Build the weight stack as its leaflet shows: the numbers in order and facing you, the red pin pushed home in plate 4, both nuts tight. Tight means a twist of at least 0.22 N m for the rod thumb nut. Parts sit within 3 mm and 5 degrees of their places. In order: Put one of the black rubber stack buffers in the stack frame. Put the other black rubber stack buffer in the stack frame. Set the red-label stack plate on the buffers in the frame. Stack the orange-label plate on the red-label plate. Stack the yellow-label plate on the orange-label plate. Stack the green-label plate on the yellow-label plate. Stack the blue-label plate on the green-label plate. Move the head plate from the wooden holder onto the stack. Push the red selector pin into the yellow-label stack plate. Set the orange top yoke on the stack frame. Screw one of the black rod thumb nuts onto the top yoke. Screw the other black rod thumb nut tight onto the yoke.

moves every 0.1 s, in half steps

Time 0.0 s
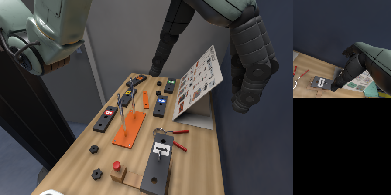C539 R519528296500600500587500451115t519487648i527625649m505626650r484626645e433529332

hold
Rm500498500
Ri497500500m500477498r500488501
Ri495500500m501448482r500451492
Ri493500499m502436455r502430465
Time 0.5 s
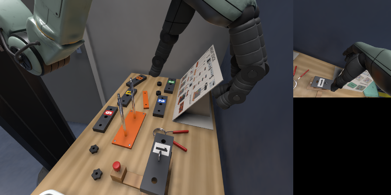C539 R519528296500600500587500451098t519487648i523624649m506585640r483592643e433529332

Rm502454450r503441438
Rm502480465r504473445
Rr501494470
Rm500498492r500500491
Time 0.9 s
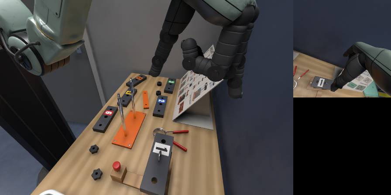C539 R519528296500600500587500451080t520487647i520621650m508553595r487548581e433529332

Ri500501500m500500494
R500508510t500503501i500497500
R498518527502500499500t500507501i500494500
R497532545503502498500t500510501i500491500
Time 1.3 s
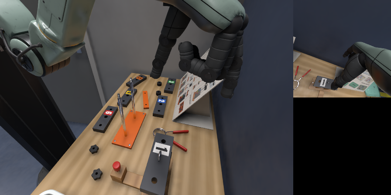C539 R519530299500600501587500451076t520490648i520617650m508553590r487549580e432530334

R497544564505502496500t500511500i500490500
R495554575506502495500t500510500i500490500
R496558579508504497500t500510500i500489500
R496560582508504497500t500511500i500489500
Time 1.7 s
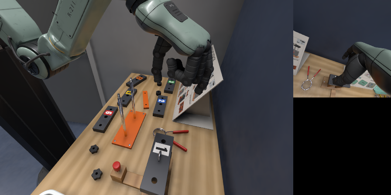C539 R518541314503600505586500449056t520504649i520604650m508553590r487549580e424538343

R496560582506502495500t500511500i500489500
R496560582506502495500t500511500i500490500
R496560582508502497500t500510500i500495500
R496560582508502497500t500510500i500495500
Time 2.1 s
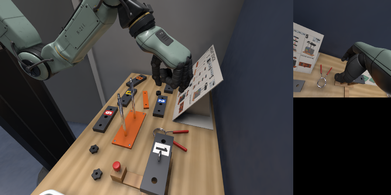C539 R517556335507599510585500447034t520519649i520592650m508553590r487549580e414544352

R496560582506502495500t500503499i500494499m500500499r500500499
R496560582506502495500t501514498i502481497m500500496r500500497
R496560582506504495500t500499500i499500500m500499500r500499500
R496560582506504495500t500503500i500499500m500500501r500500501
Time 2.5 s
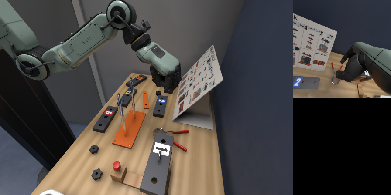C539 R517568352510599514584499445019t520528648i521580649m508552587r487548578e405547359

R496560582508502494500t499496501i498509501
R496558582509502495500
R495560581508502497500
R497560581506502495500
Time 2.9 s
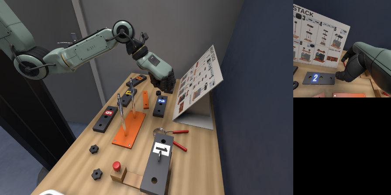C539 R516583373514597519582499443028t519524649i519588650m508553589r487549580e399549363

R496560582506502495500
R496558582506502495500
R496560582509504495500
R496560582509504495500
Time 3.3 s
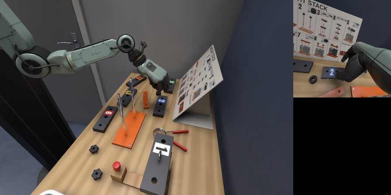C539 R515595389517596523581500442028t519524649i519588650m508553589r487549580e396550366

R496558582506502495500
R495554575506502495500
R497548564506502495500
R497538551
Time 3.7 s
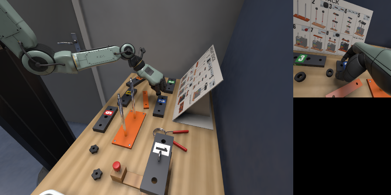C539 R515607406521594527580499440028t519524649i519588650m508553589r487549580e398549370

R497528538504500499500
R499514524
R499506508
hold
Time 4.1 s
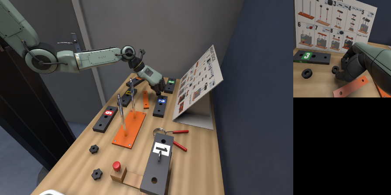C539 R514611412521593529580500440028t519524649i519588650m508553589r487549580e399548372

hold
hold
hold
hold
R503510508
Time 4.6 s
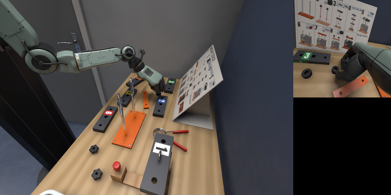C539 R514611412521593529580500440028t519524649i519588650m508553589r487549580e399548372

R507522512
R511532517
R512538519t500503500i500499500
R507532512t500506500i500496500
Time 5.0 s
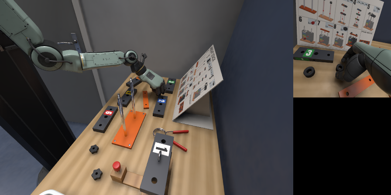C539 R517619416521593529580500440026t519525649i519588650m508553589r487549580e403547375

R501522504
R498512501t500505500i500496500
Rt500504500i500496500
Rt500504500i500496500
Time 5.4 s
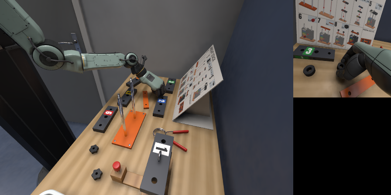C539 R517621416521593529580500440017t520531649i520583650m508552589r487549580e404546376

Rt500504500i500496500
Rt500504500i501496500
Rt500504500i501496500
Rt500501500i500499500
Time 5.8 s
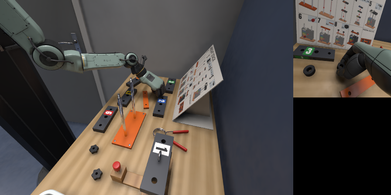C539 R517621416521593529580500440013t520534649i521581650m508552589r487549580e404546376

Rt500504499i500496499m500500499r500500499
Rt501508498i501492498m500500496r500500496
Rt501509497i501491497
Ri501491498m500500496r500500496
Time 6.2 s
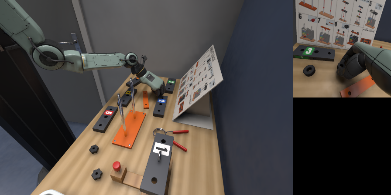C539 R517621416521593529580500440011t520536648i521579649m508553586r487549576e404546376

Rt501510498i501491498m500500496r500500497
R500498500m500500496r500500497
R500484500t501509498m500500496r500500497
R499464496500502500500m500500496r500501497
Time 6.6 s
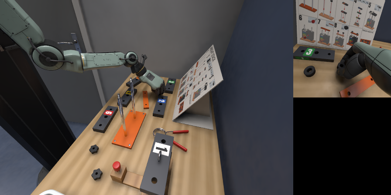C539 R517619416521593529580500440011t520536648i521579650m508553581r487549572e404546376

R502442480500504500500
R506428462500506500500m500500497r500501497
R509432440500508500500
R510446421500510500500m500501498r500501497
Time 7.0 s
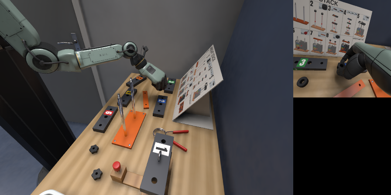C539 R518604406523593528576500435011t520536648i520579650m508553577r487550569e401548372

R511458420500512500500
R510466431500512500500
R507474451500508500500
R505482468
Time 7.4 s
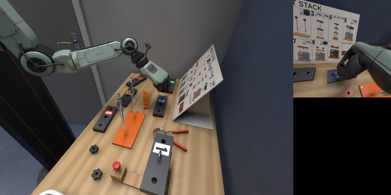C539 R520597392525593527572501430011t520536648i520579650m508554576r487551567e399549368

R503492485497502500500
hold
R500500500
hold
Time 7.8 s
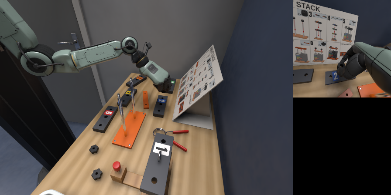C539 R520597391525593525571500430011t520536648i520579650m508554576r487551567e399549368

B499500500
B493500500
B481500500
B467500500
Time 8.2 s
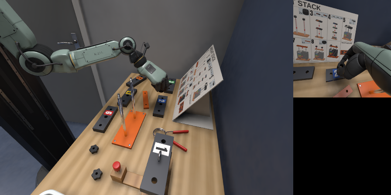C539 R516597393525593526571500430011t520536648i520579650m508554576r487551567e396549370

B457500500
B452500500
B450500500
B452500500
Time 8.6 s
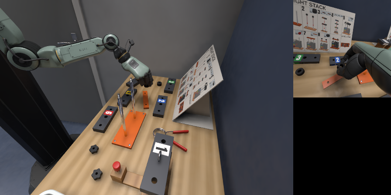C539 R496597404525593525571500430011t520536648i520579650m508554576r487551567e378549380

B459500500
B470500500
B483500500
hold
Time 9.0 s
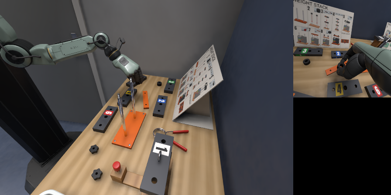C539 R486596410526593525571499430011t520536648i520579650m508554576r487551567e366549387

hold
R504502499501500502500
hold
hold
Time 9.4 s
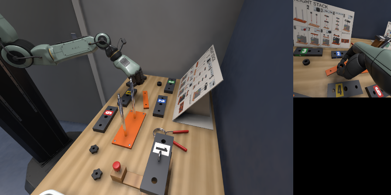C539 R487597410525593526571500430011t520536648i520579650m508554576r487551567e366549387

R497498500
hold
hold
hold
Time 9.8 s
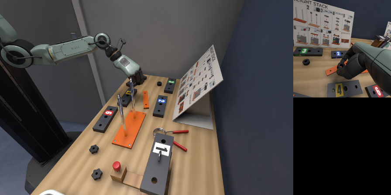C539 R487597410525593526571500430011t520536648i520579650m508554576r487551567e366549387

hold
R493484491500502500500
R488468479500504500500
R482448464500506500500
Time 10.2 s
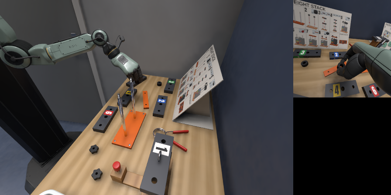C539 R485592406526593525570500428011t520536648i520579650m508554576r487551567e365549386

R474432454500506500500
R471424449500508500500
R468420446500510500500
R470420445498508501500
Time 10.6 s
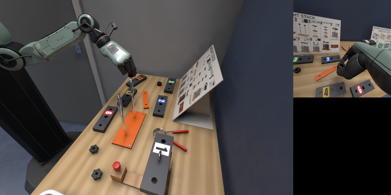C539 R478574395528593524565500424011t520536648i520579650m508554576r487551567e360550383

R471422444500508503500
R473426440500510503500
R475430433498512501500
R479438425500512500500
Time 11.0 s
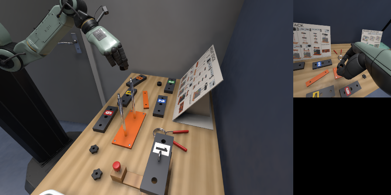C539 R472558380529593521559500419011t520536648i520579650m508554576r487551567e361550381

R485450416500512500500
R493468407498514501500
R499484402500516503500
R505498399498516501500
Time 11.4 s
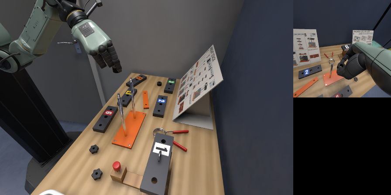C539 R471552359531593519550501413011t520536648i520579650m508554576r487551567e364550377

R509510401498516501500
R511516413500514500500
R510518426499512498500
R508514445497508500500
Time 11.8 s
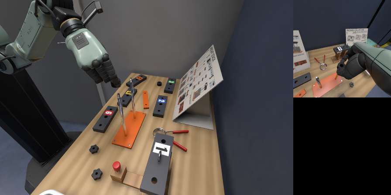C539 R473555342532593516542501409011t520536648i520579650m508554576r487551567e367549373

R506510465497506500500
R505504483
hold
hold
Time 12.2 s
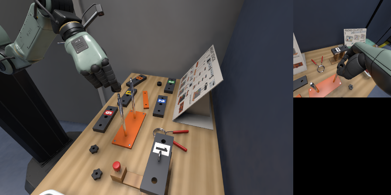C539 R474557338533593514540500408011t520536648i520579650m508554576r487551567e368548372

hold
hold
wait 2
R502510499
R504518499
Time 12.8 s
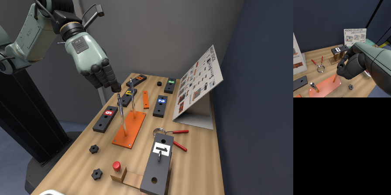C539 R474557338533593514540500408011t520536648i520579650m508554576r487551567e367549372

R504524499
R504528499
R502532499
R500534500
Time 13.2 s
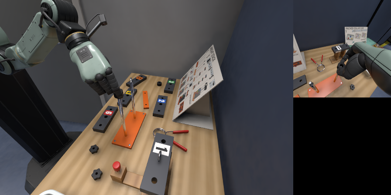C539 R475564337532593514540500408011t520536648i520579650m508554576r487551567e365549373

R498538501
R498546501
R500562500
R500582500
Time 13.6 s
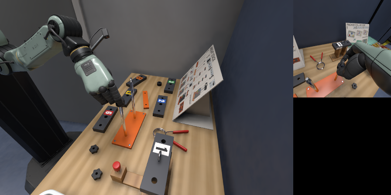C539 R475575337532593514540500408012t520536648i520579650m508554576r487551567e361550373

R499594498
R499598498
R498600501
R498598501
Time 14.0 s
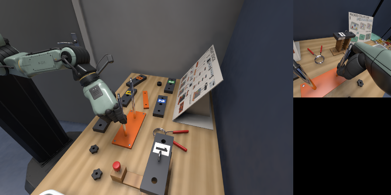C539 R475596337532594515540501408012t520536648i520580650m508554576r487551567e357551374

R500590500
R500580500
R500560500
R500544500
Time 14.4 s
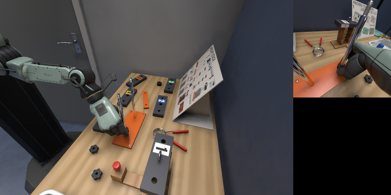C539 R475613338532594515540501408012t520536648i520580650m508554576r487551567e357551374

R500528500
R500518500
Rt502509498r500501500
hold
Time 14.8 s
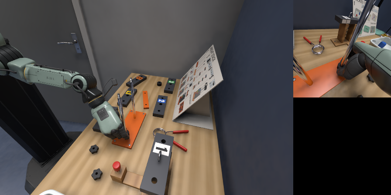C539 R475618337533593514540500408012t520535648i520579650m508554576r487551567e358551374

hold
R500504500t502507499i501493499
Rt500502500i500498500
Rt499500500i500501500
Rt500499500
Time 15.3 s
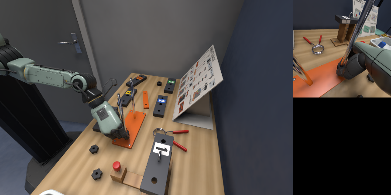C539 R475618337533593514540500408013t520535649i520580650m508554576r487552567e358551374

Ri500501500
R497502500t500499500i500501500
R485490494t500497500i500503500
R470474488t499491500i499507500m500499504r500498503
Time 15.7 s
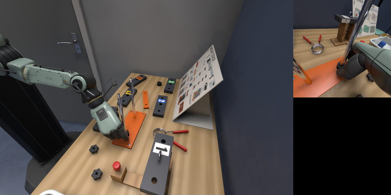C539 R474618337533593514540500408016t520533649i520582650m508554576r487552567e357551374

R454452480t499491500i499507500m500499508r500499506
R441438480m500498509r500499506
R449440509t500497500i500501500m500500507r500499507
R463450547502500499500m500500505r500499506
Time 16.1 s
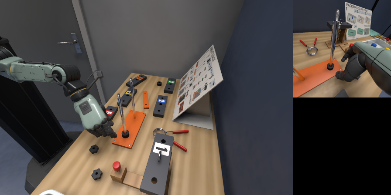C539 R463606335533593514540500408027t519524649i519589650m508552586r487550574e345552377

R482466578r500499505
R498478598502500499500m500500502r500499503
R513482604502500496500
R523482604
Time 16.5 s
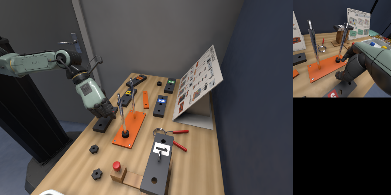C539 R461600355535592514539499408028t519524649i520589650m508552589r487548580e340552378

R532482602503498498500
R536482601505498496500m500500501
R539482599
R542482596503500498500
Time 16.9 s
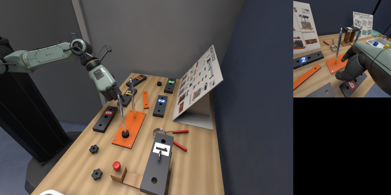C539 R469596377537591516539500408027t519524649i520589650m508552589r487548580e347552379

R545480597503498495500
R545480597
R544480595503500498500
R546480594505500496500
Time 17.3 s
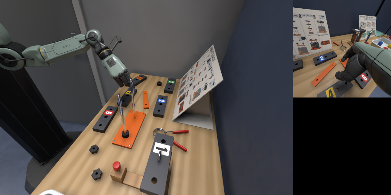C539 R479591398540590517539500408027t519524649i520589650m508552590r487548580e360550385

R546482591502498496500
R549480591502498496500
R553480588
R558480584503500498500
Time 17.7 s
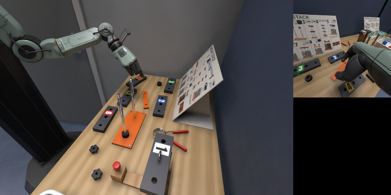C539 R490587418543589518539500408027t519524649i520589650m508552590r487548580e374545395

R563480580502500496500
R568482574502498496500
R568484564503498498500
R564484552503500498500
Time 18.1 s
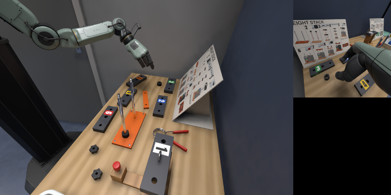C539 R503584433545587519540500408027t519524649i520589650m508552590r487548580e389535407

R547488534
R530492519
R515496506
hold
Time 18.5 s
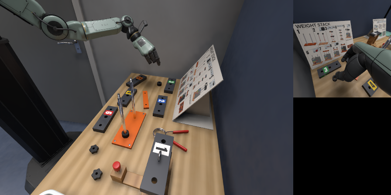C539 R512581441545587519539500408027t519524649i520589650m508552590r487548580e397528412

hold
hold
hold
R500508500e499510498
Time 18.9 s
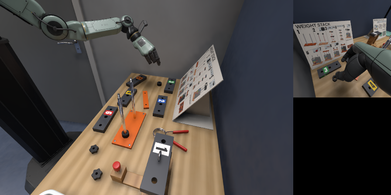C539 R513581440546587520539500408027t519524649i520589650m508552590r487548580e397528412

R500520500e499522498
R500534500e499536498
R500546500e500542500
R500554500e500544500
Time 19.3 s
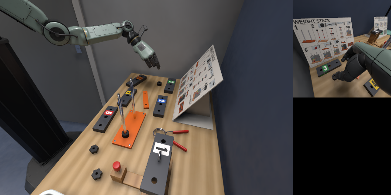C539 R513589440546587520539500408027t519524649i520589650m508552590r487548580e397535412

R500550500e500542500
R500542500e499542498
R500540500e499542498
R500542500e499542498
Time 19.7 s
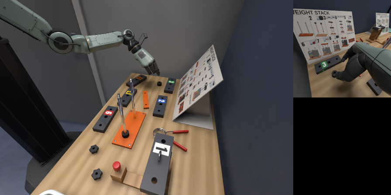C539 R513599441546587520539500408027t519524649i520589650m508552590r487548580e397544412

R500542500e499542498
R500540500e499542498
R500540500e499542498
R500532500e499544498
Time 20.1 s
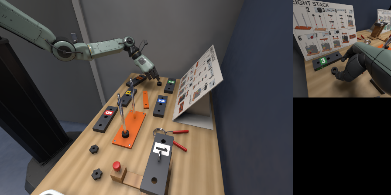C539 R513609441546587520539500408027t519524649i520589650m508552590r487548580e397554412

R500518500e497534500
Re499514498
hold
hold
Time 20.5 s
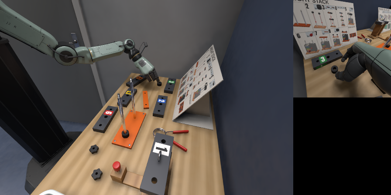C539 R513611441546587520539500408027t519524649i520589650m508552590r487548580e397558412

hold
hold
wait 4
R510510503
R519520508
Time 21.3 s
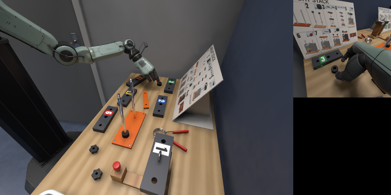C539 R513611441546587520539500408027t519524649i520589650m508552590r487548580e398557413

R526528510
R529532511
R522530508t500504500i500497500
R511526504t500506500i500495500
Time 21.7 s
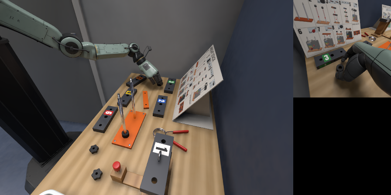C539 R519618443546587520539500408027t519524649i520589650m508552590r487548580e406549417

R501518502
Rt500505500i500495500
R500500500t500504500i500495500
Rt500505500i500495500
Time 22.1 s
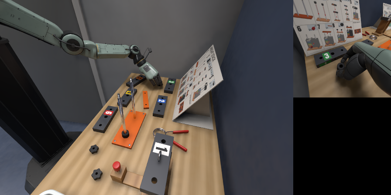C539 R519621443546587520539500408017t519531649i520582650m508552590r487548580e407547418

Rt500505500i501495500
R500500500t500505500i501495500
Rt500502499i500497499
Rt501505498i501494498m500500498r500500498
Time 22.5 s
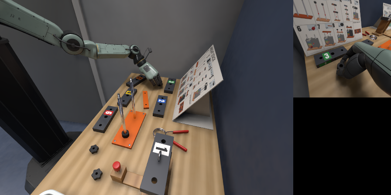C539 R520621443546587520539500408013t519534649i521579650m508552590r487548580e407547418

Rt501509497i501491497m500499496r500500496
Rt501510498i501491498
R500500500t501510498m500500496r500500496
Rm500500496r500500497
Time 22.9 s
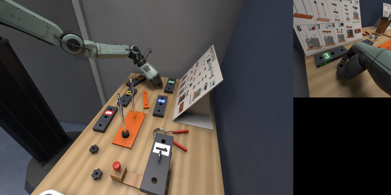C539 R520621443546587520539500408011t520535648i520578650m508551585r487548575e408547418

Rm500500496r500500497
R500490500m500500496r500501497
R500470500
R497454492m500500496r500501497
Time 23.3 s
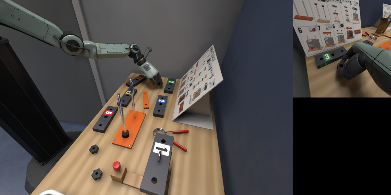C539 R520618443546587520539500408011t520535648i520578650m508552580r487549572e406548417

R491448482
R487444474m500501497r500501497
R485444468
R480448455
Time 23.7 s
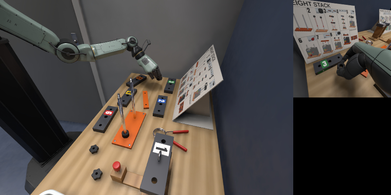C539 R517606438546587520539500408011t520535648i520578650m509552577r487550568e400556412

R475452446m500502499r499502499
R472448435499500498500
R468440426
R465436420500500500500
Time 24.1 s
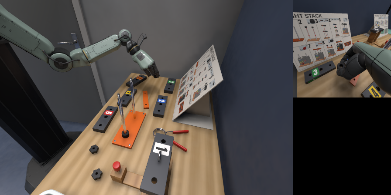C539 R512595427546586520540500408012t520535648i520578650m509554576r486552567e393564403

R465434420
R464434422
R465434420
R465436420
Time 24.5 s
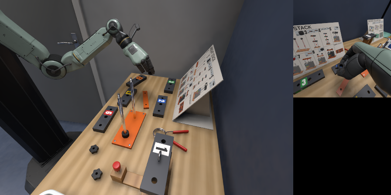C539 R504580409546586520540500408012t520535648i520578650m509554576r486552567e388569396

R465436420
R464436419
R462440416
R462448413
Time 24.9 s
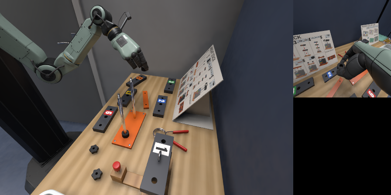C539 R495564389546586520540500408012t520535648i520578650m509554576r486552567e387571389

R461456408
R461468411
R462480416
R470490432
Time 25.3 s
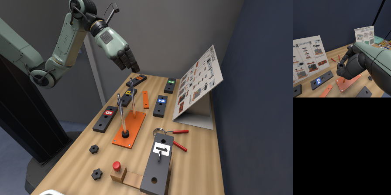C539 R486557370546586520540500408012t520535648i520578650m509554576r486552567e385572381

R479498453
R489502476
R495500491
hold
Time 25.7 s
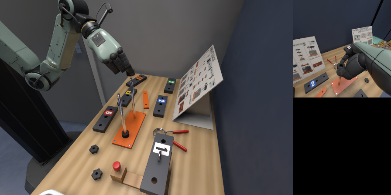C539 R483557363546586520540500408012t520535648i520578650m509554576r486552567e383573378

hold
hold
hold
hold
R501510502
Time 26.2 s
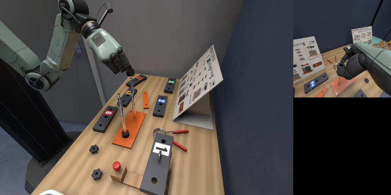C539 R483557363546586520540500408012t520535648i520578650m509554576r486552567e383573378

R500520503
R498526501
R500528500
R500530500
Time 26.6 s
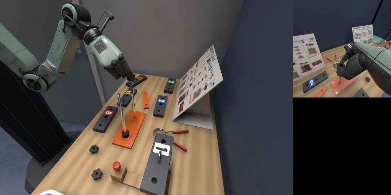C539 R483563363546587520540500408012t520535648i520578650m509554576r486552567e380575378

R500532500
R500540500
R500548500
R500564500
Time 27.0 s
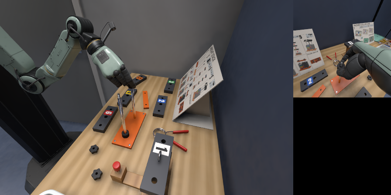C539 R483571363546587520540500408012t519535648i520579650m509554576r486552567e374577378

R500584500
R500594500
R500598500
R500600500
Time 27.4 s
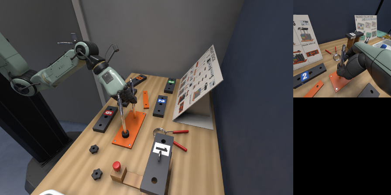C539 R483594363546587520540500408012t519535648i520579650m509554576r486552567e363580378

R500596500
R498588501
R497576500
R500560500
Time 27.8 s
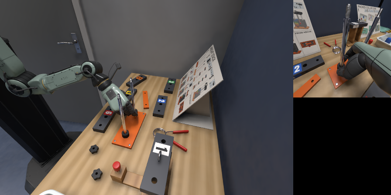C539 R483613363546587520540500408012t519535648i520579650m509554576r486552567e357581378

R500544500
R500530500
R500518500
R500508500
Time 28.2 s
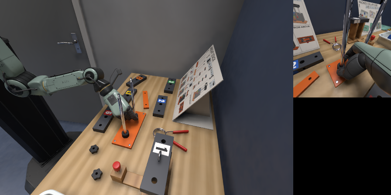C539 R483618364546586520540500408012t519535648i520579650m509554576r486552567e356581378

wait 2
Rt502506498i501493498
R500504500t500502500i500498500
Rt500499500i500501500
hold
Rt500499500i500501500
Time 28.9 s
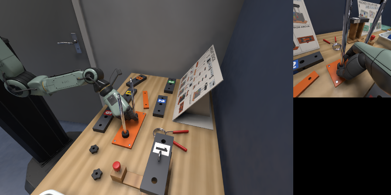C539 R483619364546586520540500408015t519533649i520580650m509554576r486552567e356581378

R499500498i500501500
R489492496t500497500i500503500
R477482490t500492500i499506500m500499504r500498503
R464466483t500491500i499507500m500498508r501497507
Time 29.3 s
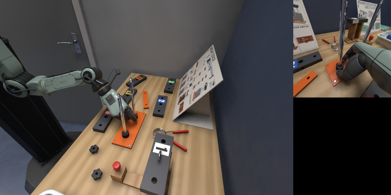C539 R480617362546587520539500408020t519530649i520583650m509554577r486552568e353582378

R454454480m500498509r501497508
R455450482m499499508r500498508
R465456484m499500506
R477466490m500500503r500500503
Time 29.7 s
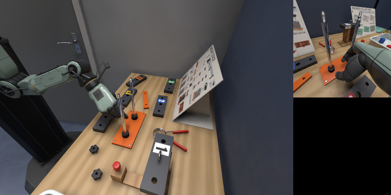C539 R472608359546586520539500408027t519524649i519589650m508552586r486548577e346582378

R485478494m500501502r500500502
R493488498
R499496498r500500501
hold
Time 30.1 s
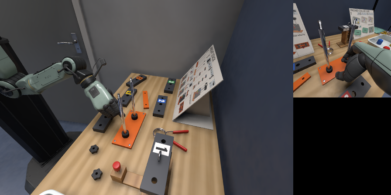C539 R469604357546587520540500408028t519523649i519589650m508552589r486548580e345582378

hold
hold
Rt500496501i501505501m500500505
Rt500485502i500517502m499506527
Rt500474501i507528501m497533552
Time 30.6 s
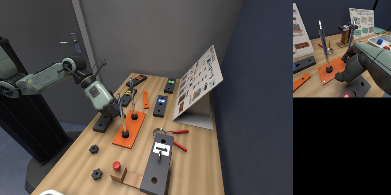C539 R469604357546587520540500408044t519514650i520601652m508554607r486548580e345582378

Rt500471498i508528498m498560551
Rt500478497i507519497m498558531
Ri506508498m504541509
Rm503520501
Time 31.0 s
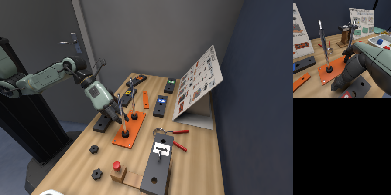C539 R469604357546587520540500408114t519488648i529624650m506618651r486548580e345582378

hold
Rt500501501i500498501m502500499
R499500498497494502500t500505501i500495501m501495499
R496502501492488503500t500508501i500492500m501492499
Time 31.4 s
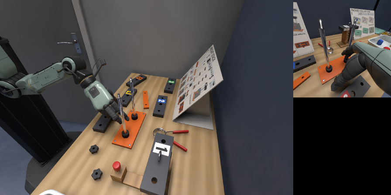C539 R469604358544587520542499409110t519490648i531620650m508616650r486548580e345582378

R488504504489482506500t500510501i500491500m501490500
R482504506486478508500t501509501i500490500m500489500
R479506506483474511500t500507499i500490500m500489500
R478508507483472511500t500506499i500489500m500495500
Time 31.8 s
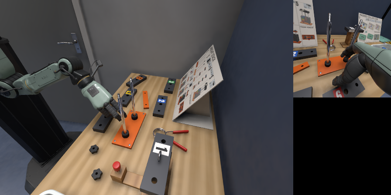C539 R464605359535592516558493419085t519501649i531607650m508603650r486548580e342583378

R481508508483474511500t500508500i500491500m500495500
R481508508483474511500t500509500i500497500
R479508509483474511500t500500499i500501500m500499500
R478506507483474511500t500502500i500498500m500497500r500500499
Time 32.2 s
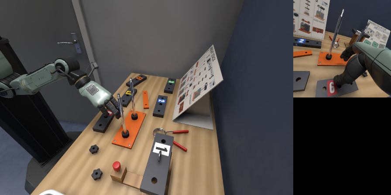C539 R460607360526596511572488431073t519509649i531602650m508600650r486548580e339583378

R479506509483472511500t500499500i500499500m500499500r501500500
R479508509486472511500t500505500i500497500r501500500
R478508507486474511500t500503500i500500499m500499500r500501500
R479508509483474511500t500507500i500498500m500497499r499500498
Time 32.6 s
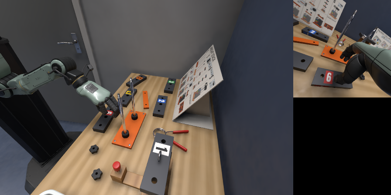C539 R454609362515599501587488452069t519511649i531600650m508599650r487549579e335582379

R479508509483474511500t500501500i501500500m500501500r499500500
R479508509483474511500t500501500i500499500
R481508508485476510500t500499500i500501500
R485506507489480509500i499500500
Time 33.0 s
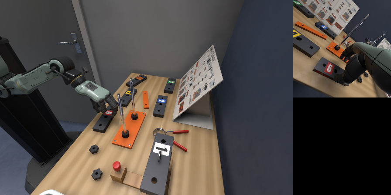C539 R449611363508599491595490471068t520513649i531600650m508600650r486548579e333582379

R489504506492486506500
R492504503495490504500
R496502501497494502500
Ri501500500
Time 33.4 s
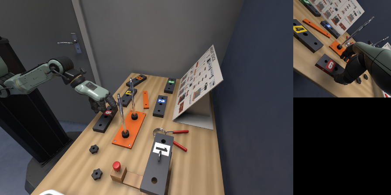C539 R448611364506599488597491478068t520513649i530600650m508600650r486548579e332582379

hold
hold
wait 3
R500510500
R498522501
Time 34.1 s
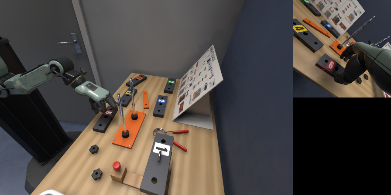C539 R448613364506599488597491478068t520513649i531599650m508600650r486548579e332582379

R498534501
R498540501t500501500i500498500m500498500
R498532501t500505500i500495500m500495500
R500520500m500495500
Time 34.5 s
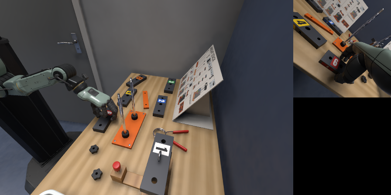C539 R447620364506599488597491478062t520515649i531596650m508597650r486548579e329582379

R500510500t500504500i500495500m500495500
R500504500t500504500i500495500m500495500
Rt500504500i500495500m500495500
Rt500504500i500499500m500499500
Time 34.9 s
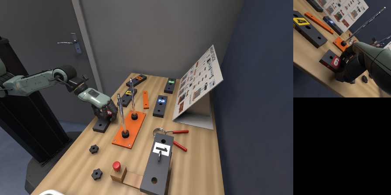C539 R447621364506599488597491478054t520519649i531592650m508592650r486548579e329582379

Rt500504500
Rt501512498i499493499m500493498r500500499
Rt502526495i498485498m500485496r500500496
Rt503537490i498479496m499479494
R500500500r500500496
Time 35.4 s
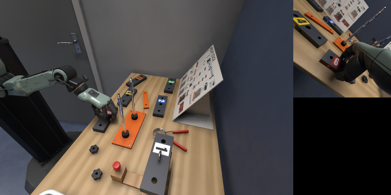C539 R447621364506599488597491478049t520522649i531591650m508591650r486548576e329582379

Rt503537489i498479495m499479494r500500497
Rr500501497
Rr500501497
R500498500
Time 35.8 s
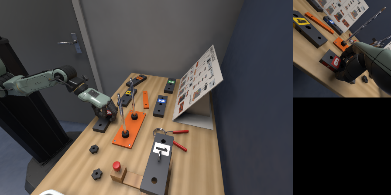C539 R448621364506599488597491478049t520522649i531590650m508590650r486549572e329582379

R499492498r500501497
R499482498
R500460500t503538489r500501497
R503434500
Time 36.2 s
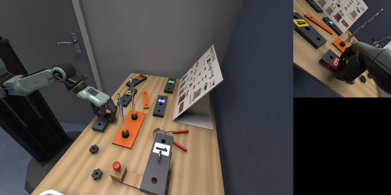C539 R447619364506599488597492478049t520522649i531590650m508590650r486550569e329582379

R507412499
R509390498
R510382497500502500500
R515384496
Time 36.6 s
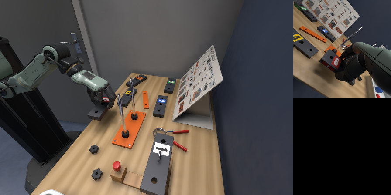C539 R449596363506599488597491477049t520522649i531590650m508590650r486551568e338583378

R519390492
R525390490
R531392488500502500500
R539396485
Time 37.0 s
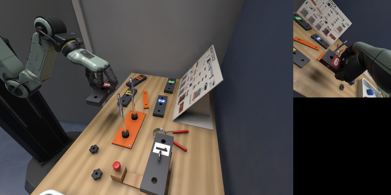C539 R455574361506599488597491476049t520522649i531590650m508590650r486551568e358581377

R551404481500502500500
R560414476500502500500
R566426474500504500500
R565442472
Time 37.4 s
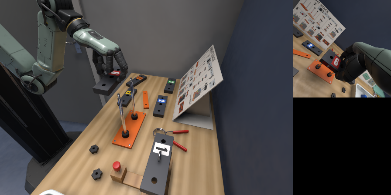C539 R469559355505599488596492474049t520522649i531590650m508590650r486551568e382573373

R557458476499502498500
R546474481499502498500
R533488487t501538489r500501499
R519496492500502497500
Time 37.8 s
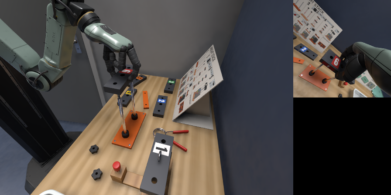C539 R479556351504599488596492473049t520522649i531590650m508590650r486551567e393568370

R508496497
R500492500
R497490502499500498500
hold
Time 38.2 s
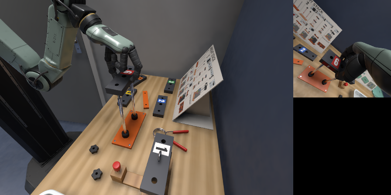C539 R480556351505599488596492473049t520522649i531590650m508590650r486552567e393568370

hold
R497490500
hold
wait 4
R496488501
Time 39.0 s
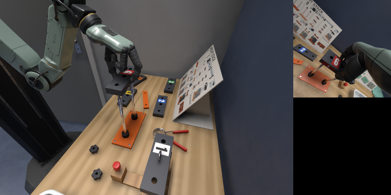C539 R480556351505599488596491473049t520522649i531590650m508590650r486552567e392568370

hold
hold
hold
R497500502497500500500
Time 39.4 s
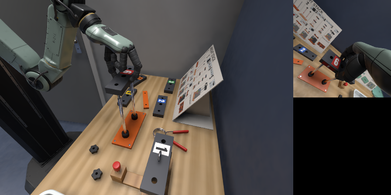C539 R480556351505599487596491473049t520522649i531590650m508590650r486552567e392568370

R497510502494500499500
R497518502
R498520501497498500500
R498524501
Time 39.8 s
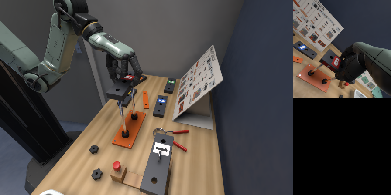C539 R480563351505599485596491474049t520522649i531590650m508590650r486552567e388570371

R497526502
R497532502
R496544501
R497566500
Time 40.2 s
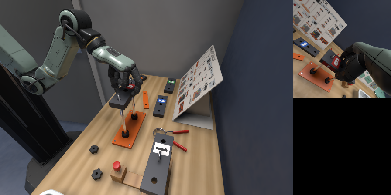C539 R480572351505599485596491474049t520522649i531590650m508590650r486552567e382574372

R497584500
R497596502
R497596502
R497588502
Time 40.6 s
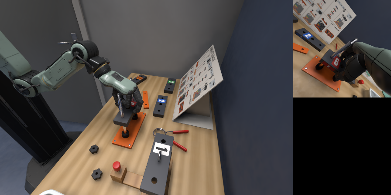C539 R480594351505599485596491474049t520522649i531590650m508590650r486552567e370578374

R497578500
R497562500
R497542500
R497522502
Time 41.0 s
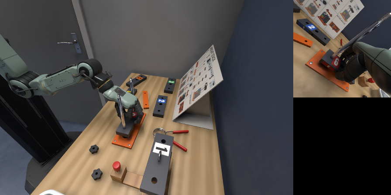C539 R480612351505599485596491474049t520522649i531590650m508590651r486552567e364580375

R497508502
R498498501
hold
hold
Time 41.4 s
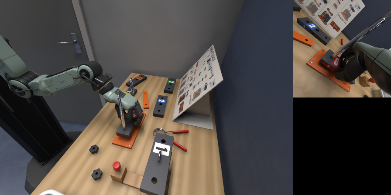C539 R480613351506599485596490474049t519522649i531590650m508590650r486552567e363580375

R497502500t500520496i500490498m500490497
Rt500501500i500500501m500499500
R497502500t500499500i500501500m500501500
hold
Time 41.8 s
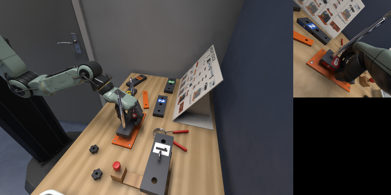C539 R480613351506599484596490474053t520520649i531592650m508592651r486552567e363580375

Rt500500499i500500499m500501500
R498498501t500499500i500501500
R498482501t500496500i500505500m500504500r500500501
R500460500t500492500i500509500m500508499r500498506
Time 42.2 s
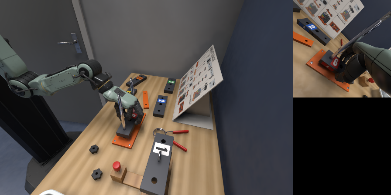C539 R479610351506599484596490474058t520517649i531595650m508594651r486552568e364580375

R500432500i500510500m500509499r501497508
R500410500t500496500i500505500m500504499r500497508
R500400500t500499500i500499500r500499506
R500396500r500500504
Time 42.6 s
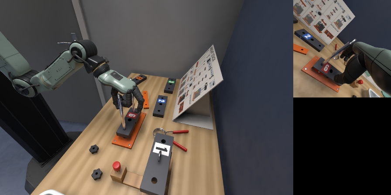C539 R479590351506599484596490474070t519512649i531601650m508600650r486548577e370578374

R500394500t500501500r500500503
R502396499
R501396502
R502402509
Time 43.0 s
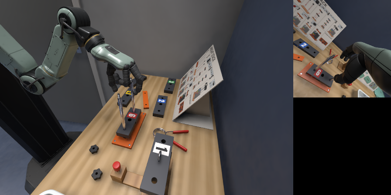C539 R479570351506599484596490474068t519513649i531600650m508600650r486548579e382573372

R511442540501506502500
R521490575501510502500
R524520593500510500500
R525530597500510500500
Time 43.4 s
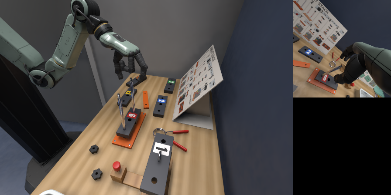C539 R484566368505599485594490467068t519513649i531600650m508600650r486548579e389570378

R522536597500510500500
R521536595500510500500
R518538595502508499500
R516540594502508499500
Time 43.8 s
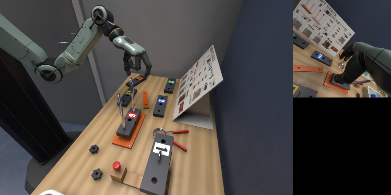C539 R488574389504599485591490460068t519513649i531600650m508600650r486548580e389570389

R510542594503510500500
R506544595503510500500
R500546591502510499500
R495546591502510499500
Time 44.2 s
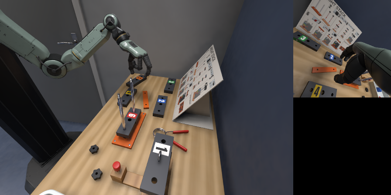C539 R489584410502599485587491452068t519513649i531600650m508600650r486548580e388568398

R492548590502508499500
R488550588502508499500
R482552588502508499500
R479552587503508500500
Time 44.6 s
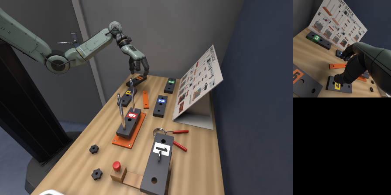C539 R486596430502599486584491446068t519513649i531600650m508600650r486548580e387567406

R478554586501510502500
R480552584500510500500
R483548579502508499500
R485542568503506500500
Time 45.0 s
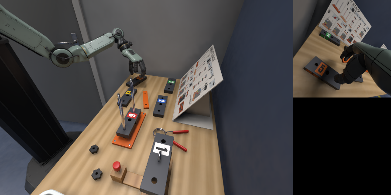C539 R481607448501599485580491440068t519513649i531600650m508600650r486548580e388563416

R487530548503504500500
R492518532
R497508515
hold
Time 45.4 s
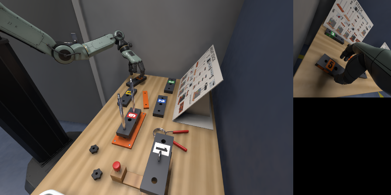C539 R480611454500599486579491439068t519513649i531600650m508600650r486548580e388560420

hold
R499500498500502500500
hold
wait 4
R502500499
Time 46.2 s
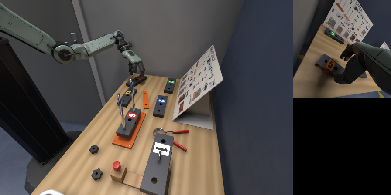C539 R480611454500599486578491439068t519513649i531600650m508600650r486548580e388560421

hold
R502500499
hold
hold
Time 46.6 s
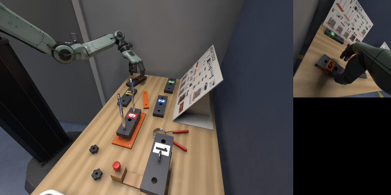C539 R480611454500599486578491438068t519513649i531600650m508600650r486548580e389560421

R500510500
R500524500
R500534500
R502540499t500502500i500498500m500499500
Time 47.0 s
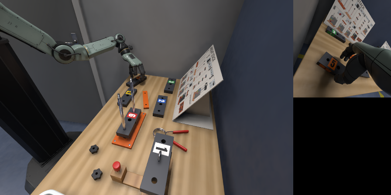C539 R480617454500599486578491439068t519513649i531600650m508600650r486548580e389560421

R502532499t500505500i500495500m500495500
R500522500i500495500
Rt500504500i500495500m500495500
Rt500504500i500495500m500495500
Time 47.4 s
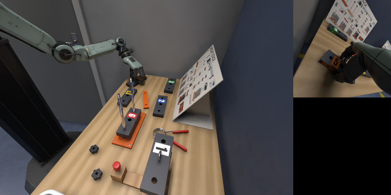C539 R480621454500599486578491439058t520518649i531594650m508595650r486548580e389559421

R500500500t500504500i500495500m500495500
Rt500504500i500495500m500495500
Rt499500500i500499500m501500500
Rt501514498i499494499m500494499r500500498
Rt502528494i499487498m500488497r500500496
Rt503538490i498482496m499483495
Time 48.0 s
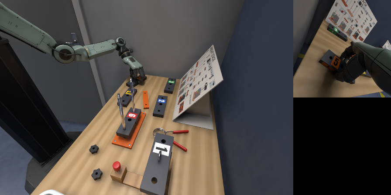C539 R480621454500599486578491438051t520521648i531591650m508591650r486548578e389560421

Ri498482496r500500496
R500500500t503538489i498479495m499481494r500500497
Ri498480496r500500497
Rr500501497
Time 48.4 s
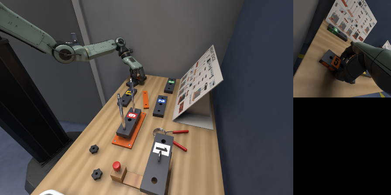C539 R480621454501599486578491439049t519522648i530590650m508590649r486548573e389560421

R499498498
R499490498r500501497
R499480498
R500458497r500501497
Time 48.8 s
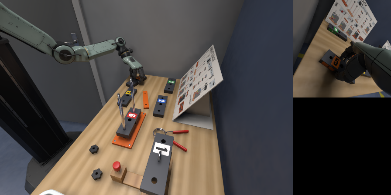C539 R480620453500599486578491439049t520522649i530590650m508590650r486550569e388560420

R501434492502498499500
R502418470502496499500
R499404447500494500500r500502499
R498408430500494500500
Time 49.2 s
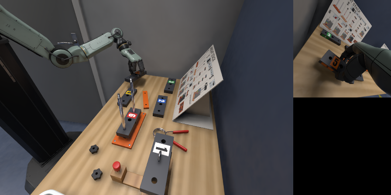C539 R481603446501599487581491442049t520521649i530590650m508590650r486551567e386564416

R498420420500492500500
R497428416498492501500
R499426417499492498500
R499426417499492498500
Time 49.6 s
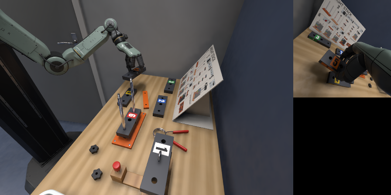C539 R480589427502599487584491447049t520521649i530590650m508590650r486552567e384568406

R497428416498492501500
R499428417500492500500
R499428417499492498500
R497428418497492500500
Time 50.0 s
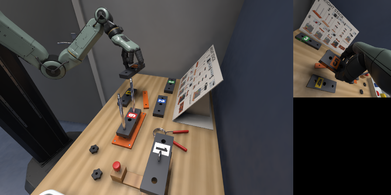C539 R480575408503599487588491453049t520521649i530590650m508590650r486552567e385570399

R497428418497492500500
R499426417500492500500
R497428416500492500500
R496432414499490498500
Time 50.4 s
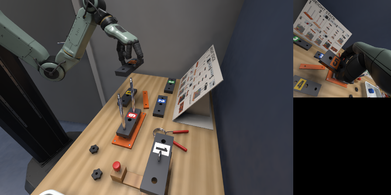C539 R480561389504599487591491459049t520521649i530590650m508590650r486552567e390569392

R496440411499490498500
R497450406498492501500
R498462403498492501500
R497476406499490498500
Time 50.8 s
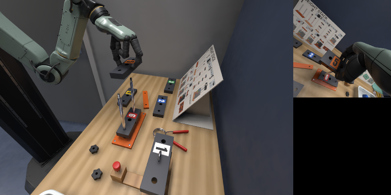C539 R480553368505599487594491466049t520521649i530590650m508590650r486552567e395567382

R496490411499490498500
R495498425500492500500
R496502442
R498504461499498498500
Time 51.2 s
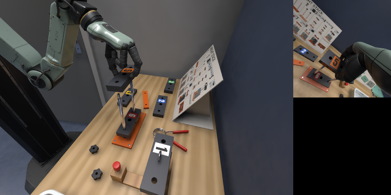C539 R480555353505599488595491471049t520521649i530590650m508590650r486552567e393567372

R497500477499498498500
R497494490499498498500
hold
hold
hold
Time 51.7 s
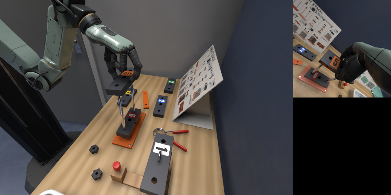C539 R480556350506599487596491472049t520521649i530590650m508590650r486552567e392568370

hold
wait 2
Rt501538489i499480495
hold
R496490501
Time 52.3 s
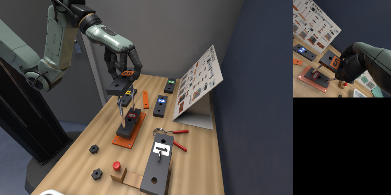C539 R480556350506599487596491472049t519521649i531590650m508590650r486552567e392568370

hold
R496488501
hold
hold
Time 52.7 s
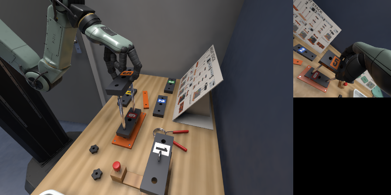C539 R480556350506599487596491472049t519521649i531590650m508590650r486552567e392568370

R498492501500500503500
R498494501502500506500
R501496502503502508500
R501496502501502507500t504538489i498480496
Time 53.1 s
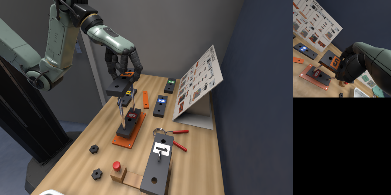C539 R480557351501599489596496471049t519521649i531590650m508590650r486552567e394567370

R498494501501502507500
R498496501503500508500
R500504500502500506500
R500512500501502504500
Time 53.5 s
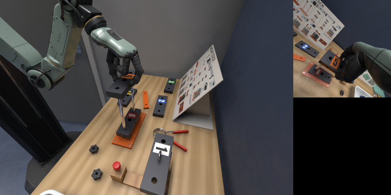C539 R480560351496599490595501470049t520521649i531590650m508590650r486552567e396566370

R498520501
R498522501
R497528502
R496536501
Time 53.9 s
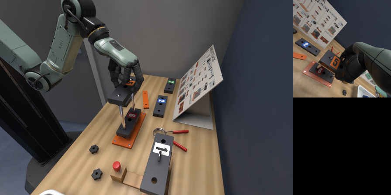C539 R480568351495599490595502470049t519522649i531590650m508590650r486552567e392568370

R497556500
R498574501
R498586501
R497588500
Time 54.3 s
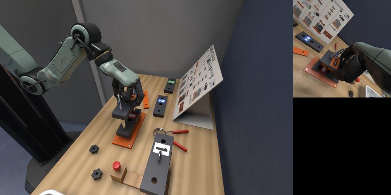C539 R480584351495599490595502470049t519522649i531590650m508590650r486552567e382574372

R497582500
R498570501
R498552501
R498536501
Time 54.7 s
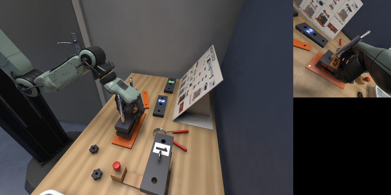C539 R480602351495599490595502470050t519521649i531590650m508590650r486552567e374577373

R497518500
R497506500
R498498501
hold
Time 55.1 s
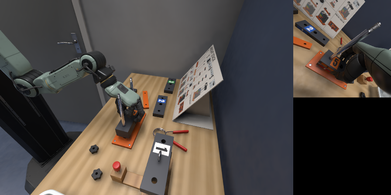C539 R480606351495599490595501470049t519522649i531590650m508590650r486552567e372577373

hold
R498504501t502520496i499490498m499490497
Rt501500500i500500501m500499500
Rt500499500i500501500m500501500
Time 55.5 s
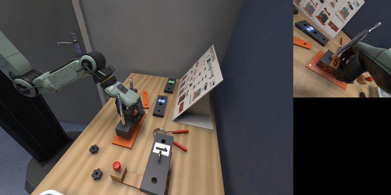C539 R480606351496599490595501470052t519520649i531591651m508591650r486552567e372577373

Ri500501500m500501500
hold
R497498500t500499500i500501500m500501500
R497482500t500496500i500505500m500505500r500500501
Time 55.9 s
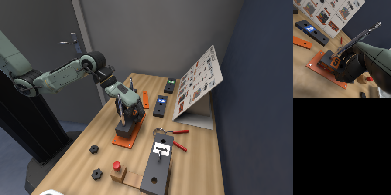C539 R480606351495599490595501470055t519519649i531593650m508593650r486552567e372577373

R500458500t500493500i500508500m500509500r500498505
R500426500t500493500i500509499m500510500r500499506
R500402500t500496500i500503499m500504500r500499506
R500394500m500499500r500499506
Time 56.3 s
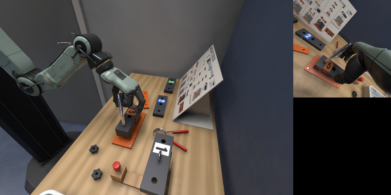C539 R480589351496599490595501470071t519512649i531601650m508602650r486551574e377575372

R502392499t501500500r500498505
R502390499r500498505
R501394504t500501500
R506420531
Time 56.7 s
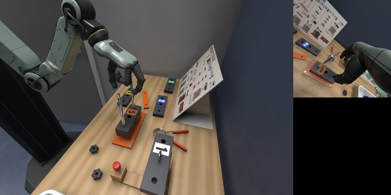C539 R480568351496599490595501470069t520512649i531600650m508600650r486548579e390569371

R513452561500500500500
R517490586498500497500
R514522599499500496500
R507544599499500496500
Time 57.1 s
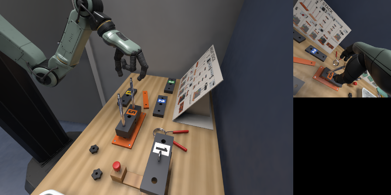C539 R483566371498599489595498470069t519512649i531600650m508600650r486548580e393568379

R499554592499500496500
R490566584499500496500
R484574576499500496500
R477582569499500496500
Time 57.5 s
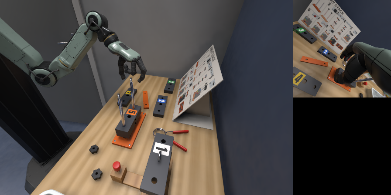C539 R481581389501599488595495469069t519512649i531600650m508600650r486548580e382573386

R470586562
R466588554500500497500
R465586550502500496500
R467582546502500496500
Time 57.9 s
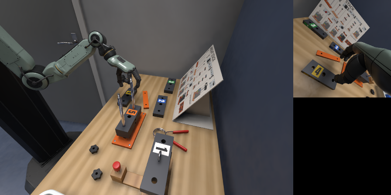C539 R473600401503599488595493469069t519512649i531600650m508600650r486548580e368578388

R471572541500500497500
R479556532
R488536520
R495516509502500499500
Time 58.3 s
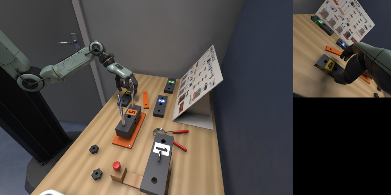C539 R469611408505599487595492469069t519512649i531600650m508600650r486548580e361580387

R497504502
hold
hold
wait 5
R502500499
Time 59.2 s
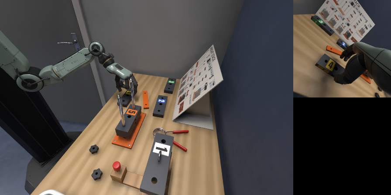C539 R469611408505599488595491469069t519512649i531600650m508600650r486548580e360580387

hold
R502502499
hold
R500500500
R500500500
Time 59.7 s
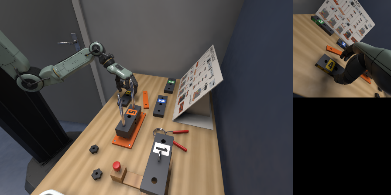C539 R469611407505599488595491469069t519512649i531600650m508600650r486548580e361580387

R500510500
R500522500
R500534500
R500540500t500502500i500498500m500498500
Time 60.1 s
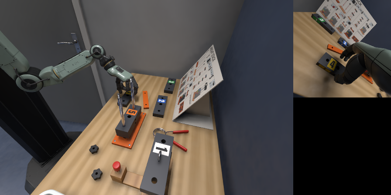C539 R470616408505599488595492469069t519512649i531600650m508600650r486548580e360580387

R500534500t500505500i500495500m500495500
R500520500i500495501m500495500
R500510500t500504500i500495501m500495500
Rt500504500i500495500m500495500
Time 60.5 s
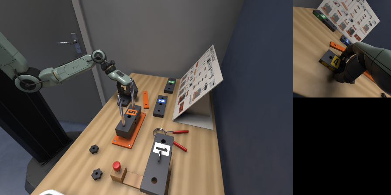C539 R470621408505599488595492469060t519517649i531595650m508596650r486548580e359581386

Rt500504500i500494500m500495500
Rt500504500i500494500m500495500
Rt500499500i499500500m500500499
Rt501513498i499494499m500494498r500500498
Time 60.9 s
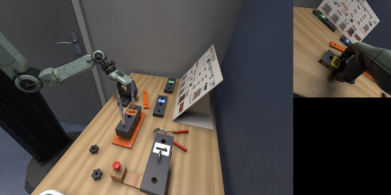C539 R470621407505599488595491469054t519519649i531592650m508592650r486548580e359581386

Rt502528494i498487497m500487496r500500496
Rt503538490i498480496m499481495
R500500500r500500496
Rt503537489i498479495m499480494r500500497
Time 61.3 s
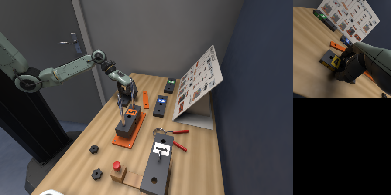C539 R470621408505599488595492469049t519522648i530590650m508590649r487548575e359581386

Rr500500497
Rr500501497
R500498500
R500492500r500501497
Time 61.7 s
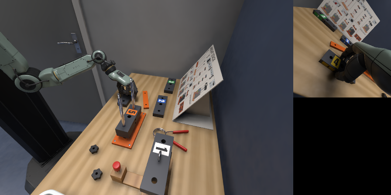C539 R470621408505599488595492469049t520522648i530590650m508590649r486549571e359581386

R500480500
R500456497r500501497
R502430493
R504400482
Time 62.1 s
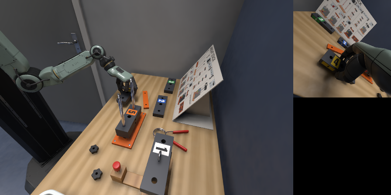C539 R470613406505599488595492469049t520522648i530590650m508590650r486550568e360580386

R507388469t502538489r500502499
R509390457
R509398450
R509398447500498500500
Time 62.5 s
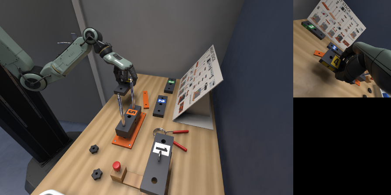C539 R472591396505599488595492469049t520522648i530590650m508590650r486552567e366579387

R506396447
R506396447
R508398448
R511400446
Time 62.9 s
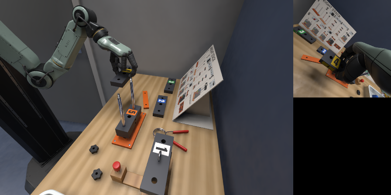C539 R474570385505599488595492470049t520522648i530590650m508590650r486552567e377575385

R510404441498498501500
R511412430
R511426420
R513450413500498500500
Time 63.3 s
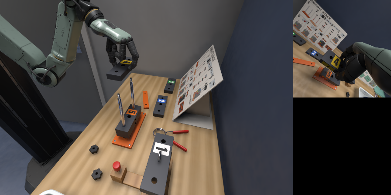C539 R477554368505599488595492471049t520522648i530590650m508590650r486552567e391569380

R513474413t501538489
R510494426
R507502441
R503506462499500498500
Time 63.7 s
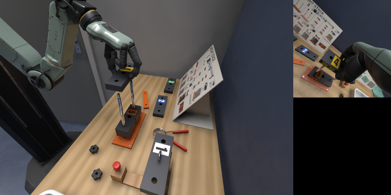C539 R479555352504599488596492472049t519522648i530590650m508590650r486552567e394567371

R501502476
R500496490
hold
hold
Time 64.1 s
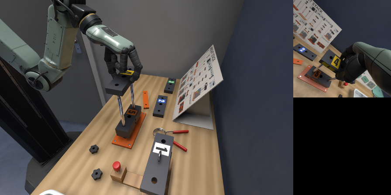C539 R480557350505599488596492472049t519522648i530590650m508590650r486552567e393568370

hold
hold
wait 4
R496488501
hold
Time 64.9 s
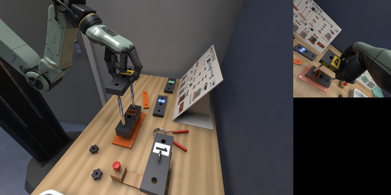C539 R480556350505599488596492472049t519522648i530590650m508590650r486552567e393568370

hold
R497490502
hold
R497492502
R498500501499500498500
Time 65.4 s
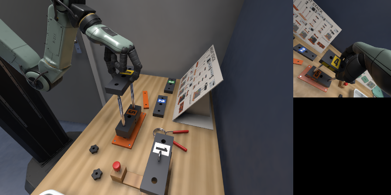C539 R480557351505599488596492472049t519522648i530590650m508590650r486552567e392568370

R498510501496500498500
R497518502
R497522502
R497524502
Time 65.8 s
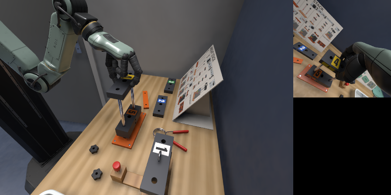C539 R480562351506599486596491472049t519522648i530590650m508590650r486552567e388570371

R497526502
R498532501i499481496m500481494
R497546500
R497568500
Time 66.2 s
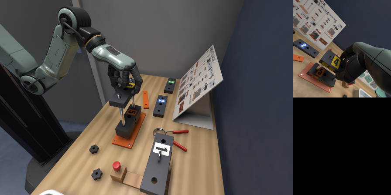C539 R480572351505599486596491472049t519522648i531590650m508590650r486552567e382574372

R498586501
R497590502
R497582502
R497562502
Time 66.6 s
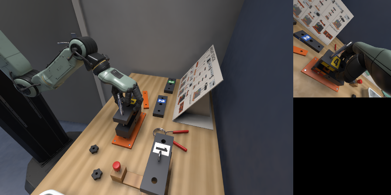C539 R480593351505599486595491472049t519522648i531590650m508590650r486552567e371578374

R497544502
R498524501499500498500
R498512501
R498498501
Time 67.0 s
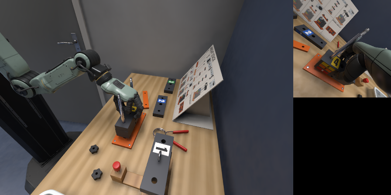C539 R480602351506599486595490471049t519522648i531589650m508590650r486552567e367579374

hold
hold
R498504501t502529493i499485497m499485496
Rt500510499i500495499m500495499
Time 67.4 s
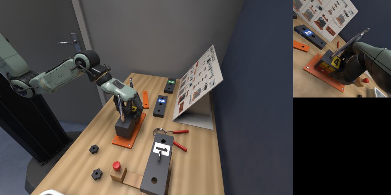C539 R480602351506599486595490471049t519522648i531589650m508590650r486552567e366579374

Rt500499500i500501500m500501500
hold
Ri500501500m500501500
R497500500t501500500
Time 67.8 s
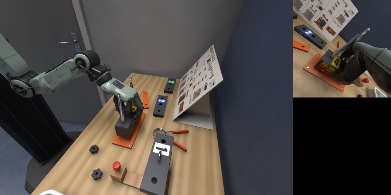C539 R480602351506599486595490472053t518520648i531592650m508592650r486552567e367579374

R497484500t500498500i500503500m500503500
R500460500t501493500i500506500m500506500r500498503
R500430500t500491500i499510500m500509499r500497507
R500408500t501494500i499506500m500506500r500497508
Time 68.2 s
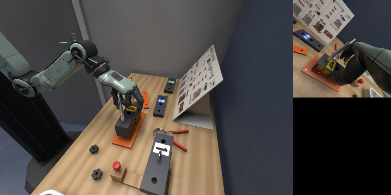C539 R479591351506599486595490472068t519512649i531600650m508600650r487549572e370578374

R500398500t500498500i499502500m500502500r500498507
R500394500t500501500i500499500m500499500r500499505
R500394500r500500504
R505398506
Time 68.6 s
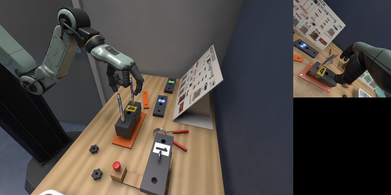C539 R480568351507599486595489472069t519512649i531600650m508600650r487548579e382574372

R523424533
R542454564501500502500
R556476581
R559488588
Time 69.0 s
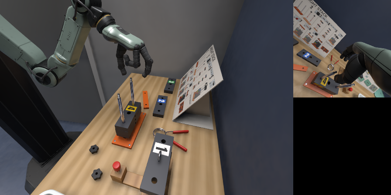C539 R488559363506599486595490471068t519512649i531600650m508600650r487548580e395567377

R559494588
R558496587
R558498587502500499500
R559500588
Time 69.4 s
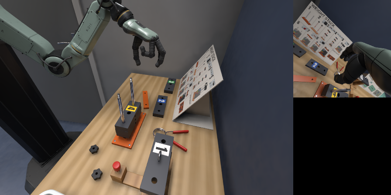C539 R502558385505599486595491471068t519512649i531600650m508600650r487548580e404560386

R559502588
R559504588
R558508587502500499500
R557512585
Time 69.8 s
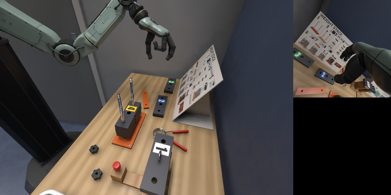C539 R515559405504599487595492471068t519513649i531600650m508600650r487548580e412551397

R558514587
R559516586
R555516579
R550516573
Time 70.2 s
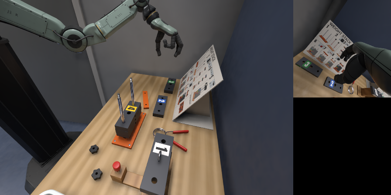C539 R526562421504599486595492471068t519513649i531600650m508600650r487548580e419539406

R545514567
R540512558
R535510551
R528508539503500498500
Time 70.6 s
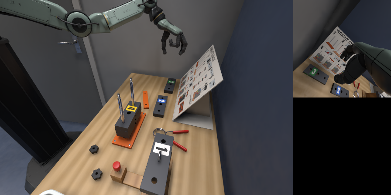C539 R536565436504599487595492471068t519513649i531600650m508600650r487548580e425526414

R519506528
R511504511
R504502502
hold
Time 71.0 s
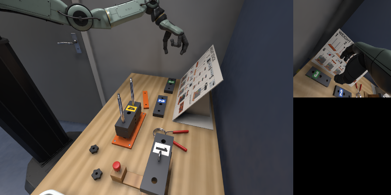C539 R538566439505599488595492471068t519513649i531600650m508600650r487548580e427520416

hold
hold
hold
R503502498
hold
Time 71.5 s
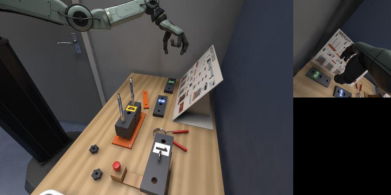C539 R538566439505599488595491471068t519513649i531600650m508600650r487548580e427520416

hold
hold
hold
R500502500
R500510500e500508500
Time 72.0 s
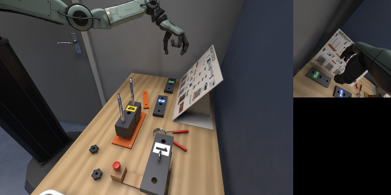C539 R539567439505599488595491471068t519513649i531600650m508600650r487548580e427520416

R500522500e500522500
R499534498e500534500
R500542500e500538500
R502548499e500540500
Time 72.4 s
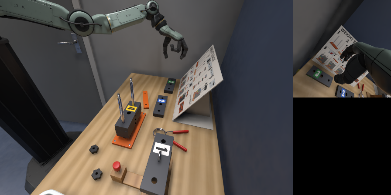C539 R539574439505599488595491471068t519513649i531600650m508600650r487548580e427526416

R500546500e500540500
R500538500e500538500
R500536500e500538500
R499538498e500540500
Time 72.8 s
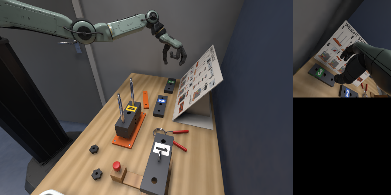C539 R539583439505599488595491471068t519513649i531600650m508600650r487548580e427535416

R499536498e500538500
R500534500e500536500
R500534500e501536502
R500538500e500538500
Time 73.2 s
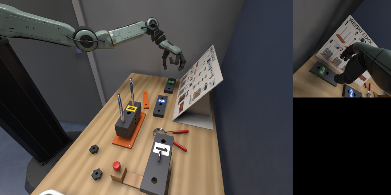C539 R539592438505599488595491471068t519513649i531600650m508600650r487548580e427543416

R500538500e500538500
R500536500e500538500
R500538500e500538500
R500536500e500538500
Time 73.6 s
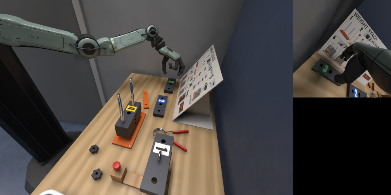C539 R539600439505599488595491471068t519513649i531600650m508600650r487548580e427552416

R500538500e500540500
R500540500e500542500
R499538498e500542500
R499528498e500538500
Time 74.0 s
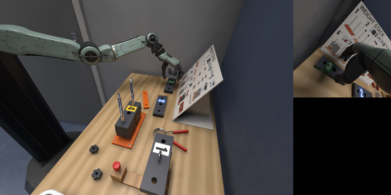C539 R539609439505599488595491471068t519513649i531600650m508600650r487548580e427561416

R500518500e501526502
hold
hold
hold
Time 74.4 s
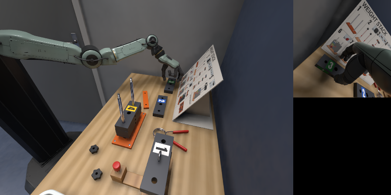C539 R539611439505599488595491471068t519513649i531600650m508600650r487548580e427564416

hold
hold
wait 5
R499512498
R499524498
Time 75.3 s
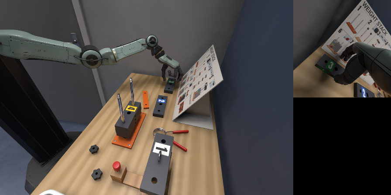C539 R539612439505599488595491471068t519513649i531600650m508600650r487548580e427565416

R498536501
R498540501t500502500i500499500m500498500
R498534501t500505500i500495500m500495500
R500522500m500495500
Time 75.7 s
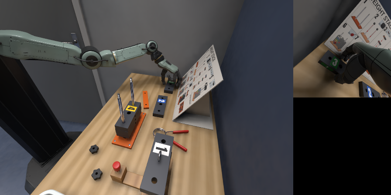C539 R538620439505599488595491471065t519514649i531599650m508598650r487548580e426565416

R500512500t500505500i500495500m500495500
Rt500504500i500495500m500495500
Rt500504500i500495500m500495500
Rt500504500i500494500m500499500
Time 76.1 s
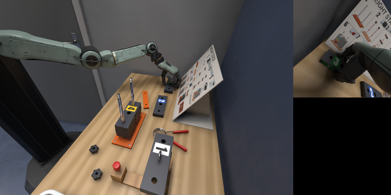C539 R538621439505599488595491471054t519519649i531593650m508593650r487548580e426565416

Rt500504500i500500499
Rt500501500i500499500m500499500
Rt501514498i499492499m499491498r500500498
Rt502527494i498484497m499484495r500500496
Rt503537490i498479496m499480494
R499502498r500500496
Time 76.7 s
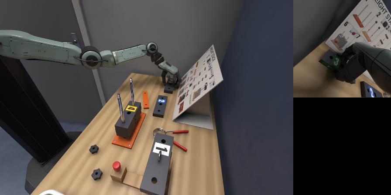C539 R538621439505599488595492471049t519522648i530590650m508591649r487549576e426565416

Rt503537490i498479496m500480495r500500497
Rr500500497
Rm499481494r500501497
R500496500
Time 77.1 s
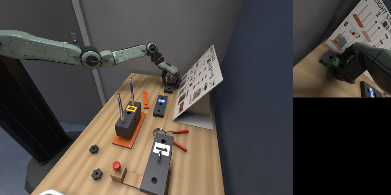C539 R538621439505599488595491471049t519522649i530590650m508590650r487549572e426565416

R500488500r500501497e500488500
R499476498e500476500
R499460498t503538489r500501497e500466500
R501442502e501456502
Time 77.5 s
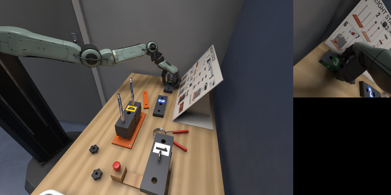C539 R538620438504599487595492471049t519522649i530590650m508590650r486550569e426562416

R501432502e502452503
R498422501i499480495r500501499e501454502
R498426501e501454502
R498438501e501454502
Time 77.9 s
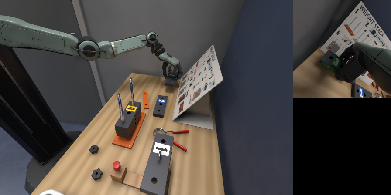C539 R539608439505599488595491471049t519522649i531589650m508590650r486551568e426552416

R497448500e501454502
R497444500e501454502
R500442500e501454502
R497446500e501456502
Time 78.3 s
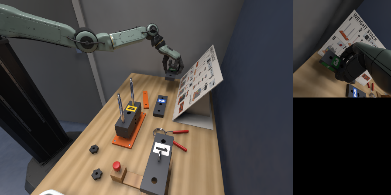C539 R539596439505599488595491471049t519522649i531589650m508590650r486551567e426542416

R497448500e501456502
R497450500e501456502
R497448500e501456502
R497446500e501456502
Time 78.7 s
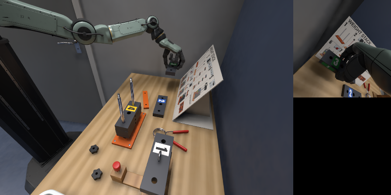C539 R539588439505599488595492471049t519522649i531589650m508590650r486551567e426533416

R497446500e501458502
R497448500e501458502
R497448500e501458502
R497450500e501458502
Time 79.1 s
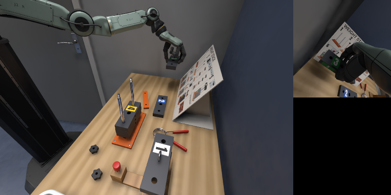C539 R539578439505599488595492471049t519522649i531589650m508590650r486551567e426524416

R497448500e500458500
R497448500e500458500
R497448500e501458502
R496448498e500458500
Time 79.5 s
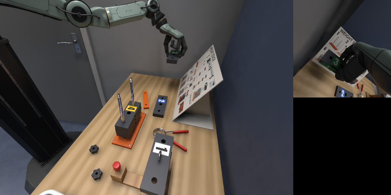C539 R539571439505599488595491471049t519522649i531589650m508590650r486551567e426515416

R497448500e500456500
R497446500e501456502
R496448501e501458502
R496456501e500458500
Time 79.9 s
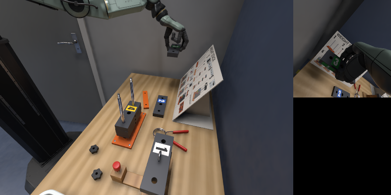C539 R539560439505599488595491471049t519522649i531589650m508590650r486551567e426506416

R497466500e500462500
R496474498e502480499
hold
R497488500
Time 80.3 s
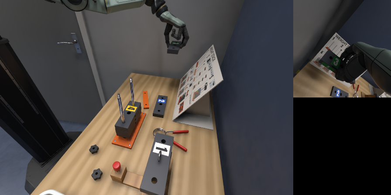C539 R539557439505599488595492471049t519522649i531589650m508590650r486551567e426501416

hold
hold
hold
R490484487
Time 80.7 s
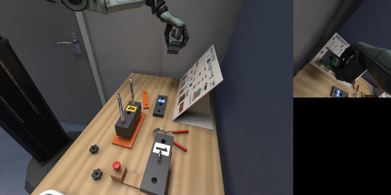C539 R539557439505599488595491471049t519522649i531589650m508590650r486551567e426501416

R479482473
R471482459
R465480452
R460478445
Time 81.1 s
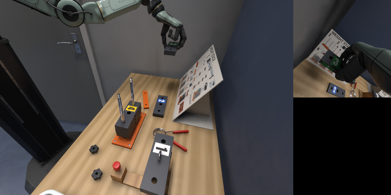C539 R532556429505599488595491471049t519522649i531589650m508590650r486551567e421514411

R456478438
R451478431
R445478424
R441478414
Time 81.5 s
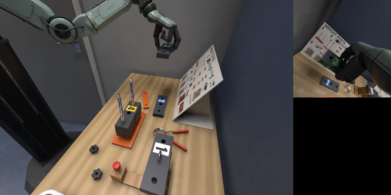C539 R522553413506599488595491471049t519522649i531589650m508590650r486551567e412529402

R438480409498498501500
R438482409
R437486410
R437490410
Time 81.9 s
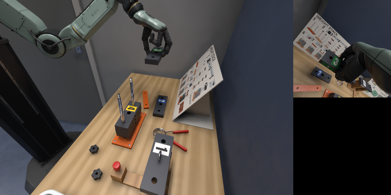C539 R508552393506599488595491472049t519521649i531589650m508590650r486551567e403540391

R437494410
R438494409501500502500
R438498409
R438500409
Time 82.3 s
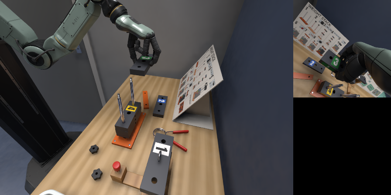C539 R495554373506599489596491472049t519521649i531589650m508590650r486551567e392548382

R439502413
R441502419
R450500430
R460498442498500501500
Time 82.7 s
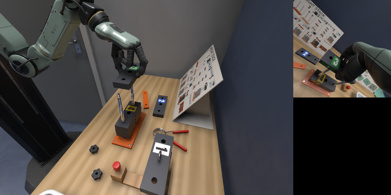C539 R483556356506599489596491472049t519522649i531589650m508590650r486551567e383553374

R471496459
R479494473
R487492487t502538489
R495490497
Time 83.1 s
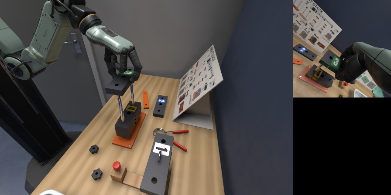C539 R480557350505599488596492472049t519522649i531589650m508590650r486551567e379555372

hold
R498490501
hold
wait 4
R496488501
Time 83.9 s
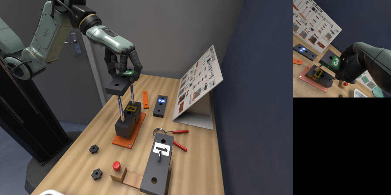C539 R480557350505599488596492472049t519522649i531589650m508590650r486551567e379555372

R494486502
hold
hold
hold
R498500501
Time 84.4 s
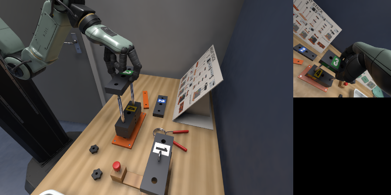C539 R479557351505599488596492472049t519522649i531589650m508590650r486551567e379555372

R500510500499502498500
R498516501
R498518501499502498500
R498522501
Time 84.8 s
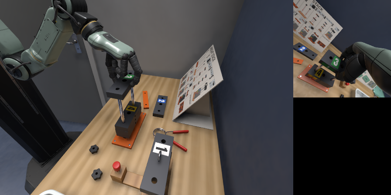C539 R480562351506599487595491471049t519522649i531589650m508590650r486551567e376556373

R498524501
R497528502
R496538501
R497556500
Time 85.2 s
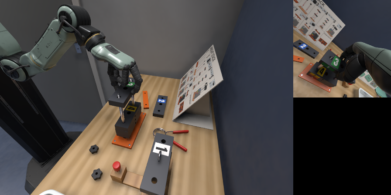C539 R480569351505599487595491471049t518522649i531589650m508590650r486551567e372557374

R498572501
R498576501
R498568501
R497552500
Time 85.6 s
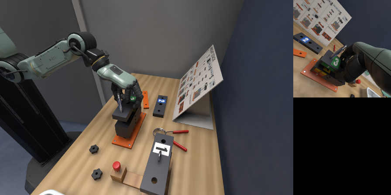C539 R480589351505599487595491471049t518521649i531589650m508590650r486551567e365559374

R496536501
R498518501
R498506501t504538489i497481496m500482495
R498498501
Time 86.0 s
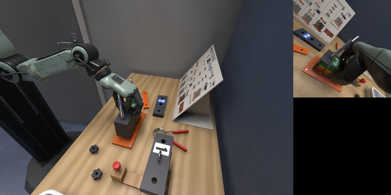C539 R480596351506599487595491471049t518521649i531589650m508590650r486551567e363560375

R496494501
hold
hold
R497504500t503529493i499485497m499486496
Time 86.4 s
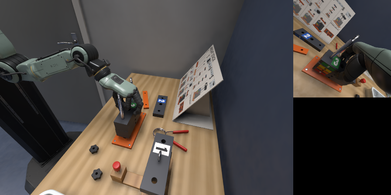C539 R480596351506599487595490471049t519522649i530590650m509590650r486551567e363560375

Rt501510499i500495499m500495499
Rt500499500i500501500m500501500
hold
Rt500499500i499500500
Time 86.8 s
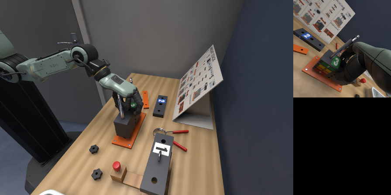C539 R480597351506599487595490471053t519520649i531591650m509592650r486551567e363560375

R498500501i500501500m500501500
R498482501t500498500i500503500m500503500
R500458500t500494500i500506500m500506500r500499503
R500428500t501492499i500509499m500508499r500499506
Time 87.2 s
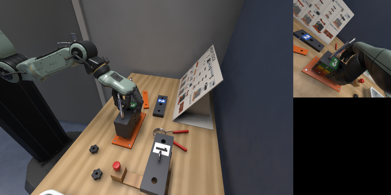C539 R480592351506599487595490471058t519517649i530595650m509595651r486551568e364560375

R500406500t501494500i500506500m500505500r500499506
R500394500t501498500i500502500m499502500r500499507
R502396503r500499506
R509408518t500501500r500499505
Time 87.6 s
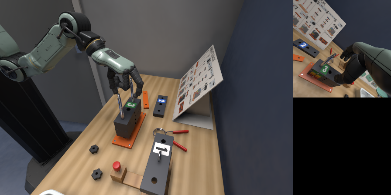C539 R480570351507599487595490471069t520512649i530600650m508600650r487549577e371558374

R516430540501498502500r500499503
R530476568
R541518585501498502500
R547544585498496501500
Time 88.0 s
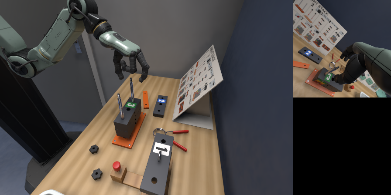C539 R486564364506599488596491472068t520512648i530600650m508600650r487548580e379555377

R550554577500496500500
R552566563
R555576551502498499500
R555582538
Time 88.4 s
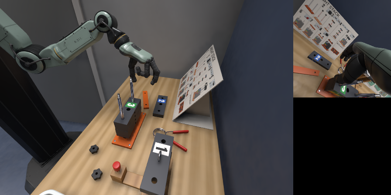C539 R497578379505599488596492474068t520512648i530600650m508600650r487548580e384553382

R556586530500496497500
R553588522
R550586519
R548580516500498497500
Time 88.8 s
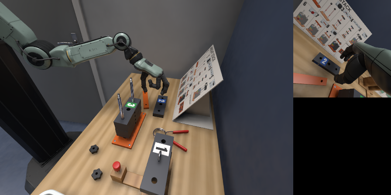C539 R509598385505599487597492475068t520512648i530600650m508600650r487548580e391549384

R543572512
R533556510
R522538506
R511520501
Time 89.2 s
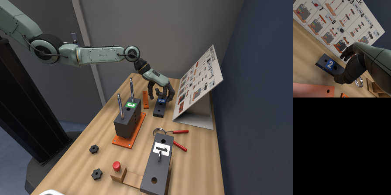C539 R517610387505599487597492476068t520512648i530600650m508600650r487548580e399544386

hold
hold
hold
hold
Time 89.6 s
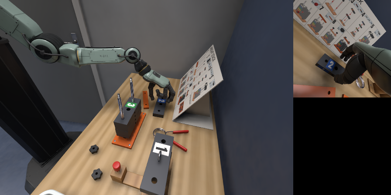C539 R517611387506599488597491476068t520512648i530600650m508600650r487548580e399543386

hold
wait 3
R503500500
R503502500
hold
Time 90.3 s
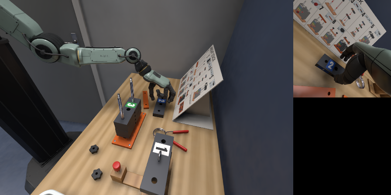C539 R518611387506599488597491476068t520512648i530600650m508600650r487548580e400543386

hold
hold
R500510500
R500522500
R502534499
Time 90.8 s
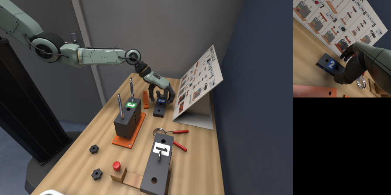C539 R518614387506599487597491476068t520512648i530600650m508600650r487548580e400543386

R502540499t500502500i500499500m500498500
R500532500t500505500i500495500m500494500
R500520500t500505500
R500510500t500505500i500495500m500494499
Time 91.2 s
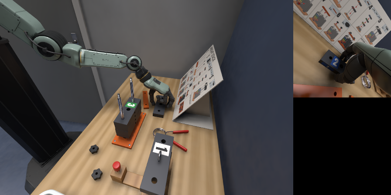C539 R518621387506599488597491476060t520516649i530596650m508595650r487548580e403541386

Rt500504500i500495500m500494499
R500502500t500504500i500495500m500495500
Rt500504500i500495500m501500500
Rt500499500i500499500m501500500
Rt501513498i500493499m500493498r500500498
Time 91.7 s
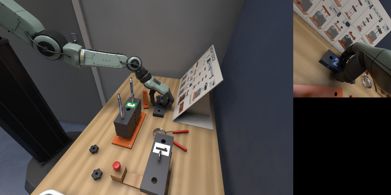C539 R518621387506599488597491476054t520519649i530592650m509592650r487548580e403540386

Rt502527494i499486497m499486496r500500496
Rt503538490i498481496m499481494
Rr500500496
Rt503537490i498480496m499480494r500500497
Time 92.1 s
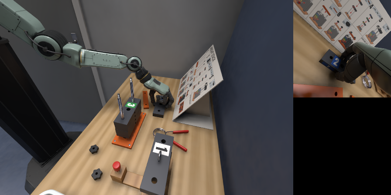C539 R518621387506599488597491476049t519522648i530590650m508590649r487548575e403540386

Rr500500497
Rr500501497
hold
R499492498t504537490r500501497
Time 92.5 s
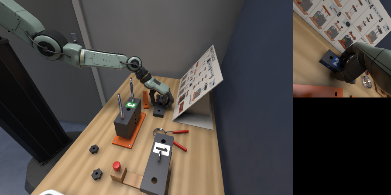C539 R518621387506599488597491476049t519522648i530590650m508590649r487549571e403540386

R499482498
R499460498r500501497
R499434498
R494412492
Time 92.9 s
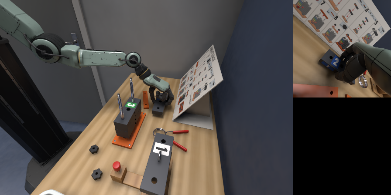C539 R517614387506599488597491476049t521521649i530590650m508589650r487550568e400543386

R483396485t502538489m500482494r500501499
R476392476
R469392471
R465396469
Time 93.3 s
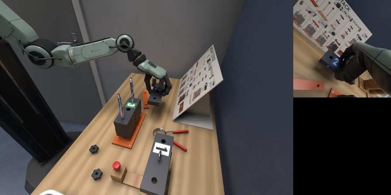C539 R512596382506599488597491476049t521521649i530589650m508589650r487551567e392548383

R466394466500502500500
R466392466
R465394469
R464396467500502503500
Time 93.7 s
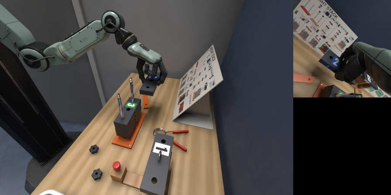C539 R503573373506599488596491475049t521521649i530589650m508589650r487551567e389550381

R462398464
R457404458500502500500
R449414451t501538489i499481495
R441436444500502500500
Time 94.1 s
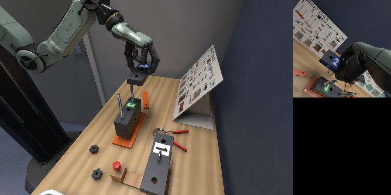C539 R495557365506599488596491474049t521521649i530589650m508589650r487551567e389550377

R437460440
R442484446500502503500
R454498457
R468502472500502500500
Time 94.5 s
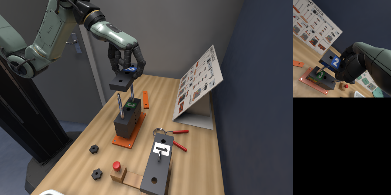C539 R483555353505599488596492473049t520521649i531589650m509589650r487551567e382553373

R478502482
R487496490
R495492497
hold
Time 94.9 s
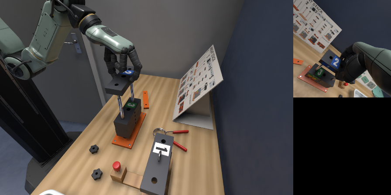C539 R480557351505599488596491472049t520521649i531589650m509589650r487551567e379555372

hold
hold
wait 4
R496488501
hold
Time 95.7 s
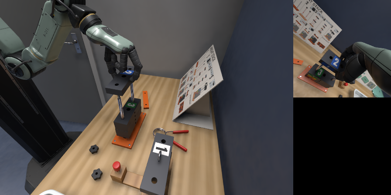C539 R480556351505599488596491472049t520521649i531589650m509589650r487551567e379554372

hold
hold
R497500500497502500500
R497512500
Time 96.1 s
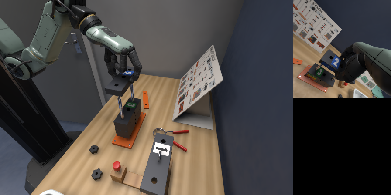C539 R480557350505599487595491472049t520521649i531589650m509589650r487551567e379555372

R498520501497500500500
R498522501
R496524501
R497526500
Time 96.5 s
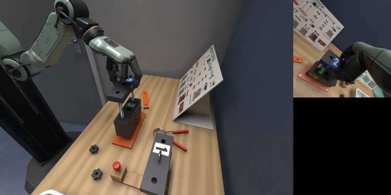C539 R480565350505599486595491472049t520521649i531589650m509589650r487551567e375556373

R498536501
R496552501
R497564500
R497572500
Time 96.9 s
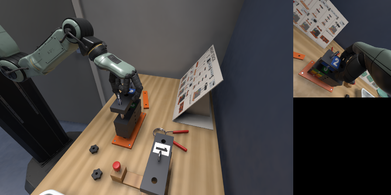C539 R480577350505599486596491472049t520521649i531589650m509589650r487551567e369558374

R496562501
R496546501
R497526500
R497512500
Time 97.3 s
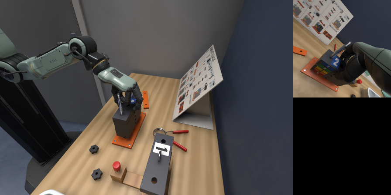C539 R480591350505599486596491472049t520521649i531589650m509589650r487551567e364559375

hold
Rt504538489i498482496
R498494501
hold
R497502500t502529493i499486497m499486496
Rt501510499i500495500m500495499
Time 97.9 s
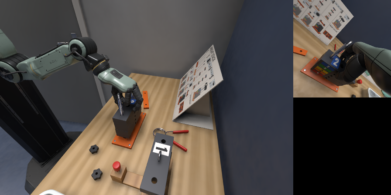C539 R480591350506599486595490472049t520521648i531589650m509589650r487551567e364559375

R497502500t500499500i500501500m500501500
hold
Rt500499500
Ri500501500m500501500
R498500501t500498500i500503500m500503500
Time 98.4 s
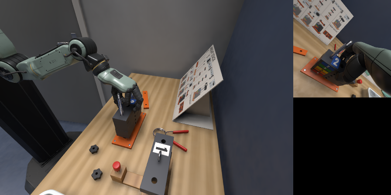C539 R480591350506599486595490472054t520519649i531591650m509592650r487551567e364559375

R498484501t500494500i500507500m500507500r500499503
R500460500t500492500i500510500m500509500r500497507
R502432499t500495500i500506500m499506500r500498509
R500410500i500502500m499502500r500498507
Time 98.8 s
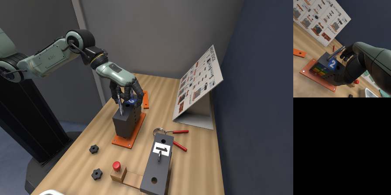C539 R480583350506599486595490472069t520512649i531601650m509600650r487549574e366559374

R500398500r500500505
R505402496t500501500r500500503
R528432478
R554466458502500499500r500500501
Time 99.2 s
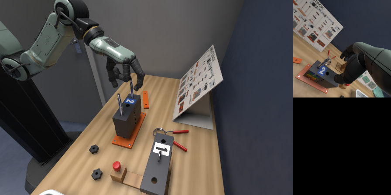C539 R482563348506599486595490472069t520512649i531600650m508600650r487549579e377555372

R566498438505500496500
R566518425505500496500
R557524417503500495500
R549524413505500493500
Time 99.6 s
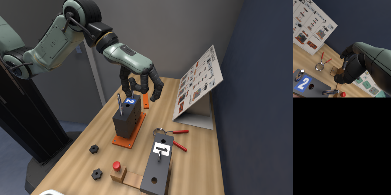C539 R495565335507599489595490472068t520513649i531600650m508600650r487548579e387550365

R540526408505500493500
R533528403504500492500
R525528399504500492500
R518526400503500495500
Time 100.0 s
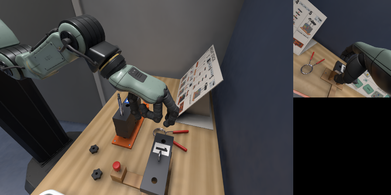C539 R504571312511599493595487472068t520513649i531600650m508600650r487548579e393544354

R514522408502500493500
R510520419502500493500
R507516441
R504510463500500497500
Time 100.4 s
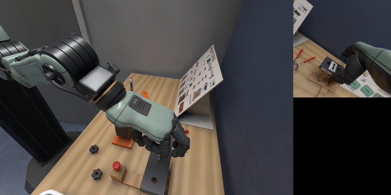C539 R506575296514599496595485472068t520513649i531600650m508600650r487548579e396539345

R502504483
R499502496
hold
hold
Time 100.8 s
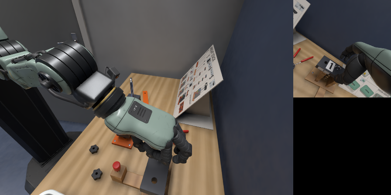C539 R507576293515599496595485472068t520513649i531600650m508600650r487548579e396538343

hold
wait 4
R503502500
hold
hold
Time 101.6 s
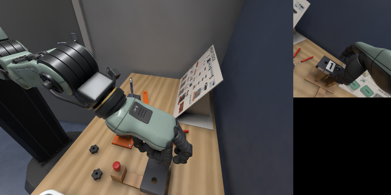C539 R507577293515599496595484472068t520513649i531600650m508600650r487548579e396538344

hold
R500514500
R500530500
R501548502
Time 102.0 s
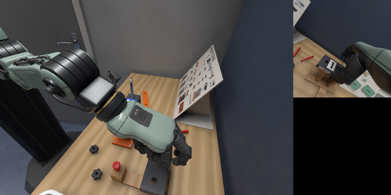C539 R507580293515599496595485472068t520513649i531600650m508600650r487548579e396538344

R503556500t500502500i500498500m500498500
R500548500t500505500i500495500m500495500
R500530500m500495500
R500514500t500504500i500495500m500495500
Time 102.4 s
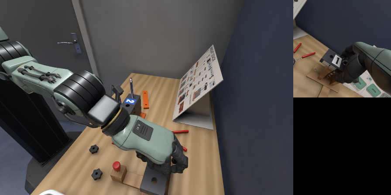C539 R508589293515599496595485472062t520515649i531597650m508597650r487548579e396539344

R500504500t500504500i500495500m500495500
Ri500495500m500495500
Rt499504500i500495500m500495500
Rt499504500i499500500m500500499
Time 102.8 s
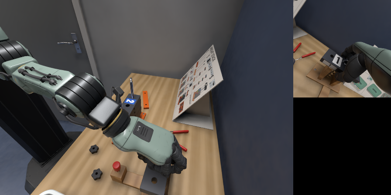C539 R508590292515599496595484472053t520520649i531591650m508592650r487548579e396539344

Rt500506500i499497500m500496499
R498502501t502520496i499490498m500490497r500500497
Rt503533491i499482496m500482495r500500496
Rt503536490i498480496m500481494
Rt503537490i498479496m499479494r500500497
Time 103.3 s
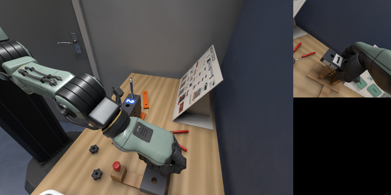C539 R508591292515599496595484472048t520523648i531590650m508591649r487549576e396539344

Rr500500497
Rr500500497
R500498500r500501497
R498490501r500501497
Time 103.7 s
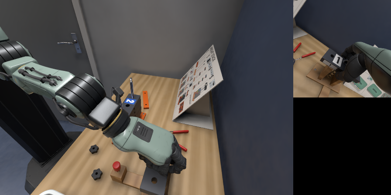C539 R508591293515599496595484472048t520523649i531590650m508590650r487549573e396539344

R498480501
R500456500t503537489r500501497
R502428499
R503396498
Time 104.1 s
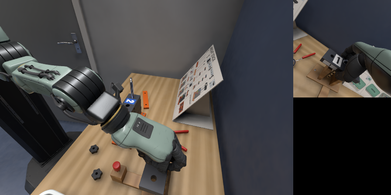C539 R508586293514599496595485472048t520522649i531589650m508589650r487550569e396539344

R499370498t503538489r500502499
R497366500
R497376505
R483404534
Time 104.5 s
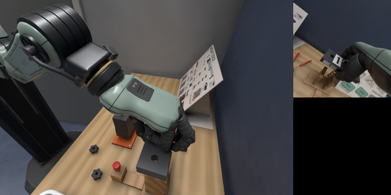C539 R508564293515599496595484472048t520522649i531589650m508589650r487552568e399536342

R468432566
R456456590
R453466598
R453474598
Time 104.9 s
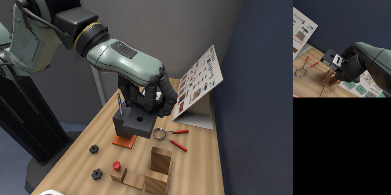C539 R499553310515599495594484471048t520522649i531589650m508589650r487552568e393543351

R453482595
R453488595
R451492597
R453494593
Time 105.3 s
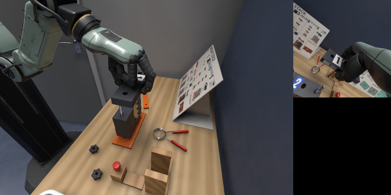C539 R489553331515599495594484471048t520522649i531589650m508589650r487552568e384551362

R457498587500500500500
R464498571
R470500556
R480496539
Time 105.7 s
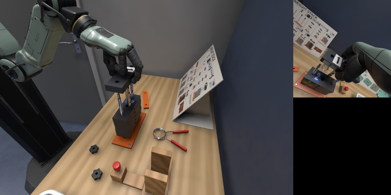C539 R481555347516599495594484471048t520522649i531589650m508589650r487552568e376556370

R486494524
R491488512
hold
hold
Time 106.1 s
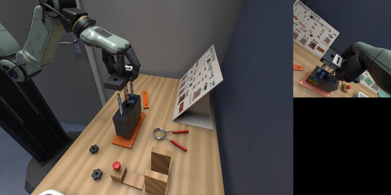C539 R480556350515599495594484471048t520522649i531589650m508589650r487552568e374556371

R498490501
hold
hold
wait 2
R496486501
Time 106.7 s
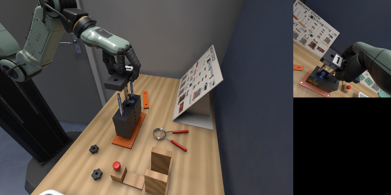C539 R480556350515599495595484471048t520522649i531589650m508589650r487552568e374556371

R493486501
hold
R496488501
hold
hold
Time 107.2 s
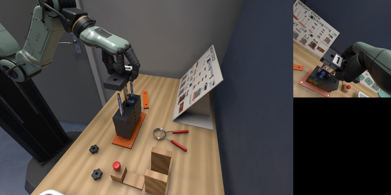C539 R479556350515599495595484471048t520522649i531589650m508589650r487552568e374556371

R498496501
R498504501499498498500
R496510501
R496510501
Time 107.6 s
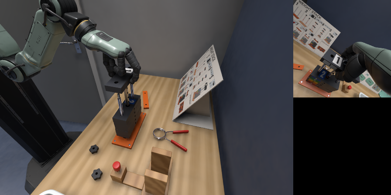C539 R480559350515599495595484472048t520522649i531589650m508589650r487552568e372557372

R497514500500500500500
R497522500
R496526501
R497528502
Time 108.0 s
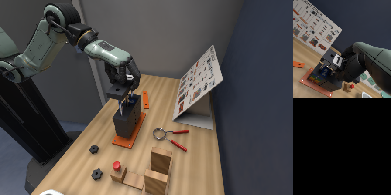C539 R480566350515599495595484472048t520522649i531589650m508589650r487552568e369558372

R497530502
R496538501
R497546500
R496552501
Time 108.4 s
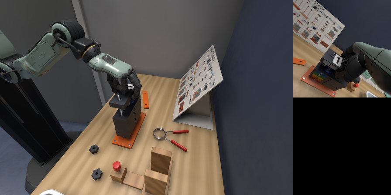C539 R480577350515599495595484472048t520522649i531589650m508589650r487552568e364560373

R496542501
R497528500
R497514500
R496506501
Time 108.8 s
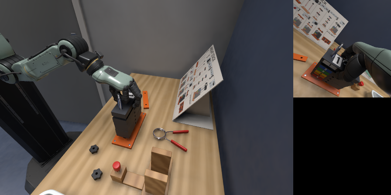C539 R480586350515599495595484472048t520522649i531589650m508589650r487552568e361560374

R496504501
R498502501
hold
hold
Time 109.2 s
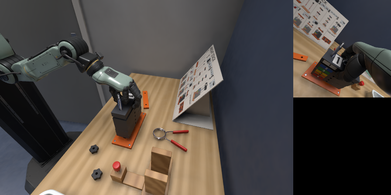C539 R480587350515599495595484472049t520522649i531589650m508589650r487552568e360560374

R500506500t502529493i499485497m500486496
R500508500t501510499i500495499m500495499
Rt501500500i500501500m500501500
Rt500499500
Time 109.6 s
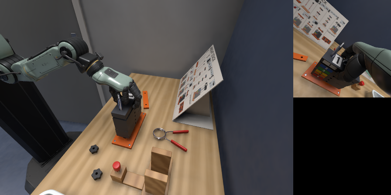C539 R480587350515599495595484472051t520520649i531590650m508590650r487552568e360560374

Ri500501500m500501500
R498500501t500501500
R497482500t500499500i500503500m500503500
R497460500t500495500i500506500m500506500r500498503
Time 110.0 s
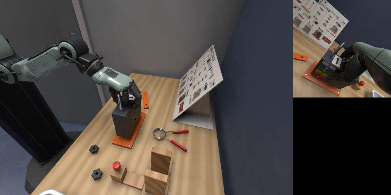C539 R479587350516599495595484472056t520518649i531592650m508592651r487552568e360560374

R500432500t499492499i500509499m500509499r500497507
R500410500t499494500i500506500m500506500r500497508
R500408500t500498500m500503500r500498507
R500416500t500501500r500499505
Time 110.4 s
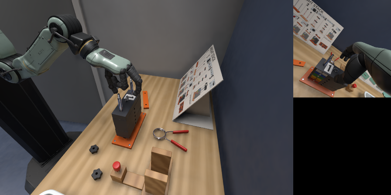C539 R479569350516599495595483472070t519511649i531600650m508600650r487549576e366559373

R500438500i500499500m500499500
R500460500r500500502
R500480500
hold
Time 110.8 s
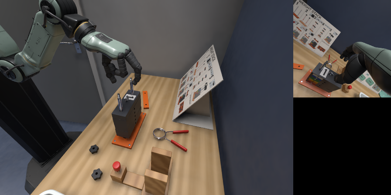C539 R479559350516599495595484472068t519512649i531600650m508600650r487548579e372557372

hold
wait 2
R503502500
R504502499
hold
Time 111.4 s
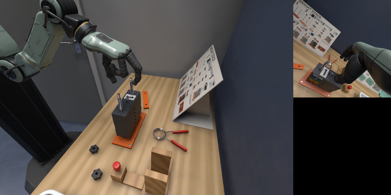C539 R480559350515599495595484472068t519512649i531600650m508600650r487548579e372557372

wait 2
Ri499501500m500499499
Rt500494501i497508501m499487495
Rt500485501i494517501m498464476
Rt500479499i493520499m499458455
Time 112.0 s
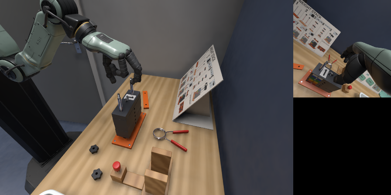C539 R480559350515599495595484472071t519506650i528609651m506582642r487548579e372557371

Rt500481498i492516497m501470452
Rt500489498
Rm501497488
Rm501499493
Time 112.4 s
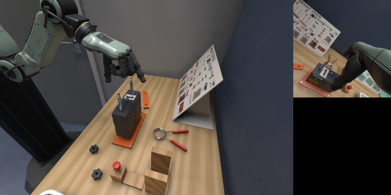C539 R480559350515599495595484472082t519487648i520625648m507553595r487548579e372557371

hold
R498504491498500501500t500508501i499497501
R497512477492498503500t500511501i499493501
R497524457488496507500t500513501i500491502
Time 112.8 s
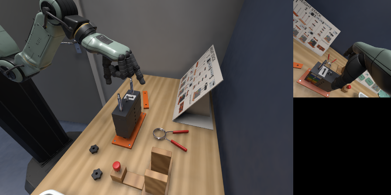C539 R479561348514599493595484473073t520494649i519622649m508552590r487548579e372557371

R497538434482496509500t500511500i500490500
R497548421477494513500t500511500i500490500
R494554418475494514500t500511500i500490500
R494556418476494511500t500511500i500490500
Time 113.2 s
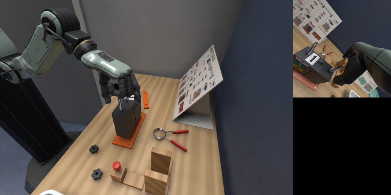C539 R478569333507598480597489479055t520507649i519610650m508552590r487548579e372557368

R494560421476494511500t500511500i500489500
R494564424476496511500t500510500i500489500
R495566425477496510500t500509500i500489500
R496566430479494509500t500508500i500489500
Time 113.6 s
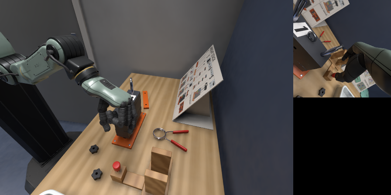C539 R477583315499593463599495484035t520520649i519596650m508552590r487548579e371557366

R496562437481494508500t500501500i500496500
R496550452485496507500t501513498i502485498m500500497r500501498
R498534468488498504500t500499500i500498500m500501500r500500501
R499518483t500501500i500498500r500500501
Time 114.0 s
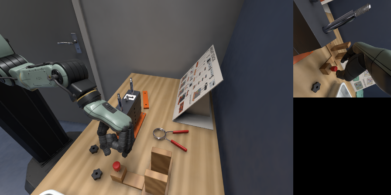C539 R476596302494587451599500488018t520530648i521582649m508552588r487549579e371557364

R498506494497500500500i499504501
hold
hold
hold
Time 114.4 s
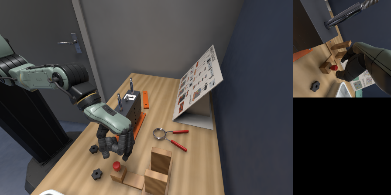C539 R476597301494587450599500488023t520527649i520586650m508553590r487548580e371557364

hold
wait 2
R501510494
R500522490
R499532488
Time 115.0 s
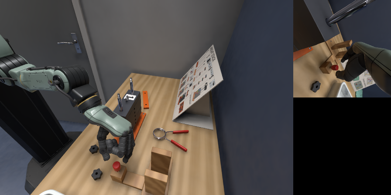C539 R476599300494587450599500488023t520527649i520586650m508553590r487548580e371557364

R499538488t500502500i500497500
R499532493t500505500i501494500
R500522497t500505500
R500512500t500504500i501494500
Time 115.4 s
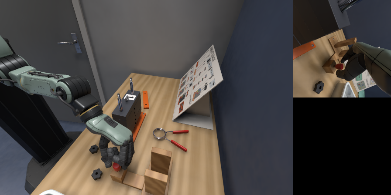C539 R476606298494587450599500488017t520531649i521581650m508553590r487548580e371556363

Rt500504500i500494500
Ri500494500
R500500500t499504500i500494500
Rt500504500i501494500
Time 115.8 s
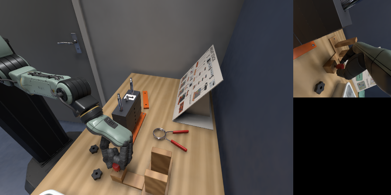C539 R476606298494587450599500488010t520534649i521575651m508553590r487548580e371557363

Rt500501500i500498500
Rt501507498i501492497m500499498r500500498
Rt501513496i502486495m500499496r500500496
Rt502518495i503483494
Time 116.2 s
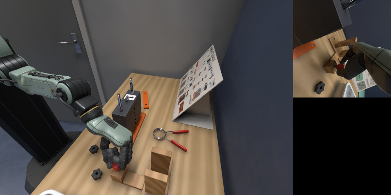C539 R476606298494587450599500488008t520535649i521573650m508552588r487548578e371557363

Rm500500496r500500496
Rt502518495i503483494m500500496r500500497
Rm500500496r500500497
R500498500m500500496r500501497
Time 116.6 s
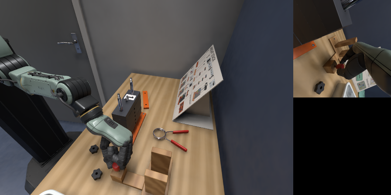C539 R476606298494587450599500488007t520536648i521572650m508552583r487548574e371557363

R500480500
R498458501m500500496r500501497
R495432507500502500500
R488422517503508500500m500500497r500501497
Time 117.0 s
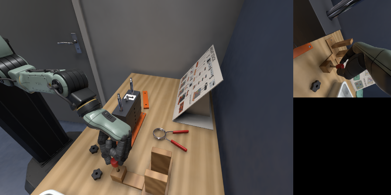C539 R475598298494587450599499488007t520536648i521572650m508552578r487550570e371557363

R475454540508518497500m500501498
R462494558511528494500
R460508562512534493500m500501499r500501499
R463506557513534490500
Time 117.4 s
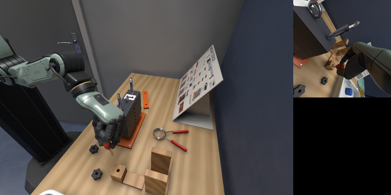C539 R468592310490590459595496469008t520536648i521572650m508553576r487551568e365559369

R465506553513534487500
R468506550513534487500
R470504549513532487500
R470502546513532487500
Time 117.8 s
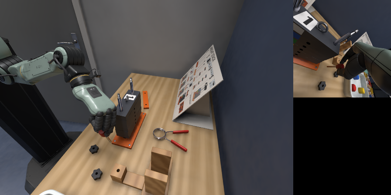C539 R461594322491595470583491446008t520536648i521572650m508554576r487551568e357561374

R469502545513532487500
R472502545513532487500
R475502543512532486500
R475502540513530485500
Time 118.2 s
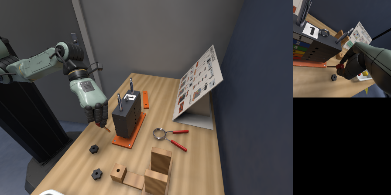C539 R454594332496598481566488426008t520536648i521572650m508554576r487551568e351562376

R478502537514528482500
R479504534511528479500
R482504532510526477500
R483506531510524477500
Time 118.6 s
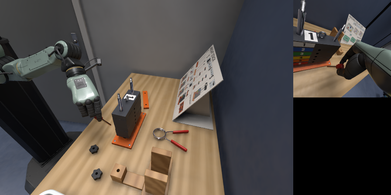C539 R450595340509599489547486413008t520536648i521572650m508554576r487551568e343562378

R487506528510524474500
R488508527509522473500
R490508526509520473500t503518495
R491508525508520471500
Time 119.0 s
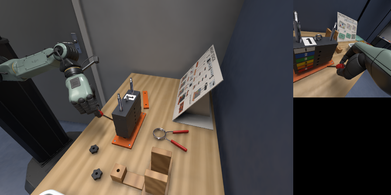C539 R448596347528596493528485405008t520536648i521572650m508554576r487551568e335562378

R493510523508520471500
R493512521506520472500
R496512518505520471500
R496512518507520469500
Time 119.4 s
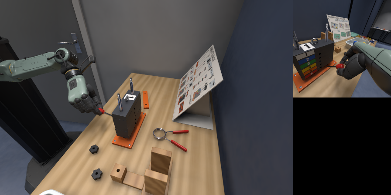C539 R448598351548587491509485401008t520536648i521572650m508554576r487551568e329562377

R498510517507518469500
R500512516505518471500
R500514516504518469500
R502514516505516468500
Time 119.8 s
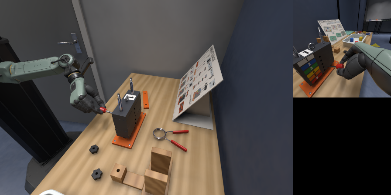C539 R448600355566574486491489401008t520536648i521572650m508554576r487551568e326561375

R504514515507516469500
R503512513505518471500
R504512512503516475500
R505510509504512479500
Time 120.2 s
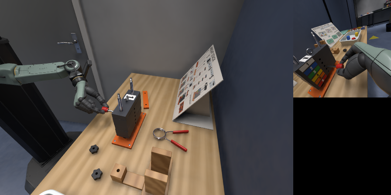C539 R449602357578560480478495402008t520536648i521572650m508554576r487551568e328562374

R503508508504510482500
R502506506502508486500
hold
R500502500502502499500
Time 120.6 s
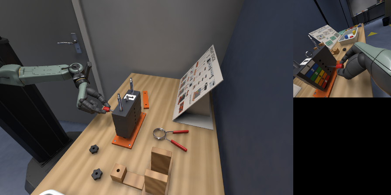C539 R450603359583550475471500404008t520536648i521572650m508554576r487551568e331562375

hold
R500500500500500500500
hold
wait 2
R506502495
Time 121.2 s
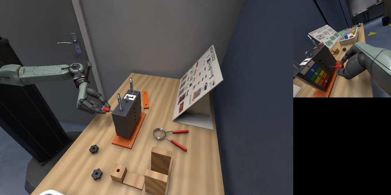C539 R451604359583550475471500404008t520536648i521572650m508554576r487551568e331562375

R514506492
R517506492
R515502496t504518495
R513500497
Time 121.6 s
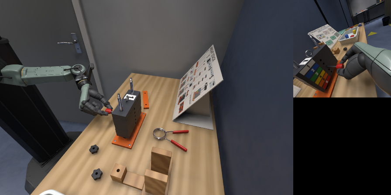C539 R453605357583550475471500404008t519536648i521572650m508554576r487551568e333562376

R516498498
R516498498
hold
hold
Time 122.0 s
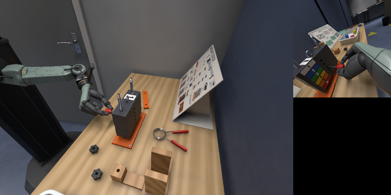C539 R454604357583550475471500404008t519536648i521572650m508554576r487551568e334562376

R512500499
R510500500t505518495i502484495
R502500503
R494500505
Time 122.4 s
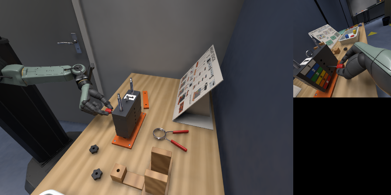C539 R453604357583550475471500404008t521536649i521573650m508554576r487551568e333562376

R488500504
R482500504t502512497i502489497
Rt501508498i501493498m500501499r500501499
R496500501
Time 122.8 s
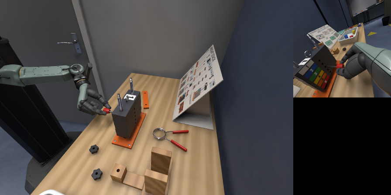C539 R451604358583550475471500404008t522536649i521573650m508554576r487552567e331562375

hold
hold
hold
hold
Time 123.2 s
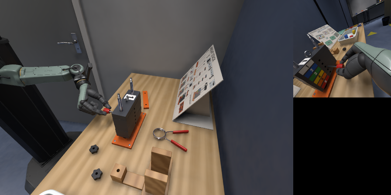C539 R451605358583550475471500404009t522536649i521573650m508555575r487552567e331562375

R501496502500498500500
R507494502500498503500
R508494501501498504500t500507498
R510496500
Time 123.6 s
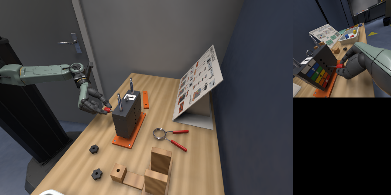C539 R452604358582552476472500404009t522536649i521573650m509555575r487552567e332562375

R510498497
R510498497
R510498497
R510500497
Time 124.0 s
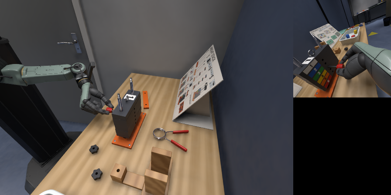C539 R454603358582552476472500404009t521536649i521573650m509555575r487552567e333562376

hold
hold
hold
R509498498
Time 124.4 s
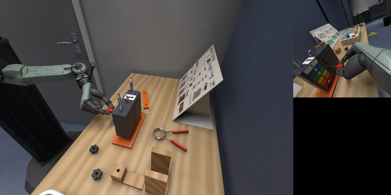C539 R455603358582552476472500404009t521536649i521573650m509555575r487552567e334562376

R518500494
R521500494t499508498
R521500494
R527498492
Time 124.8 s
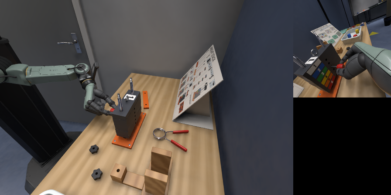C539 R459603356582552476472500404009t521536648i521573650m509555575r487552567e337562377

R533500490
R534500491
R528500493t500509498i501491498
R521498494t500508498i501492498
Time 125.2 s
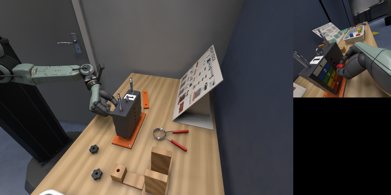C539 R467603354582552476472500404009t521536648i521574651m509555575r487552567e343562379

R512498496
R506500498
Ri501491497
Rt501510498i502489497
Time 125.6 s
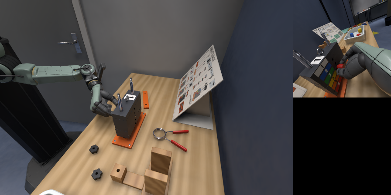C539 R468603354582552476472500404009t520536648i521573650m509555575r487552567e345562379

Rt501512497i502487496
Rt501510497i502490497
Rt500503499i500497499
R504500499t500499500i500501500
hold
Rt500499500i500501500
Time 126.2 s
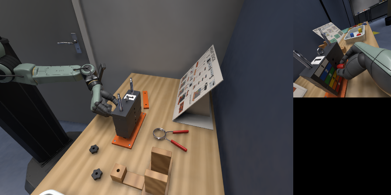C539 R468603354582552476472500404011t520535648i521574650m509555575r487552567e345562379

Rt500499500i500501500
R498498501t500497500i499503500
R484494505t500493500i499509500m500498503r500498504
R464490513t500491500i499511499m500500505r500498506
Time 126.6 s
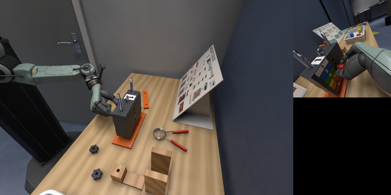C539 R467603354582552476472500404016t520531649i520578650m509554576r487552568e344562379

R448486528498494504500t500494500i499508499m500499506r500499506
R444486542493486508500t500501500i500501500m499500507r500499507
R463496547489478511500t500499500i500501500m499500507r500499506
R489504547488472514500t500500501m500499506r500498505
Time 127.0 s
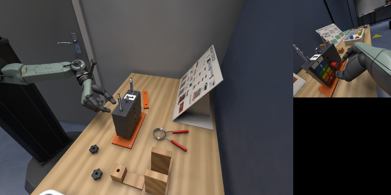C539 R456601362581555482482494402023t520527649i520585650m508553584r487549577e333562376

R505506542488468517500t500499500m500499505r500499503
R510506538488468517500m500500502
R511506537487468515500m500500502
R513506536487468515500
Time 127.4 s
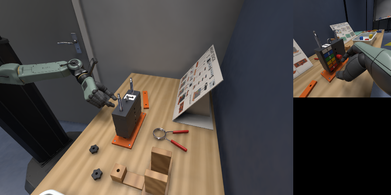C539 R458602372576565495507483402024t520526649i520587650m508552589r487548579e330562374

R515506532488470514500
R519506531488470514500
R521506530488470517500
R521504530488470517500
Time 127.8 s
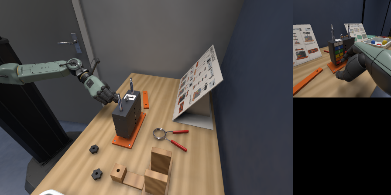C539 R461604379569572504529477407024t520526649i520587650m508552589r487548579e330562374

R522504528487470515500
R525504529487468515500
R525506529490468516500
R525506526490470516500
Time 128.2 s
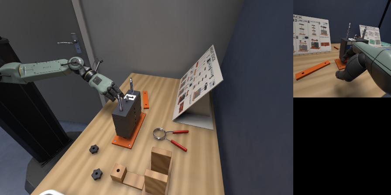C539 R466606386556582512556473421024t520526649i520587650m508552589r487548579e333562376

R527504525487470515500
R527504525487470515500
R528506526488470517500
R530506525488470517500
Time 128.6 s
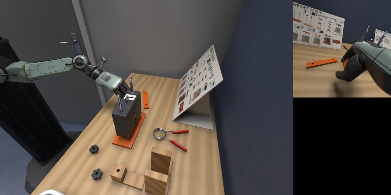C539 R472608392542590514575475439024t520526649i520587650m508552589r487548579e340562378

R531506524487470515500
R531506524487470515500
R533506522488470517500
R536504520488470517500
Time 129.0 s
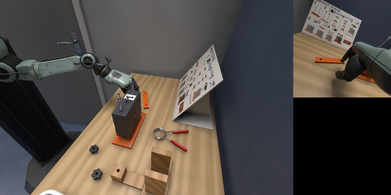C539 R479609398527595513590480461024t520526649i520587650m508552589r487548579e350562380

R538504519487468515500
R539506518487468515500
R542506515488470517500
R544506514488472517500
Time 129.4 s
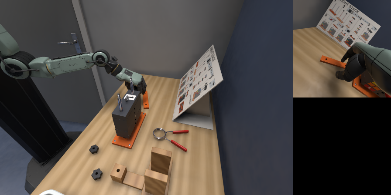C539 R487611401512599508598489485024t520526649i520587650m508552589r487548579e365559382

R546506510488472514500
R543506507490476513500
R532502503493482508500
R521500501497488505500
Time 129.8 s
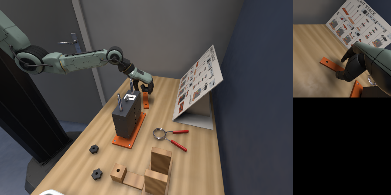C539 R496612403501600501600499504024t520526649i520587650m508552589r487548579e380554384

R510500500
hold
hold
hold
hold
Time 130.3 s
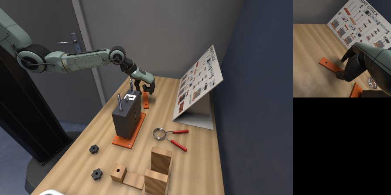C539 R497612403500600501600500506024t520526649i520587650m508552589r487548579e382553384

hold
hold
R500510500
R498522501
R498532501
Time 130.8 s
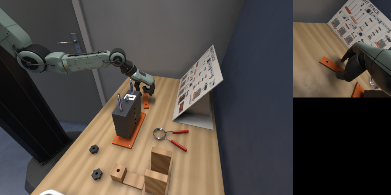C539 R497616403500600501600500506024t520526649i520587650m508552589r487548579e382553384

R499538498
R500532500
R500520500
R500510500
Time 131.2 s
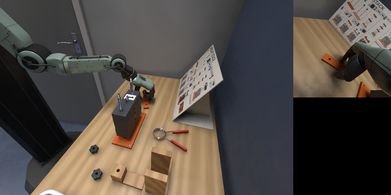C539 R497622403500600501600500506024t520526649i520587650m508552589r487548579e382553384

R500502500
hold
Rt500501500
Rt500505500i500497500
hold
Ri500497500
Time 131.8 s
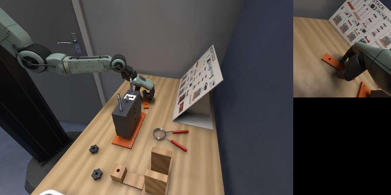C539 R497622403500600501600500506019t520530649i520585650m508552589r487548579e382553384

Rt500504500i500497500
Ri500497500
Rt500503500i500497500
Rt499499500i500496500
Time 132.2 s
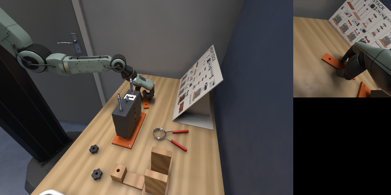C539 R497622403500600501600500506015t520533649i520582650m508552589r487548579e382553384

hold
Ri500496500
Rt500504499i500498499
Rt501510498i501493498m500500497r500500497
Rt502516496i502488496m500499496r500500496
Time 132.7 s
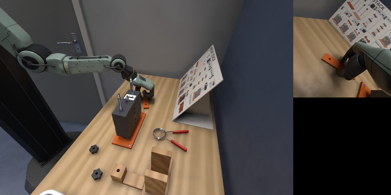C539 R497622403500600501600500506012t519534648i520579649m508552588r487549578e382553384

R500500500i502487497m500500496
Rm500500496r500500497
Rt501513497m500500496r500500497
Rm500500496r500500497
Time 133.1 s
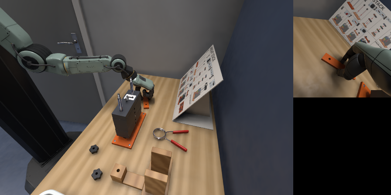C539 R497622403500600501600500506011t520534648i521578650m508552583r487549574e382553384

Rm500500496r500501497
Rm500500496r500501497
hold
R500502500m500501497r500501497
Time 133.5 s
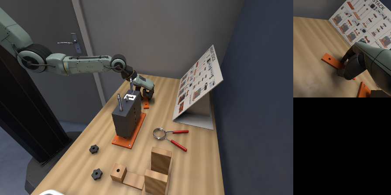C539 R497622403500600501600500506011t520534648i521578650m508552578r487550570e382553384

hold
hold
R500482500m500501499r500502499
R502458499
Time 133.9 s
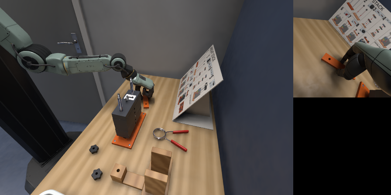C539 R497620403500600501600500506012t519535648i521578650m508554576r487551568e382553384

R507426492
R510404484
R519396475500504500500
R524398469
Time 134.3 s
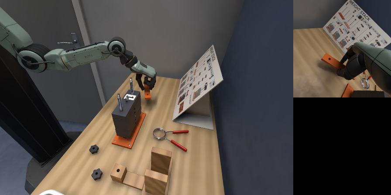C539 R500599399501600501600499505012t520535648i521578650m508554576r487552568e384553383

R522400463498506501500
R518402455498508501500
R509404447501508502500
R503408439501510502500
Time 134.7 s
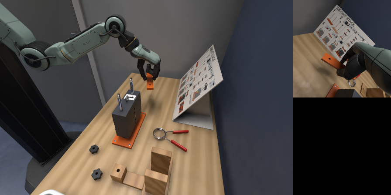C539 R503581390501600500600499500012t519535648i521578650m508554576r487552568e390549381

R496416430498514501500
R488424420498516501500
R479436415501516502500
R469446412501516502500
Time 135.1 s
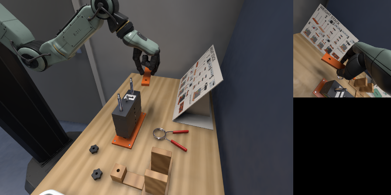C539 R499563371500600501599500487012t519535648i521578650m508554576r487552568e393548375

R457454412500518500500
R445464416498518501500
R434480429498516501500
R432492446500514503500
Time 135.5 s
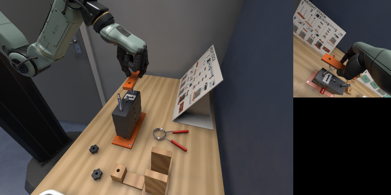C539 R486556354501600501597499475012t519535648i521578650m508554576r487552568e389550370

R446502466500510503500
R464504483498506501500
R482504494
hold
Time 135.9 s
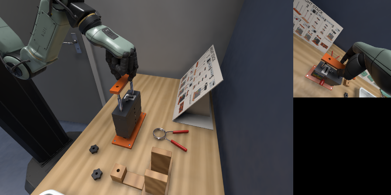C539 R480557351501600500596499471012t519535648i521578650m508554576r487552568e383553369

hold
hold
hold
hold
hold
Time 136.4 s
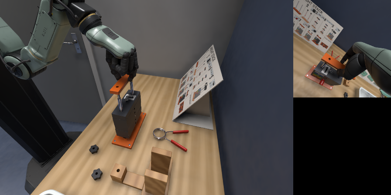C539 R480557350500600500596500471012t519535648i521578650m508554576r487552568e383553369

R499510498500502500500
R497520500
R498520501
R500516500
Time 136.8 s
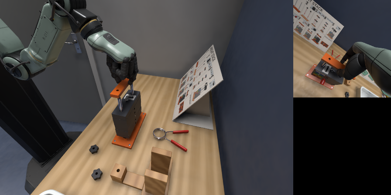C539 R479561350500600500596500470012t519535648i521578650m508554576r487552568e381554369

R500516500
R500518500
R500518500
R497518500
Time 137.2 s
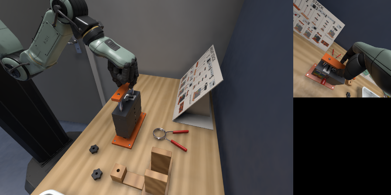C539 R480565350500600500596500470012t519535648i521578650m508554576r487552568e379554370

R497510500
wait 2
R500502500t501510498i502490498
R500504500t500503499i500497499
Rt500499500i500501500
hold
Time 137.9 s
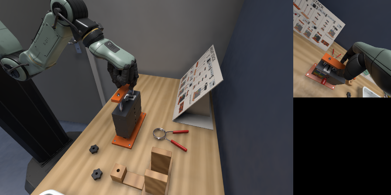C539 R479566350500600500596500470014t519533648i520580650m508554576r487552568e378555370

Rt500499500i500501500
R500498500t500499500
R500482500t500497500i499503500
R498464497t500498500m500500501r500500501
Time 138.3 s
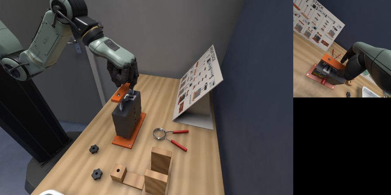C539 R479564350500600500596500470017t519531648i520582650m508554576r487552568e379555370

R482448484500498500500t500495500i499505500m500499503r500499502
R463440466500496500500t500493500i499506500m500499507r500497506
R442462449501494502500i500505500m500498509r500497508
R429490439501492502500m500499508r500498508
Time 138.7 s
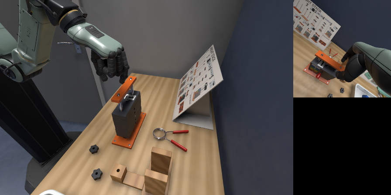C539 R470554342501600500597499474026t519525648i519588650m508552584r487549575e379554366

R425518437501490502500m500500506r500499505
R429536439498490501500r500500503
R440554446498492501500
R449570454501494502500m499500501r500500501
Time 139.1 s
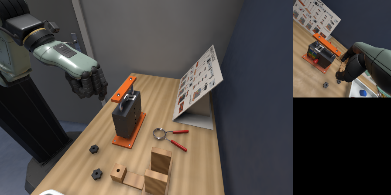C539 R455564329501600500598499481027t519524648i520589650m508552589r487549579e367558364

R460584465501496502500
R469592473498498501500
R475596481498498501500
R482596486
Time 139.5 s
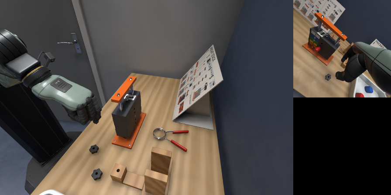C539 R448584323500600501599501483027t519524648i520589650m508552589r487549579e355561368

R487598490499498498500
R490598490
R491590492
R492578493
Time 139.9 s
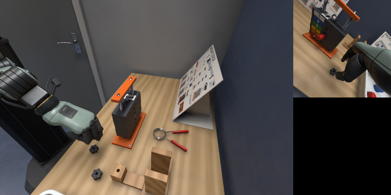C539 R446603321500600501599500484027t519524648i520589650m508552589r487549579e348562372

R495556497
R496536498
R499518498
hold
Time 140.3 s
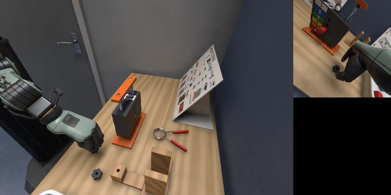C539 R445612321500600500599500484027t519524648i520589650m508552589r487548579e347562373

hold
hold
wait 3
R500510500
R500522500
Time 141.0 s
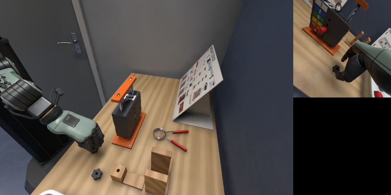C539 R445613321500600500599500484027t519524648i520589650m508552589r487548579e347562373

R501534502
R501538502t500501500i499499500
R498532501t501504500i500496500
R500520500
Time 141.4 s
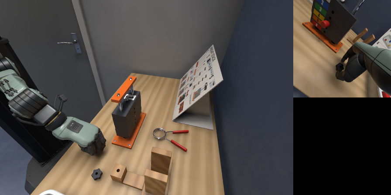C539 R446619321500600500599500484027t519524648i520588650m508552589r487548579e347562373

R500510500t500504500i500495500
Rt500503500i500496500
Rt500503500i500496500
R500500500t500503500i500495500
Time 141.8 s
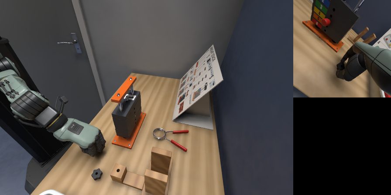C539 R446621321500600500599500484019t520529648i520583650m508552589r487548579e347562373

Rt500503500i500495500
Rt500503500i501495500
Rt500503500i501495500
Rt499500500i500499500
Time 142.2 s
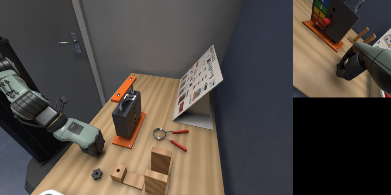C539 R446621321500600500599500484014t520532649i521579650m507552589r487548579e347562373

Rt500504499i500495499m500500499r500500499
Rt500506499i500494498m501500496r500500496
Rt501506499
Rt501507499i501493499m500500496r500500496
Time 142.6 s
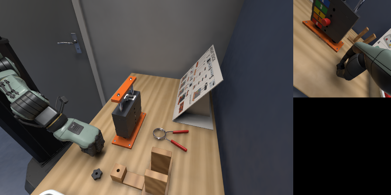C539 R446622321500600500599500484014t519532649i521577650m508552586r487549576e347562373

R500498500t501508499i501493499m500500496r500500497
R500482500m500500496r500500497
R500462500m500500496r500501497
R503434500500498500500i501492498m500500496r500501497
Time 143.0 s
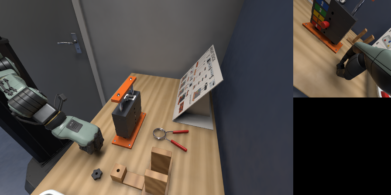C539 R446617321500600500599499484013t520533649i521578650m508552581r487549572e347562373

R507412502m500500496r500501497
R512400506501496502500
R517400509501496502500m500501498r500501498
R519400511501496502500
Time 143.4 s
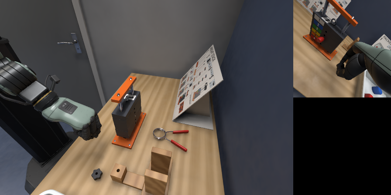C539 R448596322501600500599499486013t520533649i521577650m508553577r487550569e350562371

R519398511501496502500
R520398510501496502500t501508498m500501499r500501499
R520400510501494502500
R527402515501492502500
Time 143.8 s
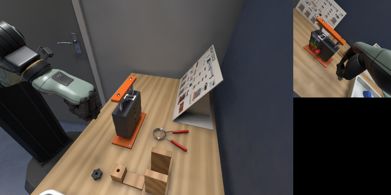C539 R451577324500600500599500489014t520533649i521577650m508554576r487551568e360560365

R539408520501490502500
R556424530501486502500
R571442538502484499500
R573472542502484499500
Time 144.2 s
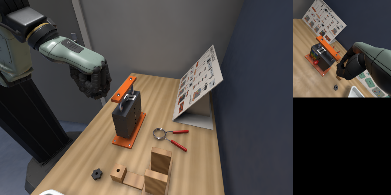C539 R464557331500600500600500499014t520533649i520577650m508554576r487551568e375554359

R568494538500484500500
R551506529500488500500
R534508517502492499500
R515506506
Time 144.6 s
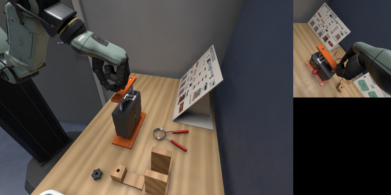C539 R475557337499600500600501509014t520533649i520577650m508554576r487551568e383551358

hold
hold
hold
hold
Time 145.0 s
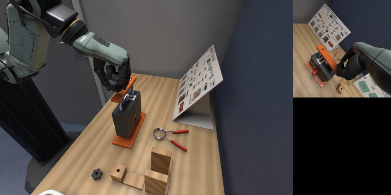C539 R476558337500600500600500509014t520533649i520577650m508554576r487551568e383551358

hold
hold
R500508500
R500516500
R500518500
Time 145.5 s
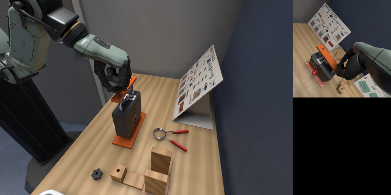C539 R476559337500600500600500509014t520533649i520577650m508554576r487551568e382551359

R500512500500506500500
R500506500500536500500
R500502500500566500500
R500502500500580500500
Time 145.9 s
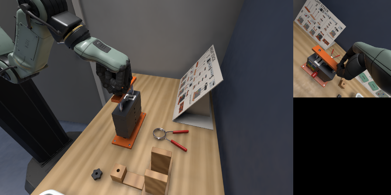C539 R476561337500600501598500483014t520533649i521577650m508554576r487551568e380553363

R499502498499578498500
R499500498497550500500
hold
hold
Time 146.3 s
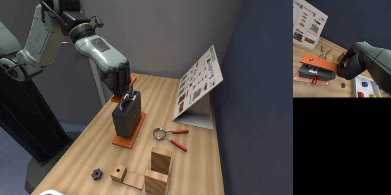C539 R476561337501600500585500447014t519533649i521577650m508554576r487551568e380554367

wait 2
R500500500t500504499i500496499
Rt499500500i500499500
Rt500499500i500501500
R499502498
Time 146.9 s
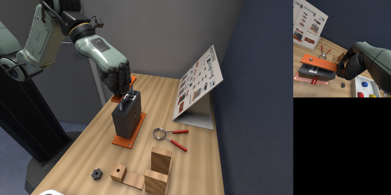C539 R476561337500600500585500448015t519531649i520578651m508554576r487551568e380554367

R497500500t500499500i500501500
R493498498t500499500i500501500
R469496493t500495500i499505500m500500501r500500501
R444496493t500492500i499510499m500499506r500498505
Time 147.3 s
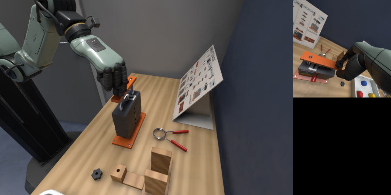C539 R472561336501600500585499448023t519528649i520587651m508554576r487551568e378555367

R440496504t500494500i499507498m500498509r500499506
R450498521t500498500m500498509r500499506
R475500540i500498499m500500507r500499506
R501500550i500497500m499500505r500499505
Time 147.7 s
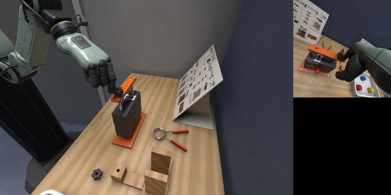C539 R463560340501600500585499447028t519525649i519591649m508552586r487550575e370558370

R526502543i500498500r500499504
R546502533i500499501
R551502506m500501501
R546502481i500504501
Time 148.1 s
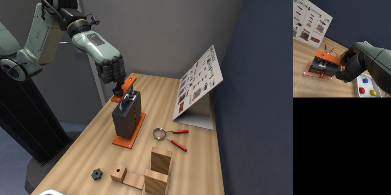C539 R471560346500600500585500448024t519525649i520583649m508552589r487549579e375556371

R526502459i499506501
R502500448i498507501
R476500450500502500500
R458500462
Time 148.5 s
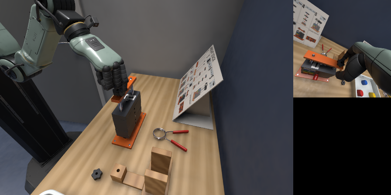C539 R471561337500600500585500448029t519525649i519594651m508553590r487549579e377555368

R451500490i499496500
R456500519i500495500
R478500540i500495500
R500500548
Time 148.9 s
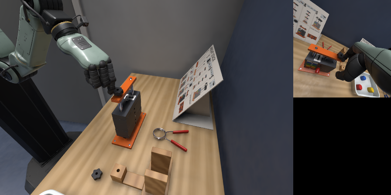C539 R463561341501600500585499447027t519525649i519589651m508553590r487549579e370558370

R525502544i500497499
R545502531i500499499
R551502506
R546502481i500504500
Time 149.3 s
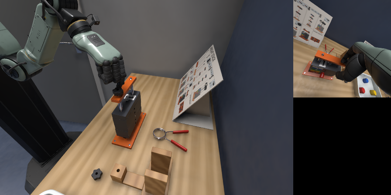C539 R471561346500600500585500447023t519525649i520582649m508553590r487549579e375556371

R525502460i499506501
R502500448i499507501
R476500447i497507501
R454500457
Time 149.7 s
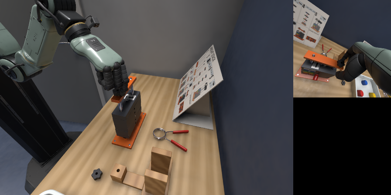C539 R471561337500600500585500448029t519525649i519593650m508553590r487549579e377555368

R447500488i498497500
R456500519i500495500
R479500542i500496500
R501502550
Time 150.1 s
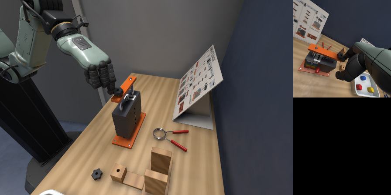C539 R463561341501600500585499447026t519525649i519588650m508553590r487549579e370558370

R525502544i500497500
R543502529i500499500
R551502506
R545502483i500504500
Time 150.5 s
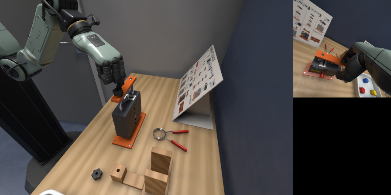C539 R471561346500600500585500447023t519525649i520582650m508553590r487549579e375556371

R526502459i499506500
R504500446i499507500
R475500449i497508501
R452500459i497502500
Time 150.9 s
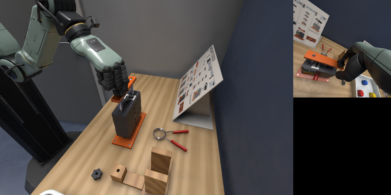C539 R471561337500600500585500448029t519525649i519594650m508553590r487549579e377555368

R447500488i498497500
R457500516i500495499
R478500517i500496500
Ri500497500
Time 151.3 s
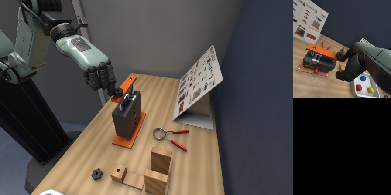C539 R463561338501600500585499447028t519525649i519591650m508553590r487549579e370558369

R502502499i500497500
Ri501496500
hold
hold
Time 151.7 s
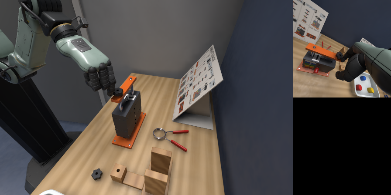C539 R463561338500600500585500447026t519525649i520588650m508553590r487549579e370557369

hold
hold
R503498523
R507498545
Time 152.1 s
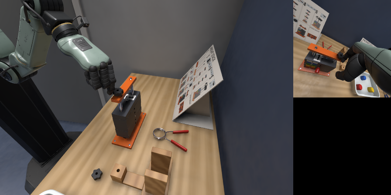C539 R463561341500600500585500447025t519525649i520585650m508553590r487549579e370558370

R525498549
R543500535
R548502506i500504500
R544502478i499504500
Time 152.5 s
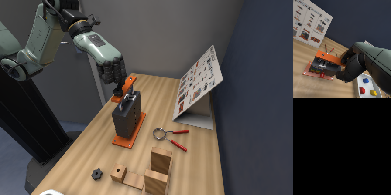C539 R471561346500600500585500448024t519525649i521583649m508553590r487549579e375556371

R524500459
R500500449i498506501
R475500451
R454500465i498500500
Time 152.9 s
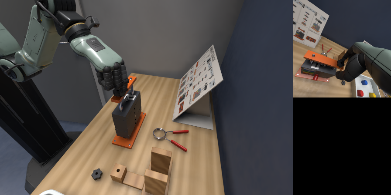C539 R471561337500600500585500448029t519525649i519593651m508553590r487549579e377555368

R449500490i499496499
R455500517i500495499
R475500540i500494499
R498502550i500496500
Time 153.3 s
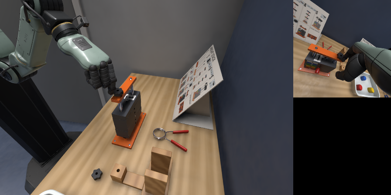C539 R463561341501600500585499447027t519525649i519588650m508553590r487549579e370558370

R523502546
R540502535i500499500
R531502517
Ri499503500
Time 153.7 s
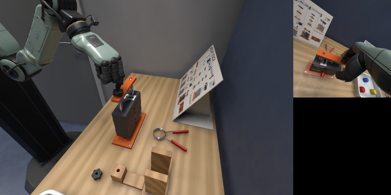C539 R469561348500600500585500447024t519525649i520584649m508553590r487549579e374557372

Ri499504500
R499498498
Ri499505501
hold
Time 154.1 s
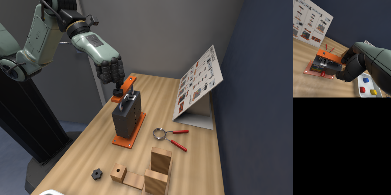C539 R469561348500600500585500448025t519525649i520585649m508553590r487549579e374557372

Ri499505501
Ri499506501
hold
Ri499506500
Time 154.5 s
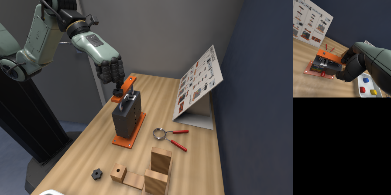C539 R469561348500600500585500448025t519525649i520586650m508553590r487549579e374557372

hold
R503500495
R519500485i498506500
R532500473i498507501
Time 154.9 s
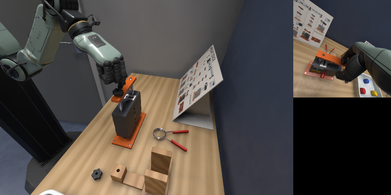C539 R471561347500600500586500448025t519525649i520585649m508553590r487549579e375556371

R524500456
R506500447i498507501
R504498456i498504500
R511496476i499500499
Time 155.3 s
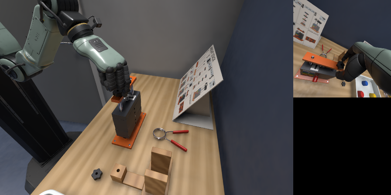C539 R474561338500600501585500448029t519525649i519593651m508553590r487549579e379554368

R511502491i500496499
R506510501i501495500
R501508502i501496500
hold
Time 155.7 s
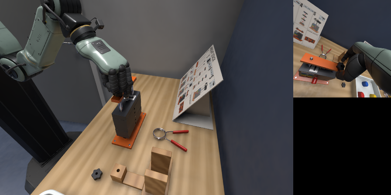C539 R476562337500600500585500448027t519525649i520589650m508553590r487549579e379554367

hold
hold
hold
hold
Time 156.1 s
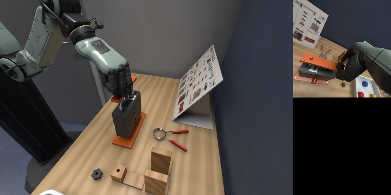C539 R476562337500600500585500447027t519525649i520589650m508553590r487549579e379554367

hold
R500500500500464500500
R502500499500430500500
R500500497500420500500
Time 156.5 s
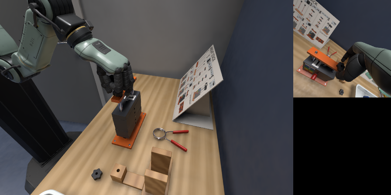C539 R476562337500600500596500471027t519525649i520589650m508553590r487549579e379554365

R500500500500418500500
R500498500502416499500
R502498499503416500500
R502498499503414500500t500502500i500498500
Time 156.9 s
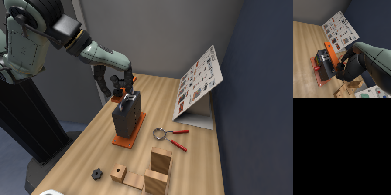C539 R476562337500600499594501534027t519525649i520589650m508553590r487549579e384550356

R500498500503412500500t500505500i500495500
R500498500502420499500
R500498500502452499500t500505500i500495500
R500498500501484502500t500504500i500495500
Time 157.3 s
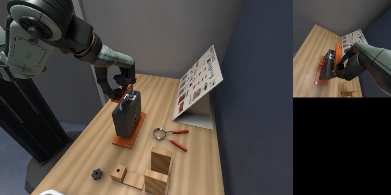C539 R476562337500600500563500578018t520530649i520583650m508553590r487549579e393543348

Rt500504500i500495500
Rt500504500i501495500
Rt500499500i501494500
Rt500499500i500497500
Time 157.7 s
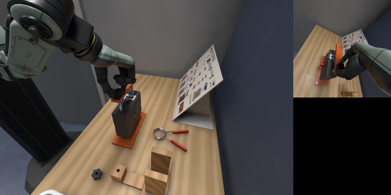C539 R476562337500600500562500578015t519531649i521579651m508553590r487549579e394542348

Rt501513497i501489497m500500498r500500499
Rt502524493i503479493m500500496r500500496
Rt502519495i503483495
R500500500t502518495m500500496r500500496
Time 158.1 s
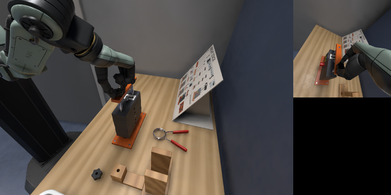C539 R476562337500600500562500578012t519534648i521577650m508553586r487549576e394542348

Rt503521494i503480493m500500496r500500497
Rm500500496r500500497
Rt503522494i503479493m500500496r500501497
Rm500500496r500501497
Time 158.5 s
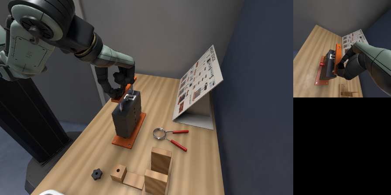C539 R476562337500600500562500578012t519534649i521576650m508553581r487549572e394542348

R500500500500506500500t503527491i504475491r500501497
R500500500500526500500t503528491m500500497r500501497
R500500500500544500500i504474490m500501497
R500500500499552498500t504529491i504473490r500501498
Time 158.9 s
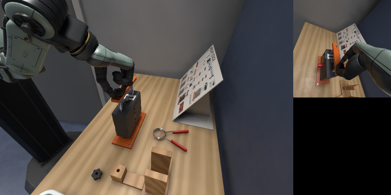C539 R476562337500600500576500565012t519534649i522576650m508553577r487550569e390545350

R500500500499554498500
R500500500500554500500t505530490i504471489r500501499
R500500500500554500500
R500500500500554500500
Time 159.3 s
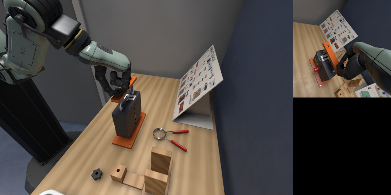C539 R476562337500600501597500524012t517534649i523576650m508554576r487552567e383550356

R500500500500554500500
R500500500497554500500
R499500498497556500500t509531489
R499500498500556500500
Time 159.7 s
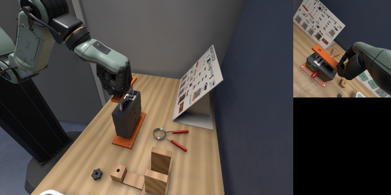C539 R476562337500600500598500482011t514535648i524576650m508554576r487552567e379553362

R499500498500550500500
R499500498498538501500t513531490i502472489
R499500498498526501500
R500500497498520501500t515531490
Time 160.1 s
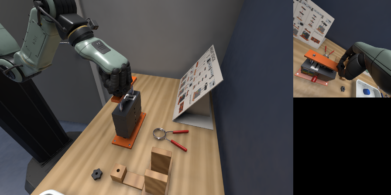C539 R476562337500600500591500458011t512535648i525576650m508554576r487552567e379554366

R498500497500520500500t517531489
R499500498500520500500
R499500498498520501500
R498500497498520501500t519531489
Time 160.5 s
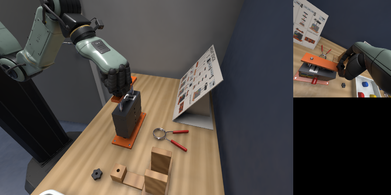C539 R476562337501600500584499446011t513535648i525576650m508554576r487552567e379554368

R499500498500520500500
R500500500500498500500
Rt520532488
hold
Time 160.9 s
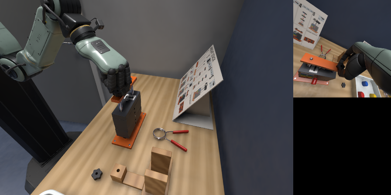C539 R476562337501600500585499447011t514535648i525576650m508554576r487552567e379554368

R500500500t520532488
hold
R500500500500504500500
R500500500500512500500
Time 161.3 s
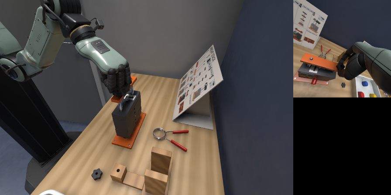C539 R476562337501600500584499446012t514534648i525576650m508554576r487552567e379554368

R500500500501522502500
R499500498501528502500
R499498498501530502500
R499498498500538503500
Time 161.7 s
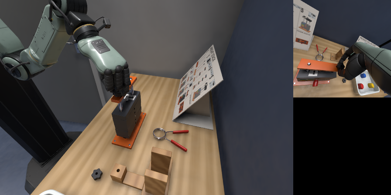C539 R476562337500600501572500431012t514534648i526576650m508554576r487552567e381554369

R499500498498548501500
R497498500500552500500
R497498500500552500500
R497498500498538501500
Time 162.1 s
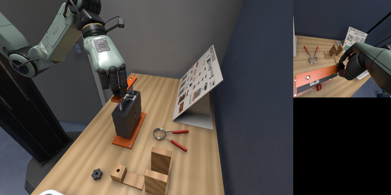C539 R476562337501600500545500411011t511534648i527576650m508554576r487552567e385552372

R496498498500518503500i499471488
hold
hold
Rt524534488i503473490
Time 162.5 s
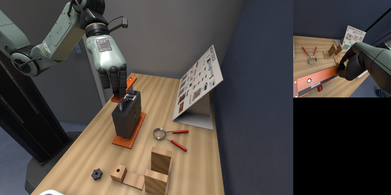C539 R477562338500600500543500410013t510533648i521576650m508554576r487552567e387551372

hold
hold
hold
Rt516529491i501476491
Rt509512498i500490497
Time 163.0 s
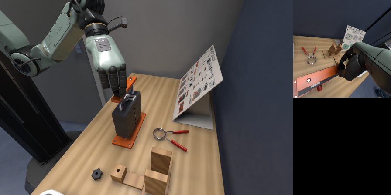C539 R476562338500600500543500410013t512533648i524577650m508554576r487552567e387551372

Rt501500500i500501500
Rt501499500
Rt501499500i499501500
R495496497t501499500
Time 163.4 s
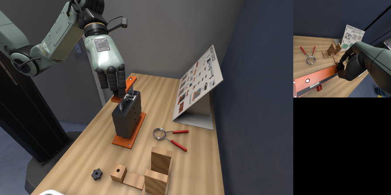C539 R476562337500600500541500409017t512531648i524580651m508554576r487552567e387551372

R497484500t500498500i499500500
R498472501t501494500i498504499m500499503r500499502
R500468503t504493500i497508499m500499507r500499506
R501474502t506494500i497509499m500498509r500499506
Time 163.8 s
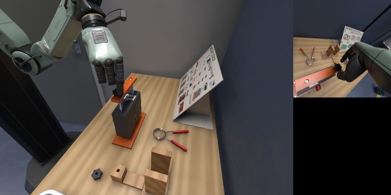C539 R475556337500600500540500409025t515525648i522586650m508553581r487550571e390549372

R500486500i498505500m500499508r500499507
Rt503499500m500500506r500499506
Ri499499500r500498505
Rm500501502r500499503
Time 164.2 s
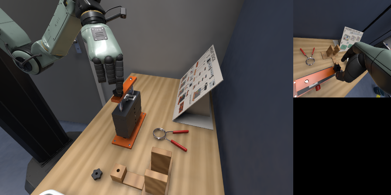C539 R475555337500600500541500409028t519523648i520589650m508552588r487549578e391549372

R500498500
R500488500m500500501r500500501e500490500
R500474500e500474500
R500460500e502462499
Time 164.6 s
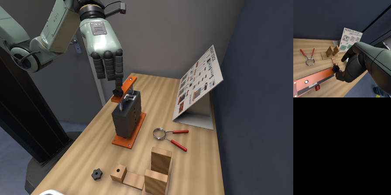C539 R475551337500600500541500409028t519523648i520589650m508552589r487548580e391546372

R500452500e504458499
R500452500e504458499
R500458500e500460500
R500470500e493462501
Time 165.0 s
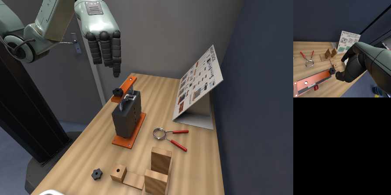C539 R475542337500600500541500409028t519523648i520589650m508552589r487548580e392537372

Re493476501
hold
R500500500
hold
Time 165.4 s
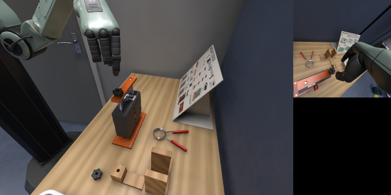C539 R475540337500600500541500409028t519523648i520589650m508552589r487548580e391534372

hold
hold
B507500500
B520500500
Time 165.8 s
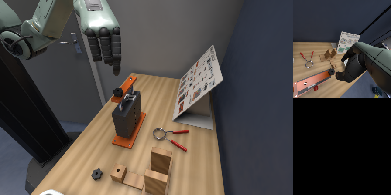C539 R476539336500600500541500409028t519523648i520589650m508552589r487548580e392534371

B533500500
B543500500
B547500499
B545500499
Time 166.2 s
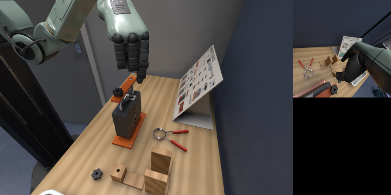C539 R495541326500600500540500409028t519523648i520589650m508552589r487548580e407534363

B538500500
B526500500
B511500500
hold
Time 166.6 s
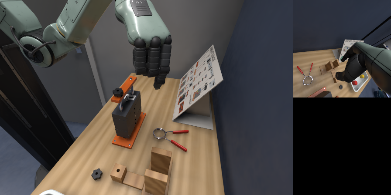C539 R503541322499600500540501409028t519523648i520589650m508552589r487548580e417534357

hold
hold
hold
hold
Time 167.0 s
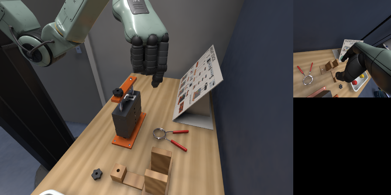C539 R501540322500600500540500409028t519523648i520589650m508552589r487548580e417534357

R498508497500492500500
R489512496500482500500
R483516495500478500500
R485520494500476500500
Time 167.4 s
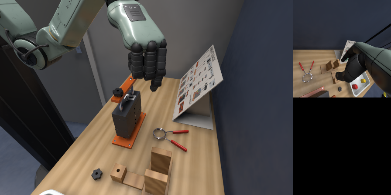C539 R500543321499600500550500413028t519523648i520589650m508552589r487548580e413536356

R485526491500470500500
R484528490502466499500
R481530489502464499500
R479530489499464498500
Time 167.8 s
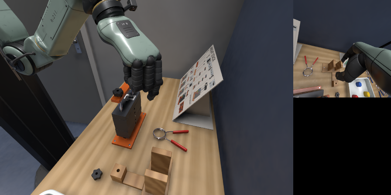C539 R496550319499600500573501432028t519523648i520589650m508552589r487548580e403540354

R479530489499464498500
R480530490502464499500
R481530489502464499500
R481530489500464500500
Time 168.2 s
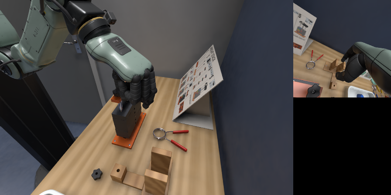C539 R492556317500600500588500452028t519523648i520589650m508552589r487548580e395543353

R480530490500464500500
R480530490500464500500
R481530489500464500500
R481530489502464499500
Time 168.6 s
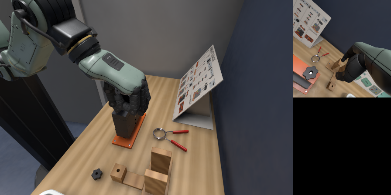C539 R487563314500600500598500482028t519523648i520589650m508552589r487548580e389544352

R480530490502464499500
R480530490500464500500
R481530489501464502500
R481530489501464502500
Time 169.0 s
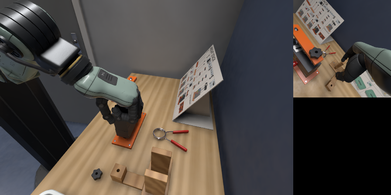C539 R483570312500600500599500510028t519523648i520589650m508552589r487548580e387544349

R481530489500464500500
R481530489500466500500
R480530488500466500500
R481528489500464500500
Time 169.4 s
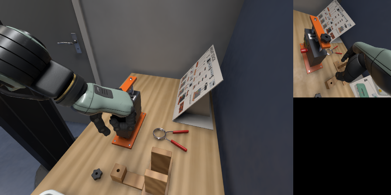C539 R478577310500600500593500537028t519523648i520589650m508552589r487548580e388544346

R480528490501464502500
R480530490501464502500
R483530491500464500500
R481530489500464500500
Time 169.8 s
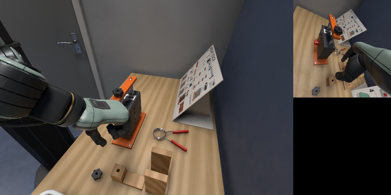C539 R474583308500600500579500562028t519523648i520589650m508552589r487548580e390542342

R481530489501464502500
R481528489500464500500
R481528489500464500500
R481530489498464501500
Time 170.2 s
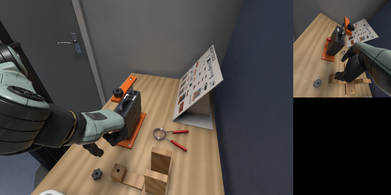C539 R470590305500600500558500581028t519523648i520589650m508552589r487548580e394540337

R481530492500464503500
R481528492501464502500
R481528489500464500500
R481530489500464500500
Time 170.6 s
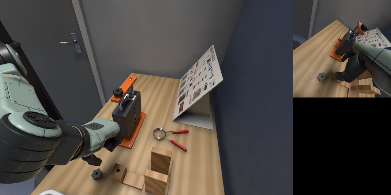C539 R466597303500600500533499594028t519523648i520589650m508552589r487548580e398537332

R480530490500464500500
R481528489498464501500
R483528491498464501500
R483528491500464500500
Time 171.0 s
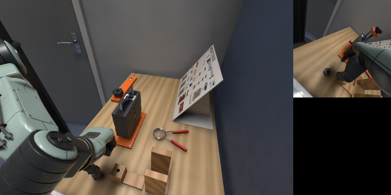C539 R461604301500600501505499600028t519523648i520589650m508552589r487548580e403534328

R481528492500464500500
R483528491498466501500
R485524491498470501500
R488518491500476500500
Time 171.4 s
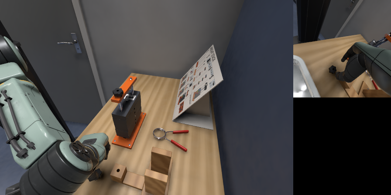C539 R458609299500600501480499598028t519523648i520589650m508552589r487548580e407531326

R488516494500480500500
R491514495498482501500
R496508498498490501500
R498502501
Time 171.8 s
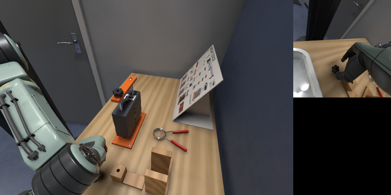C539 R456612298500600500470500595028t519523648i520589650m508552589r487548580e409529325

hold
hold
hold
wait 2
R499510498500498500500
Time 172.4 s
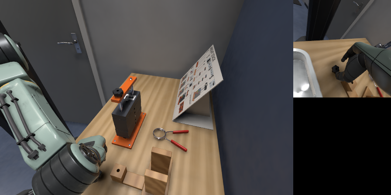C539 R456612298500600500470500595028t519523648i520589650m508552589r487548580e409530325

R498522497
R498532497500498500500
R498536497t501501500i500499500
R498530497t501505500i500495500
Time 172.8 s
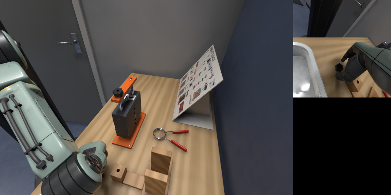C539 R455619297500600500469500595028t519523648i520589650m508552589r487548580e412527322

R499520498
R500510500i500495500
Rt500503500i500495500
Rt500503500i501495500
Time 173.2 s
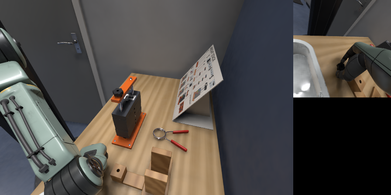C539 R455621297500600500469500595020t520528648i520582650m508552589r487548580e413525321

R500500500t500503500i501495500
R500502500500498500500t500503500i501495500
Rt500503500i500495500
Rt500504500i499500500
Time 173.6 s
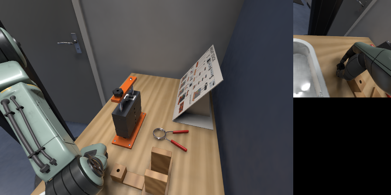C539 R455622297500600500468500595015t520531649i521578650m508552589r487548580e414525321

Rt500502500i500497499
Rt500505499i501493498m500500496r500500497
Rr500500496
Rt500507498i501492498
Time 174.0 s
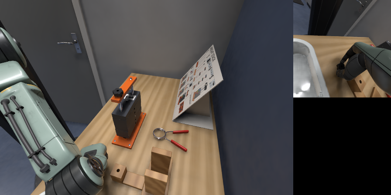C539 R455622297500600500468500595014t520531649i521577650m508552586r487548576e414525321

Rm500500496r500500497
R500496500m500500496r500500497
R500480500m500500496r500500497
R503462500500502500500t500508499m500500496r500500497
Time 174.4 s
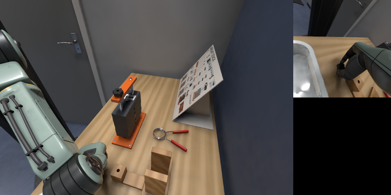C539 R455619297500600500468500595014t520531648i521577650m508553582r487548573e412526322

R518440501500506500500m500500496r500501497
R540422499500510500500
R561424500500518500500m500501497r500501497
R578434505501524502500
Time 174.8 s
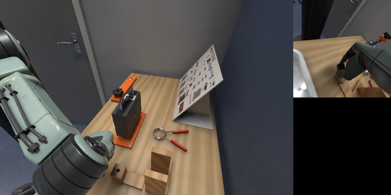C539 R464605297500600499476501597014t519532649i521577650m508553578r487550570e413527323

R580438511501530502500
R576438519502534499500t501507498m500501499r500502499
R564442526502536499500
R553446529502536499500
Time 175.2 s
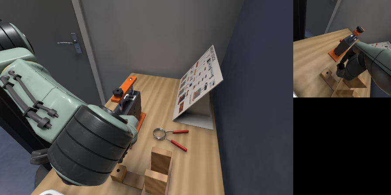C539 R481590302499600500504500600015t519532648i521577650m508554576r487551568e418524323

R544450534500536497500
R540456538500536497500
R534458540502536499500
R529460541500536500500
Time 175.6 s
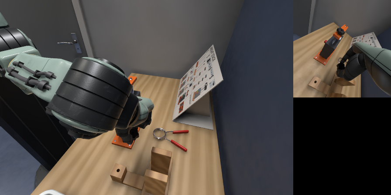C539 R490579310500600500532500595015t519532648i521577650m508554576r487552568e416527328

R526462543500534500500
R523464546502534499500
R519464544502536499500
R517464545502536499500
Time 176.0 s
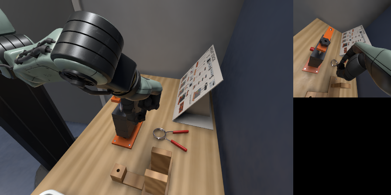C539 R494572319500600500553501585015t519532648i521577650m508554576r487552568e412532335

R516466546502536499500
R515466549500534500500
R513468549500534500500
R508470549502536499500
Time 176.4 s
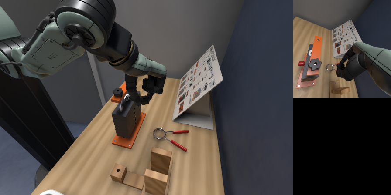C539 R498564331499600500577500564015t519532648i521577650m508554576r487552568e407536342

R502474552502536499500
R499474554500534500500
R492478557500534500500
R483482559500536500500
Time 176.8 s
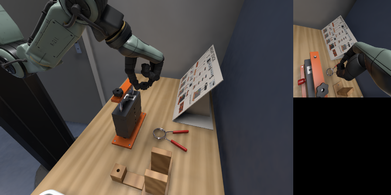C539 R497558343500600500591500541015t519532648i521577650m508554576r487552568e401540350

R472488565500536500500
R465492568500534500500
R455498566500530500500
R451504561500526500500
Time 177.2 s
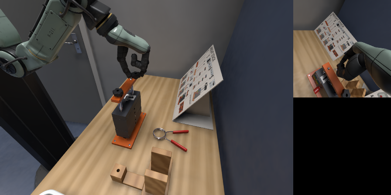C539 R488557358500600500599500516015t519532648i521577650m508554576r487552568e389545359

R460506546500518500500
R474506528500510500500
R489504511
hold
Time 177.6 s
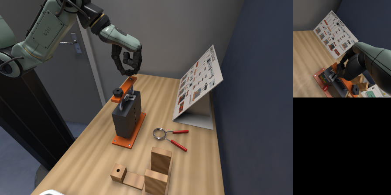C539 R483558363500600500600500509015t519532648i521577650m508554576r487552568e381546362

hold
hold
hold
hold
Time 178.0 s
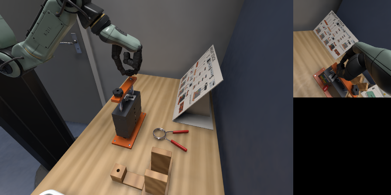C539 R483558363500600500600500510015t519532648i521577650m508554576r487552568e381546362

hold
R501508502501500502500
R502516503503500500500
R502518503
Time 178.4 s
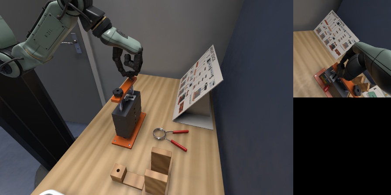C539 R484560364500600501600500510015t519532648i521577650m508554576r487552568e381546362

R500514500500502500500
R500506500500512500500
R500502500500522500500
R500502500500528500500t502508499r499500499
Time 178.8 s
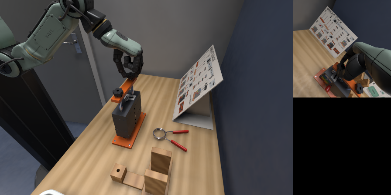C539 R484561364500600501600500498015t519532648i521577650m508554576r487552568e379547363

R499502498500528500500
R499502498500528500500
R500502500500528500500
R500502500500528500500
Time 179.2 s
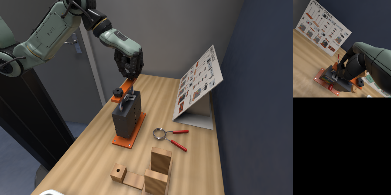C539 R484561364500600502597500476014t520532648i521577650m508554576r486552567e379547364

R500502497500528500500
R502502499498528501500
R500502500498528501500
R499502498500526500500
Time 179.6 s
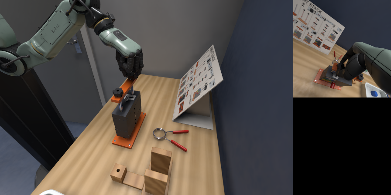C539 R484561364501600501590500456014t520532649i521577650m508554576r486552567e380546365

R499502498500524500500
R500502500500516500500
hold
hold
hold
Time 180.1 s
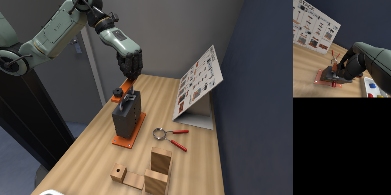C539 R484561363501600501585500448014t520532649i521577650m508554576r486552567e381546365

hold
R500500500498500501500t500504499i500496499
Rt501500500i500499500
Rt500499500i500501500
R499502498
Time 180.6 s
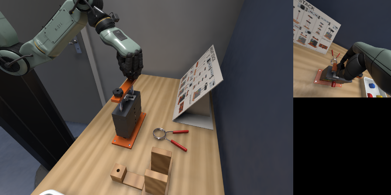C539 R484561363500600501585500448016t520531649i520578650m508554576r486552567e381546365

R498500497t500499500i500501500
R492498496t500499500i500501500
R469496493t500495500i499505500m500500501r500500501
R444494493498500501500t500494500i499509499m500499506r500498506
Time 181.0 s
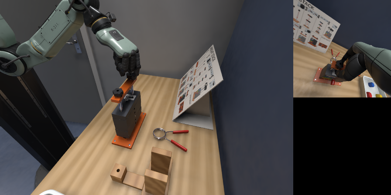C539 R480561362500600501585500448023t520528649i520586651m508554576r486552568e379547365

R440494504i499507499m500500507r501497508
R450498521i500503499m500500507r501497508
R474500538i500499500m499500506r500499506
R501500550i501497500m499499505r500500504
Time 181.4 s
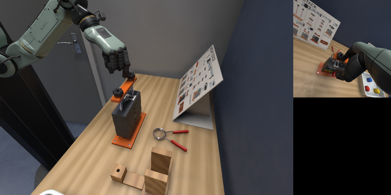C539 R470560367500600500585500447028t520524649i519590650m508554586r486548577e370547364

R527502545i500498500m500500503r500500503
R546502533i500499500m500500502
R551502506i500503501m500500502
R546502481i500505501
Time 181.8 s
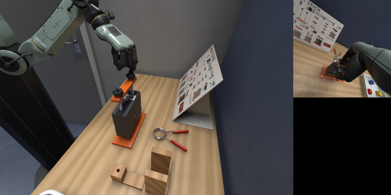C539 R479561372500600500585500448024t520524649i521583649m508553588r487548579e378547366

R526502459i499507501
R504502446i498508501
R476500447i497507501
R456500463i497501500
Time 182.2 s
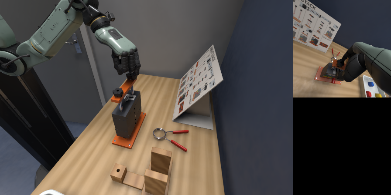C539 R478561363500600500585500448030t520524649i519594650m508553589r487548579e378547365

R450500491i499498500
R456500519i500496500
R480500539i501496500
R503502549i501495499m500500501
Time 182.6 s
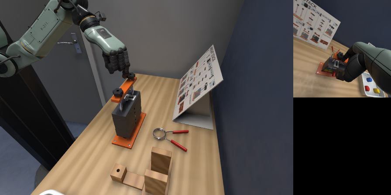C539 R471561367500600500585500447027t520524649i519589650m508553589r487548579e370547364

R527502545
R544502534i500499500
R550502509
R545502480i500504501
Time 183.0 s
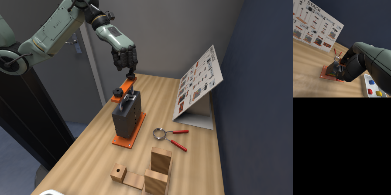C539 R479561373500600500585500448024t520524649i520582649m508553589r487548579e378547366

R527500456i500505501
R504500446i499508501
R476500447i497509501
R454502457
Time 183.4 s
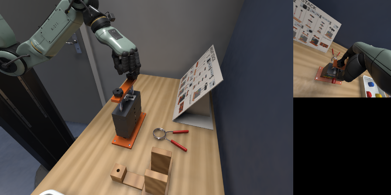C539 R478561363500600500586500448030t520524649i520594651m508553590r487548579e378547365

R449500487i498497499
R456500519i499495499
R479502542i500496500
R503502549
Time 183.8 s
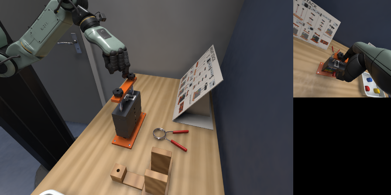C539 R471561366500600500585500447028t520524649i519590650m508553590r487548579e370547364

R526502543i501498500
R545502531
R551502506i500502500
R546502481
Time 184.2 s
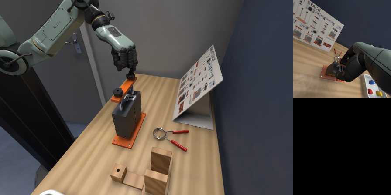C539 R479561373500600500585500448024t520524649i521583649m508553590r487548579e377547366

R526502459i499506501
R504500446i498507501
R477500444i497508501
R458502456i497502500
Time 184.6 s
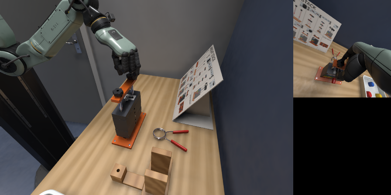C539 R479561363500600500585500448029t520524649i519593651m508553590r487548579e377547365

R468500479i498497500
R489500496i499496499
Ri501496499
hold
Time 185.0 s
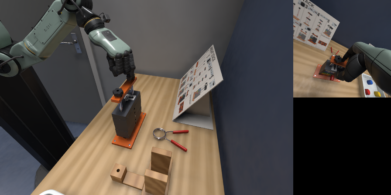C539 R476561362500600500585500448027t520524649i519589650m508553590r487548579e374547364

hold
Ri500499500
Ri500499501
hold
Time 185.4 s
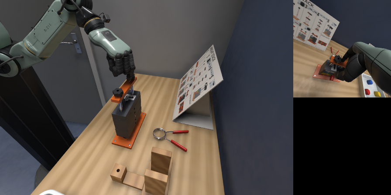C539 R476561362500600500585500448027t520524649i520588650m508553590r487548579e374547364

R501500502i500499500
hold
R489500506
R472500517
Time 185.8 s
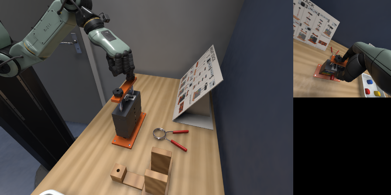C539 R475561362500600500585500448027t520524649i520588650m508553590r487548579e373547364

R471500531
R486500547
R511500550
R535500541i500499500
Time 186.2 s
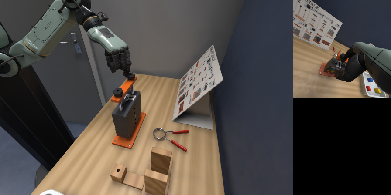C539 R472561370500600500585500447026t520524649i519586650m508553590r487548579e372547365

R549502520
R549502492
R539500482i500504501
R529498488i499506501
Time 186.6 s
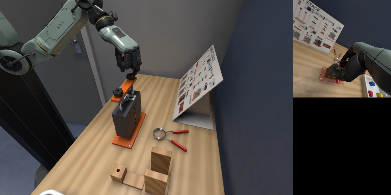C539 R482561371499600500585500448026t520524649i520586650m508553590r487548579e380546367

R517500479i499506500
R507504454i499502500
R501506453i500499500
R500504474
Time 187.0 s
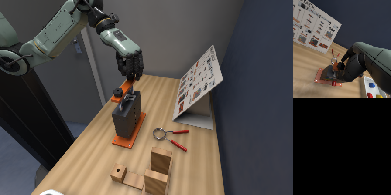C539 R483562363500600500585501448027t520524649i520589650m508553590r487548579e381546365

hold
hold
hold
hold
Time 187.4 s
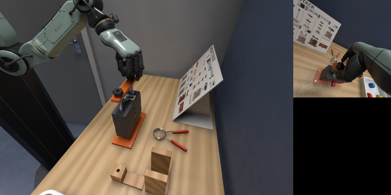C539 R483562363500600500585500448027t520524649i520588650m508553590r487548579e381546365

hold
R500500500500470500500
R500500500500438500500
R500500500502428499500
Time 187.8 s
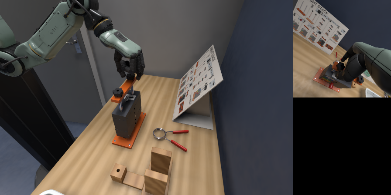C539 R483562363499600500597501475027t520524649i520588650m508553590r487548579e379547364

R500500500502428499500
R500500500502428499500
R503500500502428499500
R503500500500428500500
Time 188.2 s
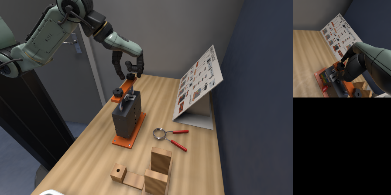C539 R484563363500600500595500530027t520524649i520588650m508553590r487548579e381546361

R500498500500424500500
R500498500501422502500t500503500i500496500
R500500500501422502500t500505500i500494500
R502500499503436500500
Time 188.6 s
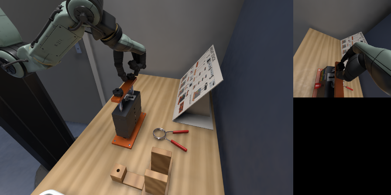C539 R484562364500600500563500578021t520528649i520584650m508553590r487548579e393544357

R502500499503468500500t500504500i501494500
Rt500503500i501494500
R498498501t500503500i501494500
R498498501t499504500i500494500
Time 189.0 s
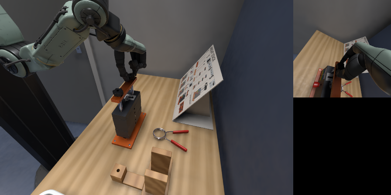C539 R484562364500600501556499583016t520531649i521579651m508553590r487548579e396543355

Rt500504500i500499499
Rt500503499i500494498
Rt501514496i502483495m500500497r500501498
Rt502524492i504473491m500499496r500500496
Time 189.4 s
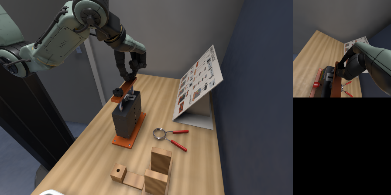C539 R484562364500600501556499583012t520533648i521577650m508553588r487549578e396543355

Rt501519495i503479494
Rt501512497i502486496m500500496r500500497
Rm500500496r500500497
Rm500500496r500500497
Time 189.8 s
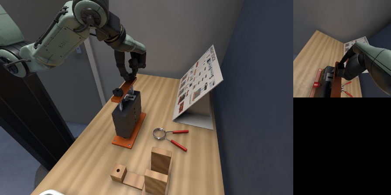C539 R484562364500600501556499583012t520533648i521576650m508553583r487548574e396543355

Rm500500496r500501497
Rm500500496r500501497
R499500498498510501500
R499500498498532501500m500500497r500501497
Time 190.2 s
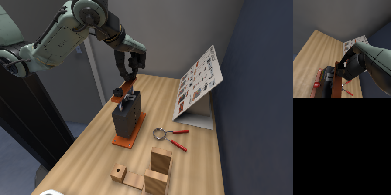C539 R484562364500600500562500579012t519533648i521576650m508553579r487549571e396543356

R499500498500548500500t502516496i503483495m500501497r500501497
R499500498500554500500t502519495i503480494
R499500498499556498500t503522494i504477492r500502498
R499500498499554498500t503524492i504474490
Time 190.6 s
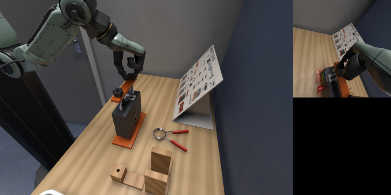C539 R484562364500600500585500552012t519533648i521576650m508554576r487551568e387545359

R499500498500554500500t504527491i505472489
R499500498500556500500t504529490i505471488
R499500498499556498500
R499498498499554498500
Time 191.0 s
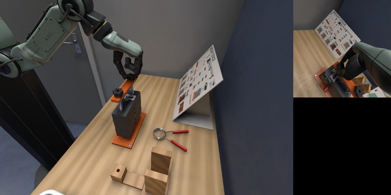C539 R484562363500600501600500507012t519534648i521576650m508554576r487552567e380547362

R497500500500554500500
R499500498498554501500
R499498498498554501500
R497498500500554500500
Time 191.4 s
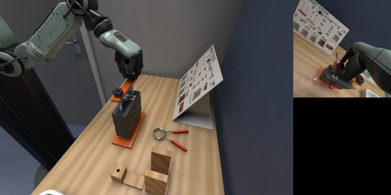C539 R484562363500600501594500465012t520534648i521576650m508554576r487552567e378547364

R497500500500554500500
R497500500498554501500
R498498501498554501500
R500498500500552500500
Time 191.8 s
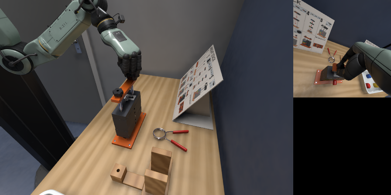C539 R484562363500600500571500430012t519534648i521576650m508554576r487552567e383546366

R497498500500554500500
R497498500500554503500
R500498500500542503500
R500498500500520500500
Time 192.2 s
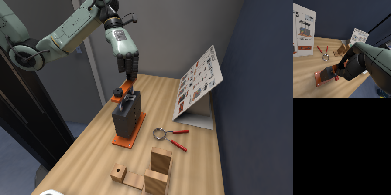C539 R484562363500600500545500411012t519534648i521576650m508554576r487552567e391544370

R497498500500506500500
hold
R500498500t503525492i505474490m500501499
Rt503528490i505471488
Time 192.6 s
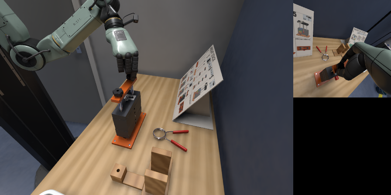C539 R483562363500600500542500409012t520534648i522576650m508554576r487552567e392544370

Rt503523493i504476492
hold
Rt502517495i503482494
Rt501512497i501486496
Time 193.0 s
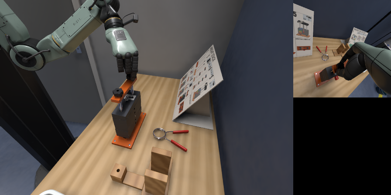C539 R483562363500600500542500409013t520534648i522576650m508555575r487552567e392544370

Ri501486496
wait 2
R498496501t501507498i501492498
Rt500501500i500499500
Rt500499500i500501500
R498498501
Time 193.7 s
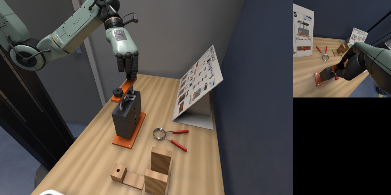C539 R484562363500600500542500409015t519532649i520578651m508555575r487552567e392544370

Rt500499500
R500498500t500499500i500500499
R500500500t500496500i499503499
Rt500493500i499509499m500499506r500498505
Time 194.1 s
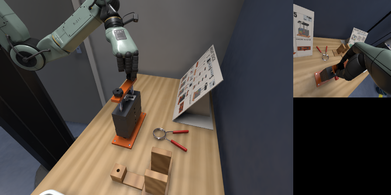C539 R483562363500600500542500409017t519531649i520579650m508555575r487552567e392544370

Rt500493500i499510500m500499507r500496508
Rt500497500i499506500m500500507r500497509
Ri500501500m500500507r500499507
Rm500499506r500500505
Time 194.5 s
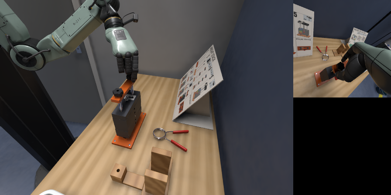C539 R483562363500600500542500409027t519524649i519588650m508554584r487548577e392544370

Rm500500503
Rm500500502
R500500500500494500500m500500502
R502500499500462500500
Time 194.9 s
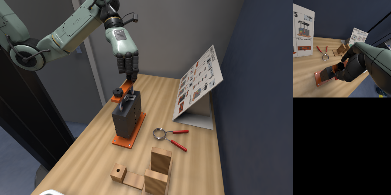C539 R483562363500600500543500410027t519525649i520588650m508553588r487548579e392544370

R500500497500430500500
R499500498500420500500
R497500500502422499500
R500500500502424499500
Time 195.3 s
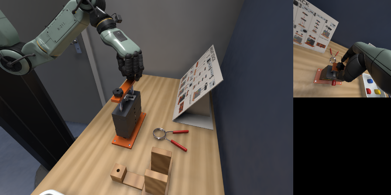C539 R484562363499600500581501442027t519525649i520588650m508553589r487548579e381546365

R501500502500426497500
R501500502500428497500
R500500500502430499500
R499498498502430499500
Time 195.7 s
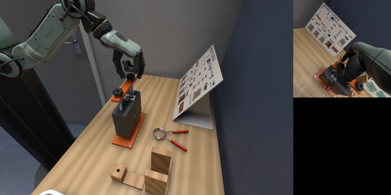C539 R484562364500600500600500494027t519525649i520588650m508553589r487548579e379547363

R502500499502430499500
R503502500501428502500
R501500502501424502500t500501500
R500498500500420500500t500505500i500496500
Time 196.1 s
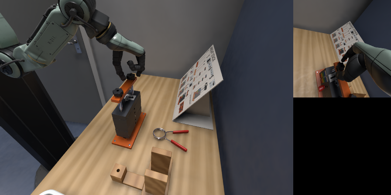C539 R484562364500600500584500554026t519525649i520588650m508553589r487548579e387545359

R500498500502418499500
R500498500503442500500t500504500i500496500
R502500499501478502500t500504500i500496500
R500500500i500496500
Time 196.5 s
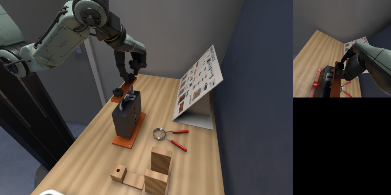C539 R484562363501600500555499583019t519530649i520584650m508553589r487548579e396543355

Rt500504500i500496500
Rt500499500i500496500
Rt500498500i500496500
Ri500496500
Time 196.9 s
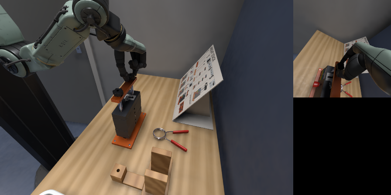C539 R484562364500600500556500583016t519531649i520579650m508553589r487548579e397543355

Rt500503500i500498500
Rt501515497i502487497m500500498r500500498
Rt503526493i504477492m500500496r500500496
Rt502521494i503481493
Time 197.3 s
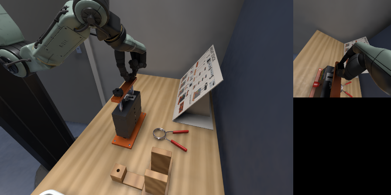C539 R484562364500600500556500583012t519533648i521577650m508553587r487549577e397543355

Rt502522494i504479493m500500496r500500496
Ri504478493m500500496r500500497
Rt502523493m500500496r500500497
Ri503477492m500500496r500501497
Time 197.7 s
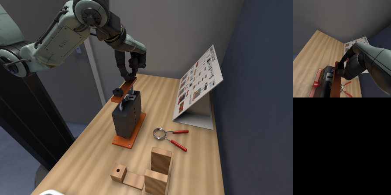C539 R484562364500600500556500583012t519534649i522576650m508553582r487549573e397543355

Rt503524493m500500496r500501497
R498500501t503525492i503476491r500501497
Rm500500497r500501497
Rt504526492i504475491m500501497
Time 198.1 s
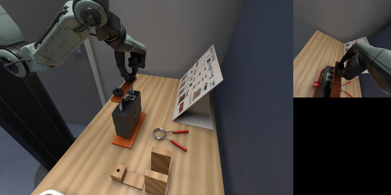C539 R484562364500600500556500583012t519534648i521576650m508553578r487550569e396543355

Rr500501498
Rt504527491i504474490r500502499
Rt505530490i504471489
R497500500500508500500
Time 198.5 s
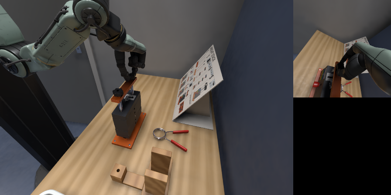C539 R484562364500600500556500583012t519534648i522576650m508554576r487552567e396543355

R497500500500530500500
R498500501500548500500i502471488
R497500500500554500500
R497500500500556500500
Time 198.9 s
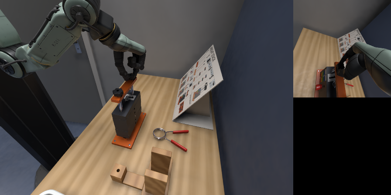C539 R484562364500600501578500562012t517534648i522576650m508554576r487552567e389545358

R500500500500556500500t508529490i504472489
R499500498500556500500
R499500498499556498500
R498500501497554500500
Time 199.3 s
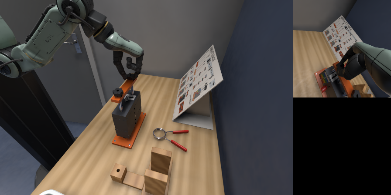C539 R484562363500600501597500524012t519534649i521576650m508554575r487552567e381546361

R498500501500554500500
R498500501500556500500
R498500501499556498500
R498500501499554498500
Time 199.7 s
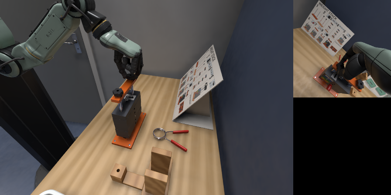C539 R484562363500600501598500482012t519534649i521576650m508554575r487552567e378547363

R498500501500554500500
R500500500498556501500
R500500500498556501500
R498500501500556500500
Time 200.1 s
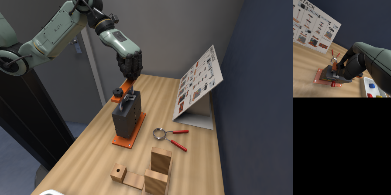C539 R483562363500600500583500444012t520534649i521576650m508554575r487552567e381546365

R498500501500556500500
R500500500498554501500
R500500500498554501500
R500500500500546500500
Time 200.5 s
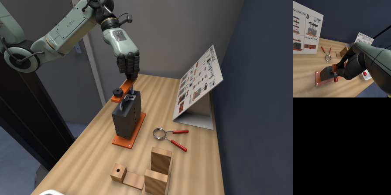C539 R483562363500600500557500418012t520534649i521576650m508554575r487552567e389545369

R500500500501526502500
hold
hold
hold
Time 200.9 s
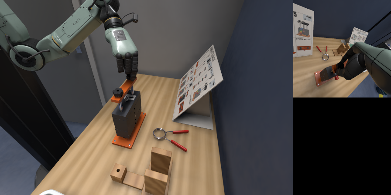C539 R483562363500600501542501409012t520534649i521576650m508554575r487552567e392544370

hold
R500498500t502518495i502483495
Rt500503499i500497499
Rt500499500i500501500
R500500500
Rt501500500
R500498500t501500500i500501500
Rt501497500i500503500
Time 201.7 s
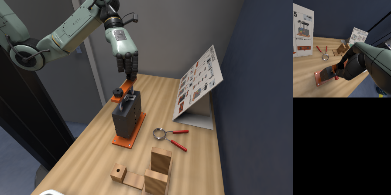C539 R483562363500600501542501409015t520532649i521579650m508554575r487552567e392544370

R500500500t500493500i499508500m500499506r500498505
Rt499492500i499509500m500498509r500499506
Rt499495500i499506500m499499510r500499506
Rm499500507r500499506
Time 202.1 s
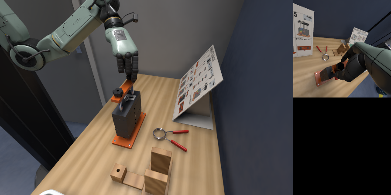C539 R483562363500600501542501409027t520524649i520588650m508552584r487551573e392544370

Rm500500505r500498505
Rt500501500m500500503r500498505
hold
R500500500500494500500
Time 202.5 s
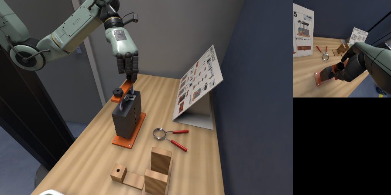C539 R483562363500600501542501409026t520524649i520588650m508552589r487548579e392544370

R500500500500462500500
R500502500500430500500
R499500498499420498500
R499498498500422497500
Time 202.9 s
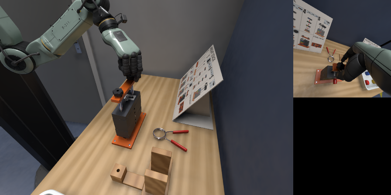C539 R483562363499600500577500436026t520525649i520588650m508552589r487548580e383546366

R500500500502426499500
R501500502502428499500
R501500502502430499500
R500500500502430499500
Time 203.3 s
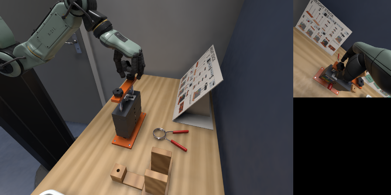C539 R484562363499600500599501486026t520525649i520588650m508552589r487548580e378547363

R500498500502430499500
R500498500502430499500
R500500500502428499500
R503500500500424500500t500502500i500498500
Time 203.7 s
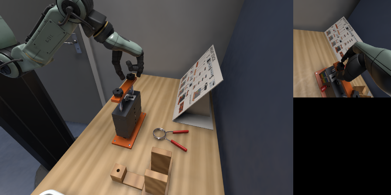C539 R484562364500600500592500540026t520525649i520588650m508552589r487548580e383546360

R503500500500420500500t499505500i500494500
R500500500501418502500
R499500498501444502500t499505500i500494500
R502498499501478502500t500505500i500494500
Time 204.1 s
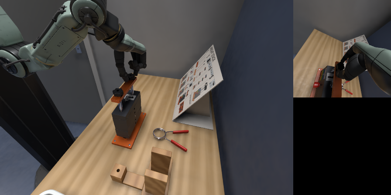C539 R484562364501600499560500580019t519529649i520583650m508552589r487548580e395543356

Rt500505500i500494500
R498498501t500501500i501493500
R498500501t501503499i501496499
Rt502513497i502487496m500500498r500500498
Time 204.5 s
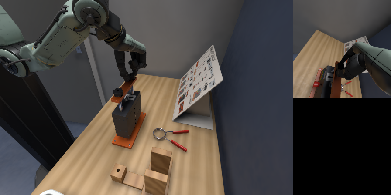C539 R484562364500600500557500582014t519532649i521578651m508552589r487548580e396543355

Rt502522494i503479493m500500496r500500496
Rt501517495i502484495
Rt501514496i502487496m500500496r500500496
Rm500500496r500500497
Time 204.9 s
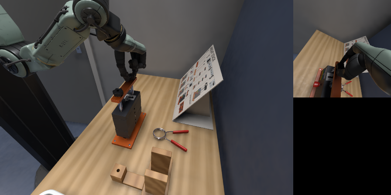C539 R484562364500600500557500582012t519534648i521577650m508552585r487548575e396543355

Rm500500496r500500497
Rm500500496r500501497
hold
Rm500500496r500501497
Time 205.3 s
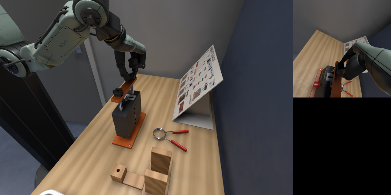C539 R484562364500600500557500582012t519533648i521577650m508552580r487549571e396543355

R500498500500502500500
R500498500500518500500m500501497r500501497
R500498500500540500500
R499498498500552500500
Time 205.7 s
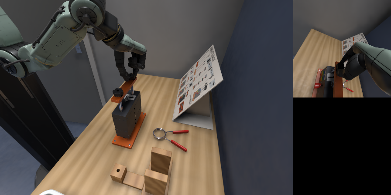C539 R484562364499600500569500573013t519533648i521577650m508553576r487550568e393544357

R499498498499554498500m500501499r500501499
R500498500499554498500t503516496i502484495
R500498500500556500500t504520495i503481494
R499498498500556500500t504523494i503478493
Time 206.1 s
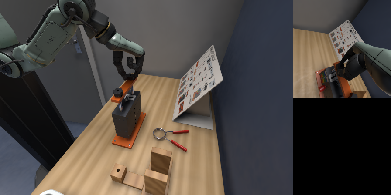C539 R484562363499600500593501538013t518534648i521577650m508554575r487551567e384546360

R499498498499554498500t504526492i504476492
R500498500499552498500t504528491i505473490
R500498500499552498500t504529490i505471489
R500498500500554500500t505530490
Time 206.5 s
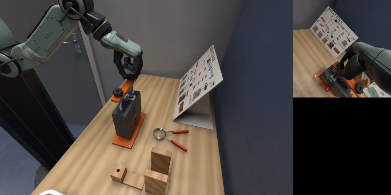C539 R484562363500600500600500497012t518534648i521576650m508554575r487551567e378547363

R500498500500554500500
R499498498500554500500
R499498498498554501500
R500498500498554501500
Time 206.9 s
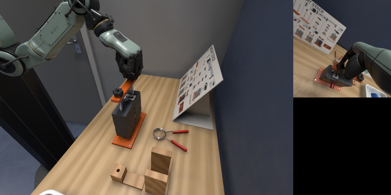C539 R484562363500600501590500457012t518534649i521576650m508554575r487551567e380547365

R497498500500554500500
R497498500500554500500t506528490i505474490
R499498498498554501500t506525492i504476492
R499498498498554501500t507527491i504475491
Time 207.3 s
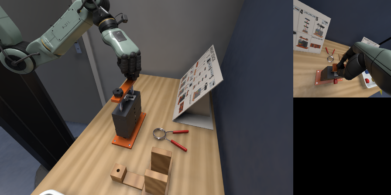C539 R484562363500600500565500424012t517534648i522576650m508554575r487551567e386545368

R498498501500552500500t508530490i503472489
R499498498500536500500
R499498498500514503500t510530490
hold
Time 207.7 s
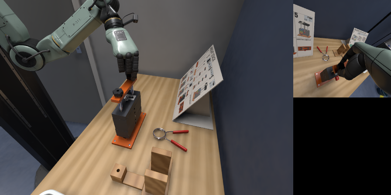C539 R484562363501600500543500410012t515534648i521576650m508554575r487551567e392544370

hold
hold
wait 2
Rt512530489
hold
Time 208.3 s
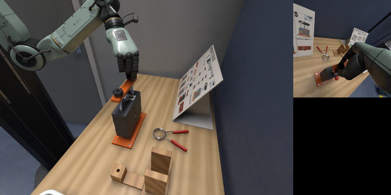C539 R484562363500600500543500410012t516534648i521576650m508554575r487551567e392544370

hold
Rt507519495i502483495
R497496500t501503499i501497499
R497498500t499500500i500501500
Rt500499500
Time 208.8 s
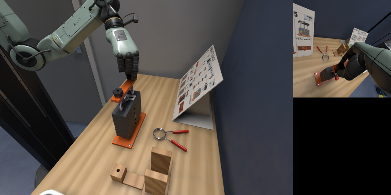C539 R484562363500600500543500410015t515532648i521578650m508554575r487551567e392544370

Ri499500500
R497498500t500499500i499500500
Rt500496500i499503500
R499500498t502493500i499507499m500500502r500498505
Rt503493500i499510499m500498509r500499506
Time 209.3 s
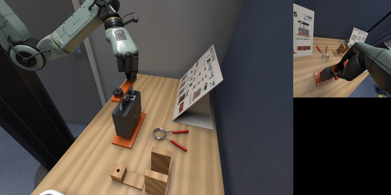C539 R483562363500600500543500410019t516530648i520581650m508554575r487551567e392544370

Ri499507500m500498510r500500508
Ri500502500m500498509r500499507
Rt501500500m500500506
Rm500500503r500498503
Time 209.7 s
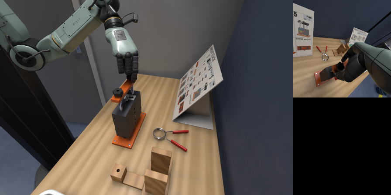C539 R483562363500600500543500410027t519524648i519588650m508552587r487549578e392544370

Rm500501502r500499502
R500500500500494500500
R501500502500464500500
R501500502500432500500m500500501
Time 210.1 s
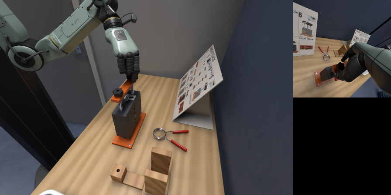C539 R484562363499600500553500415027t519524648i520588650m508552589r487548580e390545369

R497500500502420499500
R499500498502422499500
R500500500500424497500
R501500502500428497500
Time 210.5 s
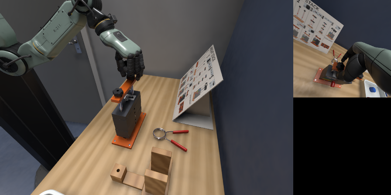C539 R484562363499600500592500460026t519524648i520588650m508552589r487548580e380547365

R500500500502430499500
R500500500502430499500
R500498500502428499500
R502498499502428499500
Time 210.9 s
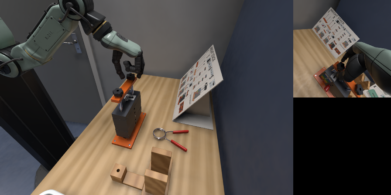C539 R484562364500600500599500514026t519524648i520588650m508552589r487548580e380547362

R502500499500426500500
R501500502500424500500
R501500502501420502500t501502500i500499500
R500500500501414502500t500505500i500496500
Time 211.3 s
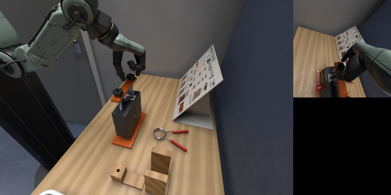C539 R484562364500600499575500566026t519525648i520588650m508552589r487548580e390544358

R500498500501416502500
R502498499501448502500t500504500i500496500
R500498500501482502500t500503500i500496500
Rt500503500i500496500
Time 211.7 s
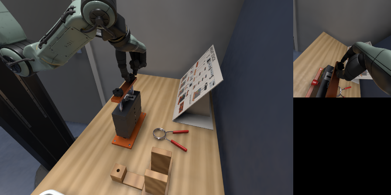C539 R484562364500600500543500590019t519530648i520583650m508552589r487548580e400541354

Rt500503500i500496500
Rt500504500i500496500
R502502499t500499500i500496500
Ri500496500
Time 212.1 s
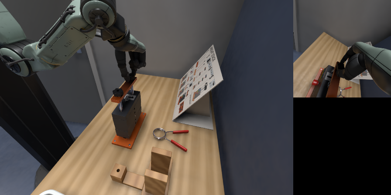C539 R484562364500600500543500590015t519532649i520579650m508552589r487548580e400541354

Rt500501500i500499500
Rt501513497i502490497m500500498r500501498
Rt502524493i503479493m500499496r500500496
Rt503531490i505472490
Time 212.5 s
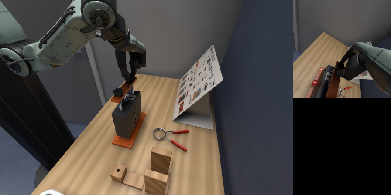C539 R484562364500600500543500590012t520533648i521577650m508552588r487549578e400541354

Rt503529490m500500496r500500496
Rt503529490i505473489m500500496r500500497
Rm500500496r500500497
R498498501500502500500m500500496r500501497
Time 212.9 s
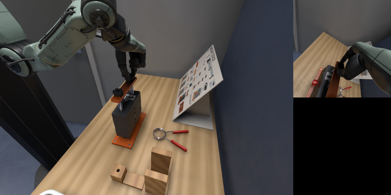C539 R484562364500600500543500590011t520534648i522576650m508552582r487548573e400541354

R498498501500520500500
R498500501500540500500m500500496r500501497
R500498500500550500500
R500498500500552500500t507529490i503474490m500501497r500501497
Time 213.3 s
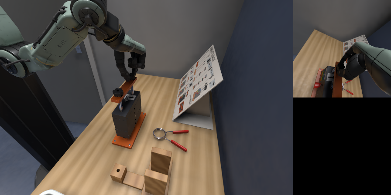C539 R484562364499600500564500576010t514535648i523576649m508552578r487550570e394543356

R502498499499550498500
R502498496499550498500t514529491m500502499r500501498
R502498496499552498500
R502498496499552498500t517529490m500501499r500501499
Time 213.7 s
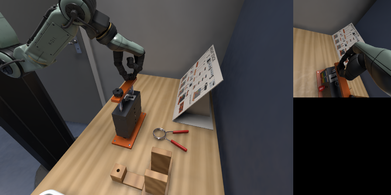C539 R484562364500600500588500547011t510535647i524575649m508554576r487551567e385546360

R502498496499540498500
R501498494499526498500t519530490
R501498494500520500500
R502500499500496500500t521530490
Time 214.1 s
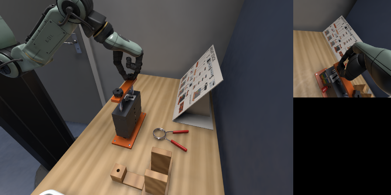C539 R484562364500600501596500529011t510535647i524575649m508554575r487551567e381546361

hold
R500500497t522531489
hold
Rt522531489
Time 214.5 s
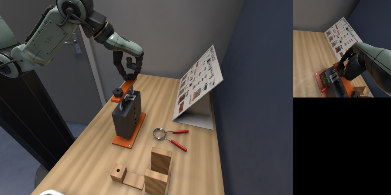C539 R484562364500600501594499533011t511534648i524575649m508554575r487551567e382546361

R500500497500506500500
R500500497500516500500
R500498497498526501500
R499498496498530501500
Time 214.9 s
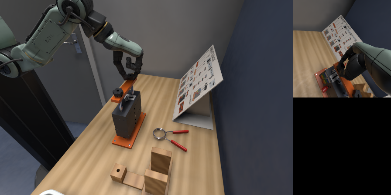C539 R484562364500600500597500525011t511534648i524575649m508554575r487551567e381546361

R499498496498534501500
R499498496497544500500
R499498496499554498500
R498498494500558500500
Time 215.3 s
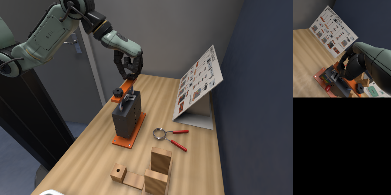C539 R484562364500600500600500496011t510535647i525575649m508554575r487551567e378547363

R498498494498552501500
R498498494497532500500
hold
hold
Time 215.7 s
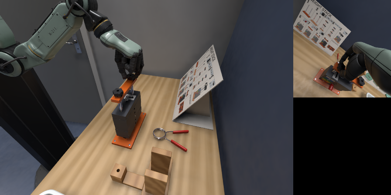C539 R484562364501600500597499475010t506535647i525575649m508554575r487551567e378547364

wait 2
R497496492t516521495i499482494
Rt505505500i500496499
Rt500499500i500501500
hold
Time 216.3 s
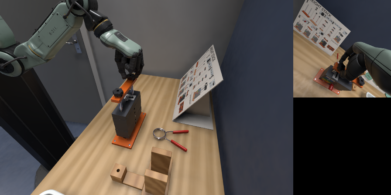C539 R484562364500600500597500474012t505534647i526576650m508554575r487551567e378547364

Rt502499500i499501500
R498494494t502499500i499500500
R498482497t501496500i500501499
R501468507501502502500t505492501i498507500m500499505r500498505
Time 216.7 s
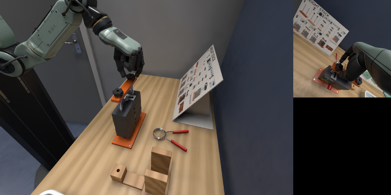C539 R484559363500600500596500472016t507531647i526579650m508554576r487551567e379547364

R509468541501506502500t508490501i496512499m500498508r500498506
R521478572498510501500t509493501i495509500m500499510r500499506
R528490590498510501500t507497501i496503500m499500507r500499507
R531496598500510500500t505500501m499500506r500499506
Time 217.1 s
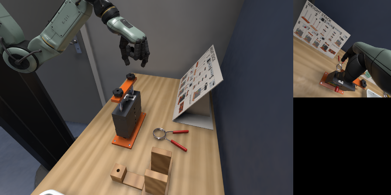C539 R488555377500600499594500466029t516523648i521590650m508552586r487549574e387545368

R531498598500512500500r500499505
R530498593501512502500m500500502
R527498586503512500500t501500500
R524498576502510499500
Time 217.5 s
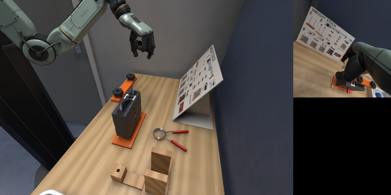C539 R495555400500600500590500456028t519524649i520589650m508552589r487548579e398542377

R518500555500506500500
R512500534
R504498515502502499500
R500498503
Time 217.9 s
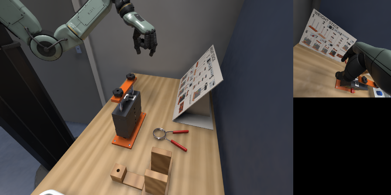C539 R497555406500600499589500454028t519524649i520589650m508552589r487548579e402539382

hold
R500500500
hold
hold
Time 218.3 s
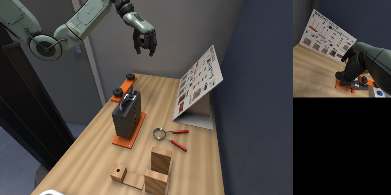C539 R497555406500600500589500454028t519524649i520589650m508552589r487548579e401539382

hold
hold
hold
hold
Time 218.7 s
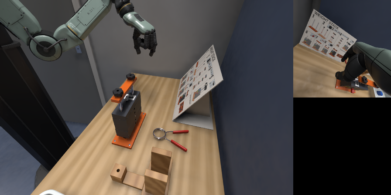C539 R497555406500600500589500454028t519524649i520589650m508552589r487548579e402539382

hold
hold
hold
hold
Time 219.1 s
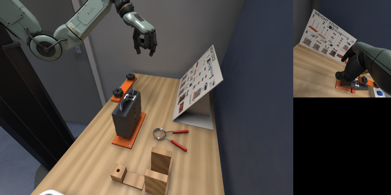C539 R497555406500600500589500454028t519524649i520589650m508552589r487548579e402539382

done
